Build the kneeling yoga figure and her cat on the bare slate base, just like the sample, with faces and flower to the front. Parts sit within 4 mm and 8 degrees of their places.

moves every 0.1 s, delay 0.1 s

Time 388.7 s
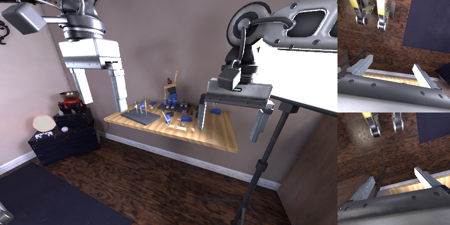C524 R535541310500600500410500544110e584497258 L461523312500600500410500543110e403484272 E526524

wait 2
L498500500500499499500
L494500501500498498500
L491501502500497497500
L488502503500497496500e488510496
L485503503500496494500e485514494
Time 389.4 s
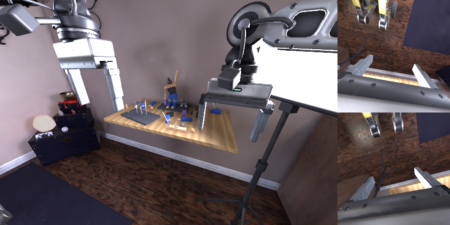C524 R535541310500600500410500544110e584497258 L457524313504600500408504540110e399487271 E526524

L483505503499495493500e482518495
L482507504498495492500e481522497
L483509504498495491500e480526498
L484512504498496491500e480531500
L486515504497497490500e481534503
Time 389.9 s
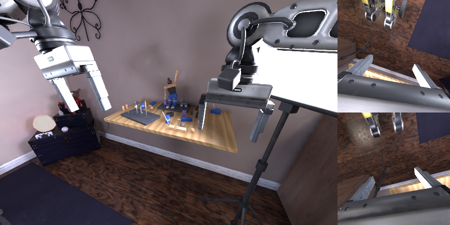C524 R535541310500600500410500544110e584497258 L448528315521598498407520531110e388500270 E526524

L490518504497498490500e483537506
L495520504496500490500e486538509
L501521504496502490500e490539513
L507521504496504491500e495539519
L514521504496506492500e499538523
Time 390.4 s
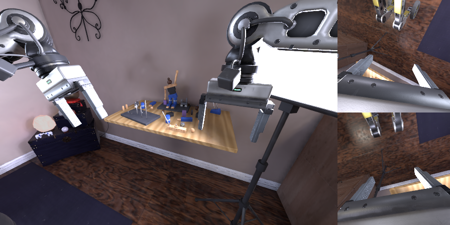C524 R535541310500600500410500544110e584497258 L447538317539592491413540530110e382521276 E526524

L520520504496508493500e505535529
L525517502497510495500e509531532
L530515500498512497500e515527534
Re500499500 L533512499500513498500e520520536
Re500500499 L535509498501514500500e523513535
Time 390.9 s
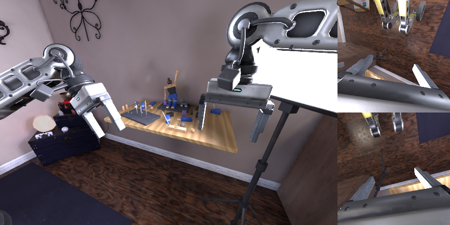C524 R535541310500600500410500544110e584498258 L459547318544587479423548542110e386536289 E526524

L536505495503515502500e527505536
Re500498500 L535504493505515504500e529499534
Re499500500 L533503493506514506500e529493530
L530502493507513507500e530487526
L527500492508512508500e529484523
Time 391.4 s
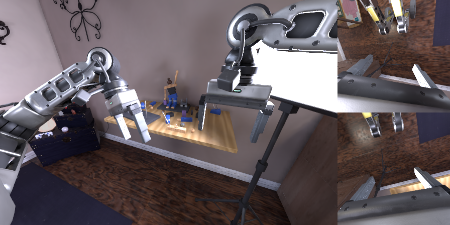C524 R535541310500600500410500544110e584497257 L479550315529593476436537567110e404535311 E526524

L523500492509511508500e529481519
L520500493509510508500e527480515
L516500494509509508500e524479511
L513499495509507508500e521479508
L510499496508506507500e519479505
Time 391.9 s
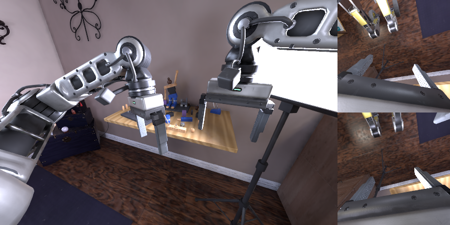C524 R535541310500600500410500544110e583497257 L489549311510599489445515582110e418525319 E526524

L508499497507505507500e516481503
L506499498506504505500e513484501
L504499499505502504500e509489501
L503500500504501503500e507493501
hold
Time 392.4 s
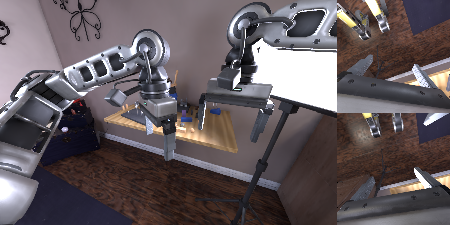C524 R535541310500600500410500544110e584497257 L493549310500600500450500586110e425517320 E526524

hold
hold
L500500499500501500500 B500500501
B501500505
L500500500 B502500514
B503500524
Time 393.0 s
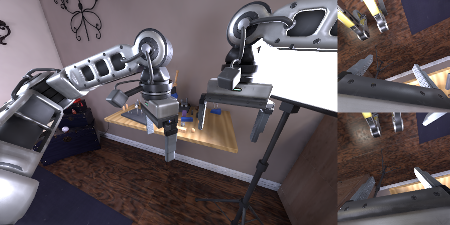C524 R535541310500600500410500544110e583497258 L493549310500600500451500587110e424517319 E526524

L499500500 B504500534
R499500500 B506500542
B507500550
L500500501500499500500 B508501557
L499500500 B508501564
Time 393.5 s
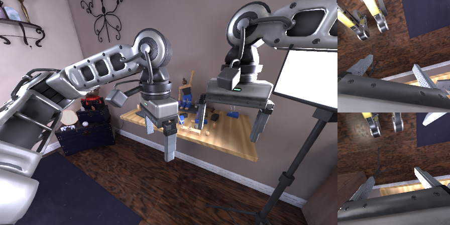C524 R535541310500600500410500544110e583497257 L492549310500600500450500587110e425517320 E526524

R499500501 L499500500 B509501570
B510500574
B511500578
B511501580
B511501581
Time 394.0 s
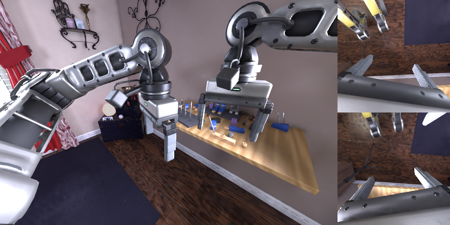C524 R535541310500600500410500544110e583497258 L492549310500600500450500586110e424517319 E526524

B511501581
B510501580
B510501578
B510501575
B509500570
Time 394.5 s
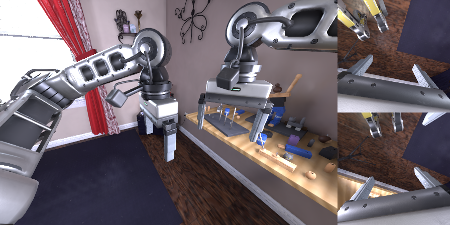C524 R535541310500600500410500544110e583497258 L492549310500600500450500586110e425517319 E526524

B509500564
B508500558
B507501551
B505501543
R501500499 B504500534
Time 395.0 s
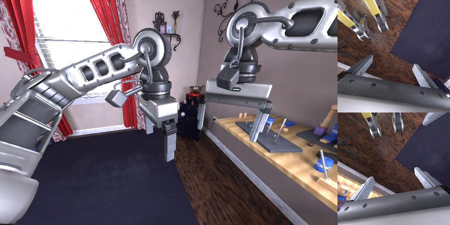C524 R535541310500600500410500544110e583497259 L492549310500600500450500586110e423517319 E526524

L501500500 B503500525
B503500516
R500500500 L501500500
B504500501
B510500499
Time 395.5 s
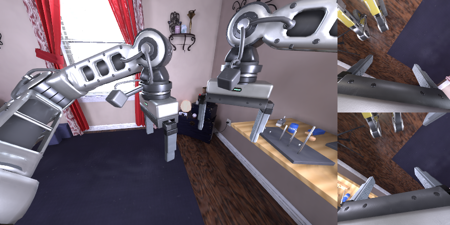C524 R535541310500600500410500544110e584497257 L493549310500600500450500586110e425517319 E526524

B519500500
B528500501
B536500501
B542500501
B548500501
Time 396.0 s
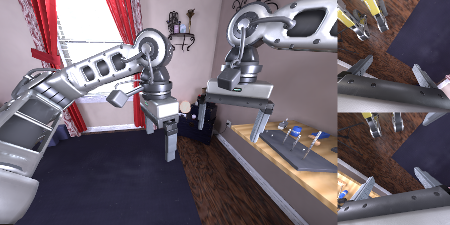C524 R535541310500600500410500544110e585497260 L493549310500600500450500586110e426517322 E526524

B554500501
B559500501
B563500501
B566500501
B569500501
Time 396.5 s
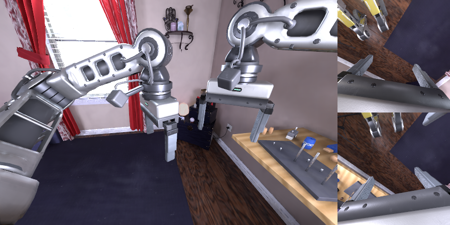C524 R535541310500600500410500544110e585497261 L493549310500600500450500586110e427517323 E526524

B571500501
B572500502
B571500502
B569500501
B567500501
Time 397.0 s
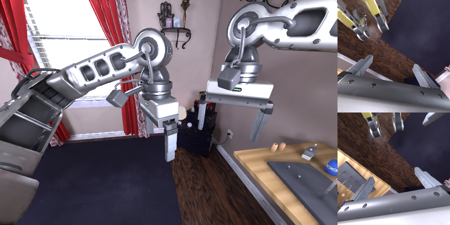C524 R535541310500600500410500544110e585497261 L493549310500600500450500586110e426517323 E526524

B565500501
B561500501
B556500501
L500500500500501500500 B551500501
B545500501
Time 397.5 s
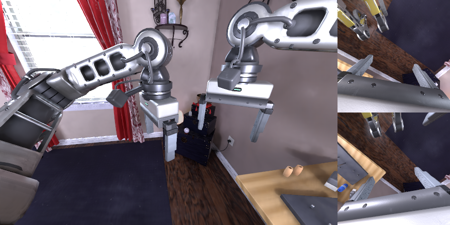C524 R535541310500600500410500544110e585497260 L493549310500600500450500587110e426517322 E526524

B538500501
L499499499 B531500501
B523500500
B515500500
B507500500
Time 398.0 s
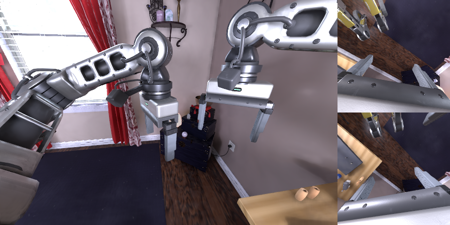C524 R535541310500600500410500544110e583497257 L493549310500600500451500587110e425517319 E526524

B502500497
B501500490
B503500481
B504500471
R501500500 L501500500 B505500462
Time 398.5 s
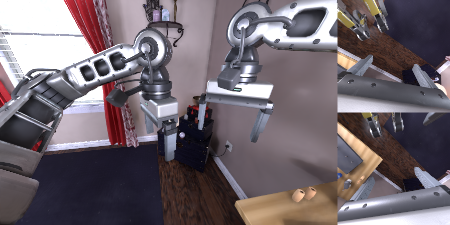C524 R535541310500600500410500544110e584497256 L493549310500600500451500587110e426517321 E526524

B507500455
R501500500 L501500500 B508500447
B509500440
B509499434
B510499429
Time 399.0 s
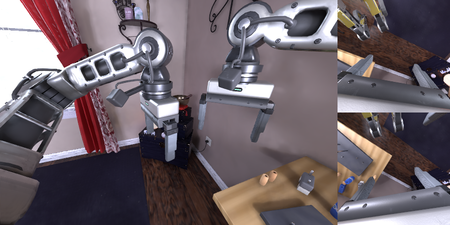C524 R535541310500600500410500544110e585497255 L493549310500600500451500587110e428517322 E526524

L501500500 B510499425
B511500422
R501500499 B511499420
B511499418
B511499418
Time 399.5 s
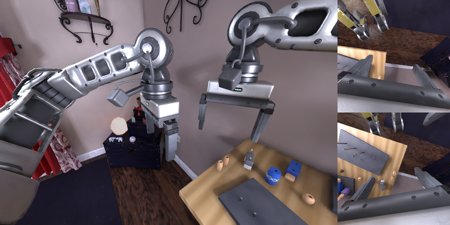C524 R536541310500600500410500544110e586497255 L493549310500600500450500587110e429517322 E526524

B511499419
B511499422
B511500425
B510500429
B509499434
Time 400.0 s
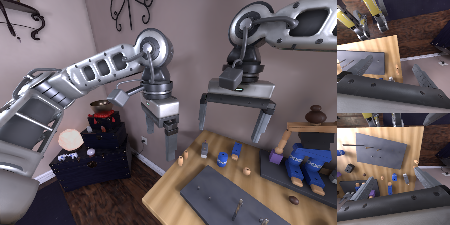C524 R536541310500600500410500544110e584497257 L493549310500600500450500587110e425517320 E526524

B508499441
R499500500 B507500447
L499500500 B506500455
B505500463
B504500471
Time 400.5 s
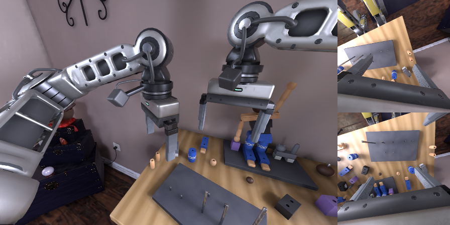C524 R535541310500600500410500544110e584497256 L493549310500600500450500587110e427517321 E526524

L499500500 B503500480
B502500490
R499500501 L499500500
hold
hold
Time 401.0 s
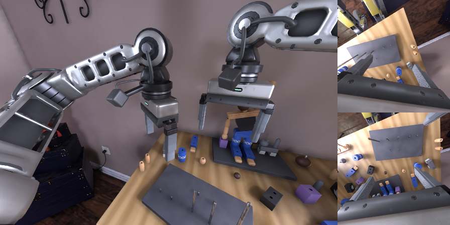C524 R535541310500600500410500544110e584497257 L493549310500600500450500587110e425517320 E526524

hold
E498502
E482515
E454537
E428558
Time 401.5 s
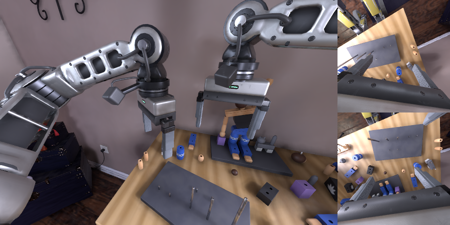C527 R530539312500600500407500537110e581496263 L487548310500600500445500583110e419516315 E522527

E417566
E429557
hold
hold
hold
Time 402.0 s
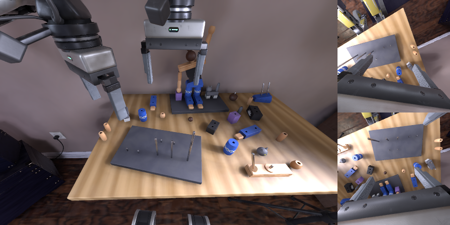C542 R501534320500600500400500506110e565490290 L461542304500600500421500561110e395510287 E503542

hold
hold
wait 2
R498504504502508500500 L495503503500492500500e495497494
R496508509504515501500 L489506506500485501500e492495490
R494510510504518501500 L486507507500482501500e491498490
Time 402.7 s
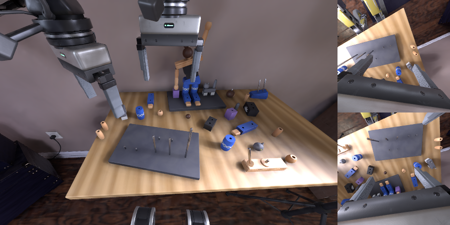C542 R499535321500600502401499513110e564489290 L459543304500600500416500554110e393509284 E503542

R495510510504518501500 L487507507500481501500e492501492
R495510511505518501500 L487506507500481501500
R495510511505518502500 L487506506500482501500
R494510510504518502500 L487507506500482501500
R494511510504518502460 L487508507500482501500
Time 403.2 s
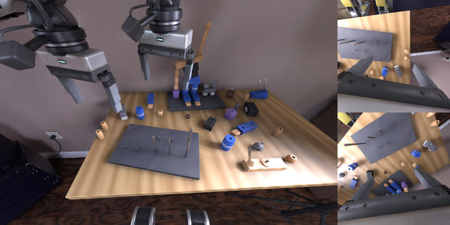C542 R497540327499599510411495545110e562489291 L452546308498600499403498523110e389510280 E503542

R495510510504518503460 L487507507500482501500
R495510510505518503460 L487506506501482501500
R495510510505518503480 L487507507501482501500
R494510510504518504500 L487507507500482500500
R495509510504518504500 L487507507500482501500
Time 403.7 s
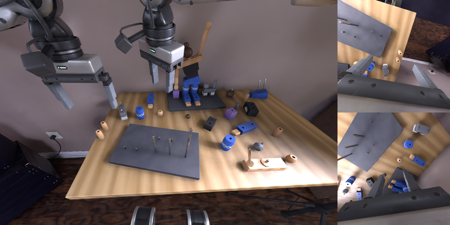C542 R494545332499598518429487569052e559490291 L446550311497600499400497492110e386512278 E503542

R495509510504518504500 L488507506501482501500
R495509510504517505500e493498499 L487507506501482501500e495501494
R495510510504517505500 L487507507500482501500e496500494
R495510510505518505500 L487506507500482501500
R495510511505518505500 L487507507501481501500
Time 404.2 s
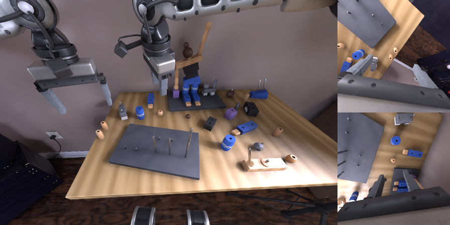C542 R491551338498596526461475589052e555490291 L438554315496600498410495456110e383514274 E503542

R494509510504517505500 L487507507501481501500
R495509510504517506500 L488507507501482501500
R495510510504517507500 L487507507501482501500
R495510510504517507500 L487507506501482501500
R495510510504517506500 L487507506501482501500
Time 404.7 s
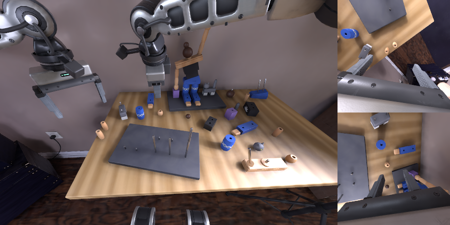C542 R488556343498594534494466594052e552491292 L431558319495600498431495427110e381517272 E503542

R495510510504517507500 L487506507501482502500
R494509510504517507500 L487506507501482502500
R495509510504517508500 L488507507501482501500
R494510510504516508500 L487507506501482501500
R495510510504516508500 L487507506501482501500
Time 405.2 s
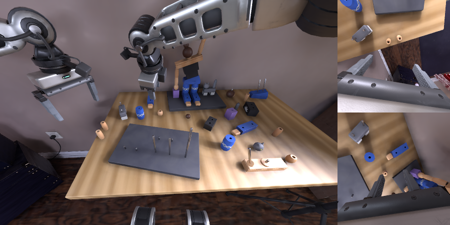C542 R485561349497591542529461587052e547493292 L424561323493600497460495409110e380518271 E503542

R495509510504516508500 L487507507501482501500e499499498
R495509510504516509500 L488506506501483501500
R495510510504516509500 L493503504501490501500
R495510510504516509500
R495509510504516509500e494510504
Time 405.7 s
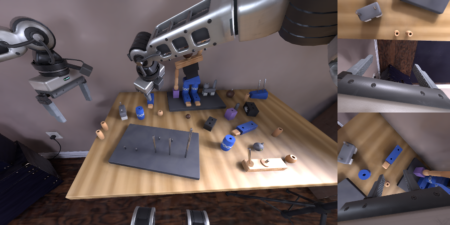C542 R483566354497587548556461573052e543495293 L419564325492600497485496401110e380519270 E503542

R495509510504516510500e498514507 L501500500500500500500
R494509510504515510500e499515507
R495509510504515510500e497513505 L500500500
R495510509504515510500e498516506
R495510510504515511500e497515505
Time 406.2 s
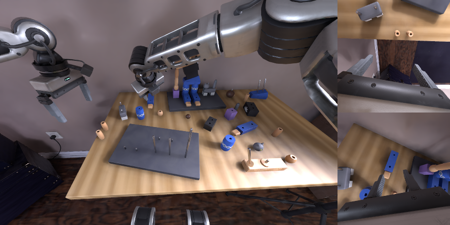C542 R480571359497583555581470550052e541501296 L419564325492600497485496401110e380519270 E503542

R495509510504515511500e495512503
R494509510504514511500e496514504
R495509510504514512500e499516505
R496510510504515512500e497516504
R497509510504514512500
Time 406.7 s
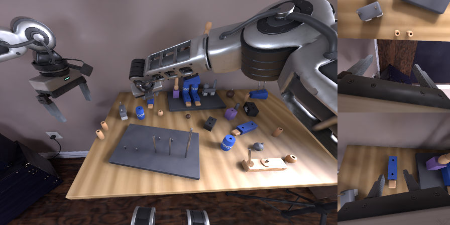C542 R477577365496578562596486524052e539510298 L419564326492600497485496401110e380519270 E503542

R498509509504513511500
R499506506502508507500e499510502
Re501507502
hold
hold
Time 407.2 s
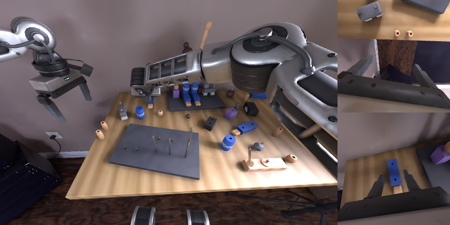C542 R476580368496575566600500506052e538515300 L419564325492600497485496401110e380519270 E503542

R500508508
R499516515501500500500
R499517514e494522502
R499511510e498520502
R500506506
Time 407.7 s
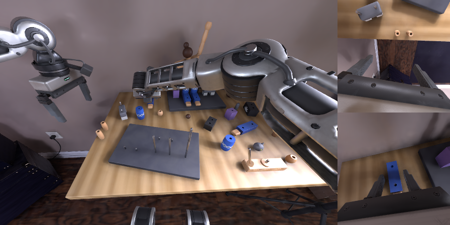C542 R476586373496574567600500506052e536523300 L419564325492600497485496401110e380519270 E503542

hold
hold
R500499500500500500460
R500499500500500500460
R500500500500500500463
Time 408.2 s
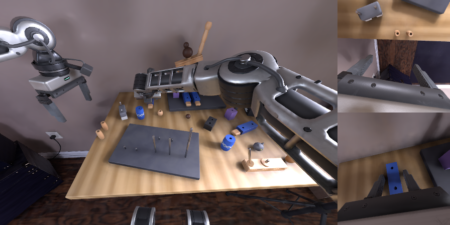C542 R476587374496574567600500506029e536524300 L419564325492600497485496401110e380519270 E503542

hold
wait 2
R500492500498498498500
R500484499497495496500
R500481499495491493500
R500485497493488491500
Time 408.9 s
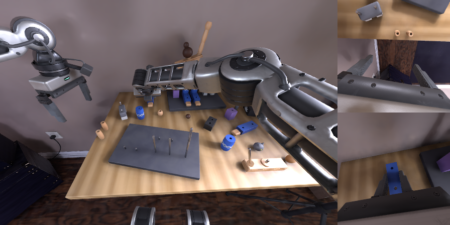C542 R476583374496576565600497509029e536523300 L419564325492600497485496401110e380519270 E503542

R501486494492486490500
R502488491492485490500
R503490488492485491500
R503491486492485492500
R503493485492485492500
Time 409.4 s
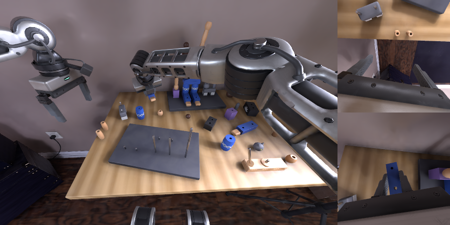C542 R477576370495586551591483538029e538518300 L419564325492600497485496401110e380519270 E503542

R502494484492485492500
R503495484493484493500
R504495484493484494500
R503496484492484494500
R503496483492484494500
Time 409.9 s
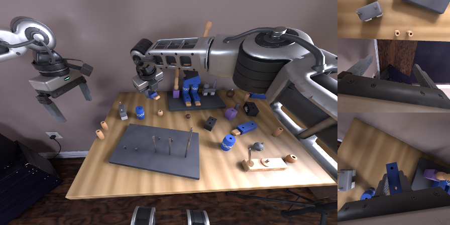C542 R478573362494592539575479563029e541516300 L419564325492600497485496401110e380519270 E503542

R503496483492483495500
R503496483492483495500
R503496483493483496500
R503496483493483497500
R504496484492483497500
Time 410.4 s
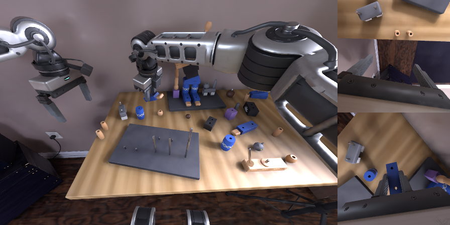C542 R479571353493597523549483585029e544515301 L419564325492600497485496401110e380519270 E503542

R503496483492483497500
R504496483493483498500
R503495483493483499500
R503495483492483500500
R503495483492482500500
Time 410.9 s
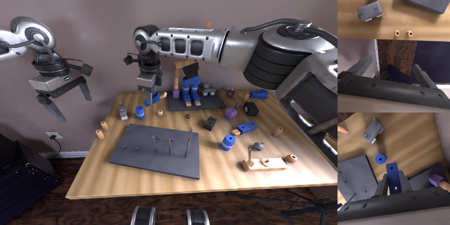C542 R481568343492600506516496599029e547515301 L419564325492600497485496401110e380519270 E503542

R504496483493482500500
R503496483493483501500
R503495483493483502500
R503495483493483502500
R503495483493483502500
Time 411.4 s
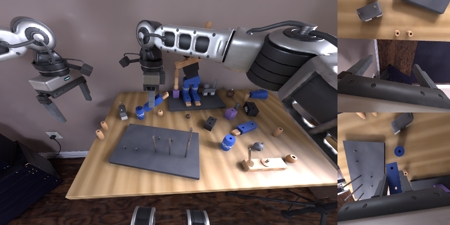C542 R483565333490599489482509598029e550516302 L419564325492600497485496401110e380519270 E503542

R503495483493483503500
R504494484493483504500
R504495483493483504500
R503495483493483505500
R503495483492483505500
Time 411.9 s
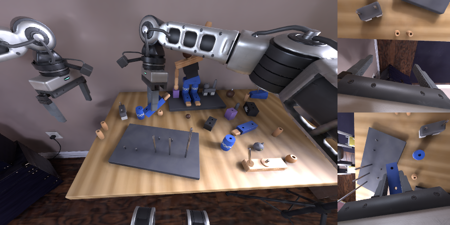C542 R485563325490596475454518587029e552518302 L419564325492600497485496401110e380519270 E503542

R503494484493484506500
R503494483493484506500
R503494483493484507500
R503495483493484508500
R504494483493484508500
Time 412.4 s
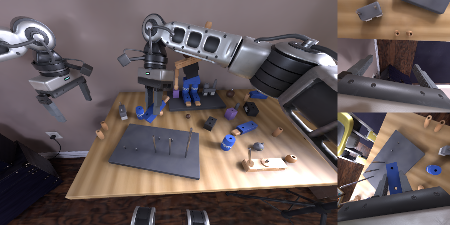C542 R487560316489591460428521566029e554521303 L419564325492600497485496401110e380519270 E503542

R504494484493485508500
R503494484493485509500e505502500
R503495483493485509500e506496499
R503495483493486510500e506500500
R503497484493486511500
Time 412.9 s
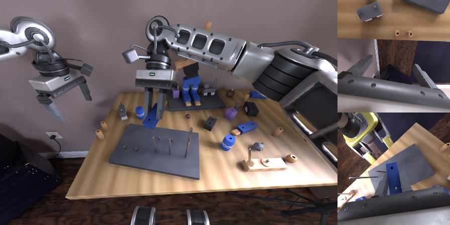C542 R489556306489582444408513537029e558523303 L419564325492600497485496401110e380519270 E503542

R503502486493486511500
R502506489494487510500
R501505493496492506500
hold
hold
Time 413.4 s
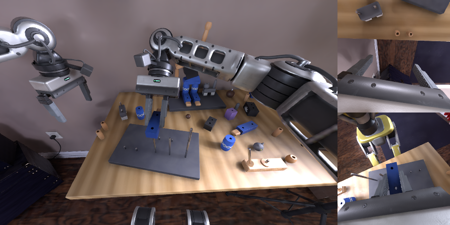C542 R490558300489574434401500517029e559529303 L419564325492600497485496401110e380519270 E503542

hold
R500503501
R500506501501501501500
R500508500
R500509500
R500514500
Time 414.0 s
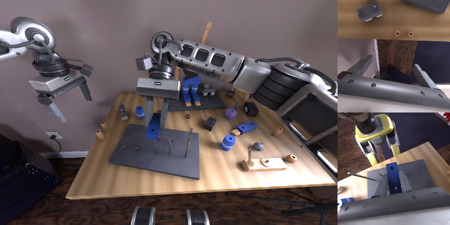C542 R490560300488575435402499518029e560530303 L419564325492600497485496401110e380519270 E503542

R500520500
R500527500
R500531500
R500529500
R501524500
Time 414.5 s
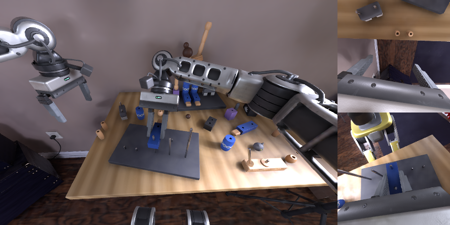C542 R490574300488574434402499518029e560538303 L419564325492600497485496401110e380519270 E503542

R500516500
R500511500
R500509500
R500509500
R500506500
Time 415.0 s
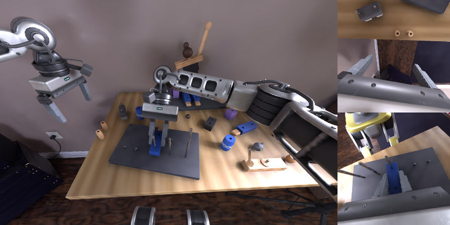C542 R490581300488575435402499518029e560542302 L419564325492600497485496401110e380519270 E503542

hold
hold
hold
R500500501500500500515
hold
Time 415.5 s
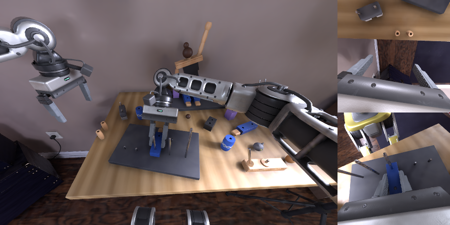C542 R490583300488575435402499518043e560542302 L419564325492600497485496401110e380519270 E503542

R500500500
hold
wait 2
R501491508 L515502509501493501500
R505482516501501498500 L530504518501486501500
R514478520503504495500 L541506525501483501500
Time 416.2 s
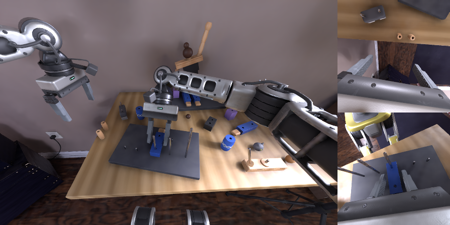C542 R491579304488575435402500518044e559539302 L425565329492600497495497400110e383518276 E503542

R523479519506507492500 L545506528501483501500
R532481518507508492500e524476499 L547506529501483501500
R538482516507508492500e528476497 L544507527502483501476
R540482515507508491500e529473494 L532511519502483502500
R539482514507509491500e528474492 L518513511502484501500
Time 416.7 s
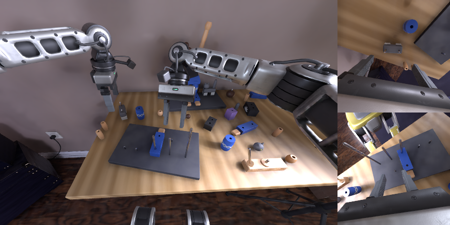C542 R508568313492584446406512533044e571527301 L447569343490599496528499404086e402516294 E503542

R532485512507509492500e523479492 L507509505502490500500
R525490510507508493500e517484493
R514494506504505496500 L500500500500500500500
hold
hold
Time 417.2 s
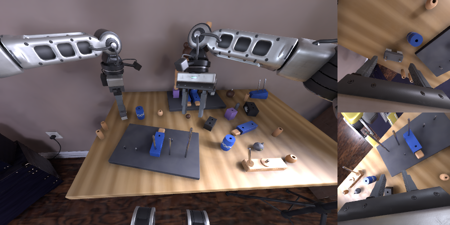C542 R519563317494589455412517545044e579520298 L449571344490599496536500407086e404516295 E503542

hold
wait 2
L498516500
L497530500500499500500
L496531499e497510500
L498521499e499504500
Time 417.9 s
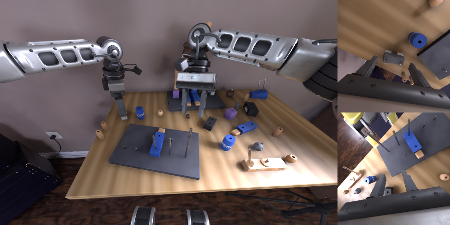C542 R519563317494589455412517545044e579520298 L448578344490599496537500407086e403519295 E503542

L499511499e499503500
hold
hold
L500500501500500500460
L500500501500500500460
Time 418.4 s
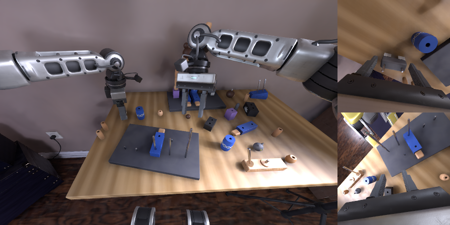C542 R519564317494589455412517545044e579520298 L448584344490599496537500407086e402521296 E503542

L500500500500500500460
L500500500500500500490
L500500500500500500490
L500500500500500500490
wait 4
L501490498500497500500
L502482494500494500500
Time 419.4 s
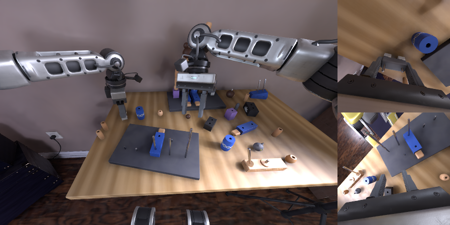C542 R519564317494589455412517545044e579520298 L448584344490599496537500407063e402520295 E503542

L507482484501488500500
L511488474500484500500
L514492469500482499500
L514494468500482499500
L514495468500482500500
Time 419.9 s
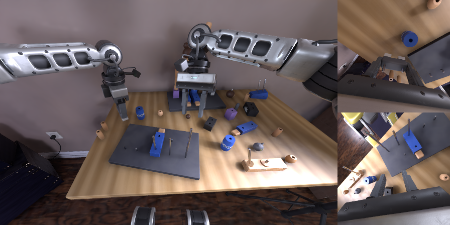C542 R519564317494589455412517545044e579520298 L453577332492600495560500420063e399517292 E503542

L514494469500481500500
L514495469500481500500
L514495469499482500500e497492496
L514494469499482500500
L514494468499481500500
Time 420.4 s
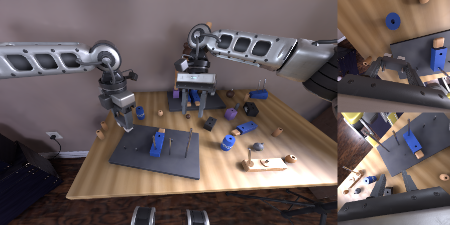C542 R519564317494589455412517545044e579520298 L460574317494600493581501442063e398515290 E503542

L514495468500481500500
L513497470500482500500
L511503476499482500500
L508508482498483500500
L504507490499489500500
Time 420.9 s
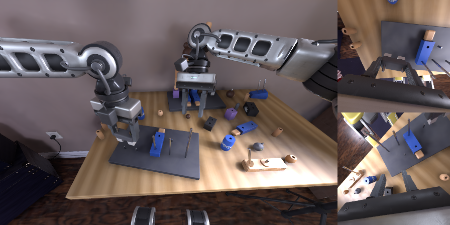C542 R519563317494589455412517545044e579520298 L467573300497599490597500476063e398512290 E503542

hold
L500500500
hold
L500500500
L501503500500499500500
L501507500
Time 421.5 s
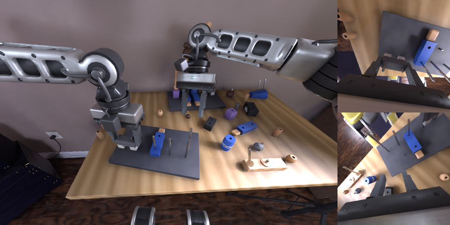C542 R519563317494589455412517545044e579520298 L468575298498599490599500483063e399513291 E503542

L501508500
L500508501500500499500
L500509500
L500509500
L500505500e501498500
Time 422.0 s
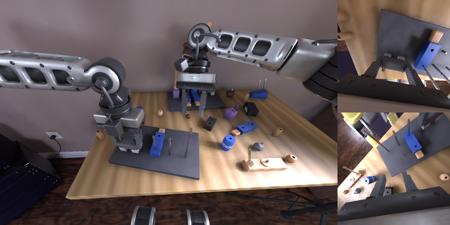C542 R519563317494589455412517545044e579520298 L468579298499599490599499483063e398515291 E503542

hold
hold
hold
L500500500500500500515
hold
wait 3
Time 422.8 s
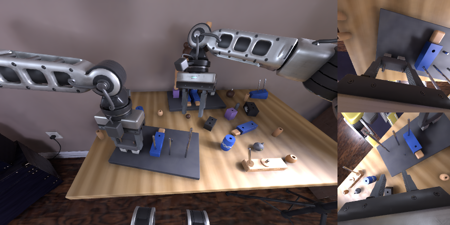C542 R519563317494589455412517545044e579520298 L468580298499599490599499483063e399514291 E503542

hold
hold
hold
R517505502505505496500 L500486502
R535509504509511492500 L499473504500502500500
R547511504511514491500 L492472507499507499500
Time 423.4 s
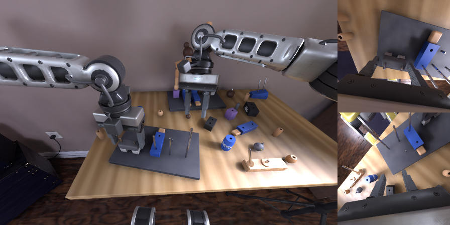C542 R524565318496591459415518550044e582519297 L468576299499599490599499483078e399513291 E503542

R550512505511514491508 L482479511498511497500
R552512505511513492500 L470486517499513496500
R553512505511513492500 L461493521499513497500
R553513505511514493500e534499471 L456496522499513497500
R553513505511514494500 L456497522499514497500
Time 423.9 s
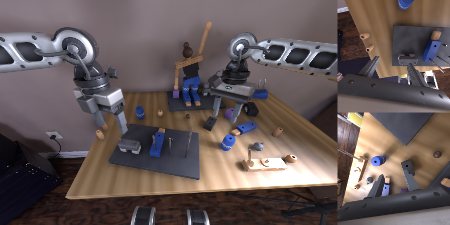C542 R554572320502598481436516576052e606519282 L451567309502599487592493461078e387515280 E503542

R553512505512514494500 L456496522499514497500
R550512505512514495500 L457497522499514497500
R538514505512515496500 L456497522500514496500e490505486
R525515504511514496500 L457496522500514496500e493501489
R512510502507508497500 L463497519500514496500
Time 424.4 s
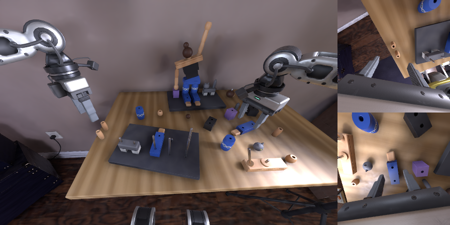C542 R577579323509600502460502592052e618522267 L427565320506599485578486439078e381519272 E503542

L472498515500513497500
L484499508500508498500
R500500500500500500500
hold
hold
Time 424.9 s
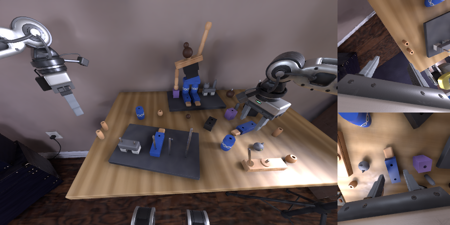C542 R578580323510599504462500593052e619523266 L420564324508598484569483430078e380520271 E503542

R501509500
R501518501
R502519501
R501513500
R501507500
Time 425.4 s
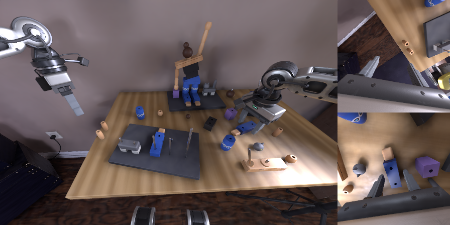C542 R578587323510599504462500593052e619525266 L420564324508598484569483430078e380520271 E503542

hold
hold
R500499500500500500460
R500500500500500500460
R500500500500500500460
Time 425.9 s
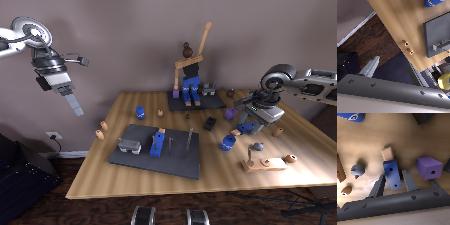C542 R578588323510599504462500593029e619526266 L420564324508598484569483430078e380520271 E503542

R500500500500500500490
R500500500500500500490
R500500500500500500490
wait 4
R497489500
R491479501
R474477504
R459481505e480486526
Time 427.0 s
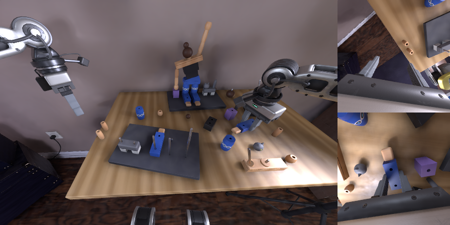C542 R577583324510599504462500593029e619524267 L420564324508598484569483430078e380520271 E503542

R457485506500502500500e478488527
R465488504500504501500e480491522
R475492502500510502500e486495515
R482494501501516502500
R485496501501519502500
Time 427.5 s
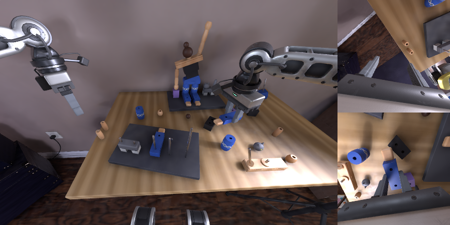C542 R557575326509600503473500596029e608519280 L420564324508598484569483430078e380520271 E503542

R485496500500519501500
R485495500500519501500
R485495500501519502500
R485495499501519502500
R485495499500519501500
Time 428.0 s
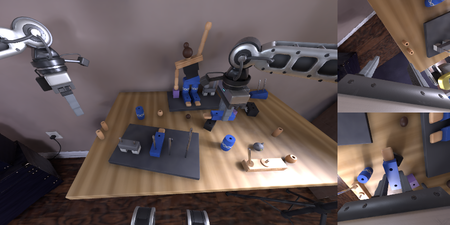C542 R550573326507600501505498600029e604518283 L420564324508598484569483430078e380520271 E503542

R485495498500519501500
R485495498500519501500
R485495497500519501500
R486495498500519501500
R486495497500519501500e492493504
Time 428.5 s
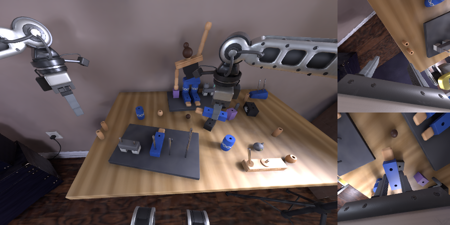C542 R541570325505600499543499590029e598516287 L420564324508598484569483430078e380520271 E503542

R485495496499519501500e491492504
R485495496499519501500
R486495496499519501500
R486495495499519500500
R486495494499519500500
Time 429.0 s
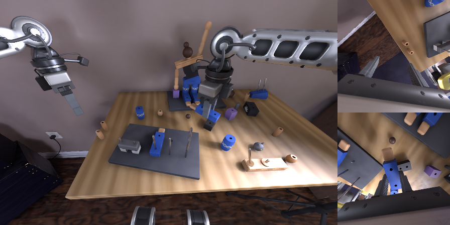C542 R533568323503600496569501572029e595513289 L420564324508598484569483430078e380520271 E503542

R486495494499519500500
R487495494499519500500
R487495493500519500500
R487495492499519500500
R487495492499519500500
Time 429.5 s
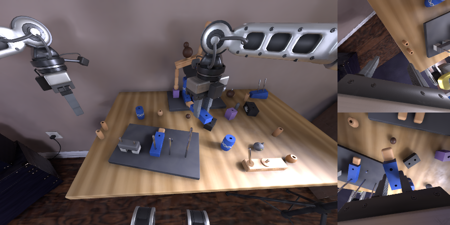C542 R525565319501600494592501540029e589510291 L420564324508598484569483430078e380520271 E503542

R487495492499519500500
R488495492499519500500
R488495491498519500500
R488495490498519499500
R488495490499519499500
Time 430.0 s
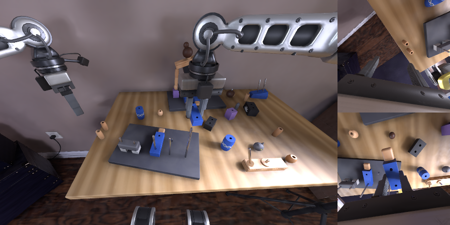C542 R519562315499600491600502508029e587507292 L420564324508598484569483430078e380520271 E503542

R487495489499516500500e492490500
R484494487499512500500
R475490479499506500500
R467488472
R471495475500500500500
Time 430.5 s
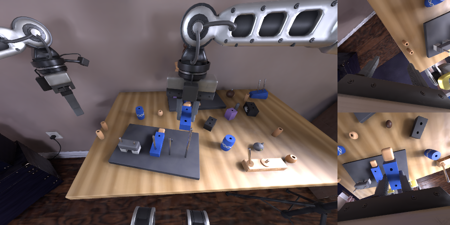C542 R510559307497599490599501483029e581502293 L420564324508598484569483430078e380520271 E503542

R481503484
R492505492
hold
R500500500
hold
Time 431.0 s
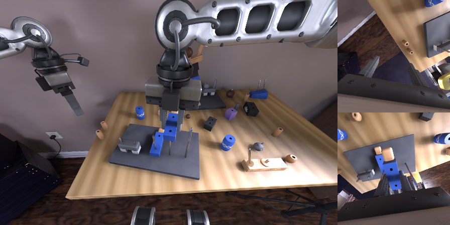C542 R501559300497599490599501483029e574500294 L420564324508598484569483430078e380520271 E503542

R500501501
R500504500
R499507500
R499508500500501500500
R500509500
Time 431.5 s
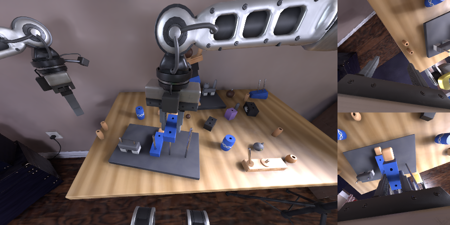C542 R501561300497599490598501482029e574501295 L420564324508598484569483430078e380520271 E503542

R500514500500500500500
R500520500
R500527500
R500531500
R500529500
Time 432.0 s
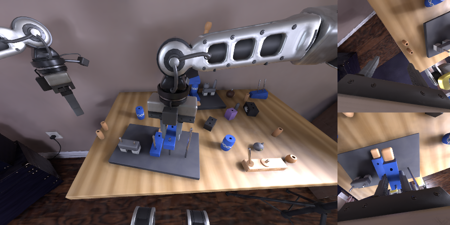C542 R501571300498599490598501482029e573505296 L420564324508598484569483430078e380520271 E503542

R500524500
R500517500
R500511500
R500509500
R500509500
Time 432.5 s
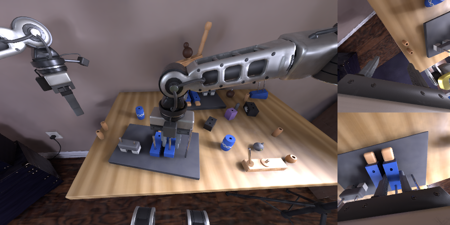C542 R501582300497599490598501482029e572511299 L420564324508598484569483430078e380520271 E503542

hold
R500501500
hold
hold
R500500500500500500510
R500500500500500500507
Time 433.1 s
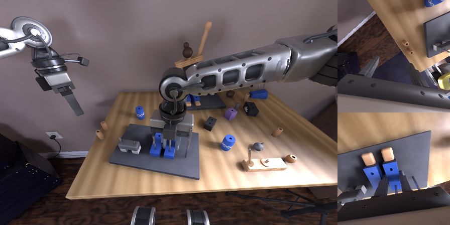C542 R501584300497599490598501482031e572512299 L420564324508598484569483430078e380520271 E503542

hold
hold
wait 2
R501489502
R504480505501500500500
R516480512503499500500
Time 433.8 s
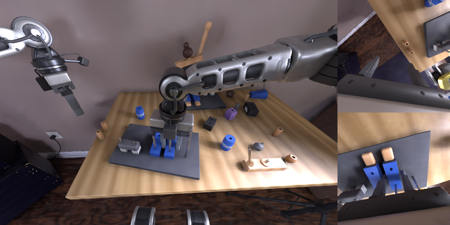C542 R501581300497599490598501482036e573510298 L420564324508598484569483430078e380520271 E503542

R530487520504498500500
R539493525504498500500
R543497527504498499500e533498485
R544498528505497499500
R544498528505497499500
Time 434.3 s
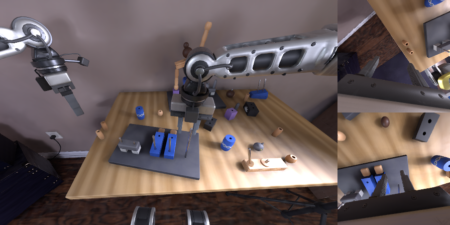C542 R519575312498600497599502486036e590508291 L420564324508598484569483430078e380520271 E503542

R544499528504498499500
R544499528505498499500
R544498528505498499500
R544498528504498499500
R544498528504498499500
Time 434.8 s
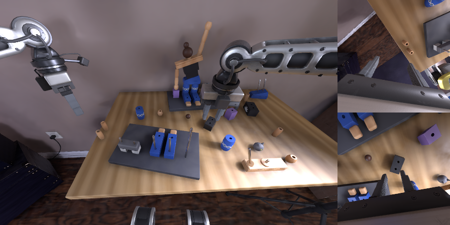C542 R541574326499600505600502490036e601511284 L420564324508598484569483430078e380520271 E503542

R544498527505498499500
R544498527505498499500e514504487
R544498528505498499500e510502490
R544498529505498499500e508503492
R542499527505498499500
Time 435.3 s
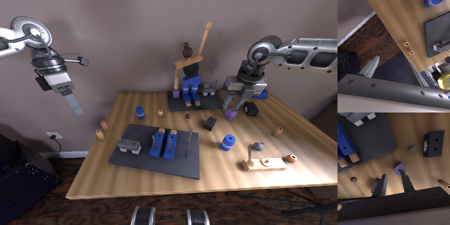C542 R565573341500599513600501494036e609514277 L420564324508598484569483430078e380520271 E503542

R533505522505498499500
R521508516504498499500
R510507508503498499500
hold
R500500500
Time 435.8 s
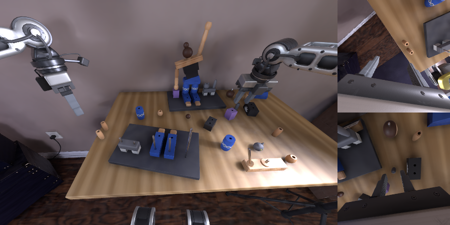C542 R580576351500598521600500498036e612517275 L420564324508598484569483430078e380520271 E503542

hold
R500502501
R499512503
R499523504
R499524504
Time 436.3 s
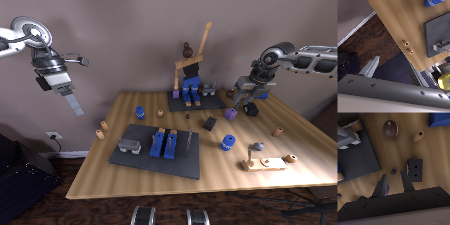C542 R580581352501598521600500498036e611519276 L420564324508598484569483430078e380520271 E503542

R500517503
R500508502
R500503501
hold
R500500500500500500464
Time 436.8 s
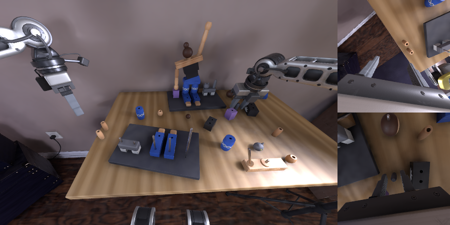C542 R580585353501598521600500498036e611521277 L420564324508598484569483430078e380520271 E503542

hold
hold
hold
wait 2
R500486500499498500500
R498472499499495500500
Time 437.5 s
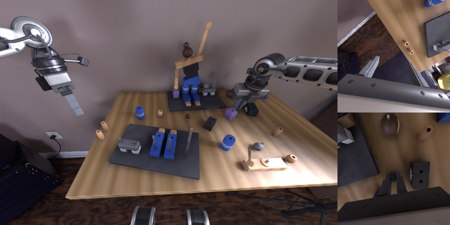C542 R580585353501598521600500499014e611520277 L420564324508598484569483430078e380520271 E503542

R486470494499492500500
R473476487499489500500
R461483482499488499500e495487502
R454490479499488500500e492488505
R451494478499487500500
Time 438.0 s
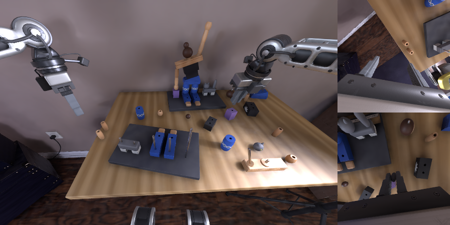C542 R567572347498598519599499517014e609514278 L420564324508598484569483430078e380520271 E503542

R451495478499487500500
R450494478499488500500
R450494478499488500500
R451494478499488500500
R451494478499488501500
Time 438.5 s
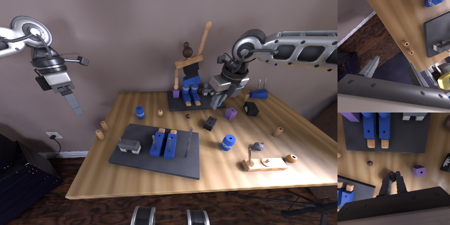C542 R543569336494598517593499537014e603511283 L420564324508598484569483430078e380519271 E503542

R451495478500488501500e476490514
R451495478500488501500
R451494478500487500500
R450494478499487500500
R451494478500488501500
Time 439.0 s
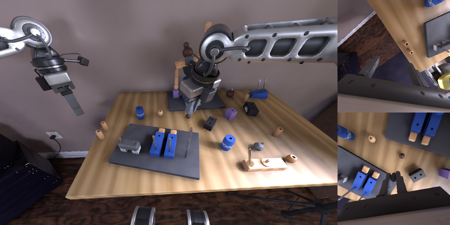C542 R513566323490598515580499559014e585506292 L420564324508598484569483430078e380520271 E503542

R451494478500488501500
R451495477500488501500
R451495478500488501500
R451494478501488501500e459493505
R451494478501488501500e457493502
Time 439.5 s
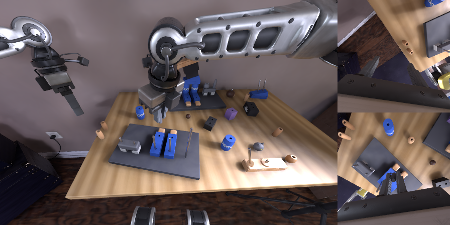C542 R487563311486598512565500576014e564503297 L420564324508598484569483430078e380519271 E503542

R450494478501487501500 L500500500
R453496479501487501500
R464502484501488501500
R477509490501489502500
R489508495500493501500
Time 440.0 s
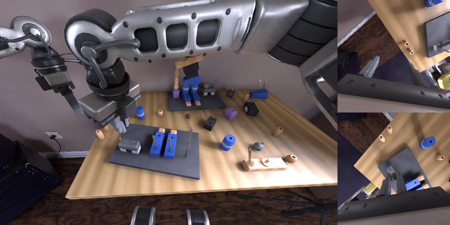C542 R464562301483598510546499589014e545504297 L420564324508598484569483430078e380520271 E503542

hold
hold
hold
R500504500
R500507500
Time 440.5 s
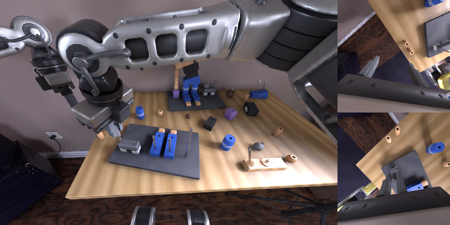C542 R462564300482598509542499591014e544504298 L420564324508598484569483430078e380519271 E503542

R501508500
R501507500
R500509500
R500511500
R500511500
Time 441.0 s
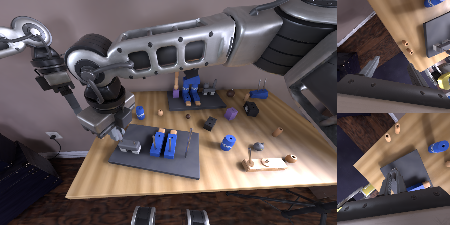C542 R462568300482598509542499591014e544506298 L420564324508598484569483430078e380519271 E503542

R500509500
R500505500
R500502500
hold
hold
R500500500500500500515
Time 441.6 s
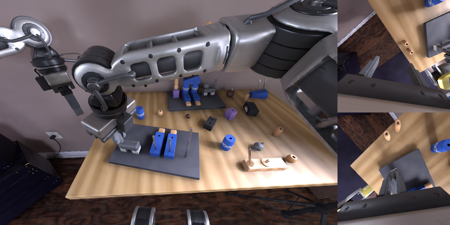C542 R462571300482598509542499591014e543508299 L420564324508598484569483430078e380519271 E503542

hold
hold
hold
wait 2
R503483499500500501500
R506468498501500502500
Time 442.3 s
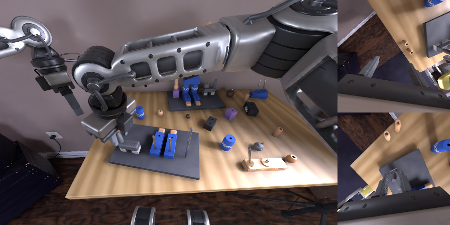C542 R462571300482598509542500591029e544507298 L420564324508598484569483430078e380520271 E503542

R505466500502501503500
R503475506502503504526
R505490523502503504500
R509504539502503504500
R511514548502503505500
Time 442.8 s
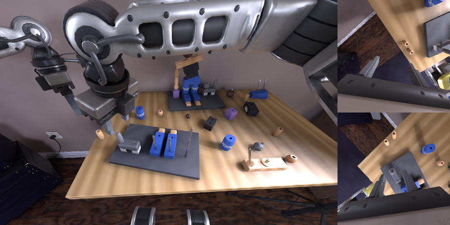C542 R465558304476596513545499589055e550503298 L420564324508598484569483430078e380520271 E503542

R511517551503503505500
R512519552503503504500
R511519550503502505500
R507520541503502505500
R503519530502503505500
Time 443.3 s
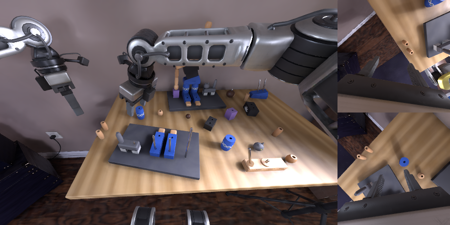C542 R471567330469593518549500587055e557513301 L420564324508598484569483430078e380519271 E503542

R500512516
R500504506
R499500500501500500500
hold
hold
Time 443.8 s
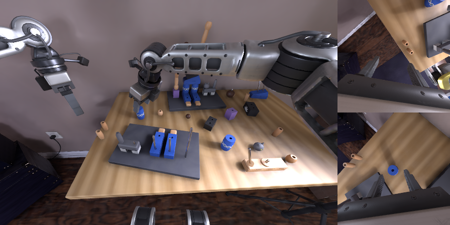C542 R471572339465591521552500586055e558518302 L420564324508598484569483430078e380519271 E503542

R495513503
R490525505
R489526505
R493517504
R497509502
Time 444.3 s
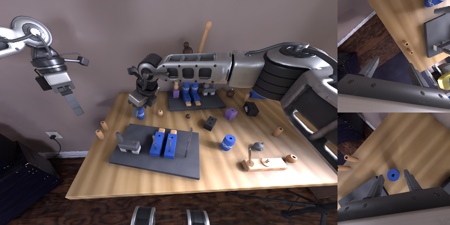C542 R468581341465591521552500586055e553523303 L420564324508598484569483430078e380519271 E503542

hold
hold
R500500500500500500460
R500500500500500500460
R500500500500500500460
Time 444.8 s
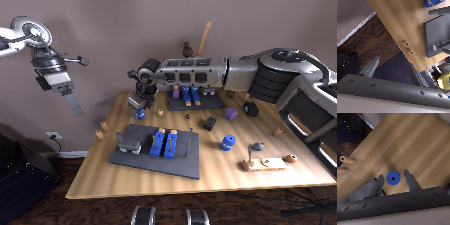C542 R467583341465591521552500586050e553524303 L420564324508598484569483430078e380519271 E503542

R500500500500500500490
R500500500500500500490
R500500500500500500490
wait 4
R500487500500498500500
R501474498500495499500
R505467489499491499500
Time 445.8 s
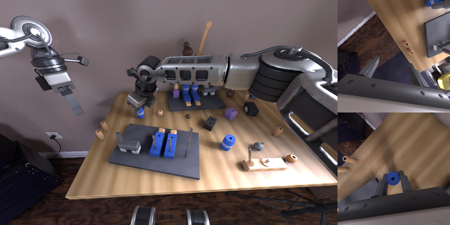C542 R467577341465591520549499587031e553521303 L420564324508598484569483430078e380519271 E503542

R509468478499488499500
R514472469500487499500e523481496
R518477462499487499500
R520479458499487500500
R520480457499487500500
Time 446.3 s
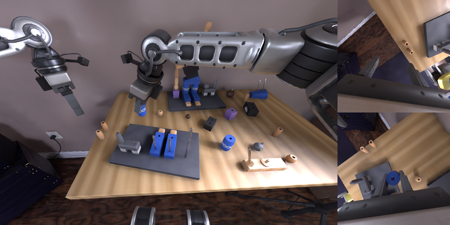C542 R475563324462592511527500596031e566513300 L420564324508598484569483430078e380520271 E503542

R519481458499487500500
R519481458499486500500
R520482458499486500500
R518484460500487501500
R513493470500487501500
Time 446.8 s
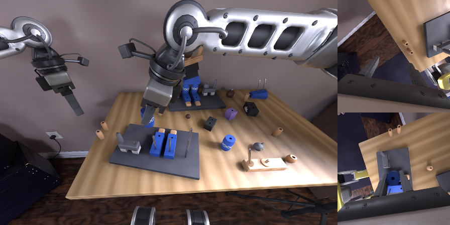C542 R486553301460592502503500600031e579510296 L420564324508598484569483430078e380520271 E503542

R508503481499488501500
R504505491499492501500
hold
hold
hold
R499504500
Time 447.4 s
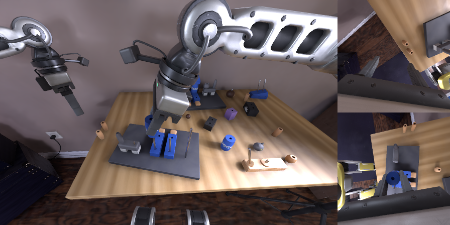C542 R488554296459591496491500600031e582512296 L420564324508598484569483430078e380520271 E503542

R499508500501500499500
R500509500
R500509500
R500514500
R500521500e501506501
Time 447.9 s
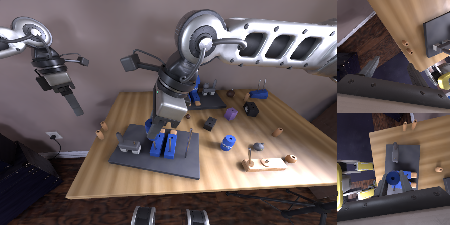C542 R488558296460592497491499600031e582514296 L420564324508598484569483430078e380520271 E503542

R500528500
R500531500
R500526500
R500517500
R500508500
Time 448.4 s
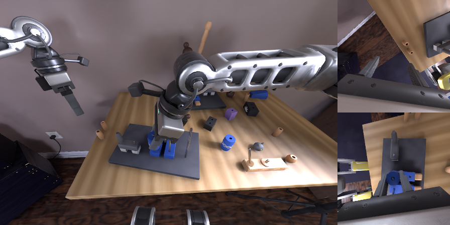C542 R488572296460592497491499600031e582520297 L420564324508598484569483430078e380520271 E503542

R500503500
hold
hold
R500500500500500500517
hold
hold
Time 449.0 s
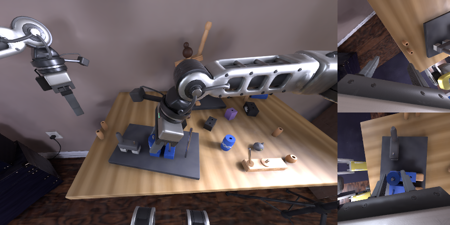C542 R488573296460592497491499600048e582520297 L420564324508598484569483430078e380520271 E503542

hold
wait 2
R506485501
R512470501500499500500
R512460501500498501500
R509458501499497501505
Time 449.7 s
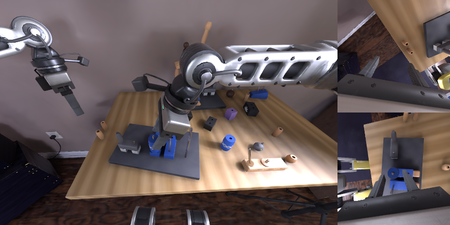C542 R491565296460591497490499599048e584517296 L420564324508598484569483430078e380520271 E503542

R515467507499497501500
R525480514499497501500
R535492520499497501500
R542500524500497501500
R546506526500497501500e531511480
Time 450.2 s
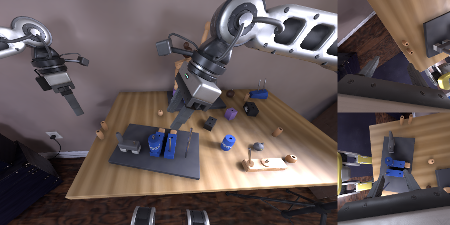C542 R506553304458590493484500599053e598517288 L420564324508598484569483430078e380520271 E503542

R546508526500497501500e526510481
R545509526499497501500
R545510526
R545510526500498501500
R545510526500497501500
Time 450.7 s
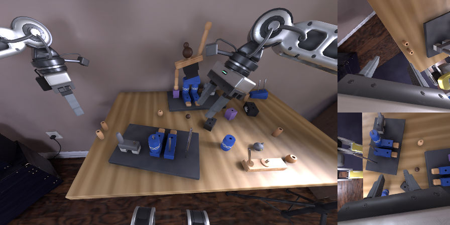C542 R531557319456589490479500598053e610524279 L420564324508598484569483430078e380520271 E503542

R545510526500497501500
R545510526500497500500
R545510526500497500500
R545510526500497501500
R545511525500497501500
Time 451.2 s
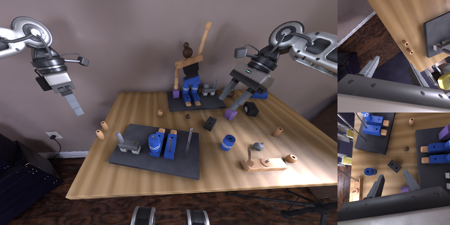C542 R553562331455588488474500597053e612528276 L420564324508598484569483430078e380520271 E503542

R543513524500497501500
R535515521500497501500
R525517515500497501500
R511520507500497501500
R499521501500497501500e499505500
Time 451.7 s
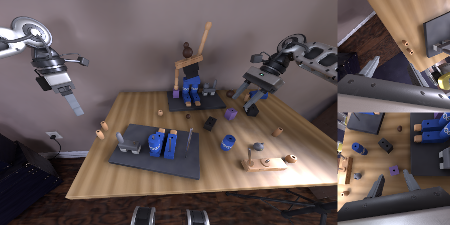C542 R572571342453587484468500595053e609532280 L420564324508598484569483430078e380520271 E503542

R496514499
hold
R500501500
hold
R500500500
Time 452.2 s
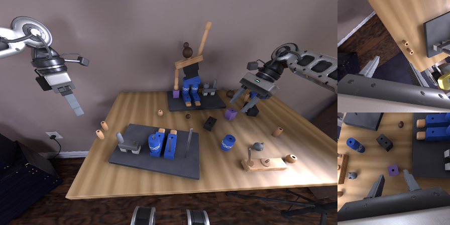C542 R571575341453586483467500594053e609532280 L420564324508598484569483430078e380520271 E503542

hold
R497505499
R491516497500499500500
R488521496500498500500
R490518496
R494511497
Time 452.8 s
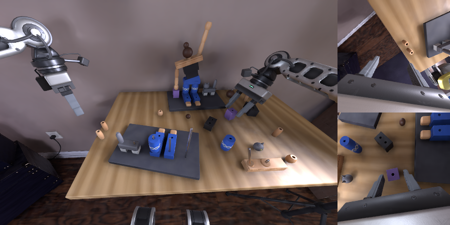C542 R567582340453587483465500594053e609535279 L420564324508598484569483430078e380520271 E503542

R498505499
hold
R500499500500500500460
R500499500500500500460
R500500500500500500468
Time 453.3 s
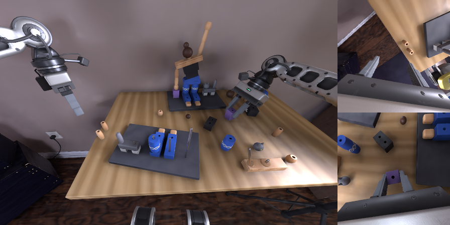C542 R566583340453587483465500594029e610536279 L420564324508598484569483430078e380520271 E503542

hold
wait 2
R498489498500497499500
R494478495501494499500
R484473486502489498500
R474474476502485498500
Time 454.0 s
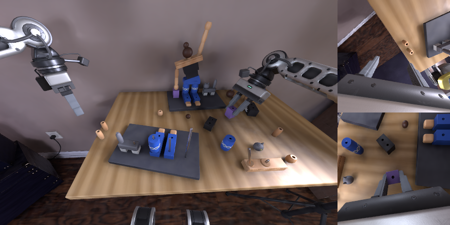C542 R565579339455587481461500592029e609534280 L420564324508598484569483430078e380520271 E503542

R468474471501484498500
R466475469501484498500
R466476469501483498500
R466475470500483499500
R466475470499484499500e488487511
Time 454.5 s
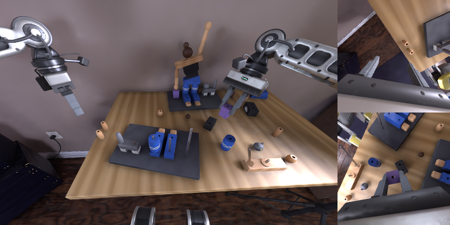C542 R547564322467590471434499575029e607528282 L420564324508598484569483430078e380520271 E503542

R467475470499484500500e486486512
R467475469499484500500e483486513
R466476469499483500500e480487514
R466475470498483500500
R466475470498484501500
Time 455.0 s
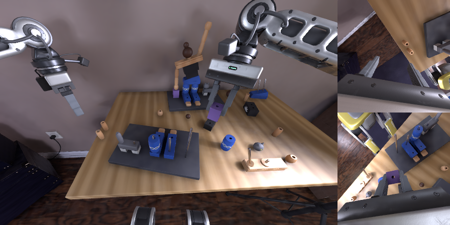C542 R531552307477590463416501554029e600521287 L420564324508598484569483430078e380520271 E503542

R466476470498484502500
R469479472497484502500
R477489479496484502500
R486500486496485502500e483495507
R494503493498491501500
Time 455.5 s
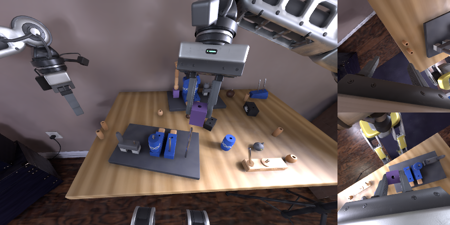C542 R513541292489587452403500523029e584515296 L420564324508598484569483430078e380519271 E503542

hold
hold
R500500501
hold
hold
R500503500499500500500
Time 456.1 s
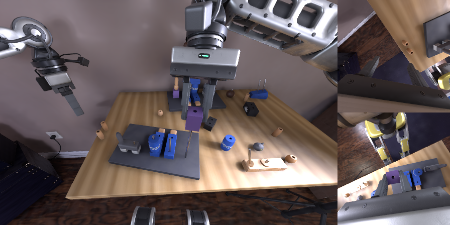C542 R512542291491587451402500518029e583515296 L420564324508598484569483430078e380520271 E503542

R500506500498500500500
R500508500
R500509500
R500513500
R500517500
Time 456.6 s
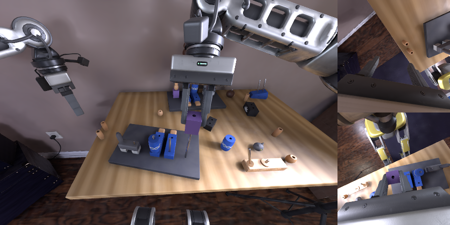C542 R512545291491586449402500518029e583517296 L420564324508598484569483430078e380520271 E503542

R500524500
R500530500
R500532500
R500532500e503515500
R500532500e504512499
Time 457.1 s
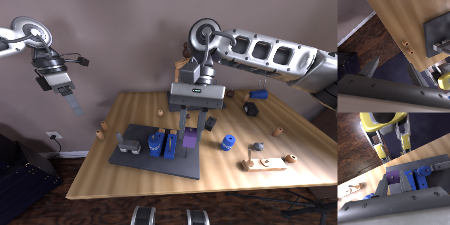C542 R512560291491586449402500518029e585525297 L420564324508598484569483430078e380520271 E503542

R500532500
R500531500
R500529500
R500523500
R500515500
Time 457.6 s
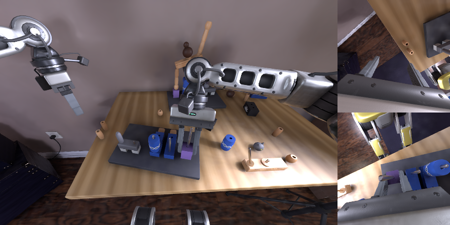C542 R512577291491586449402500518029e586533296 L420564324508598484569483430078e380519271 E503542

R500507500
R500502500
hold
hold
R500500500500500500510
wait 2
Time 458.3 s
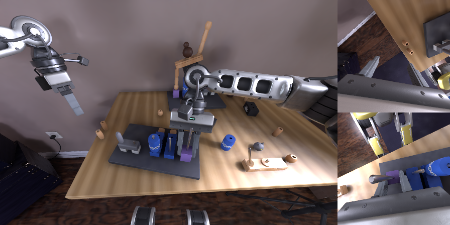C542 R512579291491586449402500518039e586534296 L420564324508598484569483430078e380519271 E503542

hold
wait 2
R502489507500501500500
R506479514501502500500
R518478518502506499500
R532483519502509498507
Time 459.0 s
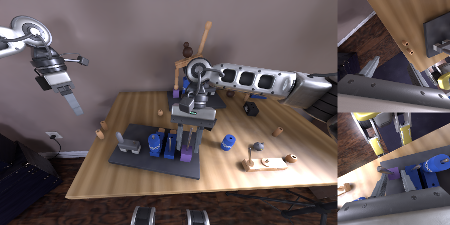C542 R514573295490586450402500520039e588531295 L420564324508598484569483430078e380519271 E503542

R542489519502511497500
R547494518503511498500e533492478
R550496516503511498500
R551496513502511498500
R551496510502511498500
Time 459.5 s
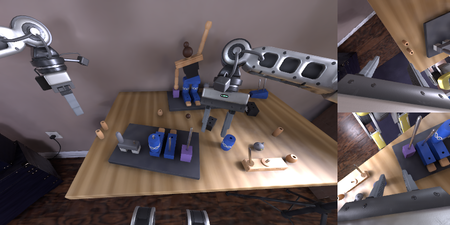C542 R536569303484589457408502538046e603528286 L420564324508598484569483430078e380519271 E503542

R551496507502512498500
R551496502502512498500
R551496497502511499500e526497463
R550496491502511499500
R549496487502511499500
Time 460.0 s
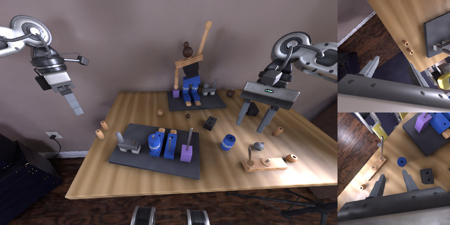C542 R566566305477591465419502559046e621527264 L420564324508598484569483430078e380519271 E503542

R548497483501511499500
R547498480501512500500
R546501478501512500500
R544506479500511500500
R532516486500511500500
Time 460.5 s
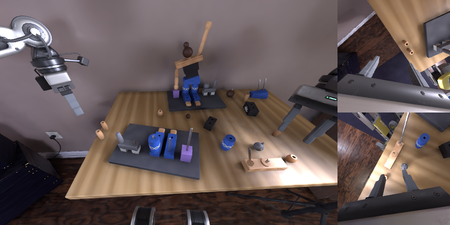C542 R592566295470592473434501575046e629529240 L420564324508598484569483430078e380519271 E503542

R517525493500512500500
R504531496500512500500
R498530498500511500500
R498519499
R499506500501502500500
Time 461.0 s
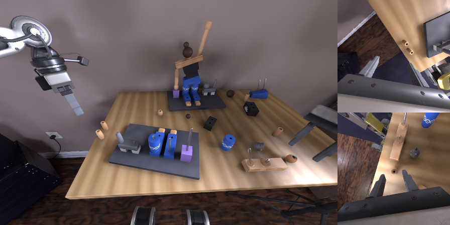C542 R598579292465591480451501587046e630531232 L420564324508598484569483430078e380519271 E503542

R499500500
hold
R499501500
R496509498
R493517496
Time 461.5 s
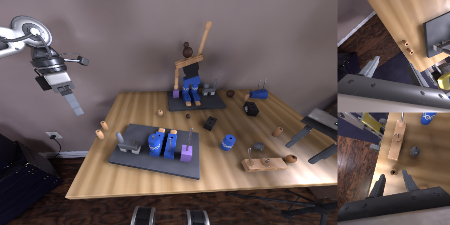C542 R597581292465592481452500588046e630531231 L420564324508598484569483430078e380519271 E503542

R494517496
R495513498
R497507499
hold
R500500500
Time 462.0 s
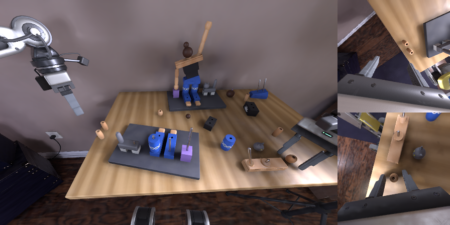C542 R595587290465592481452500588046e630531231 L420564324508598484569483430078e380519271 E503542

R500500500500500500460
R500500500500500500460
R500500500500500500471
hold
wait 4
R500486500
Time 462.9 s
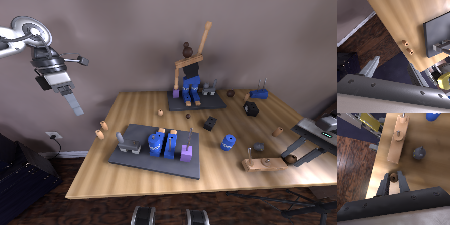C542 R595587290465592481452500588023e630531231 L420564324508598484569483430078e380519271 E503542

R498472500500501500500
R487467500500502500500
R474469501500502500500
R462473501499502500500
R455476500499502500500
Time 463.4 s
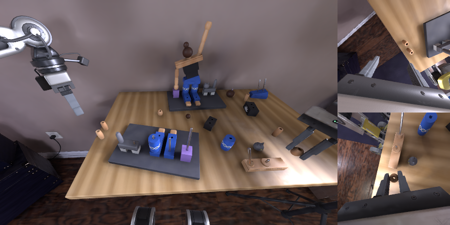C542 R589575290464592482454500589023e630530232 L420564324508598484569483430078e380519271 E503542

R452479500500502500500e497495522
R451480501501502501500e496493525
R451481501500502501500e494492529
R452482501500503501500
R451481501
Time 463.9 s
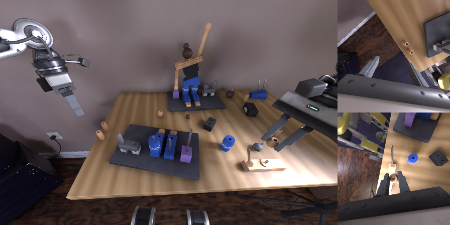C542 R561562291464592483458500591023e627527249 L420565324508598484569483430078e380520271 E503542

R451480501500502500500
R452480500500502500500
R452480501500503501500e478483538
R452481501500503501500e474480537
R451481501500503500500e471479536
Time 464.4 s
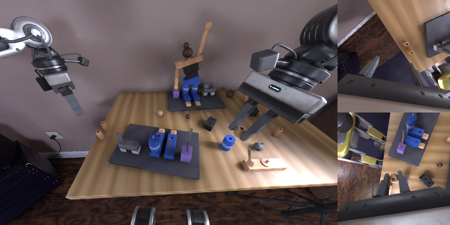C542 R535552291463592485462500592023e616519270 L420564324508598484569483430078e380520271 E503542

R452481501e467479534
R454483501500502501500
R466493500500502501500
R479503500500502501500
R491505501
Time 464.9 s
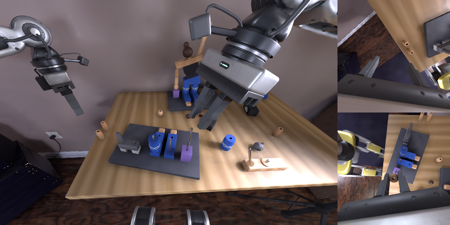C542 R514544291463592486465500594023e602511283 L420564324508598484569483430078e380519271 E503542

R497502500500501500500
R500500500
hold
hold
R501504500
R501507500
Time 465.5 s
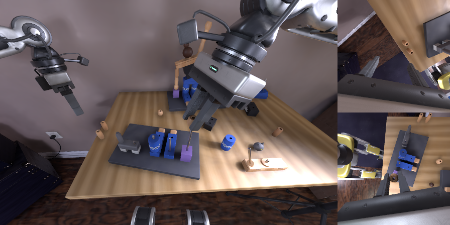C542 R511545291462592487466500594023e601511284 L420564324508598484569483430078e380519271 E503542

R500509500
R500509500
R500514500
R500521500
R500528500
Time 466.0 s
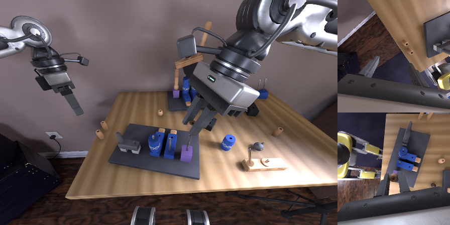C542 R511550291462592487466500594023e601513285 L420564324508598484569483430078e380519271 E503542

R500533500
R500535500e502513501
R500533500
R500525500
R500517500
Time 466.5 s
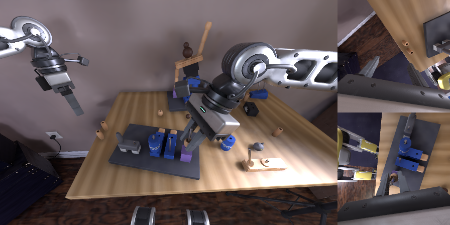C542 R511568291462592487466500594023e603521285 L420564324508598484569483430078e380520271 E503542

R500509500
hold
hold
R500500500500500500515
hold
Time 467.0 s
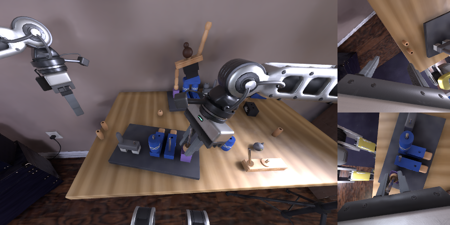C542 R511573291462592487466500594034e603524286 L420564324508598484569483430078e380520271 E503542

hold
hold
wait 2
R506489502500500499500
R515480505501500498500
R530484509501501496500
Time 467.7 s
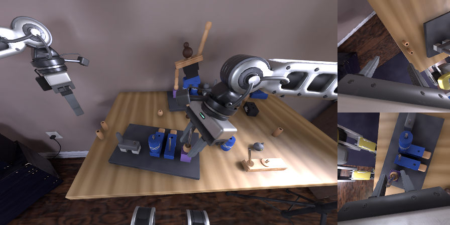C542 R514568292464592487466500594038e604522284 L420564324508598484569483430078e380520271 E503542

R544494512501501494503
R552500514501501494500
R554504514502501494500e525502469
R554506514502502493500
R554506514502502493500
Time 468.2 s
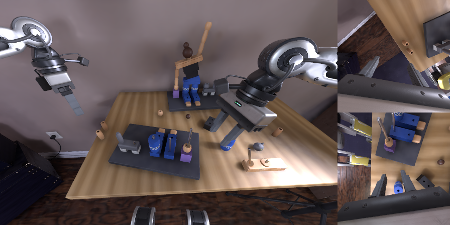C542 R541568300473596491469500595041e617523269 L420564324508598484569483430078e380520271 E503542

R555506514502501493500
R555506515502501493500
R554506515502501493500
R554506515502502493500
R555506514502502493500
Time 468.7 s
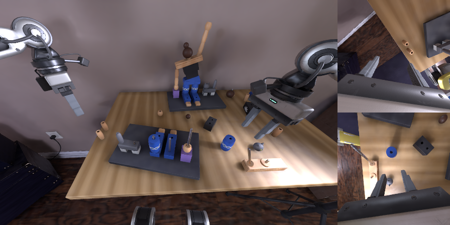C542 R570571307485599495472501596041e625526255 L420564324508598484569483430078e380520271 E503542

R555506514502501493500
R554506515502501493500
R552506515502502494500e503499489
R542510511502502494500
R529512508503501493500
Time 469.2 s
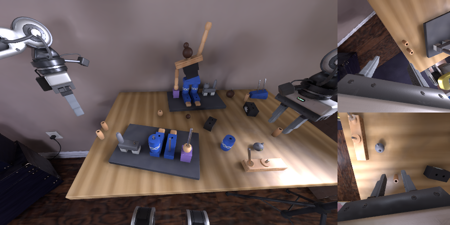C542 R596574314495600498474500597041e627527249 L420564324508598484569483430078e380520271 E503542

R514509504
R504503502
hold
hold
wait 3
R499500500
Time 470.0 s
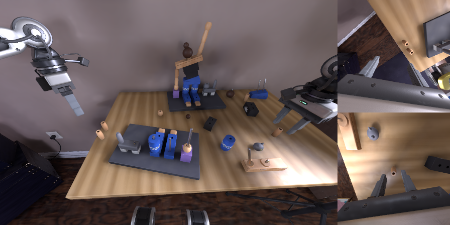C542 R602577316500600500475500597041e627527248 L420564324508598484569483430078e380520271 E503542

hold
hold
hold
R500510500
R500519500
R500520500
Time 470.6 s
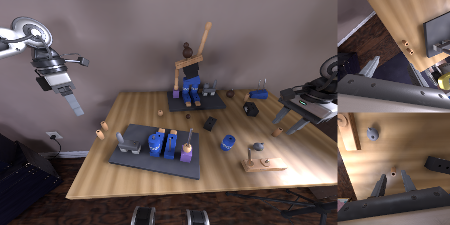C542 R601579316500600500475500597041e627528248 L420564324508598484569483430078e380520271 E503542

R500514500
R500508500
hold
hold
R500500500500500500460
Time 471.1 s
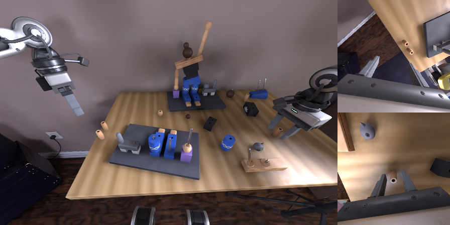C542 R601586316500600500475500597041e627529248 L420564324508598484569483430078e380520271 E503542

hold
hold
hold
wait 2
R497489499
R491478498
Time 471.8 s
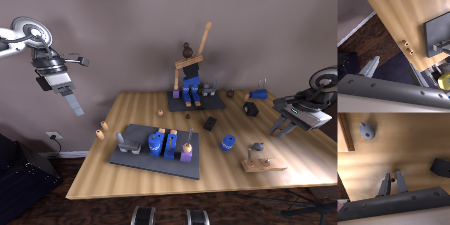C542 R601586316500600500475500597017e627529248 L420564324508598484569483430078e380520271 E503542

R476474494500499500500
R461476490
R454477488500499500500
R452478487500499500500e494489516
R451478487500498500500
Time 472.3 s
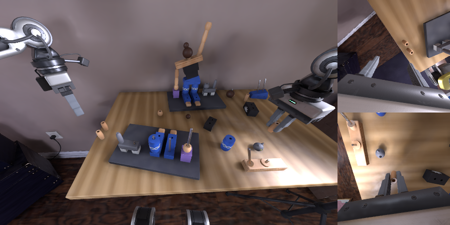C542 R587573312500600501473500596017e626527252 L420564324508598484569483430078e380520271 E503542

R451478487
R451479487499499501500
R452479487499499501500
R452478487500498500500e479480529
R451478487
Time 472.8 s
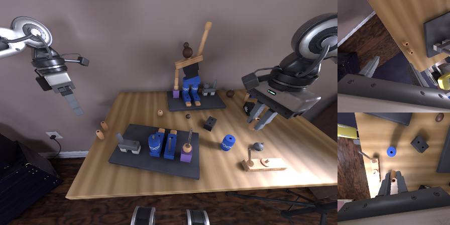C542 R558560304500600500471500596017e617517268 L420564324508598484569483430078e380520271 E503542

R451479487500499501500
R452479488500499501500
R452478488
R451478487500498500500e461474523
R452479487e459475520
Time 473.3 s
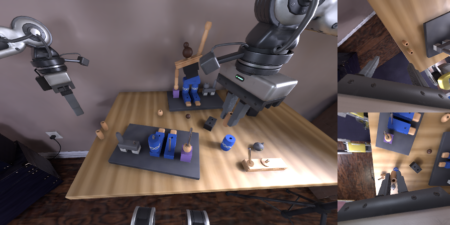C542 R531548297500600501469499595017e598504283 L420564324508598484569483430078e380520271 E503542

R454482488e460478516
R465492491499499501500
R478501494500498501500
R490504497
hold
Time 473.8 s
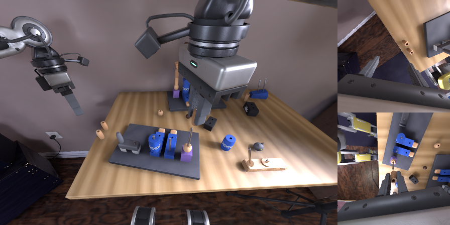C542 R513543292500600501466500594017e584498289 L420564324508598484569483430078e380520271 E503542

hold
hold
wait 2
R501500500
hold
hold
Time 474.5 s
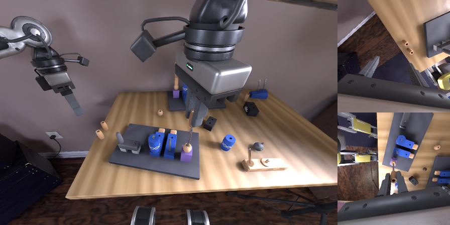C542 R513543292500600501466499594017e584498289 L420564324508598484569483430078e380520271 E503542

hold
R500504500
R501507500
R501508500
R500508501
R500510500
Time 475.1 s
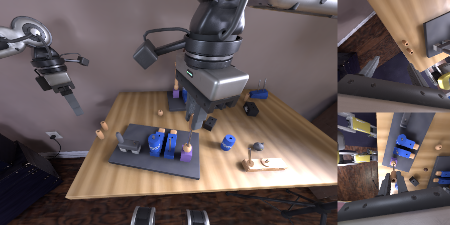C542 R513546292500600501466499594017e584499290 L420564324508598484569483430078e380520271 E503542

R500514500
R500521500
R500526500
R500527500
R500526500
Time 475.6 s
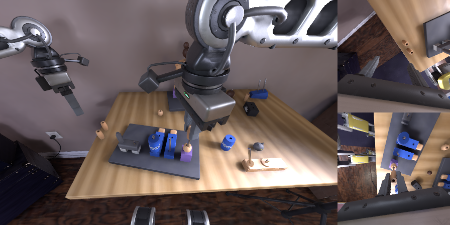C542 R513556292500600501466499594016e585504292 L420564324508598484569483430078e380520271 E503542

R500520500
R500513500
R500506500
R500502500
hold
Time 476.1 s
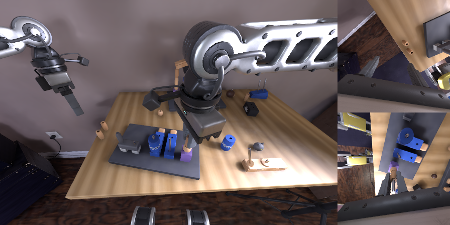C542 R513564292500600501466499594016e585508293 L420564324508598484569483430078e380520271 E503542

hold
R500500500500500500516
hold
hold
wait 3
R501489500e499492497
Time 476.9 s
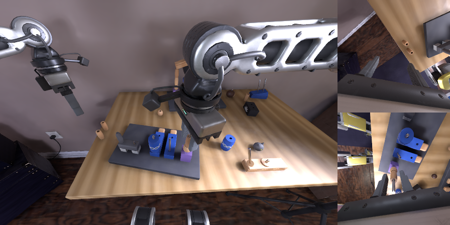C542 R513564292500600501466499594032e585508293 L420564324508598484569483430078e380520271 E503542

R504480501500501499500e502486494
R517486505501502496500
R531500510501503494523
R541511513501503494500
R547517514502503494500
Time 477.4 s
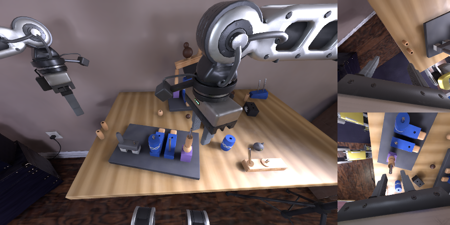C542 R525561296507600502469500595055e593507289 L420564324508598484569483430078e380520271 E503542

R549519515502504493500
R547520514502504493500
R539521512502503493500
R529520508502503494500e511507491
R515512504501502496500
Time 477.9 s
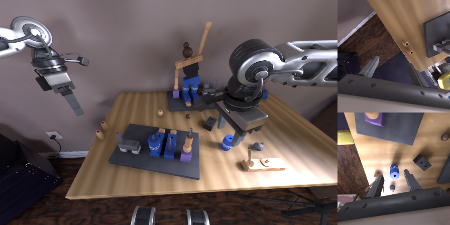C542 R547572302519598504476500597055e606514281 L420564324508598484569483430078e380520271 E503542

hold
hold
hold
hold
R502513501
R505525501
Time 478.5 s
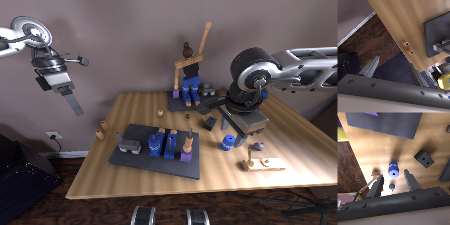C542 R548573303520598505476500597055e606514280 L420564324508598484569483430078e380520271 E503542

R505525501
R503517501
R502509501
R501503500
hold
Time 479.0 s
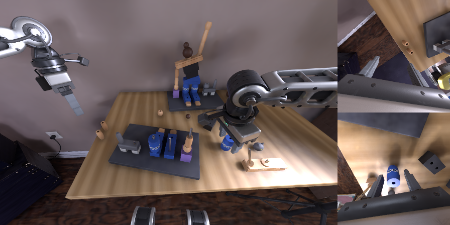C542 R550583303520598505476500597055e607519280 L420564324508598484569483430078e380520271 E503542

R500500500500500500460
R500500500500500500460
R500500500500500500460
R500500500500500500490
R500500500500500500490
R500500500500500500490
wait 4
R500484500500502500500
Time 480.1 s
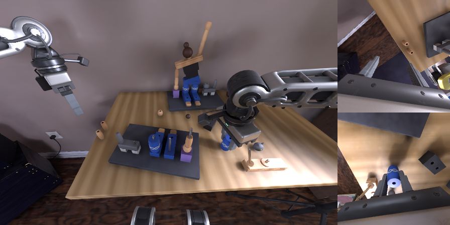C542 R550583303520598505476500597031e607519280 L420564324508598484569483430078e380520271 E503542

R500467500500504500500
R500456500500507500500
R500451499500510501500e497477494
R499449500500511501500e496475494
R496450501500511500500e492474497
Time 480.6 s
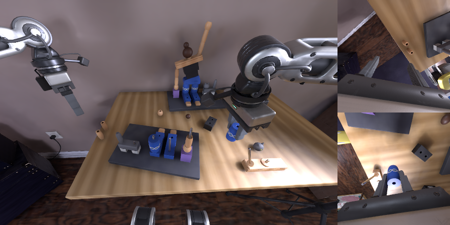C542 R550566303520598503486500599031e607511278 L420564324508598484569483430078e380520271 E503542

R486459506500511500500e481469502
R474470512500510500500e471470510
R463484517500510500500
R456496519500511500500
R451504513500511500500
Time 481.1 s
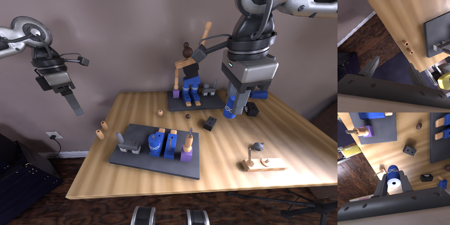C542 R540546307520598499506500600031e596497282 L420564324508598484569483430078e380520271 E503542

R450506504500510500500
R452506490500510500500
R455506478500511501500e465491507
R459506469501511500500
R464506466500510500500
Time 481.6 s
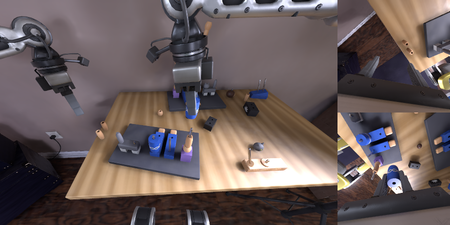C542 R512549305519598494529500596031e569493291 L420564324508598484569483430078e380520271 E503542

R473510472500510500500
R483513482500510500500
R492510491499507500500
hold
hold
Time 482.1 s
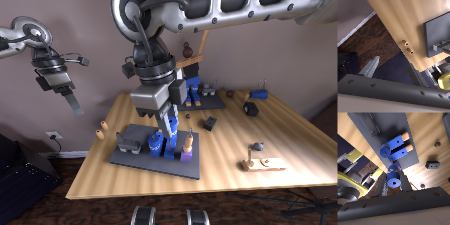C542 R501554294519598491543500590031e562492292 L420564324508598484569483430078e380520271 E503542

hold
R500503501
R500507501501500500500
R500509500
R500510499
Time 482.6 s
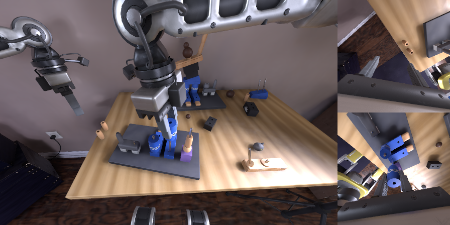C542 R501556294518598491543500590031e562493293 L420564324508598484569483430078e380520271 E503542

R500515500
R500521501
R500527500
R500531500
R500526500
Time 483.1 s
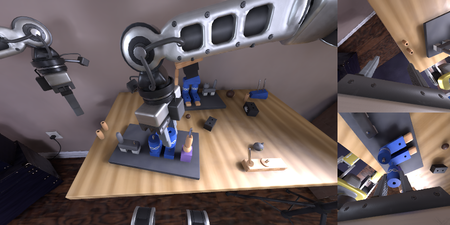C542 R501567294519598491543500590031e561499296 L420564324508598484569483430078e380520271 E503542

R500517500
R500509500
hold
hold
R500500500500500500517
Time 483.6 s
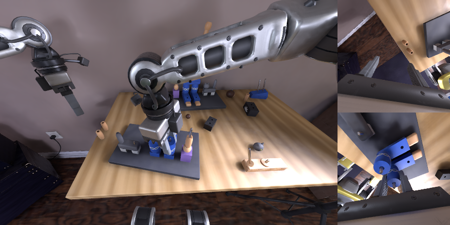C542 R501574294519598491543500590031e560501297 L420564324508598484569483430078e380520271 E503542

hold
hold
hold
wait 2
R497483502501502500500
R494466503502504500500e498480491
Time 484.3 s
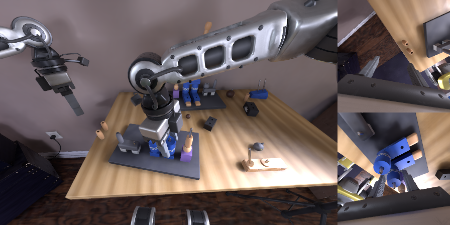C542 R501573294519598491543500590048e560501297 L420564324508598484569483430078e380520271 E503542

R495457503504509499500
R501459505507515499500
R515470513508517499500
R529484522508517499500
R540496529508517499500
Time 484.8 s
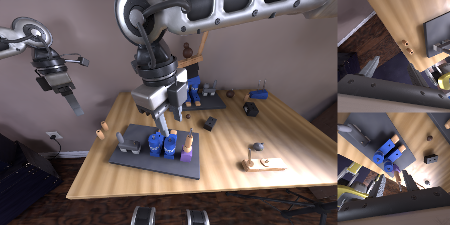C542 R503554299518598498562490577048e563490291 L420564324508598484569483430078e380520271 E503542

R544503532508517500493
R546508534508517500500
R546510534508517500500
R545511533509517500500e529505489
R545511533509517501500
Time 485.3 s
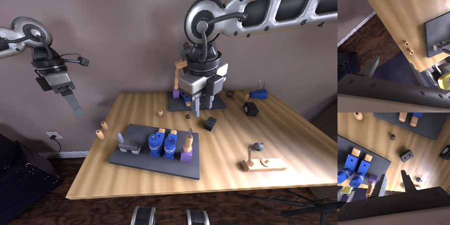C542 R530557318519598507585480548041e584491285 L420564324508598484569483430078e380520271 E503542

R545510533509517501500
R545510533508517501500
R545510533509517502500
R545511533509517502500
R545511533509517502500
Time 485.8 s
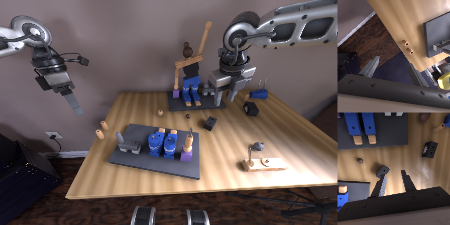C542 R554563336520597517596478515041e597498280 L420564324508598484569483430078e380519271 E503542

R545510534508516503500e514510495
R545510533509516503500
R545510533509517503500
R545510533509517504500
R545511533509516504500
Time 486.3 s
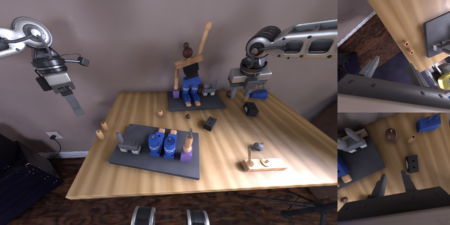C542 R579569354520595525597484481041e604505279 L420564324508598484569483430078e380520271 E503542

R544511533509516505500
R543510533509516505500
R536512529509516505500
R525514522508515505500
R513510513506509503500
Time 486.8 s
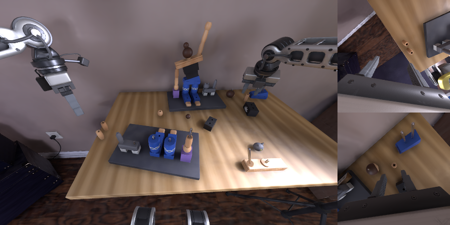C542 R599575368521592533589497454041e605512281 L420564324508598484569483430078e380520271 E503542

hold
hold
hold
hold
hold
R502511504
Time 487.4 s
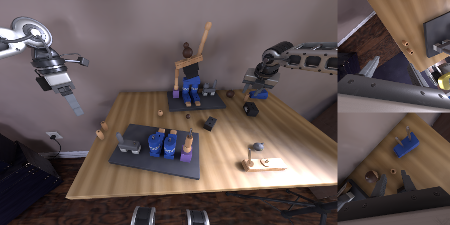C542 R601576371521591535586500449041e605514282 L420564324508598484569483430078e380520271 E503542

R504522508
R504523509
R502515506
R501507503
hold
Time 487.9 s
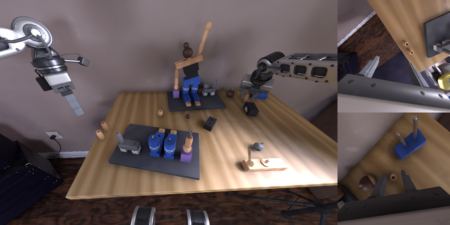C542 R603585374521591535586500449041e602519285 L420564324508598484569483430078e380520271 E503542

hold
R500500500500500500460
R500500500
hold
hold
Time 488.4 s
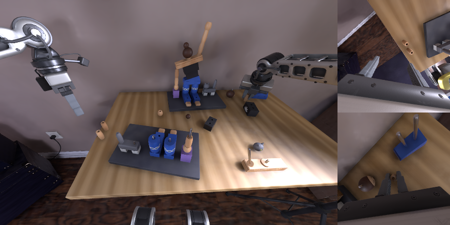C542 R603585374521591535586500449017e602519285 L420564324508598484569483430078e380520271 E503542

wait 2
R497489498e499490499
R493479494500501500500
R481476482
R470480471499502500500
R463482465e512488484
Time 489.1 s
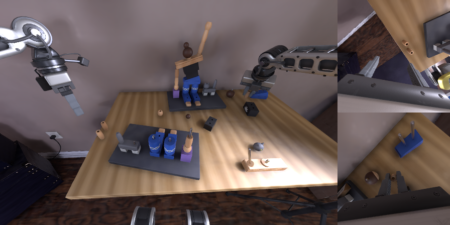C542 R597577369521591535586500448017e605511280 L420564324508598484569483430078e380520271 E503542

R461482464499502500500e510491486
R461483464500503501500
R461482465
R461482465499502500500
R460483464499502500500
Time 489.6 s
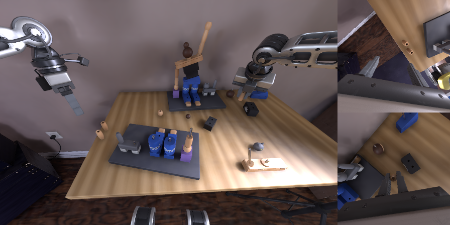C542 R578568352522591535584500446017e608506275 L420564324508598484569483430078e380520271 E503542

R460483464499502500500
R460482464500502500500e489481500
R460482464500503501500e485480502
R460483464e483480503
R461483464499502500500
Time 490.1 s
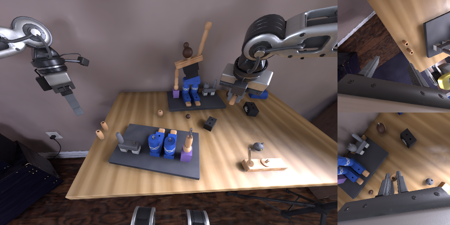C542 R557559332524591534582501442017e603497275 L420564324508598484569483430078e380520271 E503542

R461483464499502500500
R460483465499502500500
R460483465499502500500
R460482464500502501500
R460482464500502501500
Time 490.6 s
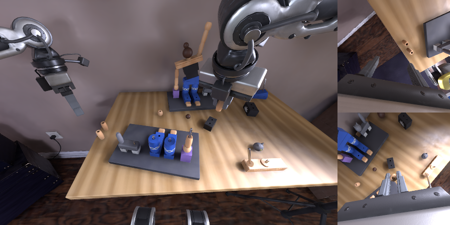C542 R533549311525591532579500439017e587484277 L420564324508598484569483430078e380520271 E503542

R461483465499502500500e462474493
R462485467499502500500e461474490
R470494474500502501500e469484494
R481503483500502501500
R492505492
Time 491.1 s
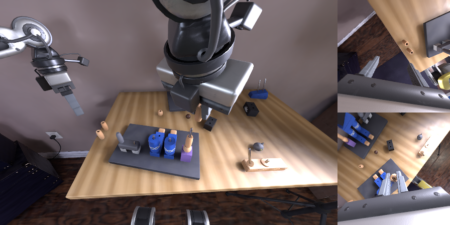C542 R515542294526591532577500436017e570474275 L420564324508598484569483430078e380520271 E503542

hold
hold
R500500501
hold
hold
R500504500
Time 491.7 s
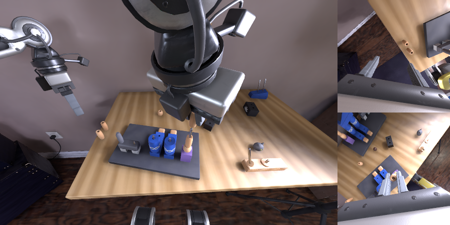C542 R514543293526591531576501435017e569473275 L420564324508598484569483430078e380520271 E503542

R499507500499500499500
R499509500
R500509500500500500500
R500513500
R500517500
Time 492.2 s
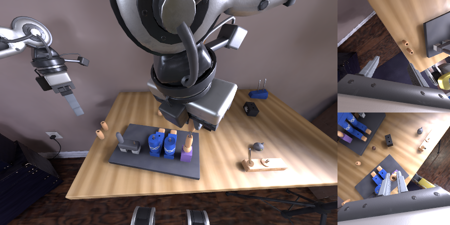C542 R514547293526591531576500435017e568474276 L420564324508598484569483430078e380520271 E503542

R500517500
R500515500
R500509500
hold
hold
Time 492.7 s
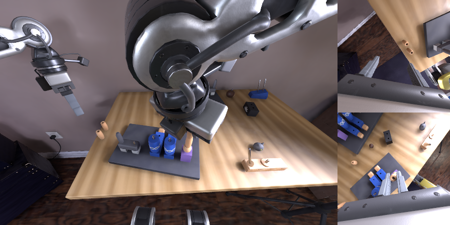C542 R513554293526591531576500435017e565476279 L420564324508598484569483430078e380520271 E503542

R500500500500500500516
hold
hold
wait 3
R496484496
R493469492
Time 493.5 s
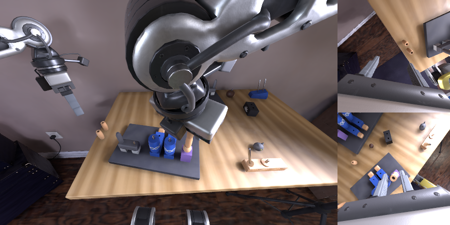C542 R513554293527591531576499435033e565475278 L420564324508598484569483430078e380520271 E503542

R496469492
R504479497500500500519
R522494504
R538507508499500501500
R547517509494497503500
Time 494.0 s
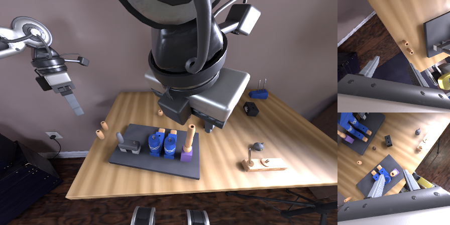C542 R518543292526591531576500435052e576475274 L420564324508598484569483430078e380520271 E503542

R549521509490495505500
R549523508489494507500e564537489
R549524507489493507500e560540481
R548524507489493507500
R548523508489494507500
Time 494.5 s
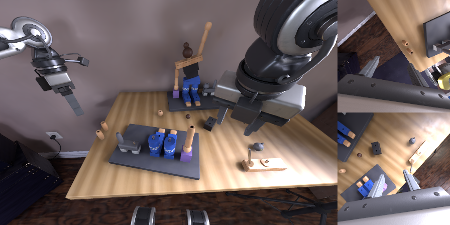C542 R544555296513598516583498444052e609496267 L420564324508598484569483430078e380520271 E503542

R548523508489494508500
R548524508490493508500
R547528508494495505500
R543531508
R531533507
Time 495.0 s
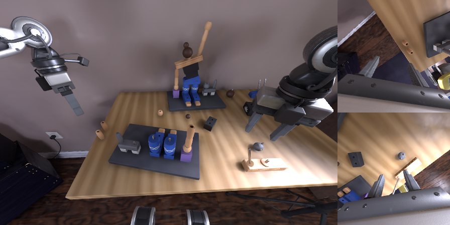C542 R570569300499600500588501453052e625516251 L420564324508598484569483430078e380520271 E503542

R518531504500500499500
R508519502e501503498
hold
hold
hold
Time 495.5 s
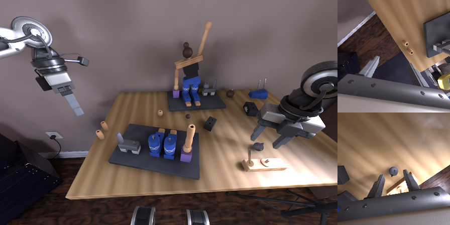C542 R577580302500600500588500453052e626519249 L420564324508598484569483430078e380520271 E503542

hold
hold
R500511500
R500522500
R500522500
R499515500
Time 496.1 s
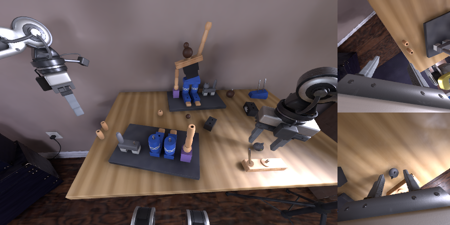C542 R577584302500600500588500453052e626520250 L420564324508598484569483430078e380520271 E503542

R500508500
hold
R500500500
R500500500500500500460
R500500500500500500460
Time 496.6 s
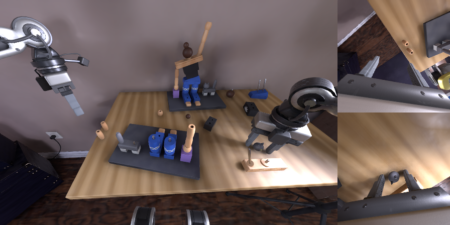C542 R577588302500600500588500453052e626521250 L420564324508598484569483430078e380520271 E503542

R500500500500500500463
hold
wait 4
R500483500500501500500
R499467500500503500500
R492460502500504500500
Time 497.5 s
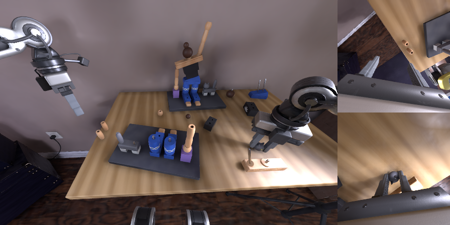C542 R577586302500600500588500452027e626521250 L420564324508598484569483430078e380520271 E503542

R483462505500505500500e492480513
R469468510500506500500e485472525
R457477513500506500500
R451485515500505500500
R449489514499505501500
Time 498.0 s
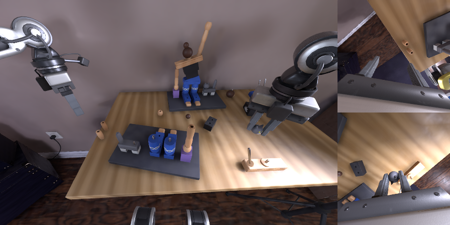C542 R562567306501600500582500443027e616507264 L420564324508598484569483430078e380520271 E503542

R448491514500506501500
R447491513500506500500
R447492509500506500500e459482531
R447492505500506501500e458483525
R447491501501505501500
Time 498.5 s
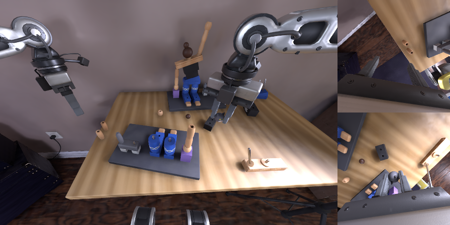C542 R533562312501600499576499435027e595497282 L420564324508598484569483430078e380520271 E503542

R446490498501505501500
R447490494500506500500
R448491490500506500500
R449492486500505500500
R449493483500505501500
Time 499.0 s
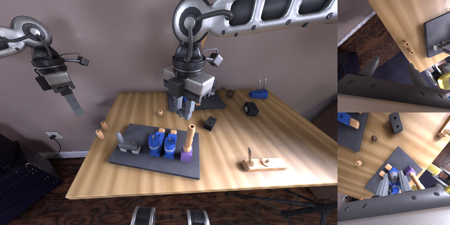C542 R504556309501600500568499427027e570491290 L420564324508598484569483430078e380519271 E503542

R449496481500506501500
R450501481500506501500
R454512483500505500500
R461522485500505500500
R475530490500506501500
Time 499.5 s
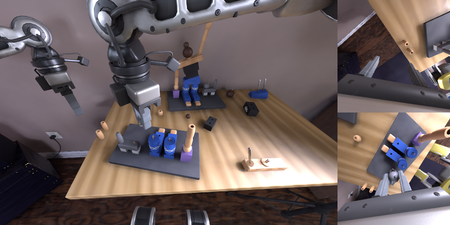C542 R478559300501600499561499420027e546491291 L420564324508598484569483430078e380519271 E503542

R489531496500506501500
R497520499
hold
hold
hold
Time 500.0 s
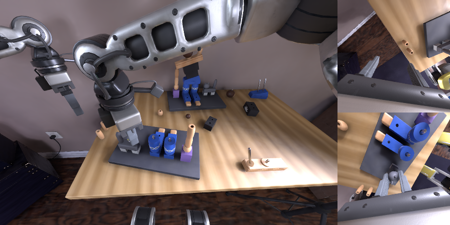C542 R473568298500600500555500417027e542494292 L420564324508598484569483430078e380520271 E503542

R500504500
R500507500
R501508500
R501508500
R500508500
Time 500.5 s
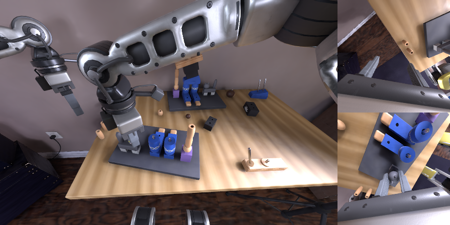C542 R473572298500600499555500417027e542495293 L420564324508598484569483430078e380519271 E503542

R499508500
R500505500
hold
hold
hold
R500500500500500500516
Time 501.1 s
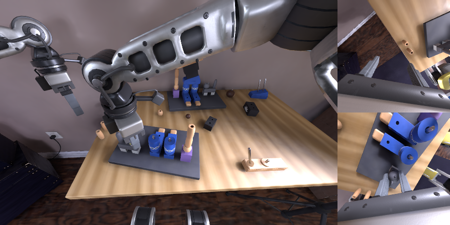C542 R473574298500600499555500417027e542496293 L420564324508598484569483430078e380519271 E503542

hold
hold
hold
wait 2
R500484500501499499500
R500467501502497499500
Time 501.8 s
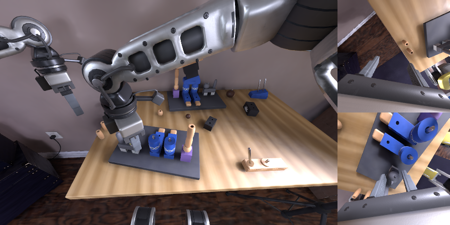C542 R473573298500600500556500417043e542495293 L420564324508598484569483430078e380520271 E503542

R504459504504496499500
R510461508505494499540
R523469516506493499540
R535479524506493499540
R543489529506493498526
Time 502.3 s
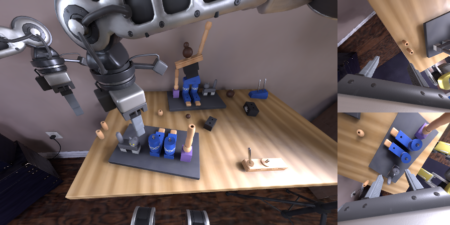C542 R480554303501600509564506423085e552487289 L420564324508598484569483430078e380520271 E503542

R545496531506493498500
R545499531506493498500
R546501531506493497500
R545502530506493497500
R545503530506493497500
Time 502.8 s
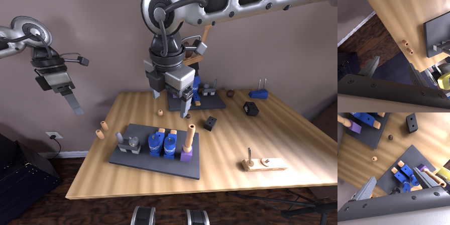C542 R502552318503598519573511432102e569487288 L420564324508598484569483430078e380520271 E503542

R546502530506493497500e533505491
R546502530506493497500
R547501528506493497500
R548502526506494496500
R549502523507494496500
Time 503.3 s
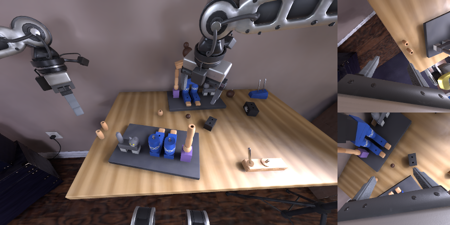C542 R527554334504595530582514444102e588492283 L420564324508598484569483430078e380520271 E503542

R549502521507493496500
R551501518506493496500
R552501516506494496500e529510479
R552501514506494496500
R552501512506494496500
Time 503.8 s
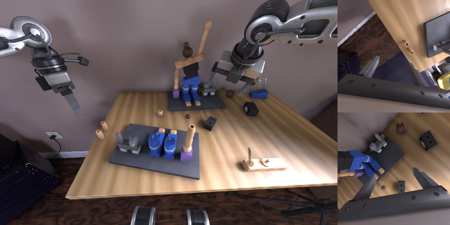C542 R557555346507590543589514457102e608500272 L420564324508598484569483430078e380520271 E503542

R553502510506494496500
R553501509506494495500
R553501508506494495500e520515475
R554502508506494495500e517514476
R554501508506494495500
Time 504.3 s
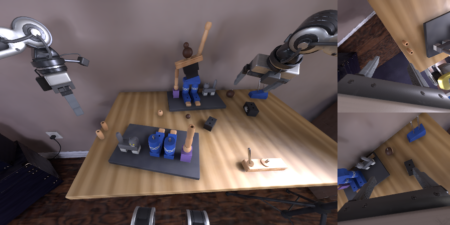C542 R583555350508585552594511468102e618507261 L420564324508598484569483430078e380520271 E503542

R553500508506494495500
R553501508505494494500
R551502509506495494500
R541505510506495494500
R529507511505495495500
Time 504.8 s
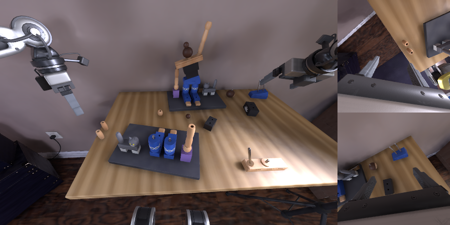C542 R614556355510577563598503481102e625517250 L420564324508598484569483430078e380519271 E503542

R515505508503497497500
hold
R500500500
hold
hold
hold
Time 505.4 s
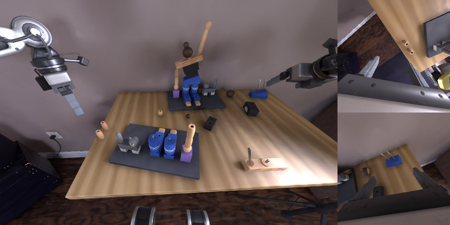C542 R620558358510575566599500485102e625518250 L420564324508598484569483430078e380519271 E503542

R501510509e497497507
R502521518e493495518
R503529526e490499526
R504533529e488506530
R504535531e485509533
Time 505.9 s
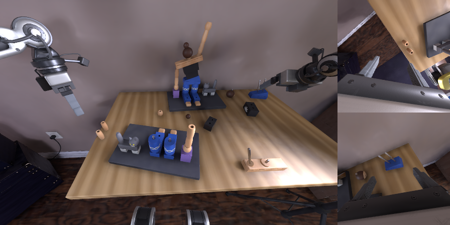C542 R621570368510575566599500484102e621518261 L420564324508598484569483430078e380520271 E503542

R504534531e482510534
R504531528e482514532
R504528524
R503520518
R501512512
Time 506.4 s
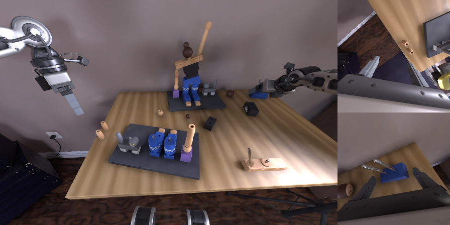C542 R623585382510575566599500484102e612525276 L420564324508598484569483430078e380519271 E503542

R501505506
hold
hold
R499500499500500500460
R500500499500500500460
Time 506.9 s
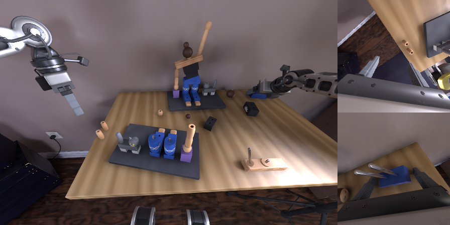C542 R623587383510575566599500484091e611526278 L420564324508598484569483430078e380520271 E503542

R500500500500500500460
R500500500500500500490
R500500500500500500490
R500500500500500500490
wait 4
R500487500498497498500
R499474499496493497500
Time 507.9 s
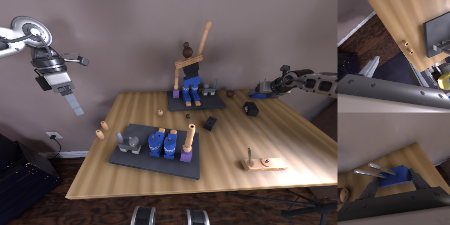C542 R624586383510575565599500485080e611526277 L420564324508598484569483430078e380520271 E503542

R497466497493489496500
R495468494491486495500
R487475488491484495500
R480483480491483496500
R476491476491483496500
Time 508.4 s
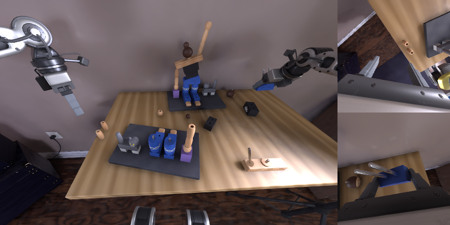C542 R619571379502583556599491510080e612519276 L420564324508598484569483430078e380519271 E503542

R474496474491483497500
R474500474492483497500
R474501474492482498500
R473503474492482499500
R473503474493482499500
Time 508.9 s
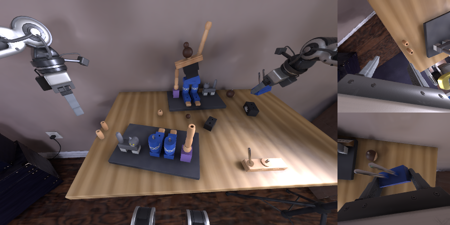C542 R605570365491591541590490543080e616517270 L420564324508598484569483430078e380520271 E503542

R474503473494482499500
R474502473494482500500e504496493
R474503474494482501500
R474503474494481502500
R474503474495481502500
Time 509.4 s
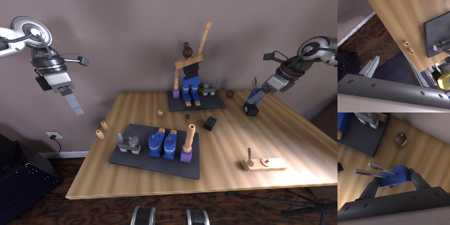C542 R591572351480595526570495571080e618516266 L420564324508598484569483430078e380520271 E503542

R474502474496481503500
R473502473496482503500
R473502473496482503500
R474501474497481504500
R474502474497481505500
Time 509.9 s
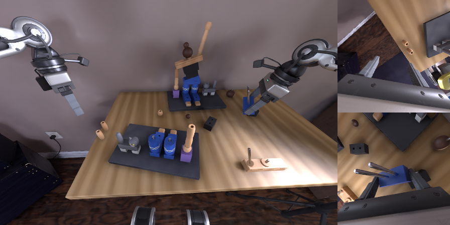C542 R577573336469595510541504591080e620518263 L420564324508598484569483430078e380520271 E503542

R474502474497482506500
R474502474498482506500
R474501474499482507500e501500498
R474501473499482507500
R474501474499483508500
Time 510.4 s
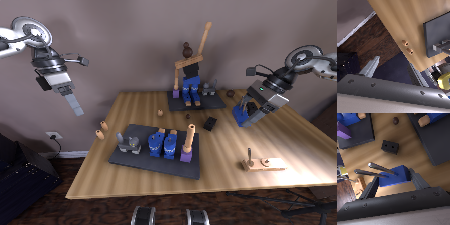C542 R562574322458591494507510599080e621519262 L420564324508598484569483430078e380520271 E503542

R474502474499483509500
R474503474500483509500
R475505474500483509500
R476509475500483510500
R478513478501484511500
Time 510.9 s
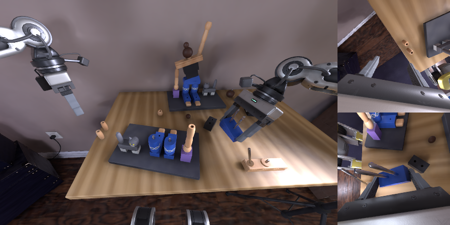C542 R549576308449583478473509596080e621523263 L420564324508598484569483430078e380520271 E503542

R483518483502484511500
R489521489501486511500
R495514495500491507500
R499505499
R500500500501500500500
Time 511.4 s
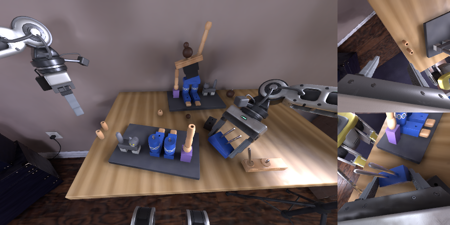C542 R542584301442574466451501587080e620529266 L420564324508598484569483430078e380519271 E503542

hold
hold
R501503501
R501506500
R500506500
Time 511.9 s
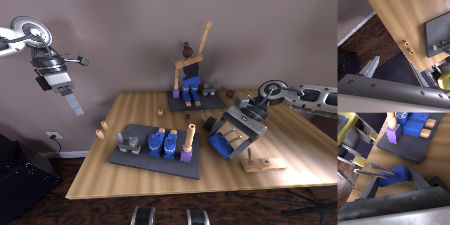C542 R542585301442574467451500587080e620529265 L420564324508598484569483430078e380520271 E503542

R500504500
hold
hold
hold
R500500500500500500515
hold
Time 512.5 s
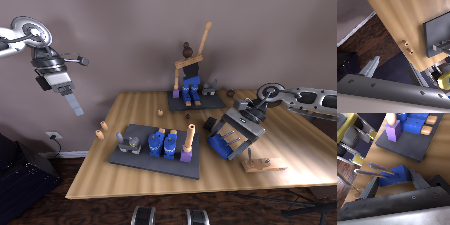C542 R542587301442574467451500587080e620529266 L420564324508598484569483430078e380520271 E503542

hold
hold
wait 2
R508489505
R516478511e501489497
R514475517500500499500
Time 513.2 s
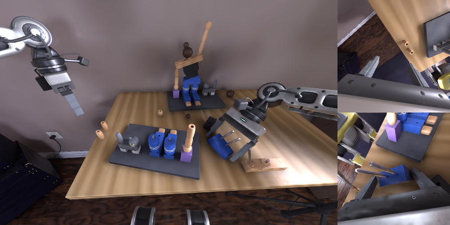C542 R544584303442574467451500587095e620527265 L420564324508598484569483430078e380520271 E503542

R507479519499502498500
R502486515496506494500
R501492510494510489500
R500496508494512487500
R501497508495514487464
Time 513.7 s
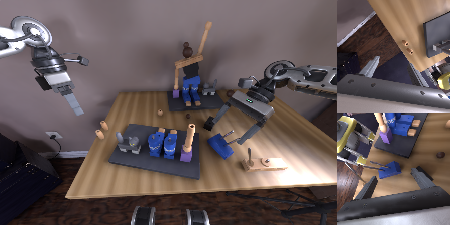C542 R547575310447579469461511592095e617522269 L420564324508598484569483430078e380519271 E503542

R501496508495514488500
R500496508495514488500
R500497508495514488500
R500496508496514488500
R500496507497514488500
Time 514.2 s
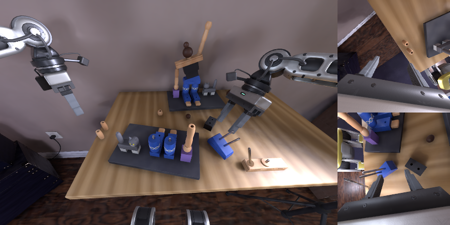C542 R548573314458586473487524596059e614518272 L420564324508598484569483430078e380519271 E503542

R499496507497515488500
R499495507497515488500
R499494507498515489500e490484506
R499494506498515489500
R498494505499516489500
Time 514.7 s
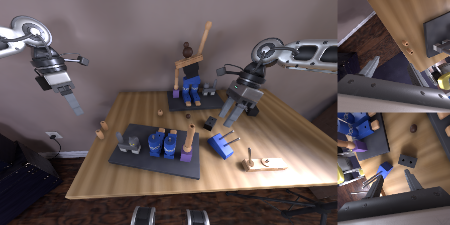C542 R547571318471593478520529594059e610511276 L420564324508598484569483430078e380519271 E503542

R498494504499516489500
R498493502499516489500
R498493501500516489500
R497493500501516490500
R497493498501516490500
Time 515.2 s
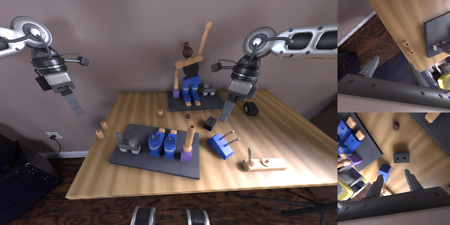C542 R546567320486598483555522581059e604503278 L420564324508598484569483430078e380520271 E503542

R498493497501516490500
R498494496501516490500
R497494495502516491500e489484499
R498494495503516491500e489483498
R497494494503515491500
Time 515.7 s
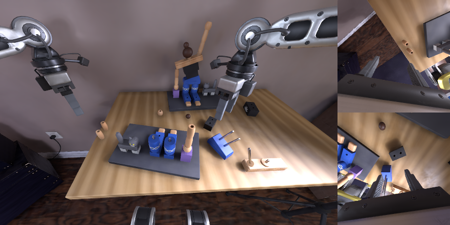C542 R545563318499599489579507560059e598494278 L420564324508598484569483430078e380519271 E503542

R494491488502511494500
R490488481
R490491479500501500500
R492498483
R495501490
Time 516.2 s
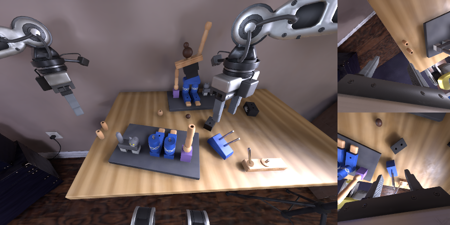C542 R541559311505599491587500550059e597490276 L420564324508598484569483430078e380520271 E503542

R498501497500500500500
hold
hold
R501517499
R502535497
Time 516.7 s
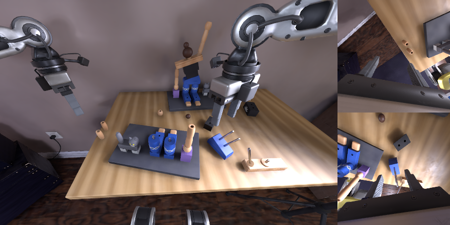C542 R540560308505599491587500549059e597490275 L420564324508598484569483430078e380520271 E503542

R503546496e500513511
R502546496
R502536496
R501523498
R500510499
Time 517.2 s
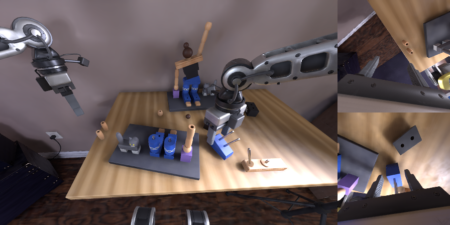C542 R541582306505599491587500549059e596497281 L420564324508598484569483430078e380520271 E503542

R500503500
hold
R500500500500501500460
R500500500500501500460
R500500500500500500460
R500500500500499500490
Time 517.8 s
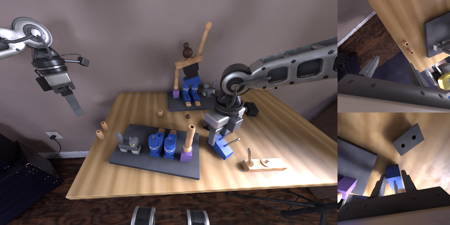C542 R541584306505599491587500549035e596498282 L420564324508598484569483430078e380520271 E503542

R500500500500500500490
R500500500500500500490
hold
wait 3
R499490501500498500500
R495480505500495500500
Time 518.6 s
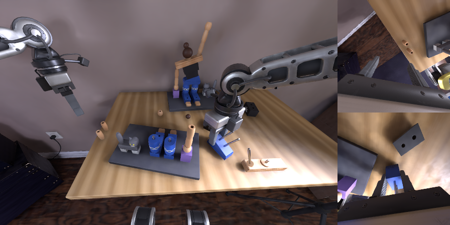C542 R541584306505599491587500549035e596498282 L420564324508598484569483430078e380520271 E503542

R483478516501491500500
R472481527500488500500
R466484533500486500500
R464485533500486501500
R461484530501486501500e460500517
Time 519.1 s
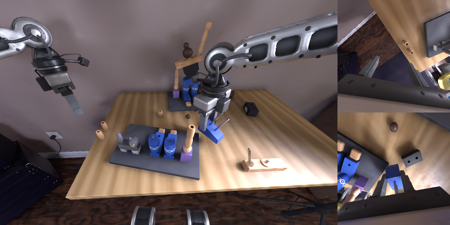C542 R529573318507599492575500566035e583497289 L420564324508598484569483430078e380520271 E503542

R459482526501486500500e458499514
R457480515501486500500e459498510
R457479502500487500500
R461478485500487500500
R467480470500486500500
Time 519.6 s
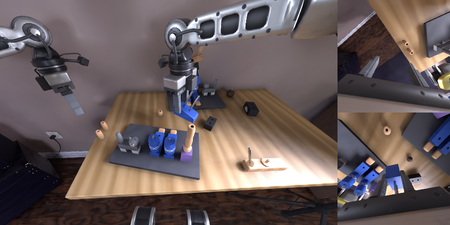C542 R508563327508600494558500582035e565495294 L420564324508598484569483430078e380519271 E503542

R474482461501486500500
R479484456500486500500
R480486455499486500500
R482489457499486500500e488486492
R486497467499487499500e489491495
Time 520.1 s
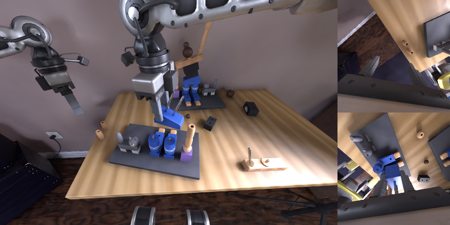C542 R493554304509600497532500595035e557487289 L420564324508598484569483430078e380519271 E503542

R491504480500488499500
R496505491500492500500
hold
hold
R500500501499500500500
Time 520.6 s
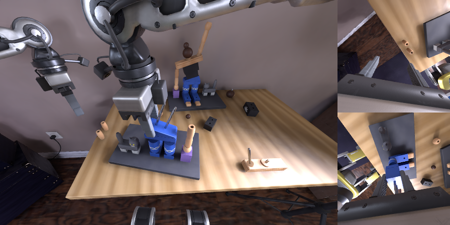C542 R490555296510599499518499598035e555487289 L420564324508598484569483430078e380520271 E503542

hold
hold
R500503500
R500507499
R500509499
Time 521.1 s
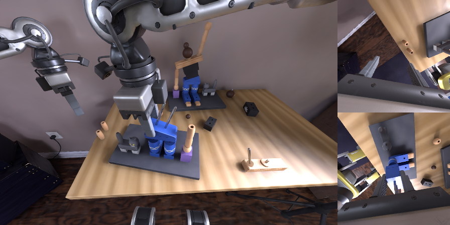C542 R490556296510599498517500598035e554487290 L420564324508598484569483430078e380520271 E503542

R500508500
R500508500
R500508500
R500506500
hold
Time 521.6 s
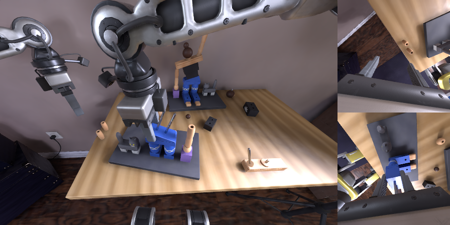C542 R490560296510599498518500598035e554489290 L420564324508598484569483430078e380520271 E503542

hold
hold
R500500500500501500515
hold
R500500500500500500500
hold
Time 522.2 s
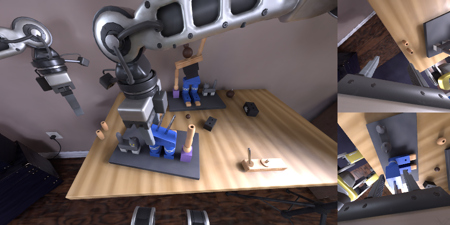C542 R490560296510599498518500598050e554489291 L420564324508598484569483430078e380520271 E503542

hold
hold
R498483500500499500500
R497465501500497500500
R497452501499492501500
R499449501499487502504
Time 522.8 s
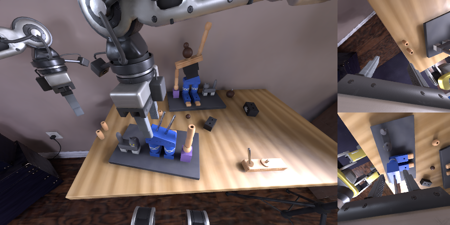C542 R489548296510599498512501599050e555486288 L420564324508598484569483430078e380520271 E503542

R505456504499484502500
R513468508499484501500e513495495
R526488516499484501500e525503500
R538505522499484502500e536512505
R543518525499484502500
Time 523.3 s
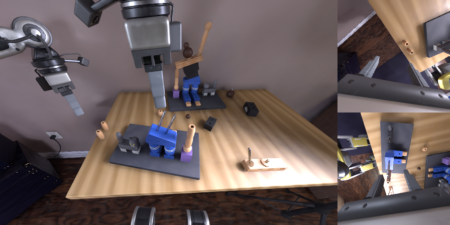C542 R499535303507600499482502598054e566486287 L420564324508598484569483430078e380520271 E503542

R543524525499484501500
R542527525499484501500
R541529524499485501500
R540530523500485501500
R539531523500484501500
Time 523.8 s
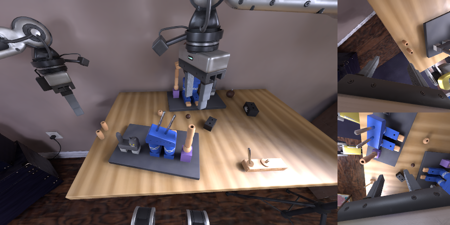C542 R520548315504600499457503590054e582497289 L420564324508598484569483430078e380520271 E503542

R538533522500484502500e528523494
R536536521500484502500e525522493
R532539519500484501500
R527542516500484501500
R517541511500484501500
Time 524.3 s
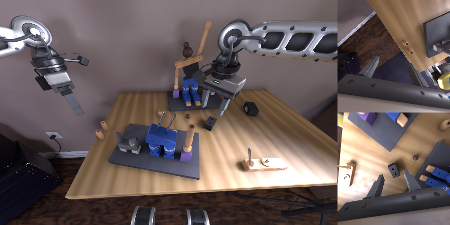C542 R540570326501600499430501572054e599512286 L420564324508598484569483430078e380519271 E503542

R508535505501485501500
R503521502501491501500
hold
R500500500500500500500
hold
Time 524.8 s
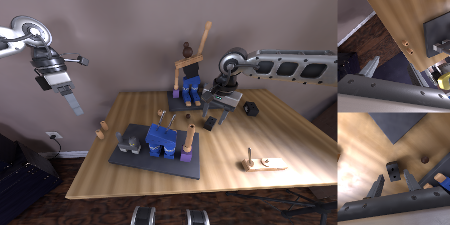C542 R542580328500600500421500561054e601518286 L420564324508598484569483430078e380519271 E503542

hold
hold
R500509500
R500518500
R500519500
R500513500
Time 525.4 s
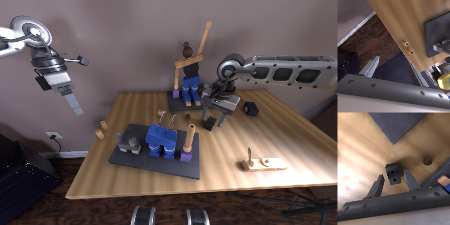C542 R542585328500600500421500561054e601520287 L420564324508598484569483430078e380519271 E503542

R500507500
hold
hold
R500500500500500500460
R500500500500500500460
R500500500500500500460
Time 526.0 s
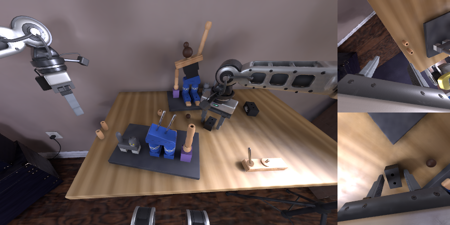C542 R542587328500600500421500561053e601521287 L420564324508598484569483430078e380519271 E503542

R500500500500500500490
R500500500500500500490
R500500500500500500490
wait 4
R500483500
R499465499e501482496
R494455496e497476497
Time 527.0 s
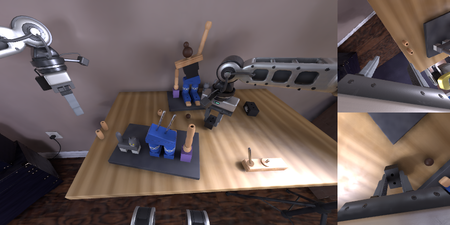C542 R542580328500600500421500561032e601518286 L420564324508598484569483430078e380519271 E503542

R490456491500501500500
R487464489500506502500
R486475488500512504500
R485482487500516505500
R485483488500518505500
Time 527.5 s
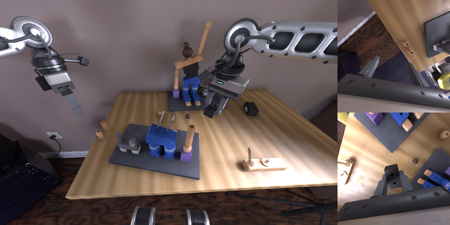C542 R535563322495600501431496573032e600510284 L420564324508598484569483430078e380520271 E503542

R485484487499519506500
R484485487499519506500
R484485487499519506500
R483485487498518506500
R483485486498518506500e499489496
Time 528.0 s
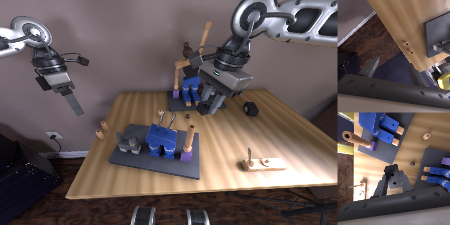C542 R527554315485599503461492592032e600506283 L420564324508598484569483430078e380520271 E503542

R483485486498519506500e499488495
R484485486497519506500e498489496
R484485486497518506500
R484486486497518506500
R484486486496518506500
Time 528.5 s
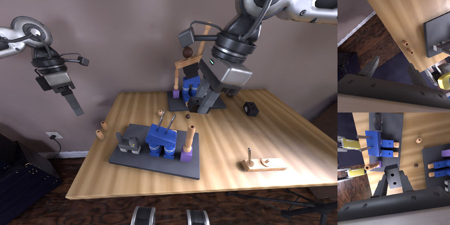C542 R519547308477597505492493599032e599501281 L420564324508598484569483430078e380520271 E503542

R483485487495517507500
R482483486496516506500
R478480480498510504500
R474477476
R475485480
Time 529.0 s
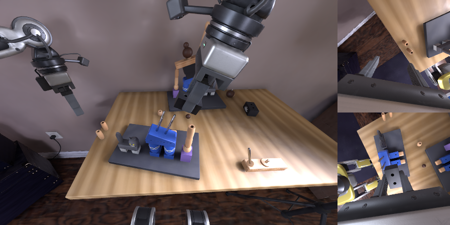C542 R508538299469595506518500598032e596495280 L420564324508598484569483430078e380520271 E503542

R481496487
R490501494499500500500e492493501
hold
R500500500
hold
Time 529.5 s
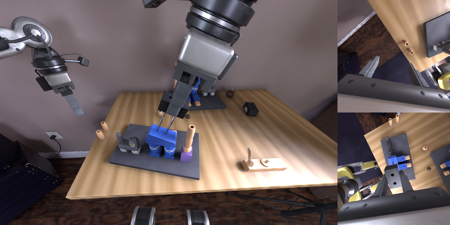C542 R502535294469595505518501598032e590490280 L420564324508598484569483430078e380520271 E503542

R500501500
R499504499
R498507499
R498508500
R498508501
R497510501
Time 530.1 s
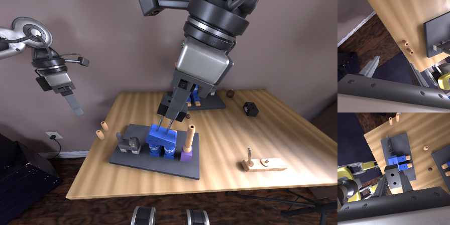C542 R501538294469595505518500598032e589491282 L420564324508598484569483430078e380520271 E503542

R495513501
R494519501
R492524501
R492526501
R492525501
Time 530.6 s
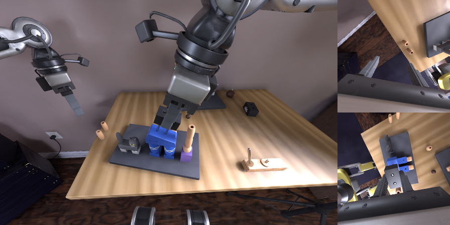C542 R498547294469595505518501598032e587493285 L420564324508598484569483430078e380520271 E503542

R494519501
R496512501
R498506500
hold
R500500500
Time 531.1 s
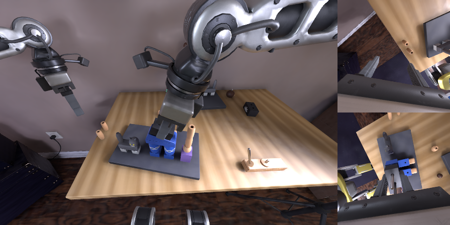C542 R495556295469595505518501598032e584495288 L420564324508598484569483430078e380520271 E503542

hold
R500500500500499500515
hold
hold
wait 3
R504483500
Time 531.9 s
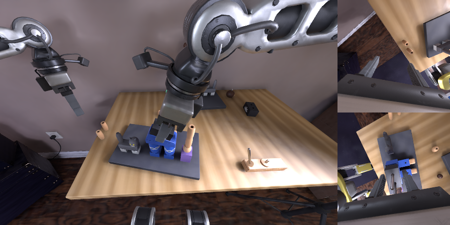C542 R495556295469595505517500599047e584496288 L420564324508598484569483430078e380520271 E503542

R508467499e509488487
R509462499
R509467501500500500512
R522480506
R538494509
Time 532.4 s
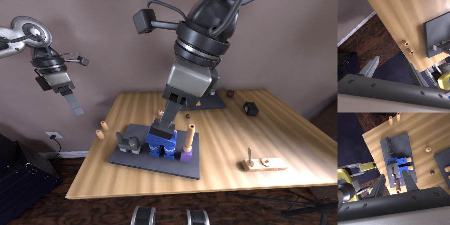C542 R500540295469595505517500599059e590492282 L420564324508598484569483430078e380519271 E503542

R545505510499502500500
R544511509499504499500
R538512508497509498500e526512483
R531510507495514497500e518505485
R528510506494517497500
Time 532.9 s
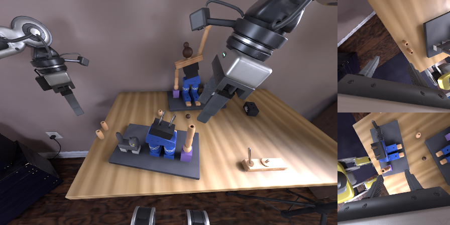C542 R522543300470595505527503596059e606499273 L420564324508598484569483430078e380520271 E503542

R528510507494518497500
R529510507494519497500
R528510508495519496500
R528511509496518496500
R527510509496518497500
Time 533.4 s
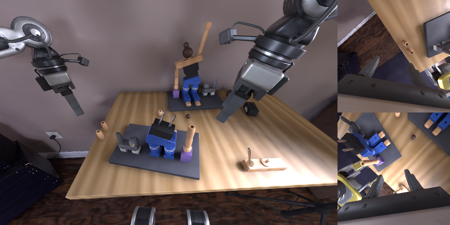C542 R537549304478597504558510581059e613503267 L420564324508598484569483430078e380520271 E503542

R527510510495518497500
R527510511495518496500
R526511512496518496500
R526511513497519497500e504502494
R525510514497519497500
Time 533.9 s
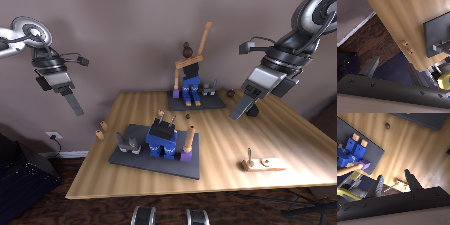C542 R552555310484599502582512555059e617507263 L420564324508598484569483430078e380520271 E503542

R525509516498518496500
R524511516497518496500
R523511516498518496500
R522510517498519496500
R522510518498519496500
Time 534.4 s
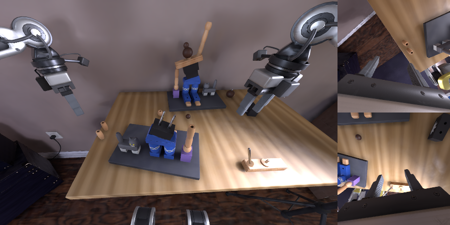C542 R564560317491600501596509527059e617508263 L420564324508598484569483430078e380520271 E503542

R522510520498518496500
R521510520499518496500
R520510520499519496500
R520510521500518497500
R524512526500511498500e492500512
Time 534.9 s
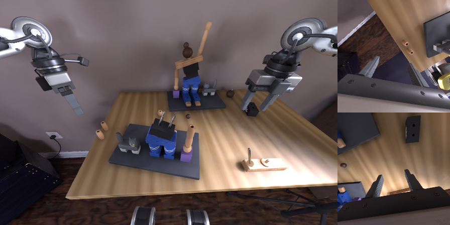C542 R576566329498600500599501488059e615509268 L420564324508598484569483430078e380520271 E503542

R528515531500505499500
R532516535
R533518536
R527520530
R519520522
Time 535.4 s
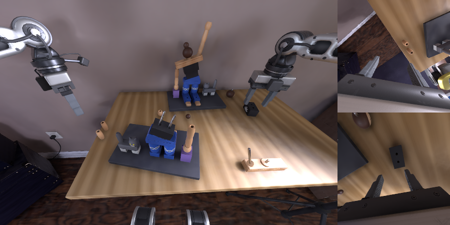C542 R592574346499600499598500480059e609514277 L420564324508598484569483430078e380520271 E503542

R510513512
hold
hold
hold
hold
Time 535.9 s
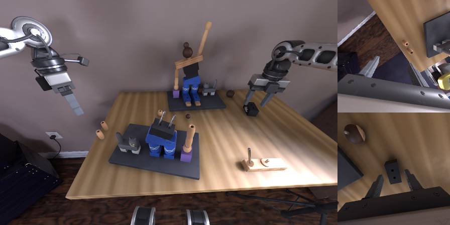C542 R596579350500600500598500480059e607516280 L420564324508598484569483430078e380520271 E503542

hold
R499509499
R499519499500499500500
R500520500
R500514500
R500507500
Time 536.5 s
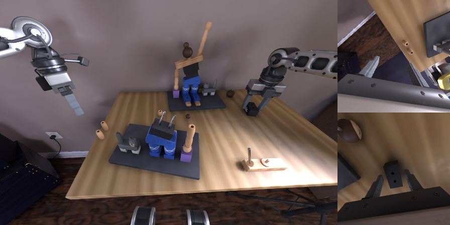C542 R596585350500600500598500481059e608519280 L420564324508598484569483430078e380520271 E503542

hold
hold
R500500500500500500460
R500500500500500500460
R500500500500500500460
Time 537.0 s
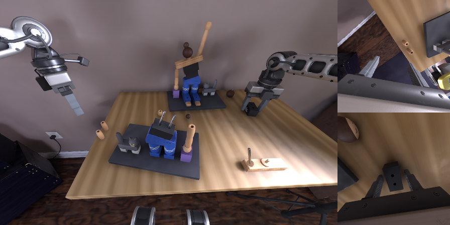C542 R596587350500600500598500481038e608519280 L420564324508598484569483430078e380520271 E503542

R500500500500500500490
R500500500500500500490
R500500500500500500490
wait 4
R497489498500497500500
R492478496500492501500
R480473488501487503500
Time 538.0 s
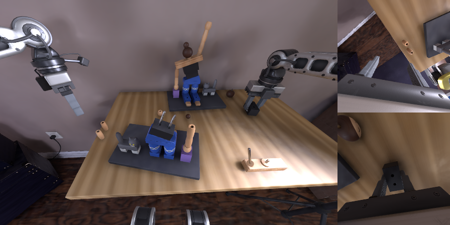C542 R594582349499600500599501487036e608517279 L420564324508598484569483430078e380520271 E503542

R468476480501484504500
R461477476501482503500
R459478475501482503500e505487489
R459478475501482504500
R459478475502482504500
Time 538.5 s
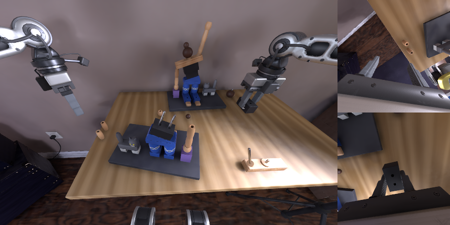C542 R576571338494600502599506515036e612512274 L420564324508598484569483430078e380520271 E503542

R459478475502481504500
R459478475502481504500
R459478476502482504500
R460478476503482503500
R460478475503482503500e493487502
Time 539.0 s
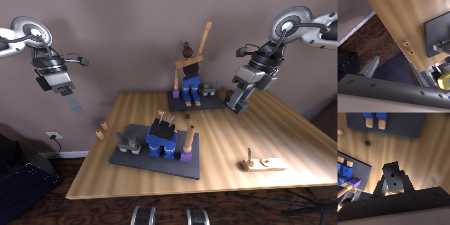C542 R552558324486599503585510552036e611507271 L420564324508598484569483430078e380520271 E503542

R459478475503482503500e491486503
R459478475503482504500e489487505
R459479475503482504500e488487506
R459478476504482503500
R459478476505482503500
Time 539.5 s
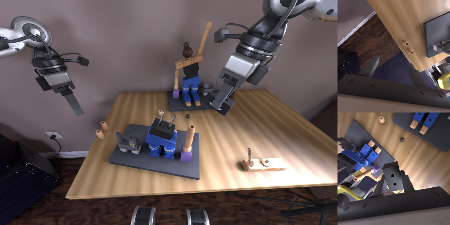C542 R530546310479598504562510578036e605499274 L420564324508598484569483430078e380520271 E503542

R459478475505482504500
R460479475504483503500
R460479476505483503500
R461480477505482503500
R468490482505482503500e481490507
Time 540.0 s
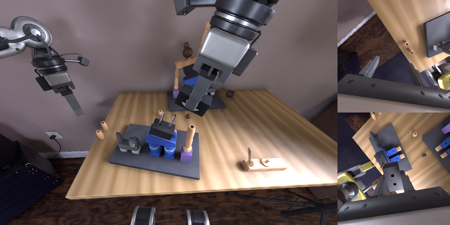C542 R508534297473596505533504594036e593492280 L420564324508598484569483430078e380520271 E503542

R476500489505484503500
R488503495503490502500
hold
R500500500500500501500
R500500500
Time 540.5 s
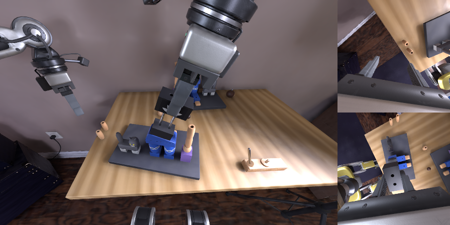C542 R502535294469595505518500598036e590491281 L420564324508598484569483430078e380520271 E503542

hold
R500501500
R499504500
R498507500
R498508500
R498508501
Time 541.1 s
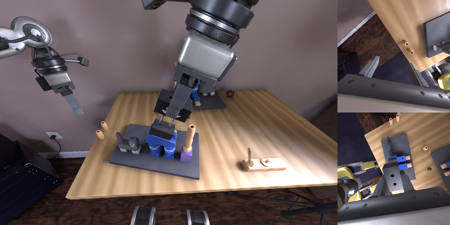C542 R501537294469595505518500598036e589492282 L420564324508598484569483430078e380520271 E503542

R497509501
R496512501500499500500
R494517501
R493520501
R494517501
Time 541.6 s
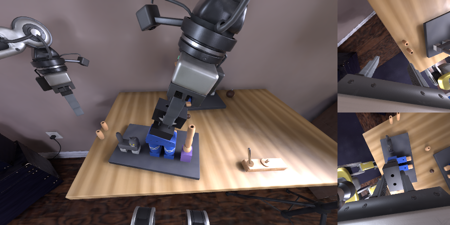C542 R499544294469595505517500599036e587494285 L420564324508598484569483430078e380520271 E503542

R496512500
R498506500
R500502500
hold
hold
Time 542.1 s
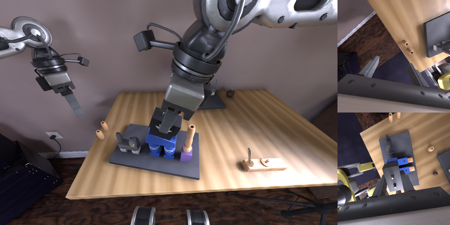C542 R497548294469595505517500599036e586495286 L420564324508598484569483430078e380520271 E503542

R500500500500500500515
hold
hold
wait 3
R504490499
R511481498500499498500
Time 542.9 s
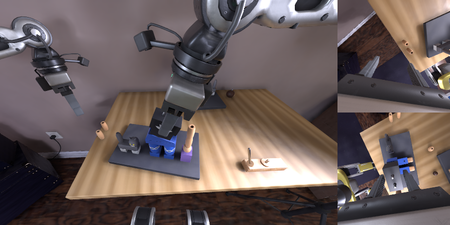C542 R498548294469595505517500599051e587495286 L420564324508598484569483430078e380520271 E503542

R525485497500498496500
R539496496500497495500e527503483
R548504495500496494500e535508479
R551509495500496494500e536513478
R552511495499496494500
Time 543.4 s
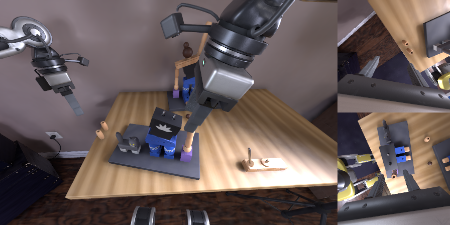C542 R513543293475597504513499599051e598495279 L420564324508598484569483430078e380520271 E503542

R553512494499496493500
R553511494500496493500
R553511494500496494500
R553511495500496494500
R552511495499497493500e523519465
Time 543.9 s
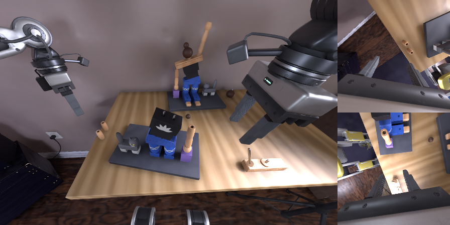C542 R544550289486599502504498600051e619510260 L420564324508598484569483430078e380520271 E503542

R552511495499497493500
R551511495499496493500
R541514496499496493500
R528516497499496494500
R514510499
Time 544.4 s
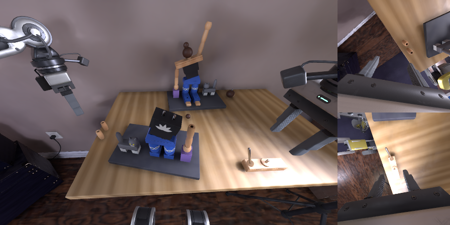C542 R568556287497600500498500600051e626518246 L420564324508598484569483430078e380520271 E503542

R504503500500499498500
hold
hold
R500514500
R500529500
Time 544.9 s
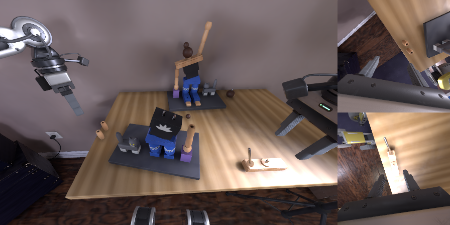C542 R571559286500600500496500600051e627521244 L420564324508598484569483430078e380520271 E503542

R500540500
R500545500
R500544500
R500539500
R499528500
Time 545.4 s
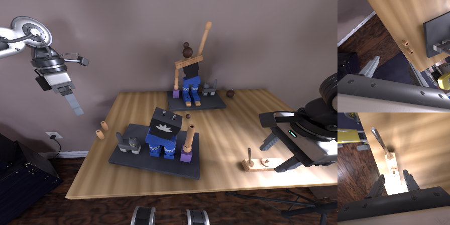C542 R571581286500600500496501600051e628527243 L420564324508598484569483430078e380520271 E503542

R500517499
R500508500
hold
hold
R500499500500501500460
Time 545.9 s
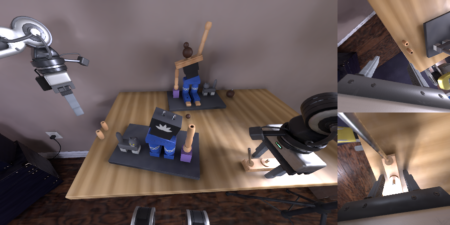C542 R571588286500600500496500600051e628528243 L420564324508598484569483430078e380520271 E503542

R500499500500501500460
R500500500500500500460
R500500500500500500490
R500500500500500500490
R500500500500500500490
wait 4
R500484500
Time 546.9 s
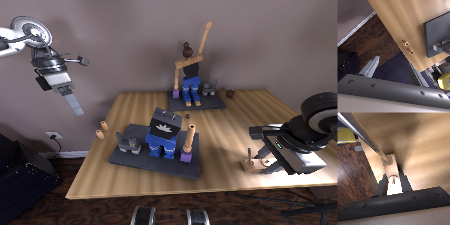C542 R571588286500600500496500600030e628528243 L420564324508598484569483430078e380520271 E503542

R499467500e500491499
R493458501e498485507
R485456502500500500500e495482517
R473459503500501502500e492479525
R463465504500503505500e487476530
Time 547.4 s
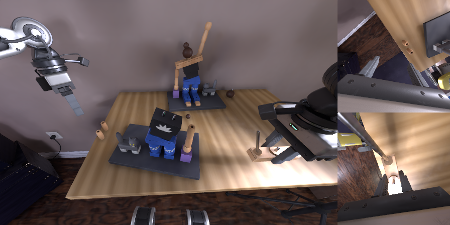C542 R567569287500600500497500600030e627523246 L420564324508598484569483430078e380519271 E503542

R456470505501505507500e484474531
R452473505501506509500e482475529
R451474505501506510500
R451475506501507510500
R450475506501507510500
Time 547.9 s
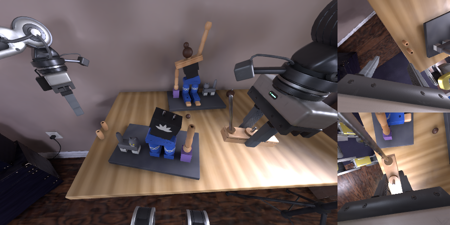C542 R539552290484599503508498600030e616507265 L420564324508598484569483430078e380520271 E503542

R450475505500506511500
R451475505500506510500e474479520
R452474506500505508500e471477519
R452475506500503505500e465477520
R455478505e462479519
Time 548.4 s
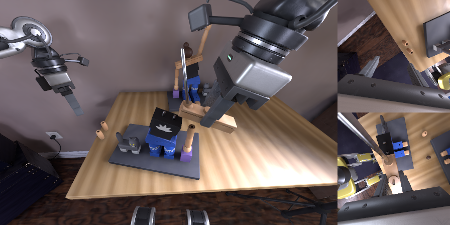C542 R515540292471596505517500598030e604498275 L420564324508598484569483430078e380520271 E503542

R464489504e468485515
R475499503
R488503502
R496501501
hold
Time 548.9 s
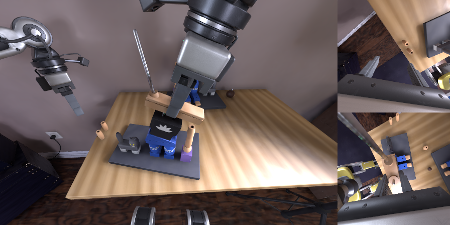C542 R501536294470595505518501598030e589491282 L420564324508598484569483430078e380520271 E503542

hold
R499504500
R498507500
R498508500
R498508500
R498508501
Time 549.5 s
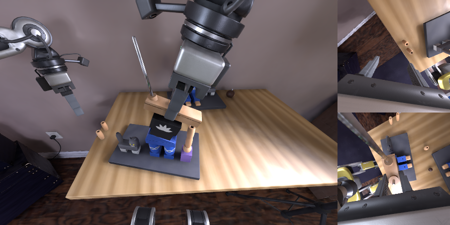C542 R500539294470595505518501598030e588492283 L420564324508598484569483430078e380520271 E503542

R498508501
R498505500
hold
hold
hold
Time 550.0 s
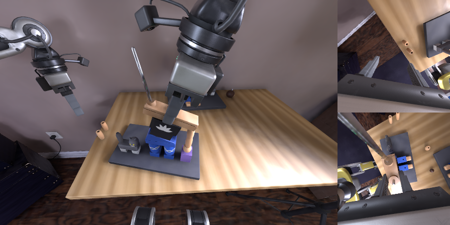C542 R499542294470595505518500598030e588492284 L420564324508598484569483430078e380520271 E503542

R500500500500500500514
hold
hold
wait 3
R505485499501499500500
R510470499502497499500
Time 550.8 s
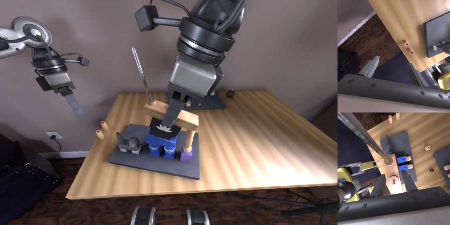C542 R499542294470595505518500598044e588492284 L420564324508598484569483430078e380520271 E503542

R510466499504493497500
R509472502506488495520
R515487513507486493500
R524501524507486493500e509506498
R531512533507487494500
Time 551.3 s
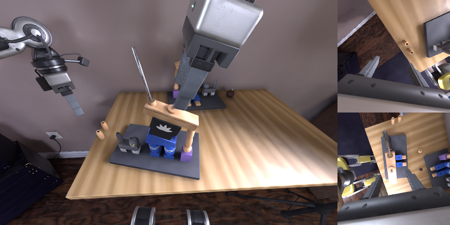C542 R506528296475596509502491600064e589489281 L420564324508598484569483430078e380520271 E503542

R535517536507487493500
R536521537506486492500
R536521538506486493500
R536521538506486493500
R536521537506486492500e512514498
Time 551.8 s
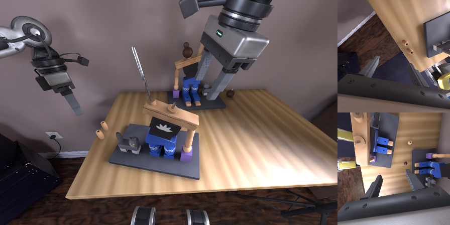C542 R524537315484598515475481595064e598499281 L420564324508598484569483430078e380520271 E503542

R535521537506487491500
R535520537506487492500
R535521537505486492500
R536521537505486491500
R535521536505486491500
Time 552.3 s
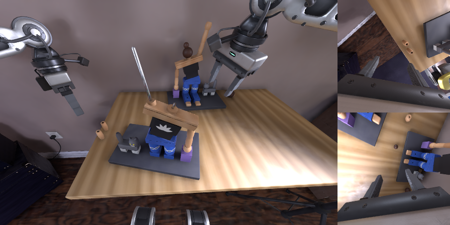C542 R545549337495597523446478581064e604509281 L420564324508598484569483430078e380520271 E503542

R535520536504486491500
R535520537504486491500
R535521537504486490500
R535520537504487490500e496507506
R535520538503487490500
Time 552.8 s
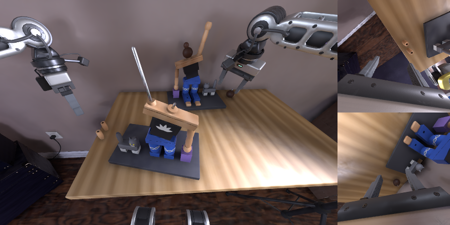C542 R564561357505595530424484563064e604515283 L420564324508598484569483430078e380520271 E503542

R534520538503486490500
R533520536503486490500
R527520531503487490500
R519519524502488491500
R509512513502492494500
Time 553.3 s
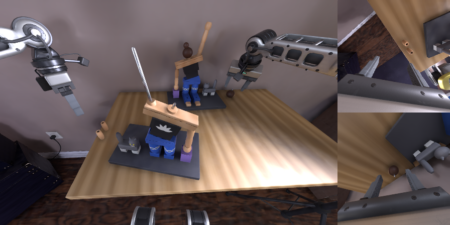C542 R582572375514592536409497542064e598521288 L420564324508598484569483430078e380520271 E503542

R503503505
hold
hold
hold
hold
R499500500
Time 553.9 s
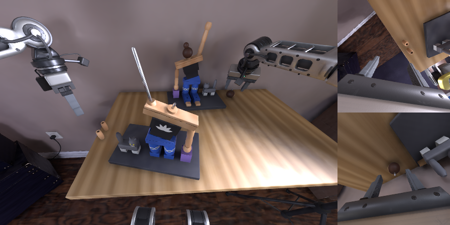C542 R583574378515591538407500538064e598521289 L420564324508598484569483430078e380520271 E503542

R498500500
hold
hold
hold
R502509504
R504519508
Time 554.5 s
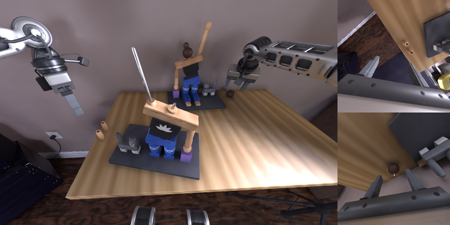C542 R583574378515591538407500538064e598521289 L420564324508598484569483430078e380520271 E503542

R504525510
R504524510
R503519508
R503513505
R501506502
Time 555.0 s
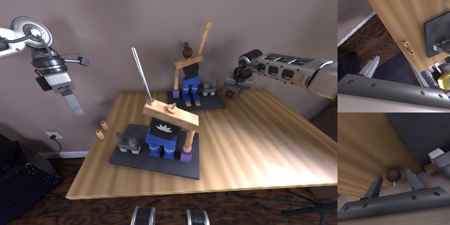C542 R585586383515591538407500538064e594528292 L420564324508598484569483430078e380520271 E503542

hold
hold
R500500500500500500460
R501500500500500500460
R500500500500500500460
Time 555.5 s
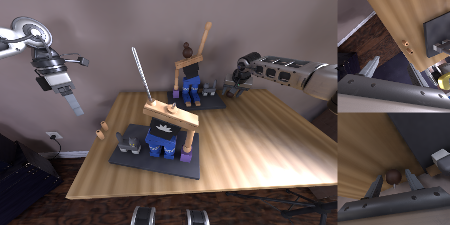C542 R585587383515591538407500538047e594528292 L420564324508598484569483430078e380520271 E503542

R500500500500500500490
R500500500500500500490
R500500500500500500490
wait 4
R498489498499503501500
R495478494498507503500
R484473483498511505500
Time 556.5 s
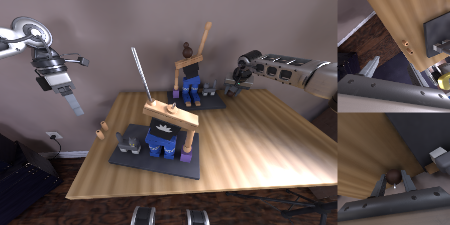C542 R585584382515592537409499541041e594527292 L420564324508598484569483430078e380520271 E503542

R475476471498514506500
R470477465497516506500
R468477464496517507500
R467478464496517507500e504482493
R467478463496517506500
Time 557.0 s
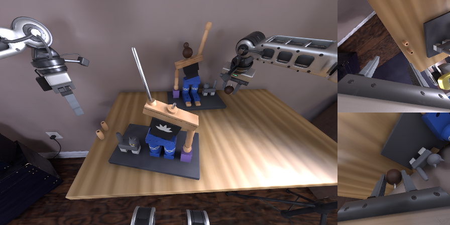C542 R570571366514595528424492564041e598519288 L420564324508598484569483430078e380520271 E503542

R468478463496518505500
R468477463496518505500
R467477463496517505500
R467477463496517505500
R467478463496517504500
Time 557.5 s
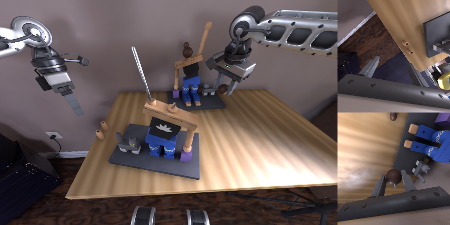C542 R553558346512598518449491585041e598510286 L420564324508598484569483430078e380520271 E503542

R467478463496518504500
R467477464496518503500
R467477464496517503500
R468477464496517503500e485481500
R468477463496518502500e483479499
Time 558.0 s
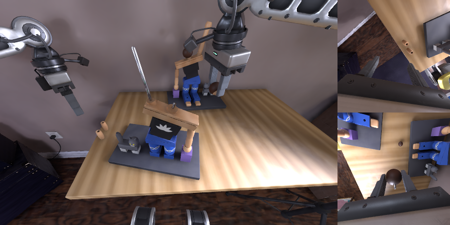C542 R535546327511599508479494598041e592503287 L420564324508598484569483430078e380519271 E503542

R468477463496518502500e481480500
R468478464496518502500e480481500
R468477465496518501500e478480499
R468477464495517501500e476480497
R467478464495517501500
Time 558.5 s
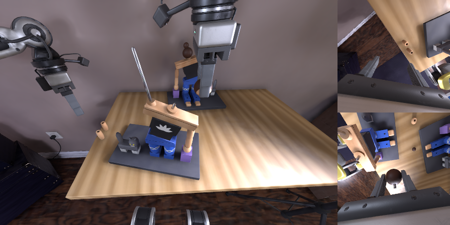C542 R518534307509600498513501599041e582492286 L420564324508598484569483430078e380520271 E503542

R469481466496518500500
R475490474496518499500
R482500484496517499500
R491503493497510500500
hold
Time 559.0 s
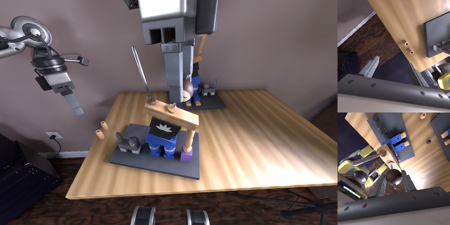C542 R505528293508599487543508590041e570484285 L420564324508598484569483430078e380520271 E503542

R500500500
R500500500500500500500
hold
R500501501
R499503501500500501500
R498506501501500502500
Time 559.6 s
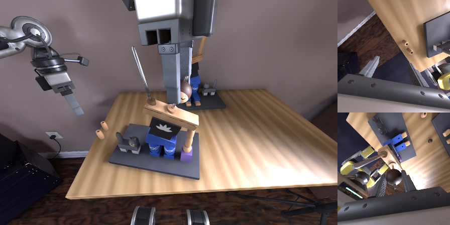C542 R504528293507599487543509590041e570484285 L420564324508598484569483430078e380520271 E503542

R498507501
R498508500
R497509500
R497510500
R498507500
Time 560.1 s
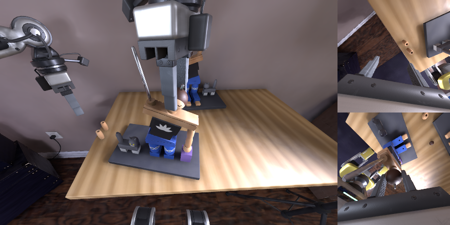C542 R503533293506599488543509590041e570486286 L420564324508598484569483430078e380520271 E503542

R499502500
hold
hold
R500500500500500500515
hold
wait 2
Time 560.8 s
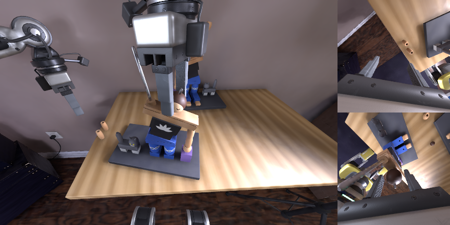C542 R503534293506599488543509590056e570486286 L420564324508598484569483430078e380520271 E503542

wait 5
R501500500
hold
hold
hold
R499484502
R498466504
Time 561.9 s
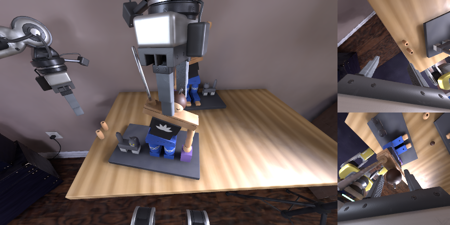C542 R503533293506599488543509590056e570486286 L420564324508598484569483430078e380520271 E503542

R497457504501501501500e491484489
R499459504e491484488
R503476510502502500500
R507498519502502500500
R512519529502501500500
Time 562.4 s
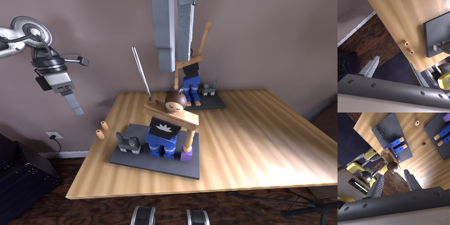C542 R504516299504599490545507589056e567480283 L420564324508598484569483430078e380520271 E503542

R515533534502501501488
R516539535502502501500
R515541534502502501500
R514542534502501501500
R514542534502501501500
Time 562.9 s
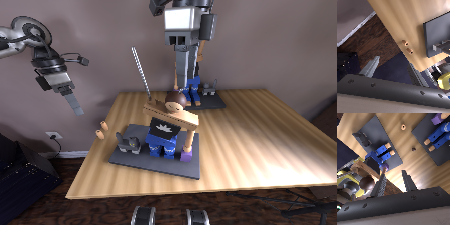C542 R512536317503600493547505588044e574492289 L420564324508598484569483430078e380520271 E503542

R514542532502501500500
R514543531503502500500e506519508
R513545530503502501500e505519508
R512546528502501501500
R510548524502501501500
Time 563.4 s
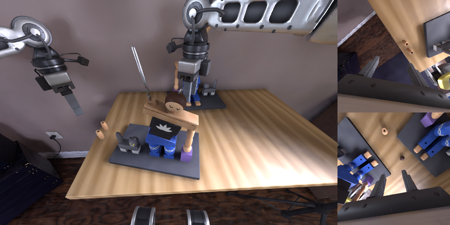C542 R519561334501600497550502587044e577504295 L420564324508598484569483430078e380520271 E503542

R508548520502502501500
R505544513503502501500
R503536507
R501520502
R500506501
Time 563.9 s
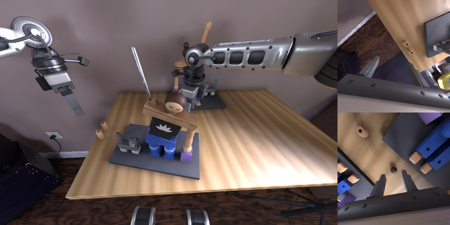C542 R521581340500600499551500586044e578514298 L420564324508598484569483430078e380520271 E503542

hold
hold
R500509500
R500518500
R500519499
R500513499
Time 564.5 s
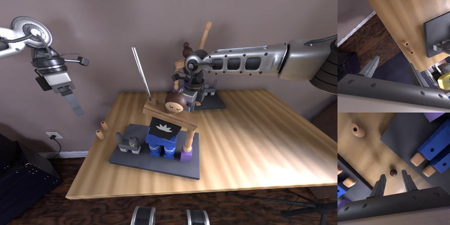C542 R521586340500600500552500586044e578517298 L420564324508598484569483430078e380520271 E503542

R500507500
hold
hold
R500499500500500500460
R500500500500500500460
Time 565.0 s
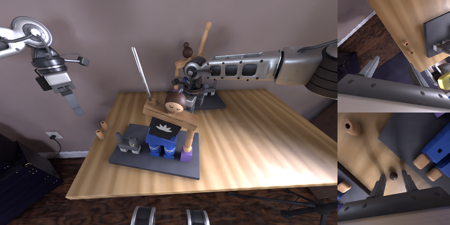C542 R521589340500600500551500586044e578518298 L420564324508598484569483430078e380520271 E503542

R500500500500500500460
R500500500500500500490
R500500500500500500490
R500500500500500500490
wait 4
R500484500500500501500
R499466500501500502500
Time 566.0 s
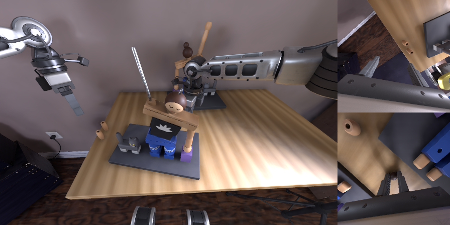C542 R521586340500600500551500586020e578517298 L420564324508598484569483430078e380520271 E503542

R499453500501499504500
R499449499500498505500e507477491
R498447498501498505500
R497447495501499504500
R495451485501499504500
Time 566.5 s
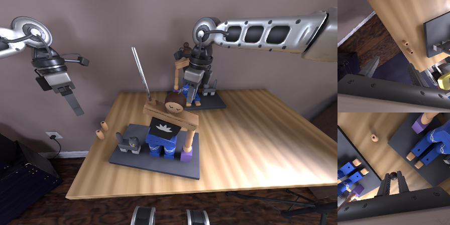C542 R521562340492600502549502587020e581507295 L420564324508598484569483430078e380520271 E503542

R492455475501498505500
R491460466500498505500
R489464462500498505500
R489467459501498505500
R488469457501499505500e509482484
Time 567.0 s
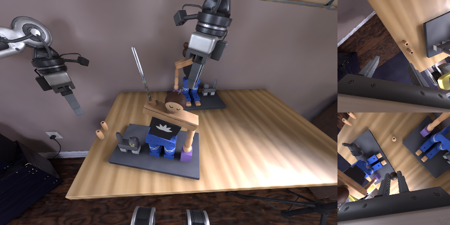C542 R515537321482598504546505589020e588496286 L420564324508598484569483430078e380520271 E503542

R488470457500499504500
R488470457500498504500
R488471457501498505500
R488474459501498505500
R489486469501498505500
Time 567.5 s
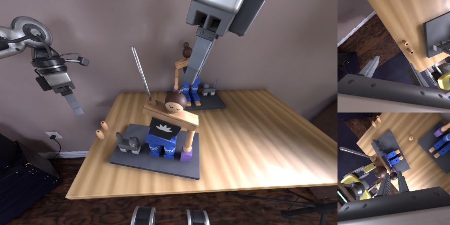C542 R509522298474596505543507590020e591488278 L420564324508598484569483430078e380520271 E503542

R490497481500499505500
R494502492500499503500
hold
hold
hold
R499504500
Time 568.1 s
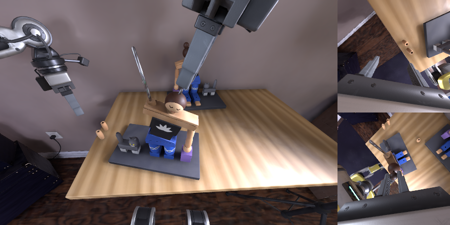C542 R506521293470595505541508591020e591488278 L420564324508598484569483430078e380520271 E503542

R498508500
R498509501
R498508501e500500500
R497507501e500499499
R498507500
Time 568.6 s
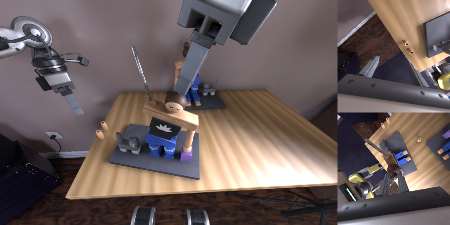C542 R505525293470595505541508591020e591488278 L420564324508598484569483430078e380520271 E503542

hold
hold
R500500500
hold
R499500500500500500516
hold
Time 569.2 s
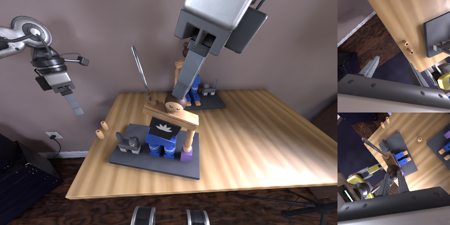C542 R505526293470595505541508591031e591488278 L420564324508598484569483430078e380520271 E503542

R500500500
hold
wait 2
R505489499500499499500 L508506498507496499500
R512480497500497498500 L515511495514492497500
R523489494501495495500 L518513492517490496500
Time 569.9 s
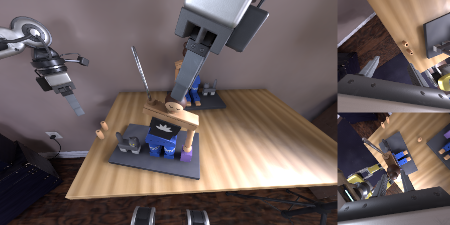C542 R506523293471596505540507591036e592487277 L422566324509599491572487432078e378521267 E503542

R534505491501494493500 L518513493516490495500
R544516488500493492500 L519513494516490495500
R547521486500492492500 L518513494516490494462
R543520487500492492500e528515483 L516514498516491493500
R535516490500493493500 L512515501514492493500
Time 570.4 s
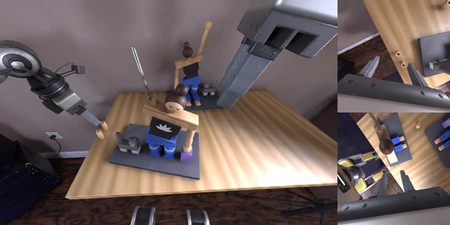C542 R527528287482598503529502596036e605494270 L432573320517596524583499444078e372527254 E503542

R520509494500496495500 L507510502509495495500
hold
R500500500 L500500500500500500500
hold
hold
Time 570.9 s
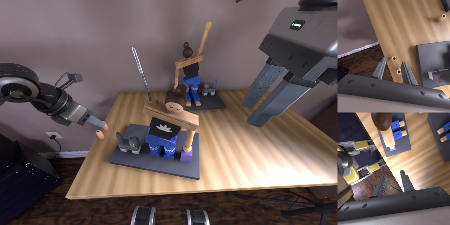C542 R534532285488599503524500597036e608496268 L434576321521591535586500449040e371528251 E503542

hold
L502511505
L505522509
L505522508
L503515506
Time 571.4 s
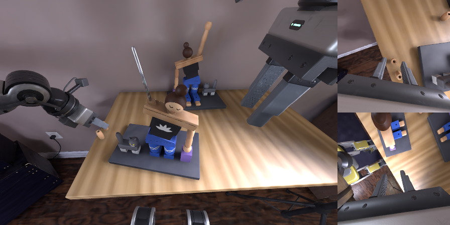C542 R534532285488599503524500597036e608496268 L436583324521591535586500449040e372529255 E503542

L502508503
hold
hold
L499500500500500500460
hold
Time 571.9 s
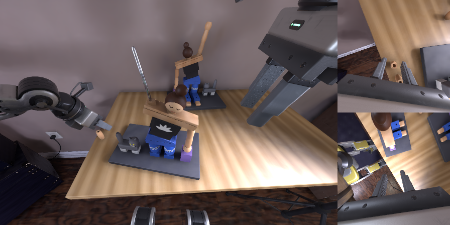C542 R534532285488599503524500597036e608496268 L436585324521591535586500449040e373529256 E503542

L500500500
hold
hold
hold
L500484500500503500500
L501467499499506500500
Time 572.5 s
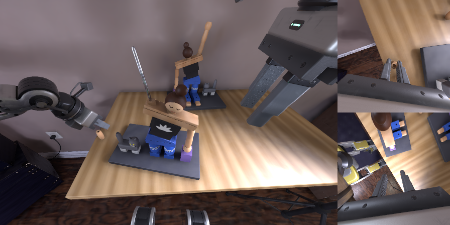C542 R534532285488599503524500597036e608496268 L436583324521591535585500448016e373529256 E503542

L505456497499509499500
L510452494498512499500
L517451491498514499500e504486510
L523454488499514499500e506483513
L527456486499513498500e507482514
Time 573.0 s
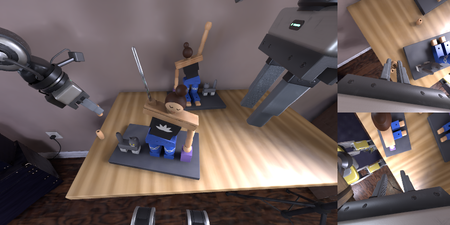C542 R534532285488599503524500597036e608496268 L443558321529592527572498431016e374522259 E503542

L529458484499513498500
L530458484499514498500
L530459484500514498500
L530459484500513497500
L530459483500513497500
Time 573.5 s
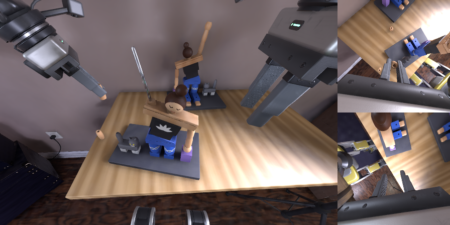C542 R534532285488599503524500597036e608496268 L459535312538591518552495415016e380512268 E503542

L531459483501513496500
L531458484501513496500e518476514
L530458484501513496500e520475513
L530459484501513496500e521477512
L530460484502513496500
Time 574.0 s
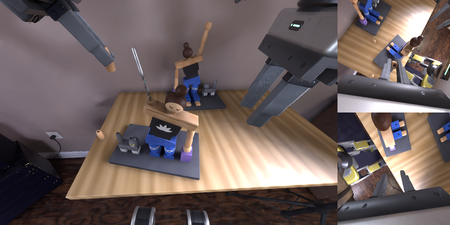C542 R534532285488599503524500597036e608496268 L476512303548588509530494405016e391500276 E503542

L529463485502513495500
L523477488502513495500
L515493492502512495500
L507500496501507497500
L502501499
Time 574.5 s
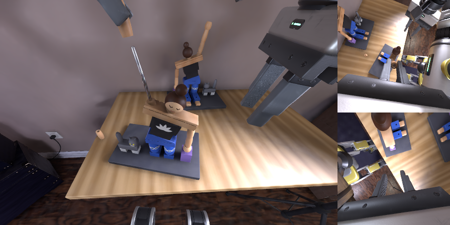C542 R534532285488599503524500597036e608496268 L486502297555584501509496400016e398495281 E503542

hold
hold
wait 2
L501504500
L502507500
L502508500
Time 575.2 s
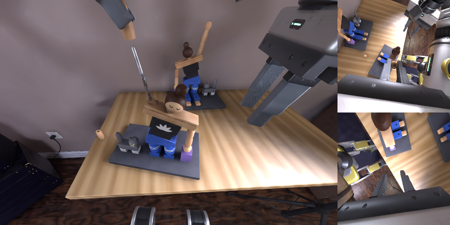C542 R534532285488599503524500597036e608496268 L487503297555584501509496400016e397496281 E503542

L501509500
L502515500
L504521499
L505528499
L505532499e493510500
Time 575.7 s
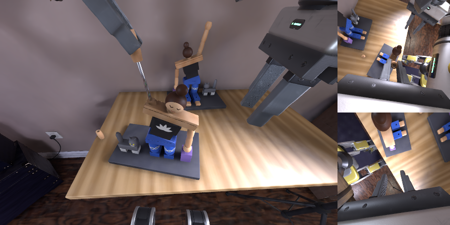C542 R534532285488599503524500597036e608496268 L488511297555584501509496400016e396498282 E503542

L505534499e494510500
L506532498e495510501
L504525499
L503517499
L501509500
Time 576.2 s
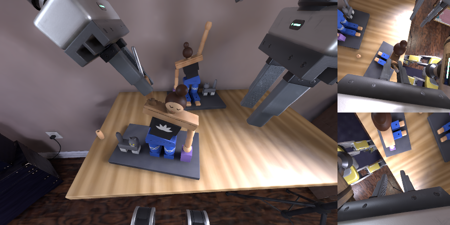C542 R534532285488599503524500597036e608496268 L491528296555584501509496400016e393504282 E503542

hold
L500500500
hold
L500500500500500500516
hold
hold
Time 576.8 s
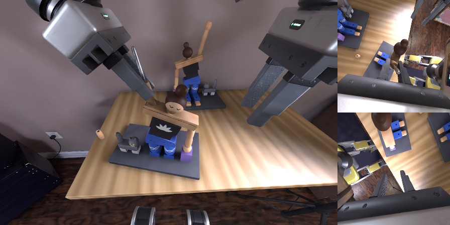C542 R534532285488599503524500597036e608496268 L491528296555584501509495400032e393505283 E503542

hold
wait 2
L493490500501501501500
L484483501502502502500
L475493504503505506500
L469510507504508509508
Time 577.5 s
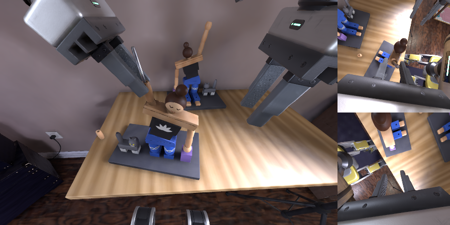C542 R534532285488599503524500597036e608496268 L486524297553585502506498400032e391505280 E503542

L466526510505510511500
L464536512505511511500
L463540513504511511500e485518489
L463541512504511511500e486517488
L464541512504511511500e488516489
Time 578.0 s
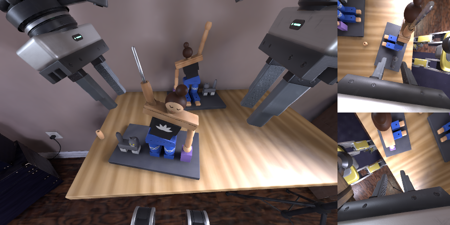C542 R534532285488599503524500597036e608496268 L469538302538593500489505401040e385512277 E503542

L464540513503511511500
L463540513503511511500
L463540512503511512500
L463539512502511512500
L465538512501511511500
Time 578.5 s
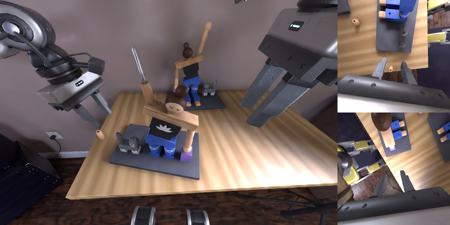C542 R534532285488599503524500597036e608496268 L449561308518598500467506406040e380521271 E503542

L472536510501512511500
L480530507501511510500
L490517503500507506500
L497505501
hold
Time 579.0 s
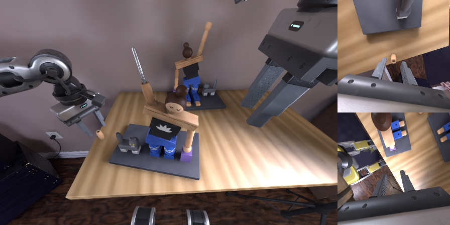C542 R534532285488599503524500597036e608496268 L436578313500600499449500414040e378526270 E503542

hold
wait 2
L500510500
L500520500
L500520500e500503500
L500514500501500500500
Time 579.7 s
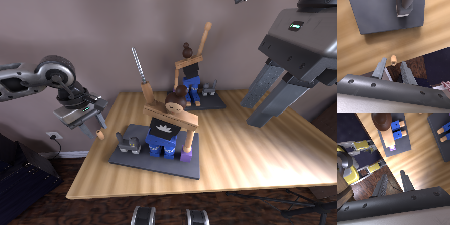C542 R534532285488599503524500597036e608496268 L436583313500600499449500414040e378528270 E503542

L500507500
hold
hold
L500500500500500500460
hold
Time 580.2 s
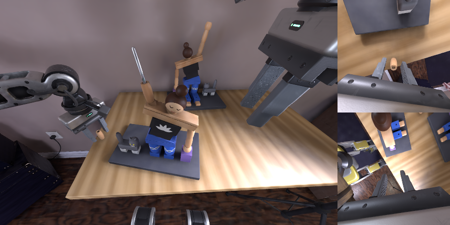C542 R534532285488599503524500597036e608496268 L436585313500600500449500414040e378528269 E503542

hold
hold
hold
hold
L500484500
L501468500500501499500
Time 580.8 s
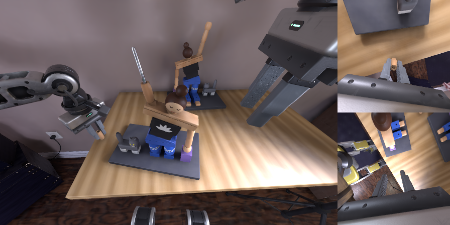C542 R534532285488599503524500597036e608496268 L436583313500600500449500414016e378527269 E503542

L505457499499502498500
L509452497499502498500
L516451495499502498500e507481509
L522454493500502498500
L527456492500503498500
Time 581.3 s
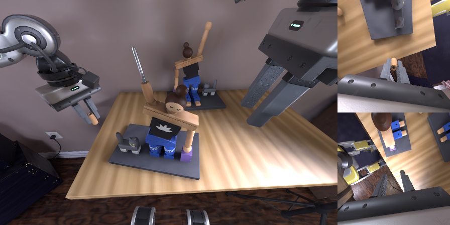C542 R534532285488599503524500597036e608496268 L441560311504600500447502415016e380521271 E503542

L528458491499503498500
L529458490499502497500
L530458490500502497500e519475514
L531459490500502497500e522473513
L530459490500502498500e523474512
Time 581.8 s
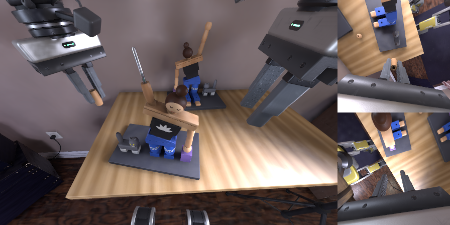C542 R534532285488599503524500597036e608496268 L459535306509600499443504418016e391506281 E503542

L530459490500502498500e525475511
L530459490500503497500e526473508
L530459490499503497500e526468501
L530459490499502497500e527467498
L530460490500502497500e529472499
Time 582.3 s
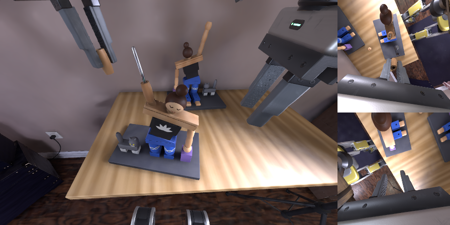C542 R534532285488599503524500597036e608496268 L473515301512599498439506421016e403494284 E503542

L529464491500502497500e527475497
L522478493500502497500e518481495
L515493495501502498500e508490495
L507501498e502497498
L502501500500501499500e500499500
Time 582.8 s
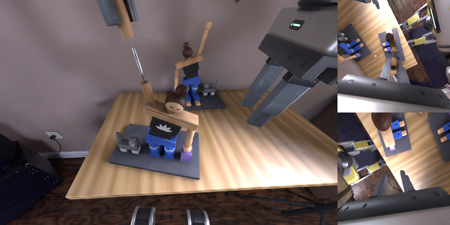C542 R534532285488599503524500597036e608496268 L485502297517599498437509423016e414482282 E503542

hold
hold
L501504501
L501507501
L501509501
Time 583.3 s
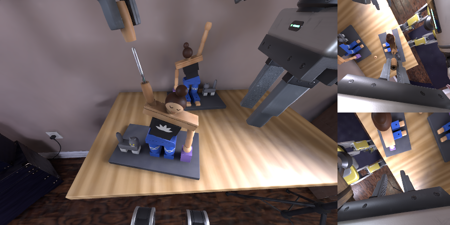C542 R534532285488599503524500597036e608496268 L486504297517598498436509423016e414483283 E503542

L501509500
L502512500
L503516499
L504522499
L504526499
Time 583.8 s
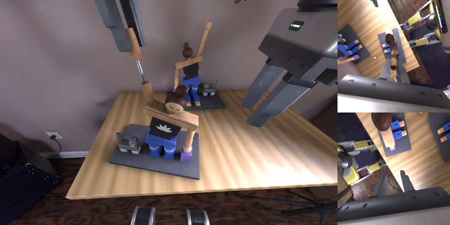C542 R534532285488599503524500597036e608496268 L487511297517598498436509423016e413485284 E503542

L503522500
L502515500
L501507499
hold
L500500500
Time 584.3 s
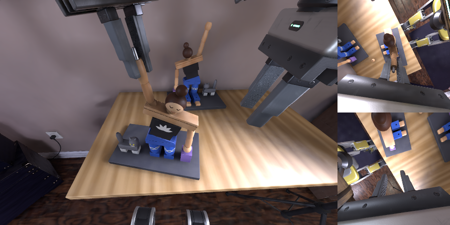C542 R534532285488599503524500597036e608496268 L488519296517598498436509423016e411488286 E503542

hold
L501500500500500500516
hold
L500500500
hold
hold
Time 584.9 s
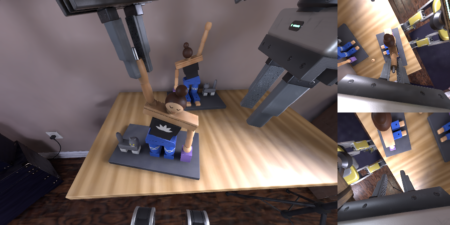C542 R534532285488599503524500597036e608496268 L488519296517598498436509423016e411488286 E503542

hold
hold
hold
L497489501e500494495
L493482503
L484492511500499502500
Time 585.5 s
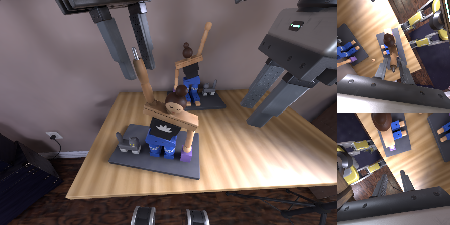C542 R534532285488599503524500597036e608496268 L488518297517598497436509423032e411487285 E503542

L474510519500498503514
L467524525500497502500
L464531526500497502500
L464534528500498503500
L466535529500498503500e481521497
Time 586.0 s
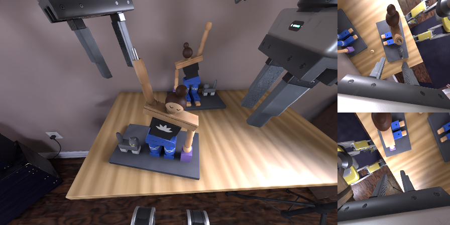C542 R534532285488599503524500597036e608496268 L474523307514599498439507421046e402494284 E503542

L472537530500498503500e486518498
L480540531501498503500
L492543532501498503500
L504544532500498503500
L517542529500498503500
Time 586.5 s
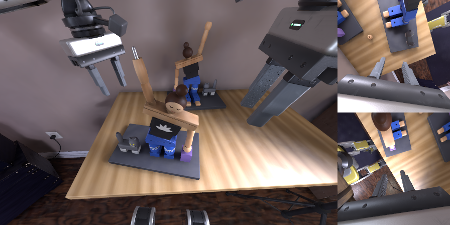C542 R534532285488599503524500597036e608496268 L461547325508600498442504419046e398507288 E503542

L527540526501497503500
L535536524501497502500
L539534522501498502500e539507524
L541533521501498502500
L539533520501498502500
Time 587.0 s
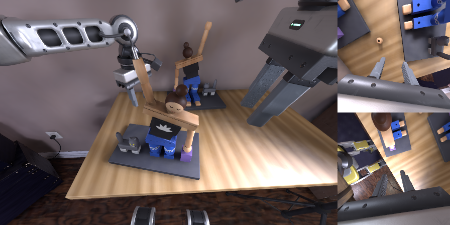C542 R534532285488599503524500597036e608496268 L475565337504600499445501416046e413511299 E503542

L532532516501497502500
L523528511501497502500
L512516506
L504505502
hold
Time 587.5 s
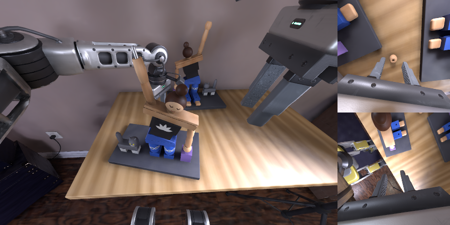C542 R534532285488599503524500597036e608496268 L490580345500600500448500414046e429517306 E503542

hold
L500508500
L500517500
L500519500
L501513500
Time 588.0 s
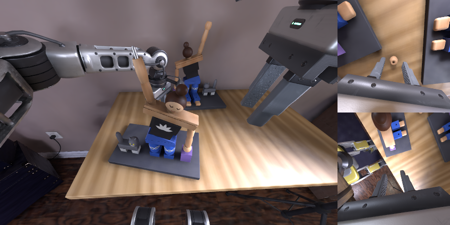C542 R534532285488599503524500597036e608496268 L490585345500600500448500414046e429520307 E503542

L500507500
hold
L500500500
L500500500500500500460
L500500500500500500460
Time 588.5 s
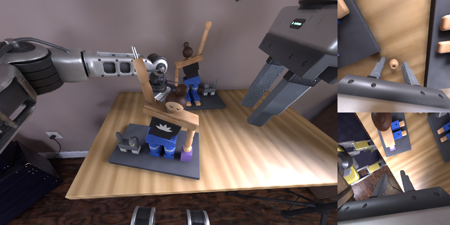C542 R534532285488599503524500597036e608496268 L490588345500600500448500414046e429521307 E503542

L500500500500500500462
hold
hold
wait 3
L500484500
L500467500
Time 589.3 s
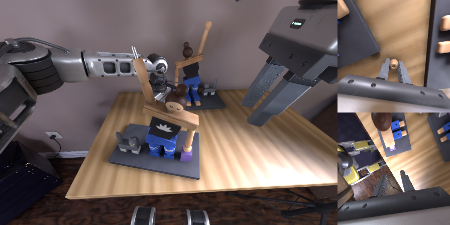C542 R534532285488599503524500597036e608496268 L490587345500600500448500414022e429521307 E503542

L501455500500499499500
L501451500500498498500
L500448500499498498500
L500447500499499498500e503475494
L501448500499499498500e504475493
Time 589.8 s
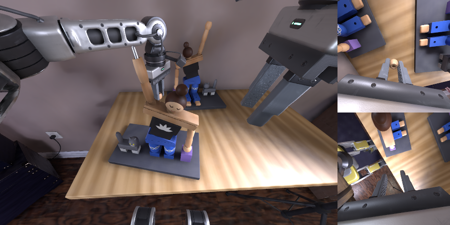C542 R534532285488599503524500597036e608496268 L490559345503600499451501413022e429508304 E503542

L501448499500499498500
L501448499500499498500
L501448499499499498500
L500450492499498498500
L498454482500498498500
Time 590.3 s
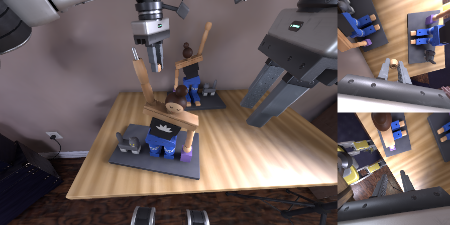C542 R534532285488599503524500597036e608496268 L490531343507600498453502412022e433497300 E503542

L496460471500499498500
L495467463499499498500
L495472457499498498500e480484484
L495475454499498498500e479485483
L495478453499499498500e480488483
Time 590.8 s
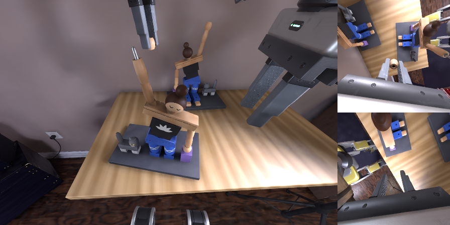C542 R534532285488599502524501597036e608496268 L488514326511599499455504411022e426489294 E503542

L495479452499499498500e481489484
L495480452499499498500e483490483
L495482455498499497500e485491484
L497493466498498497500
L500502479
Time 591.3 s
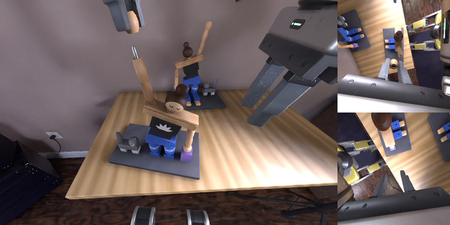C542 R534532285488599503524500597036e608496268 L485504300516599498458505409022e415483284 E503542

L501504490
hold
hold
hold
L501504501
L502508501
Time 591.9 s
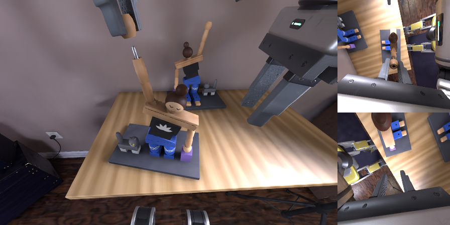C542 R534532285488599503524500597036e608496268 L486505297516599497458504409022e414483283 E503542

L502509500
L501509499
L501511499
L502512499
hold
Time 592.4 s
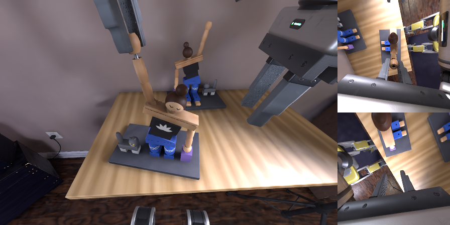C542 R534532285488599503524500597036e608496268 L487510297516599497458504409022e413485284 E503542

L501502500
hold
hold
L500500500500500500516
hold
hold
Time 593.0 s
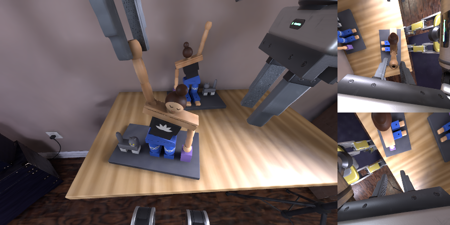C542 R534532285488599503524500597036e608496268 L487512297516599497458504409038e413485285 E503542

hold
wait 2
L497484500
L496467501
L497455500e514480489
L499452500500500501540e518472481
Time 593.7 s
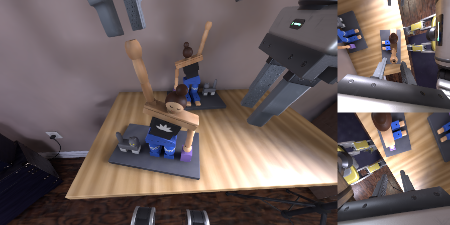C542 R534532285488599503524500597036e608496268 L486502297517599497458504409038e414483284 E503542

L499455500501500501540e519471477
L500464500501500501540e518478482
L500480500500500501533
L500494500
hold
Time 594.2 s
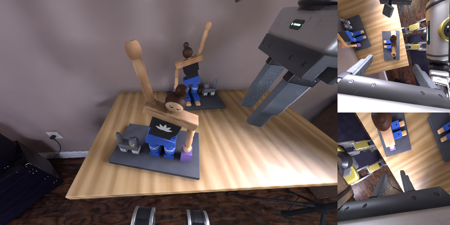C542 R534532285488599503524500597036e608496268 L486484297515599497458504409110e423472275 E503542

hold
hold
hold
hold
hold
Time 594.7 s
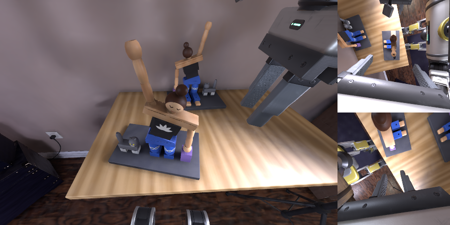C542 R534532285488599503524500597036e608496268 L486484297515599498458504409110e423472275 E503542

hold
hold
hold
hold
hold
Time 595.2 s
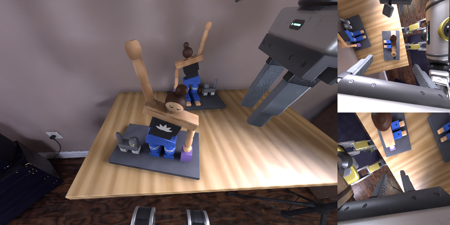C542 R534532285488599503524500597036e608496268 L486484297515599498458504409110e423472275 E503542

done
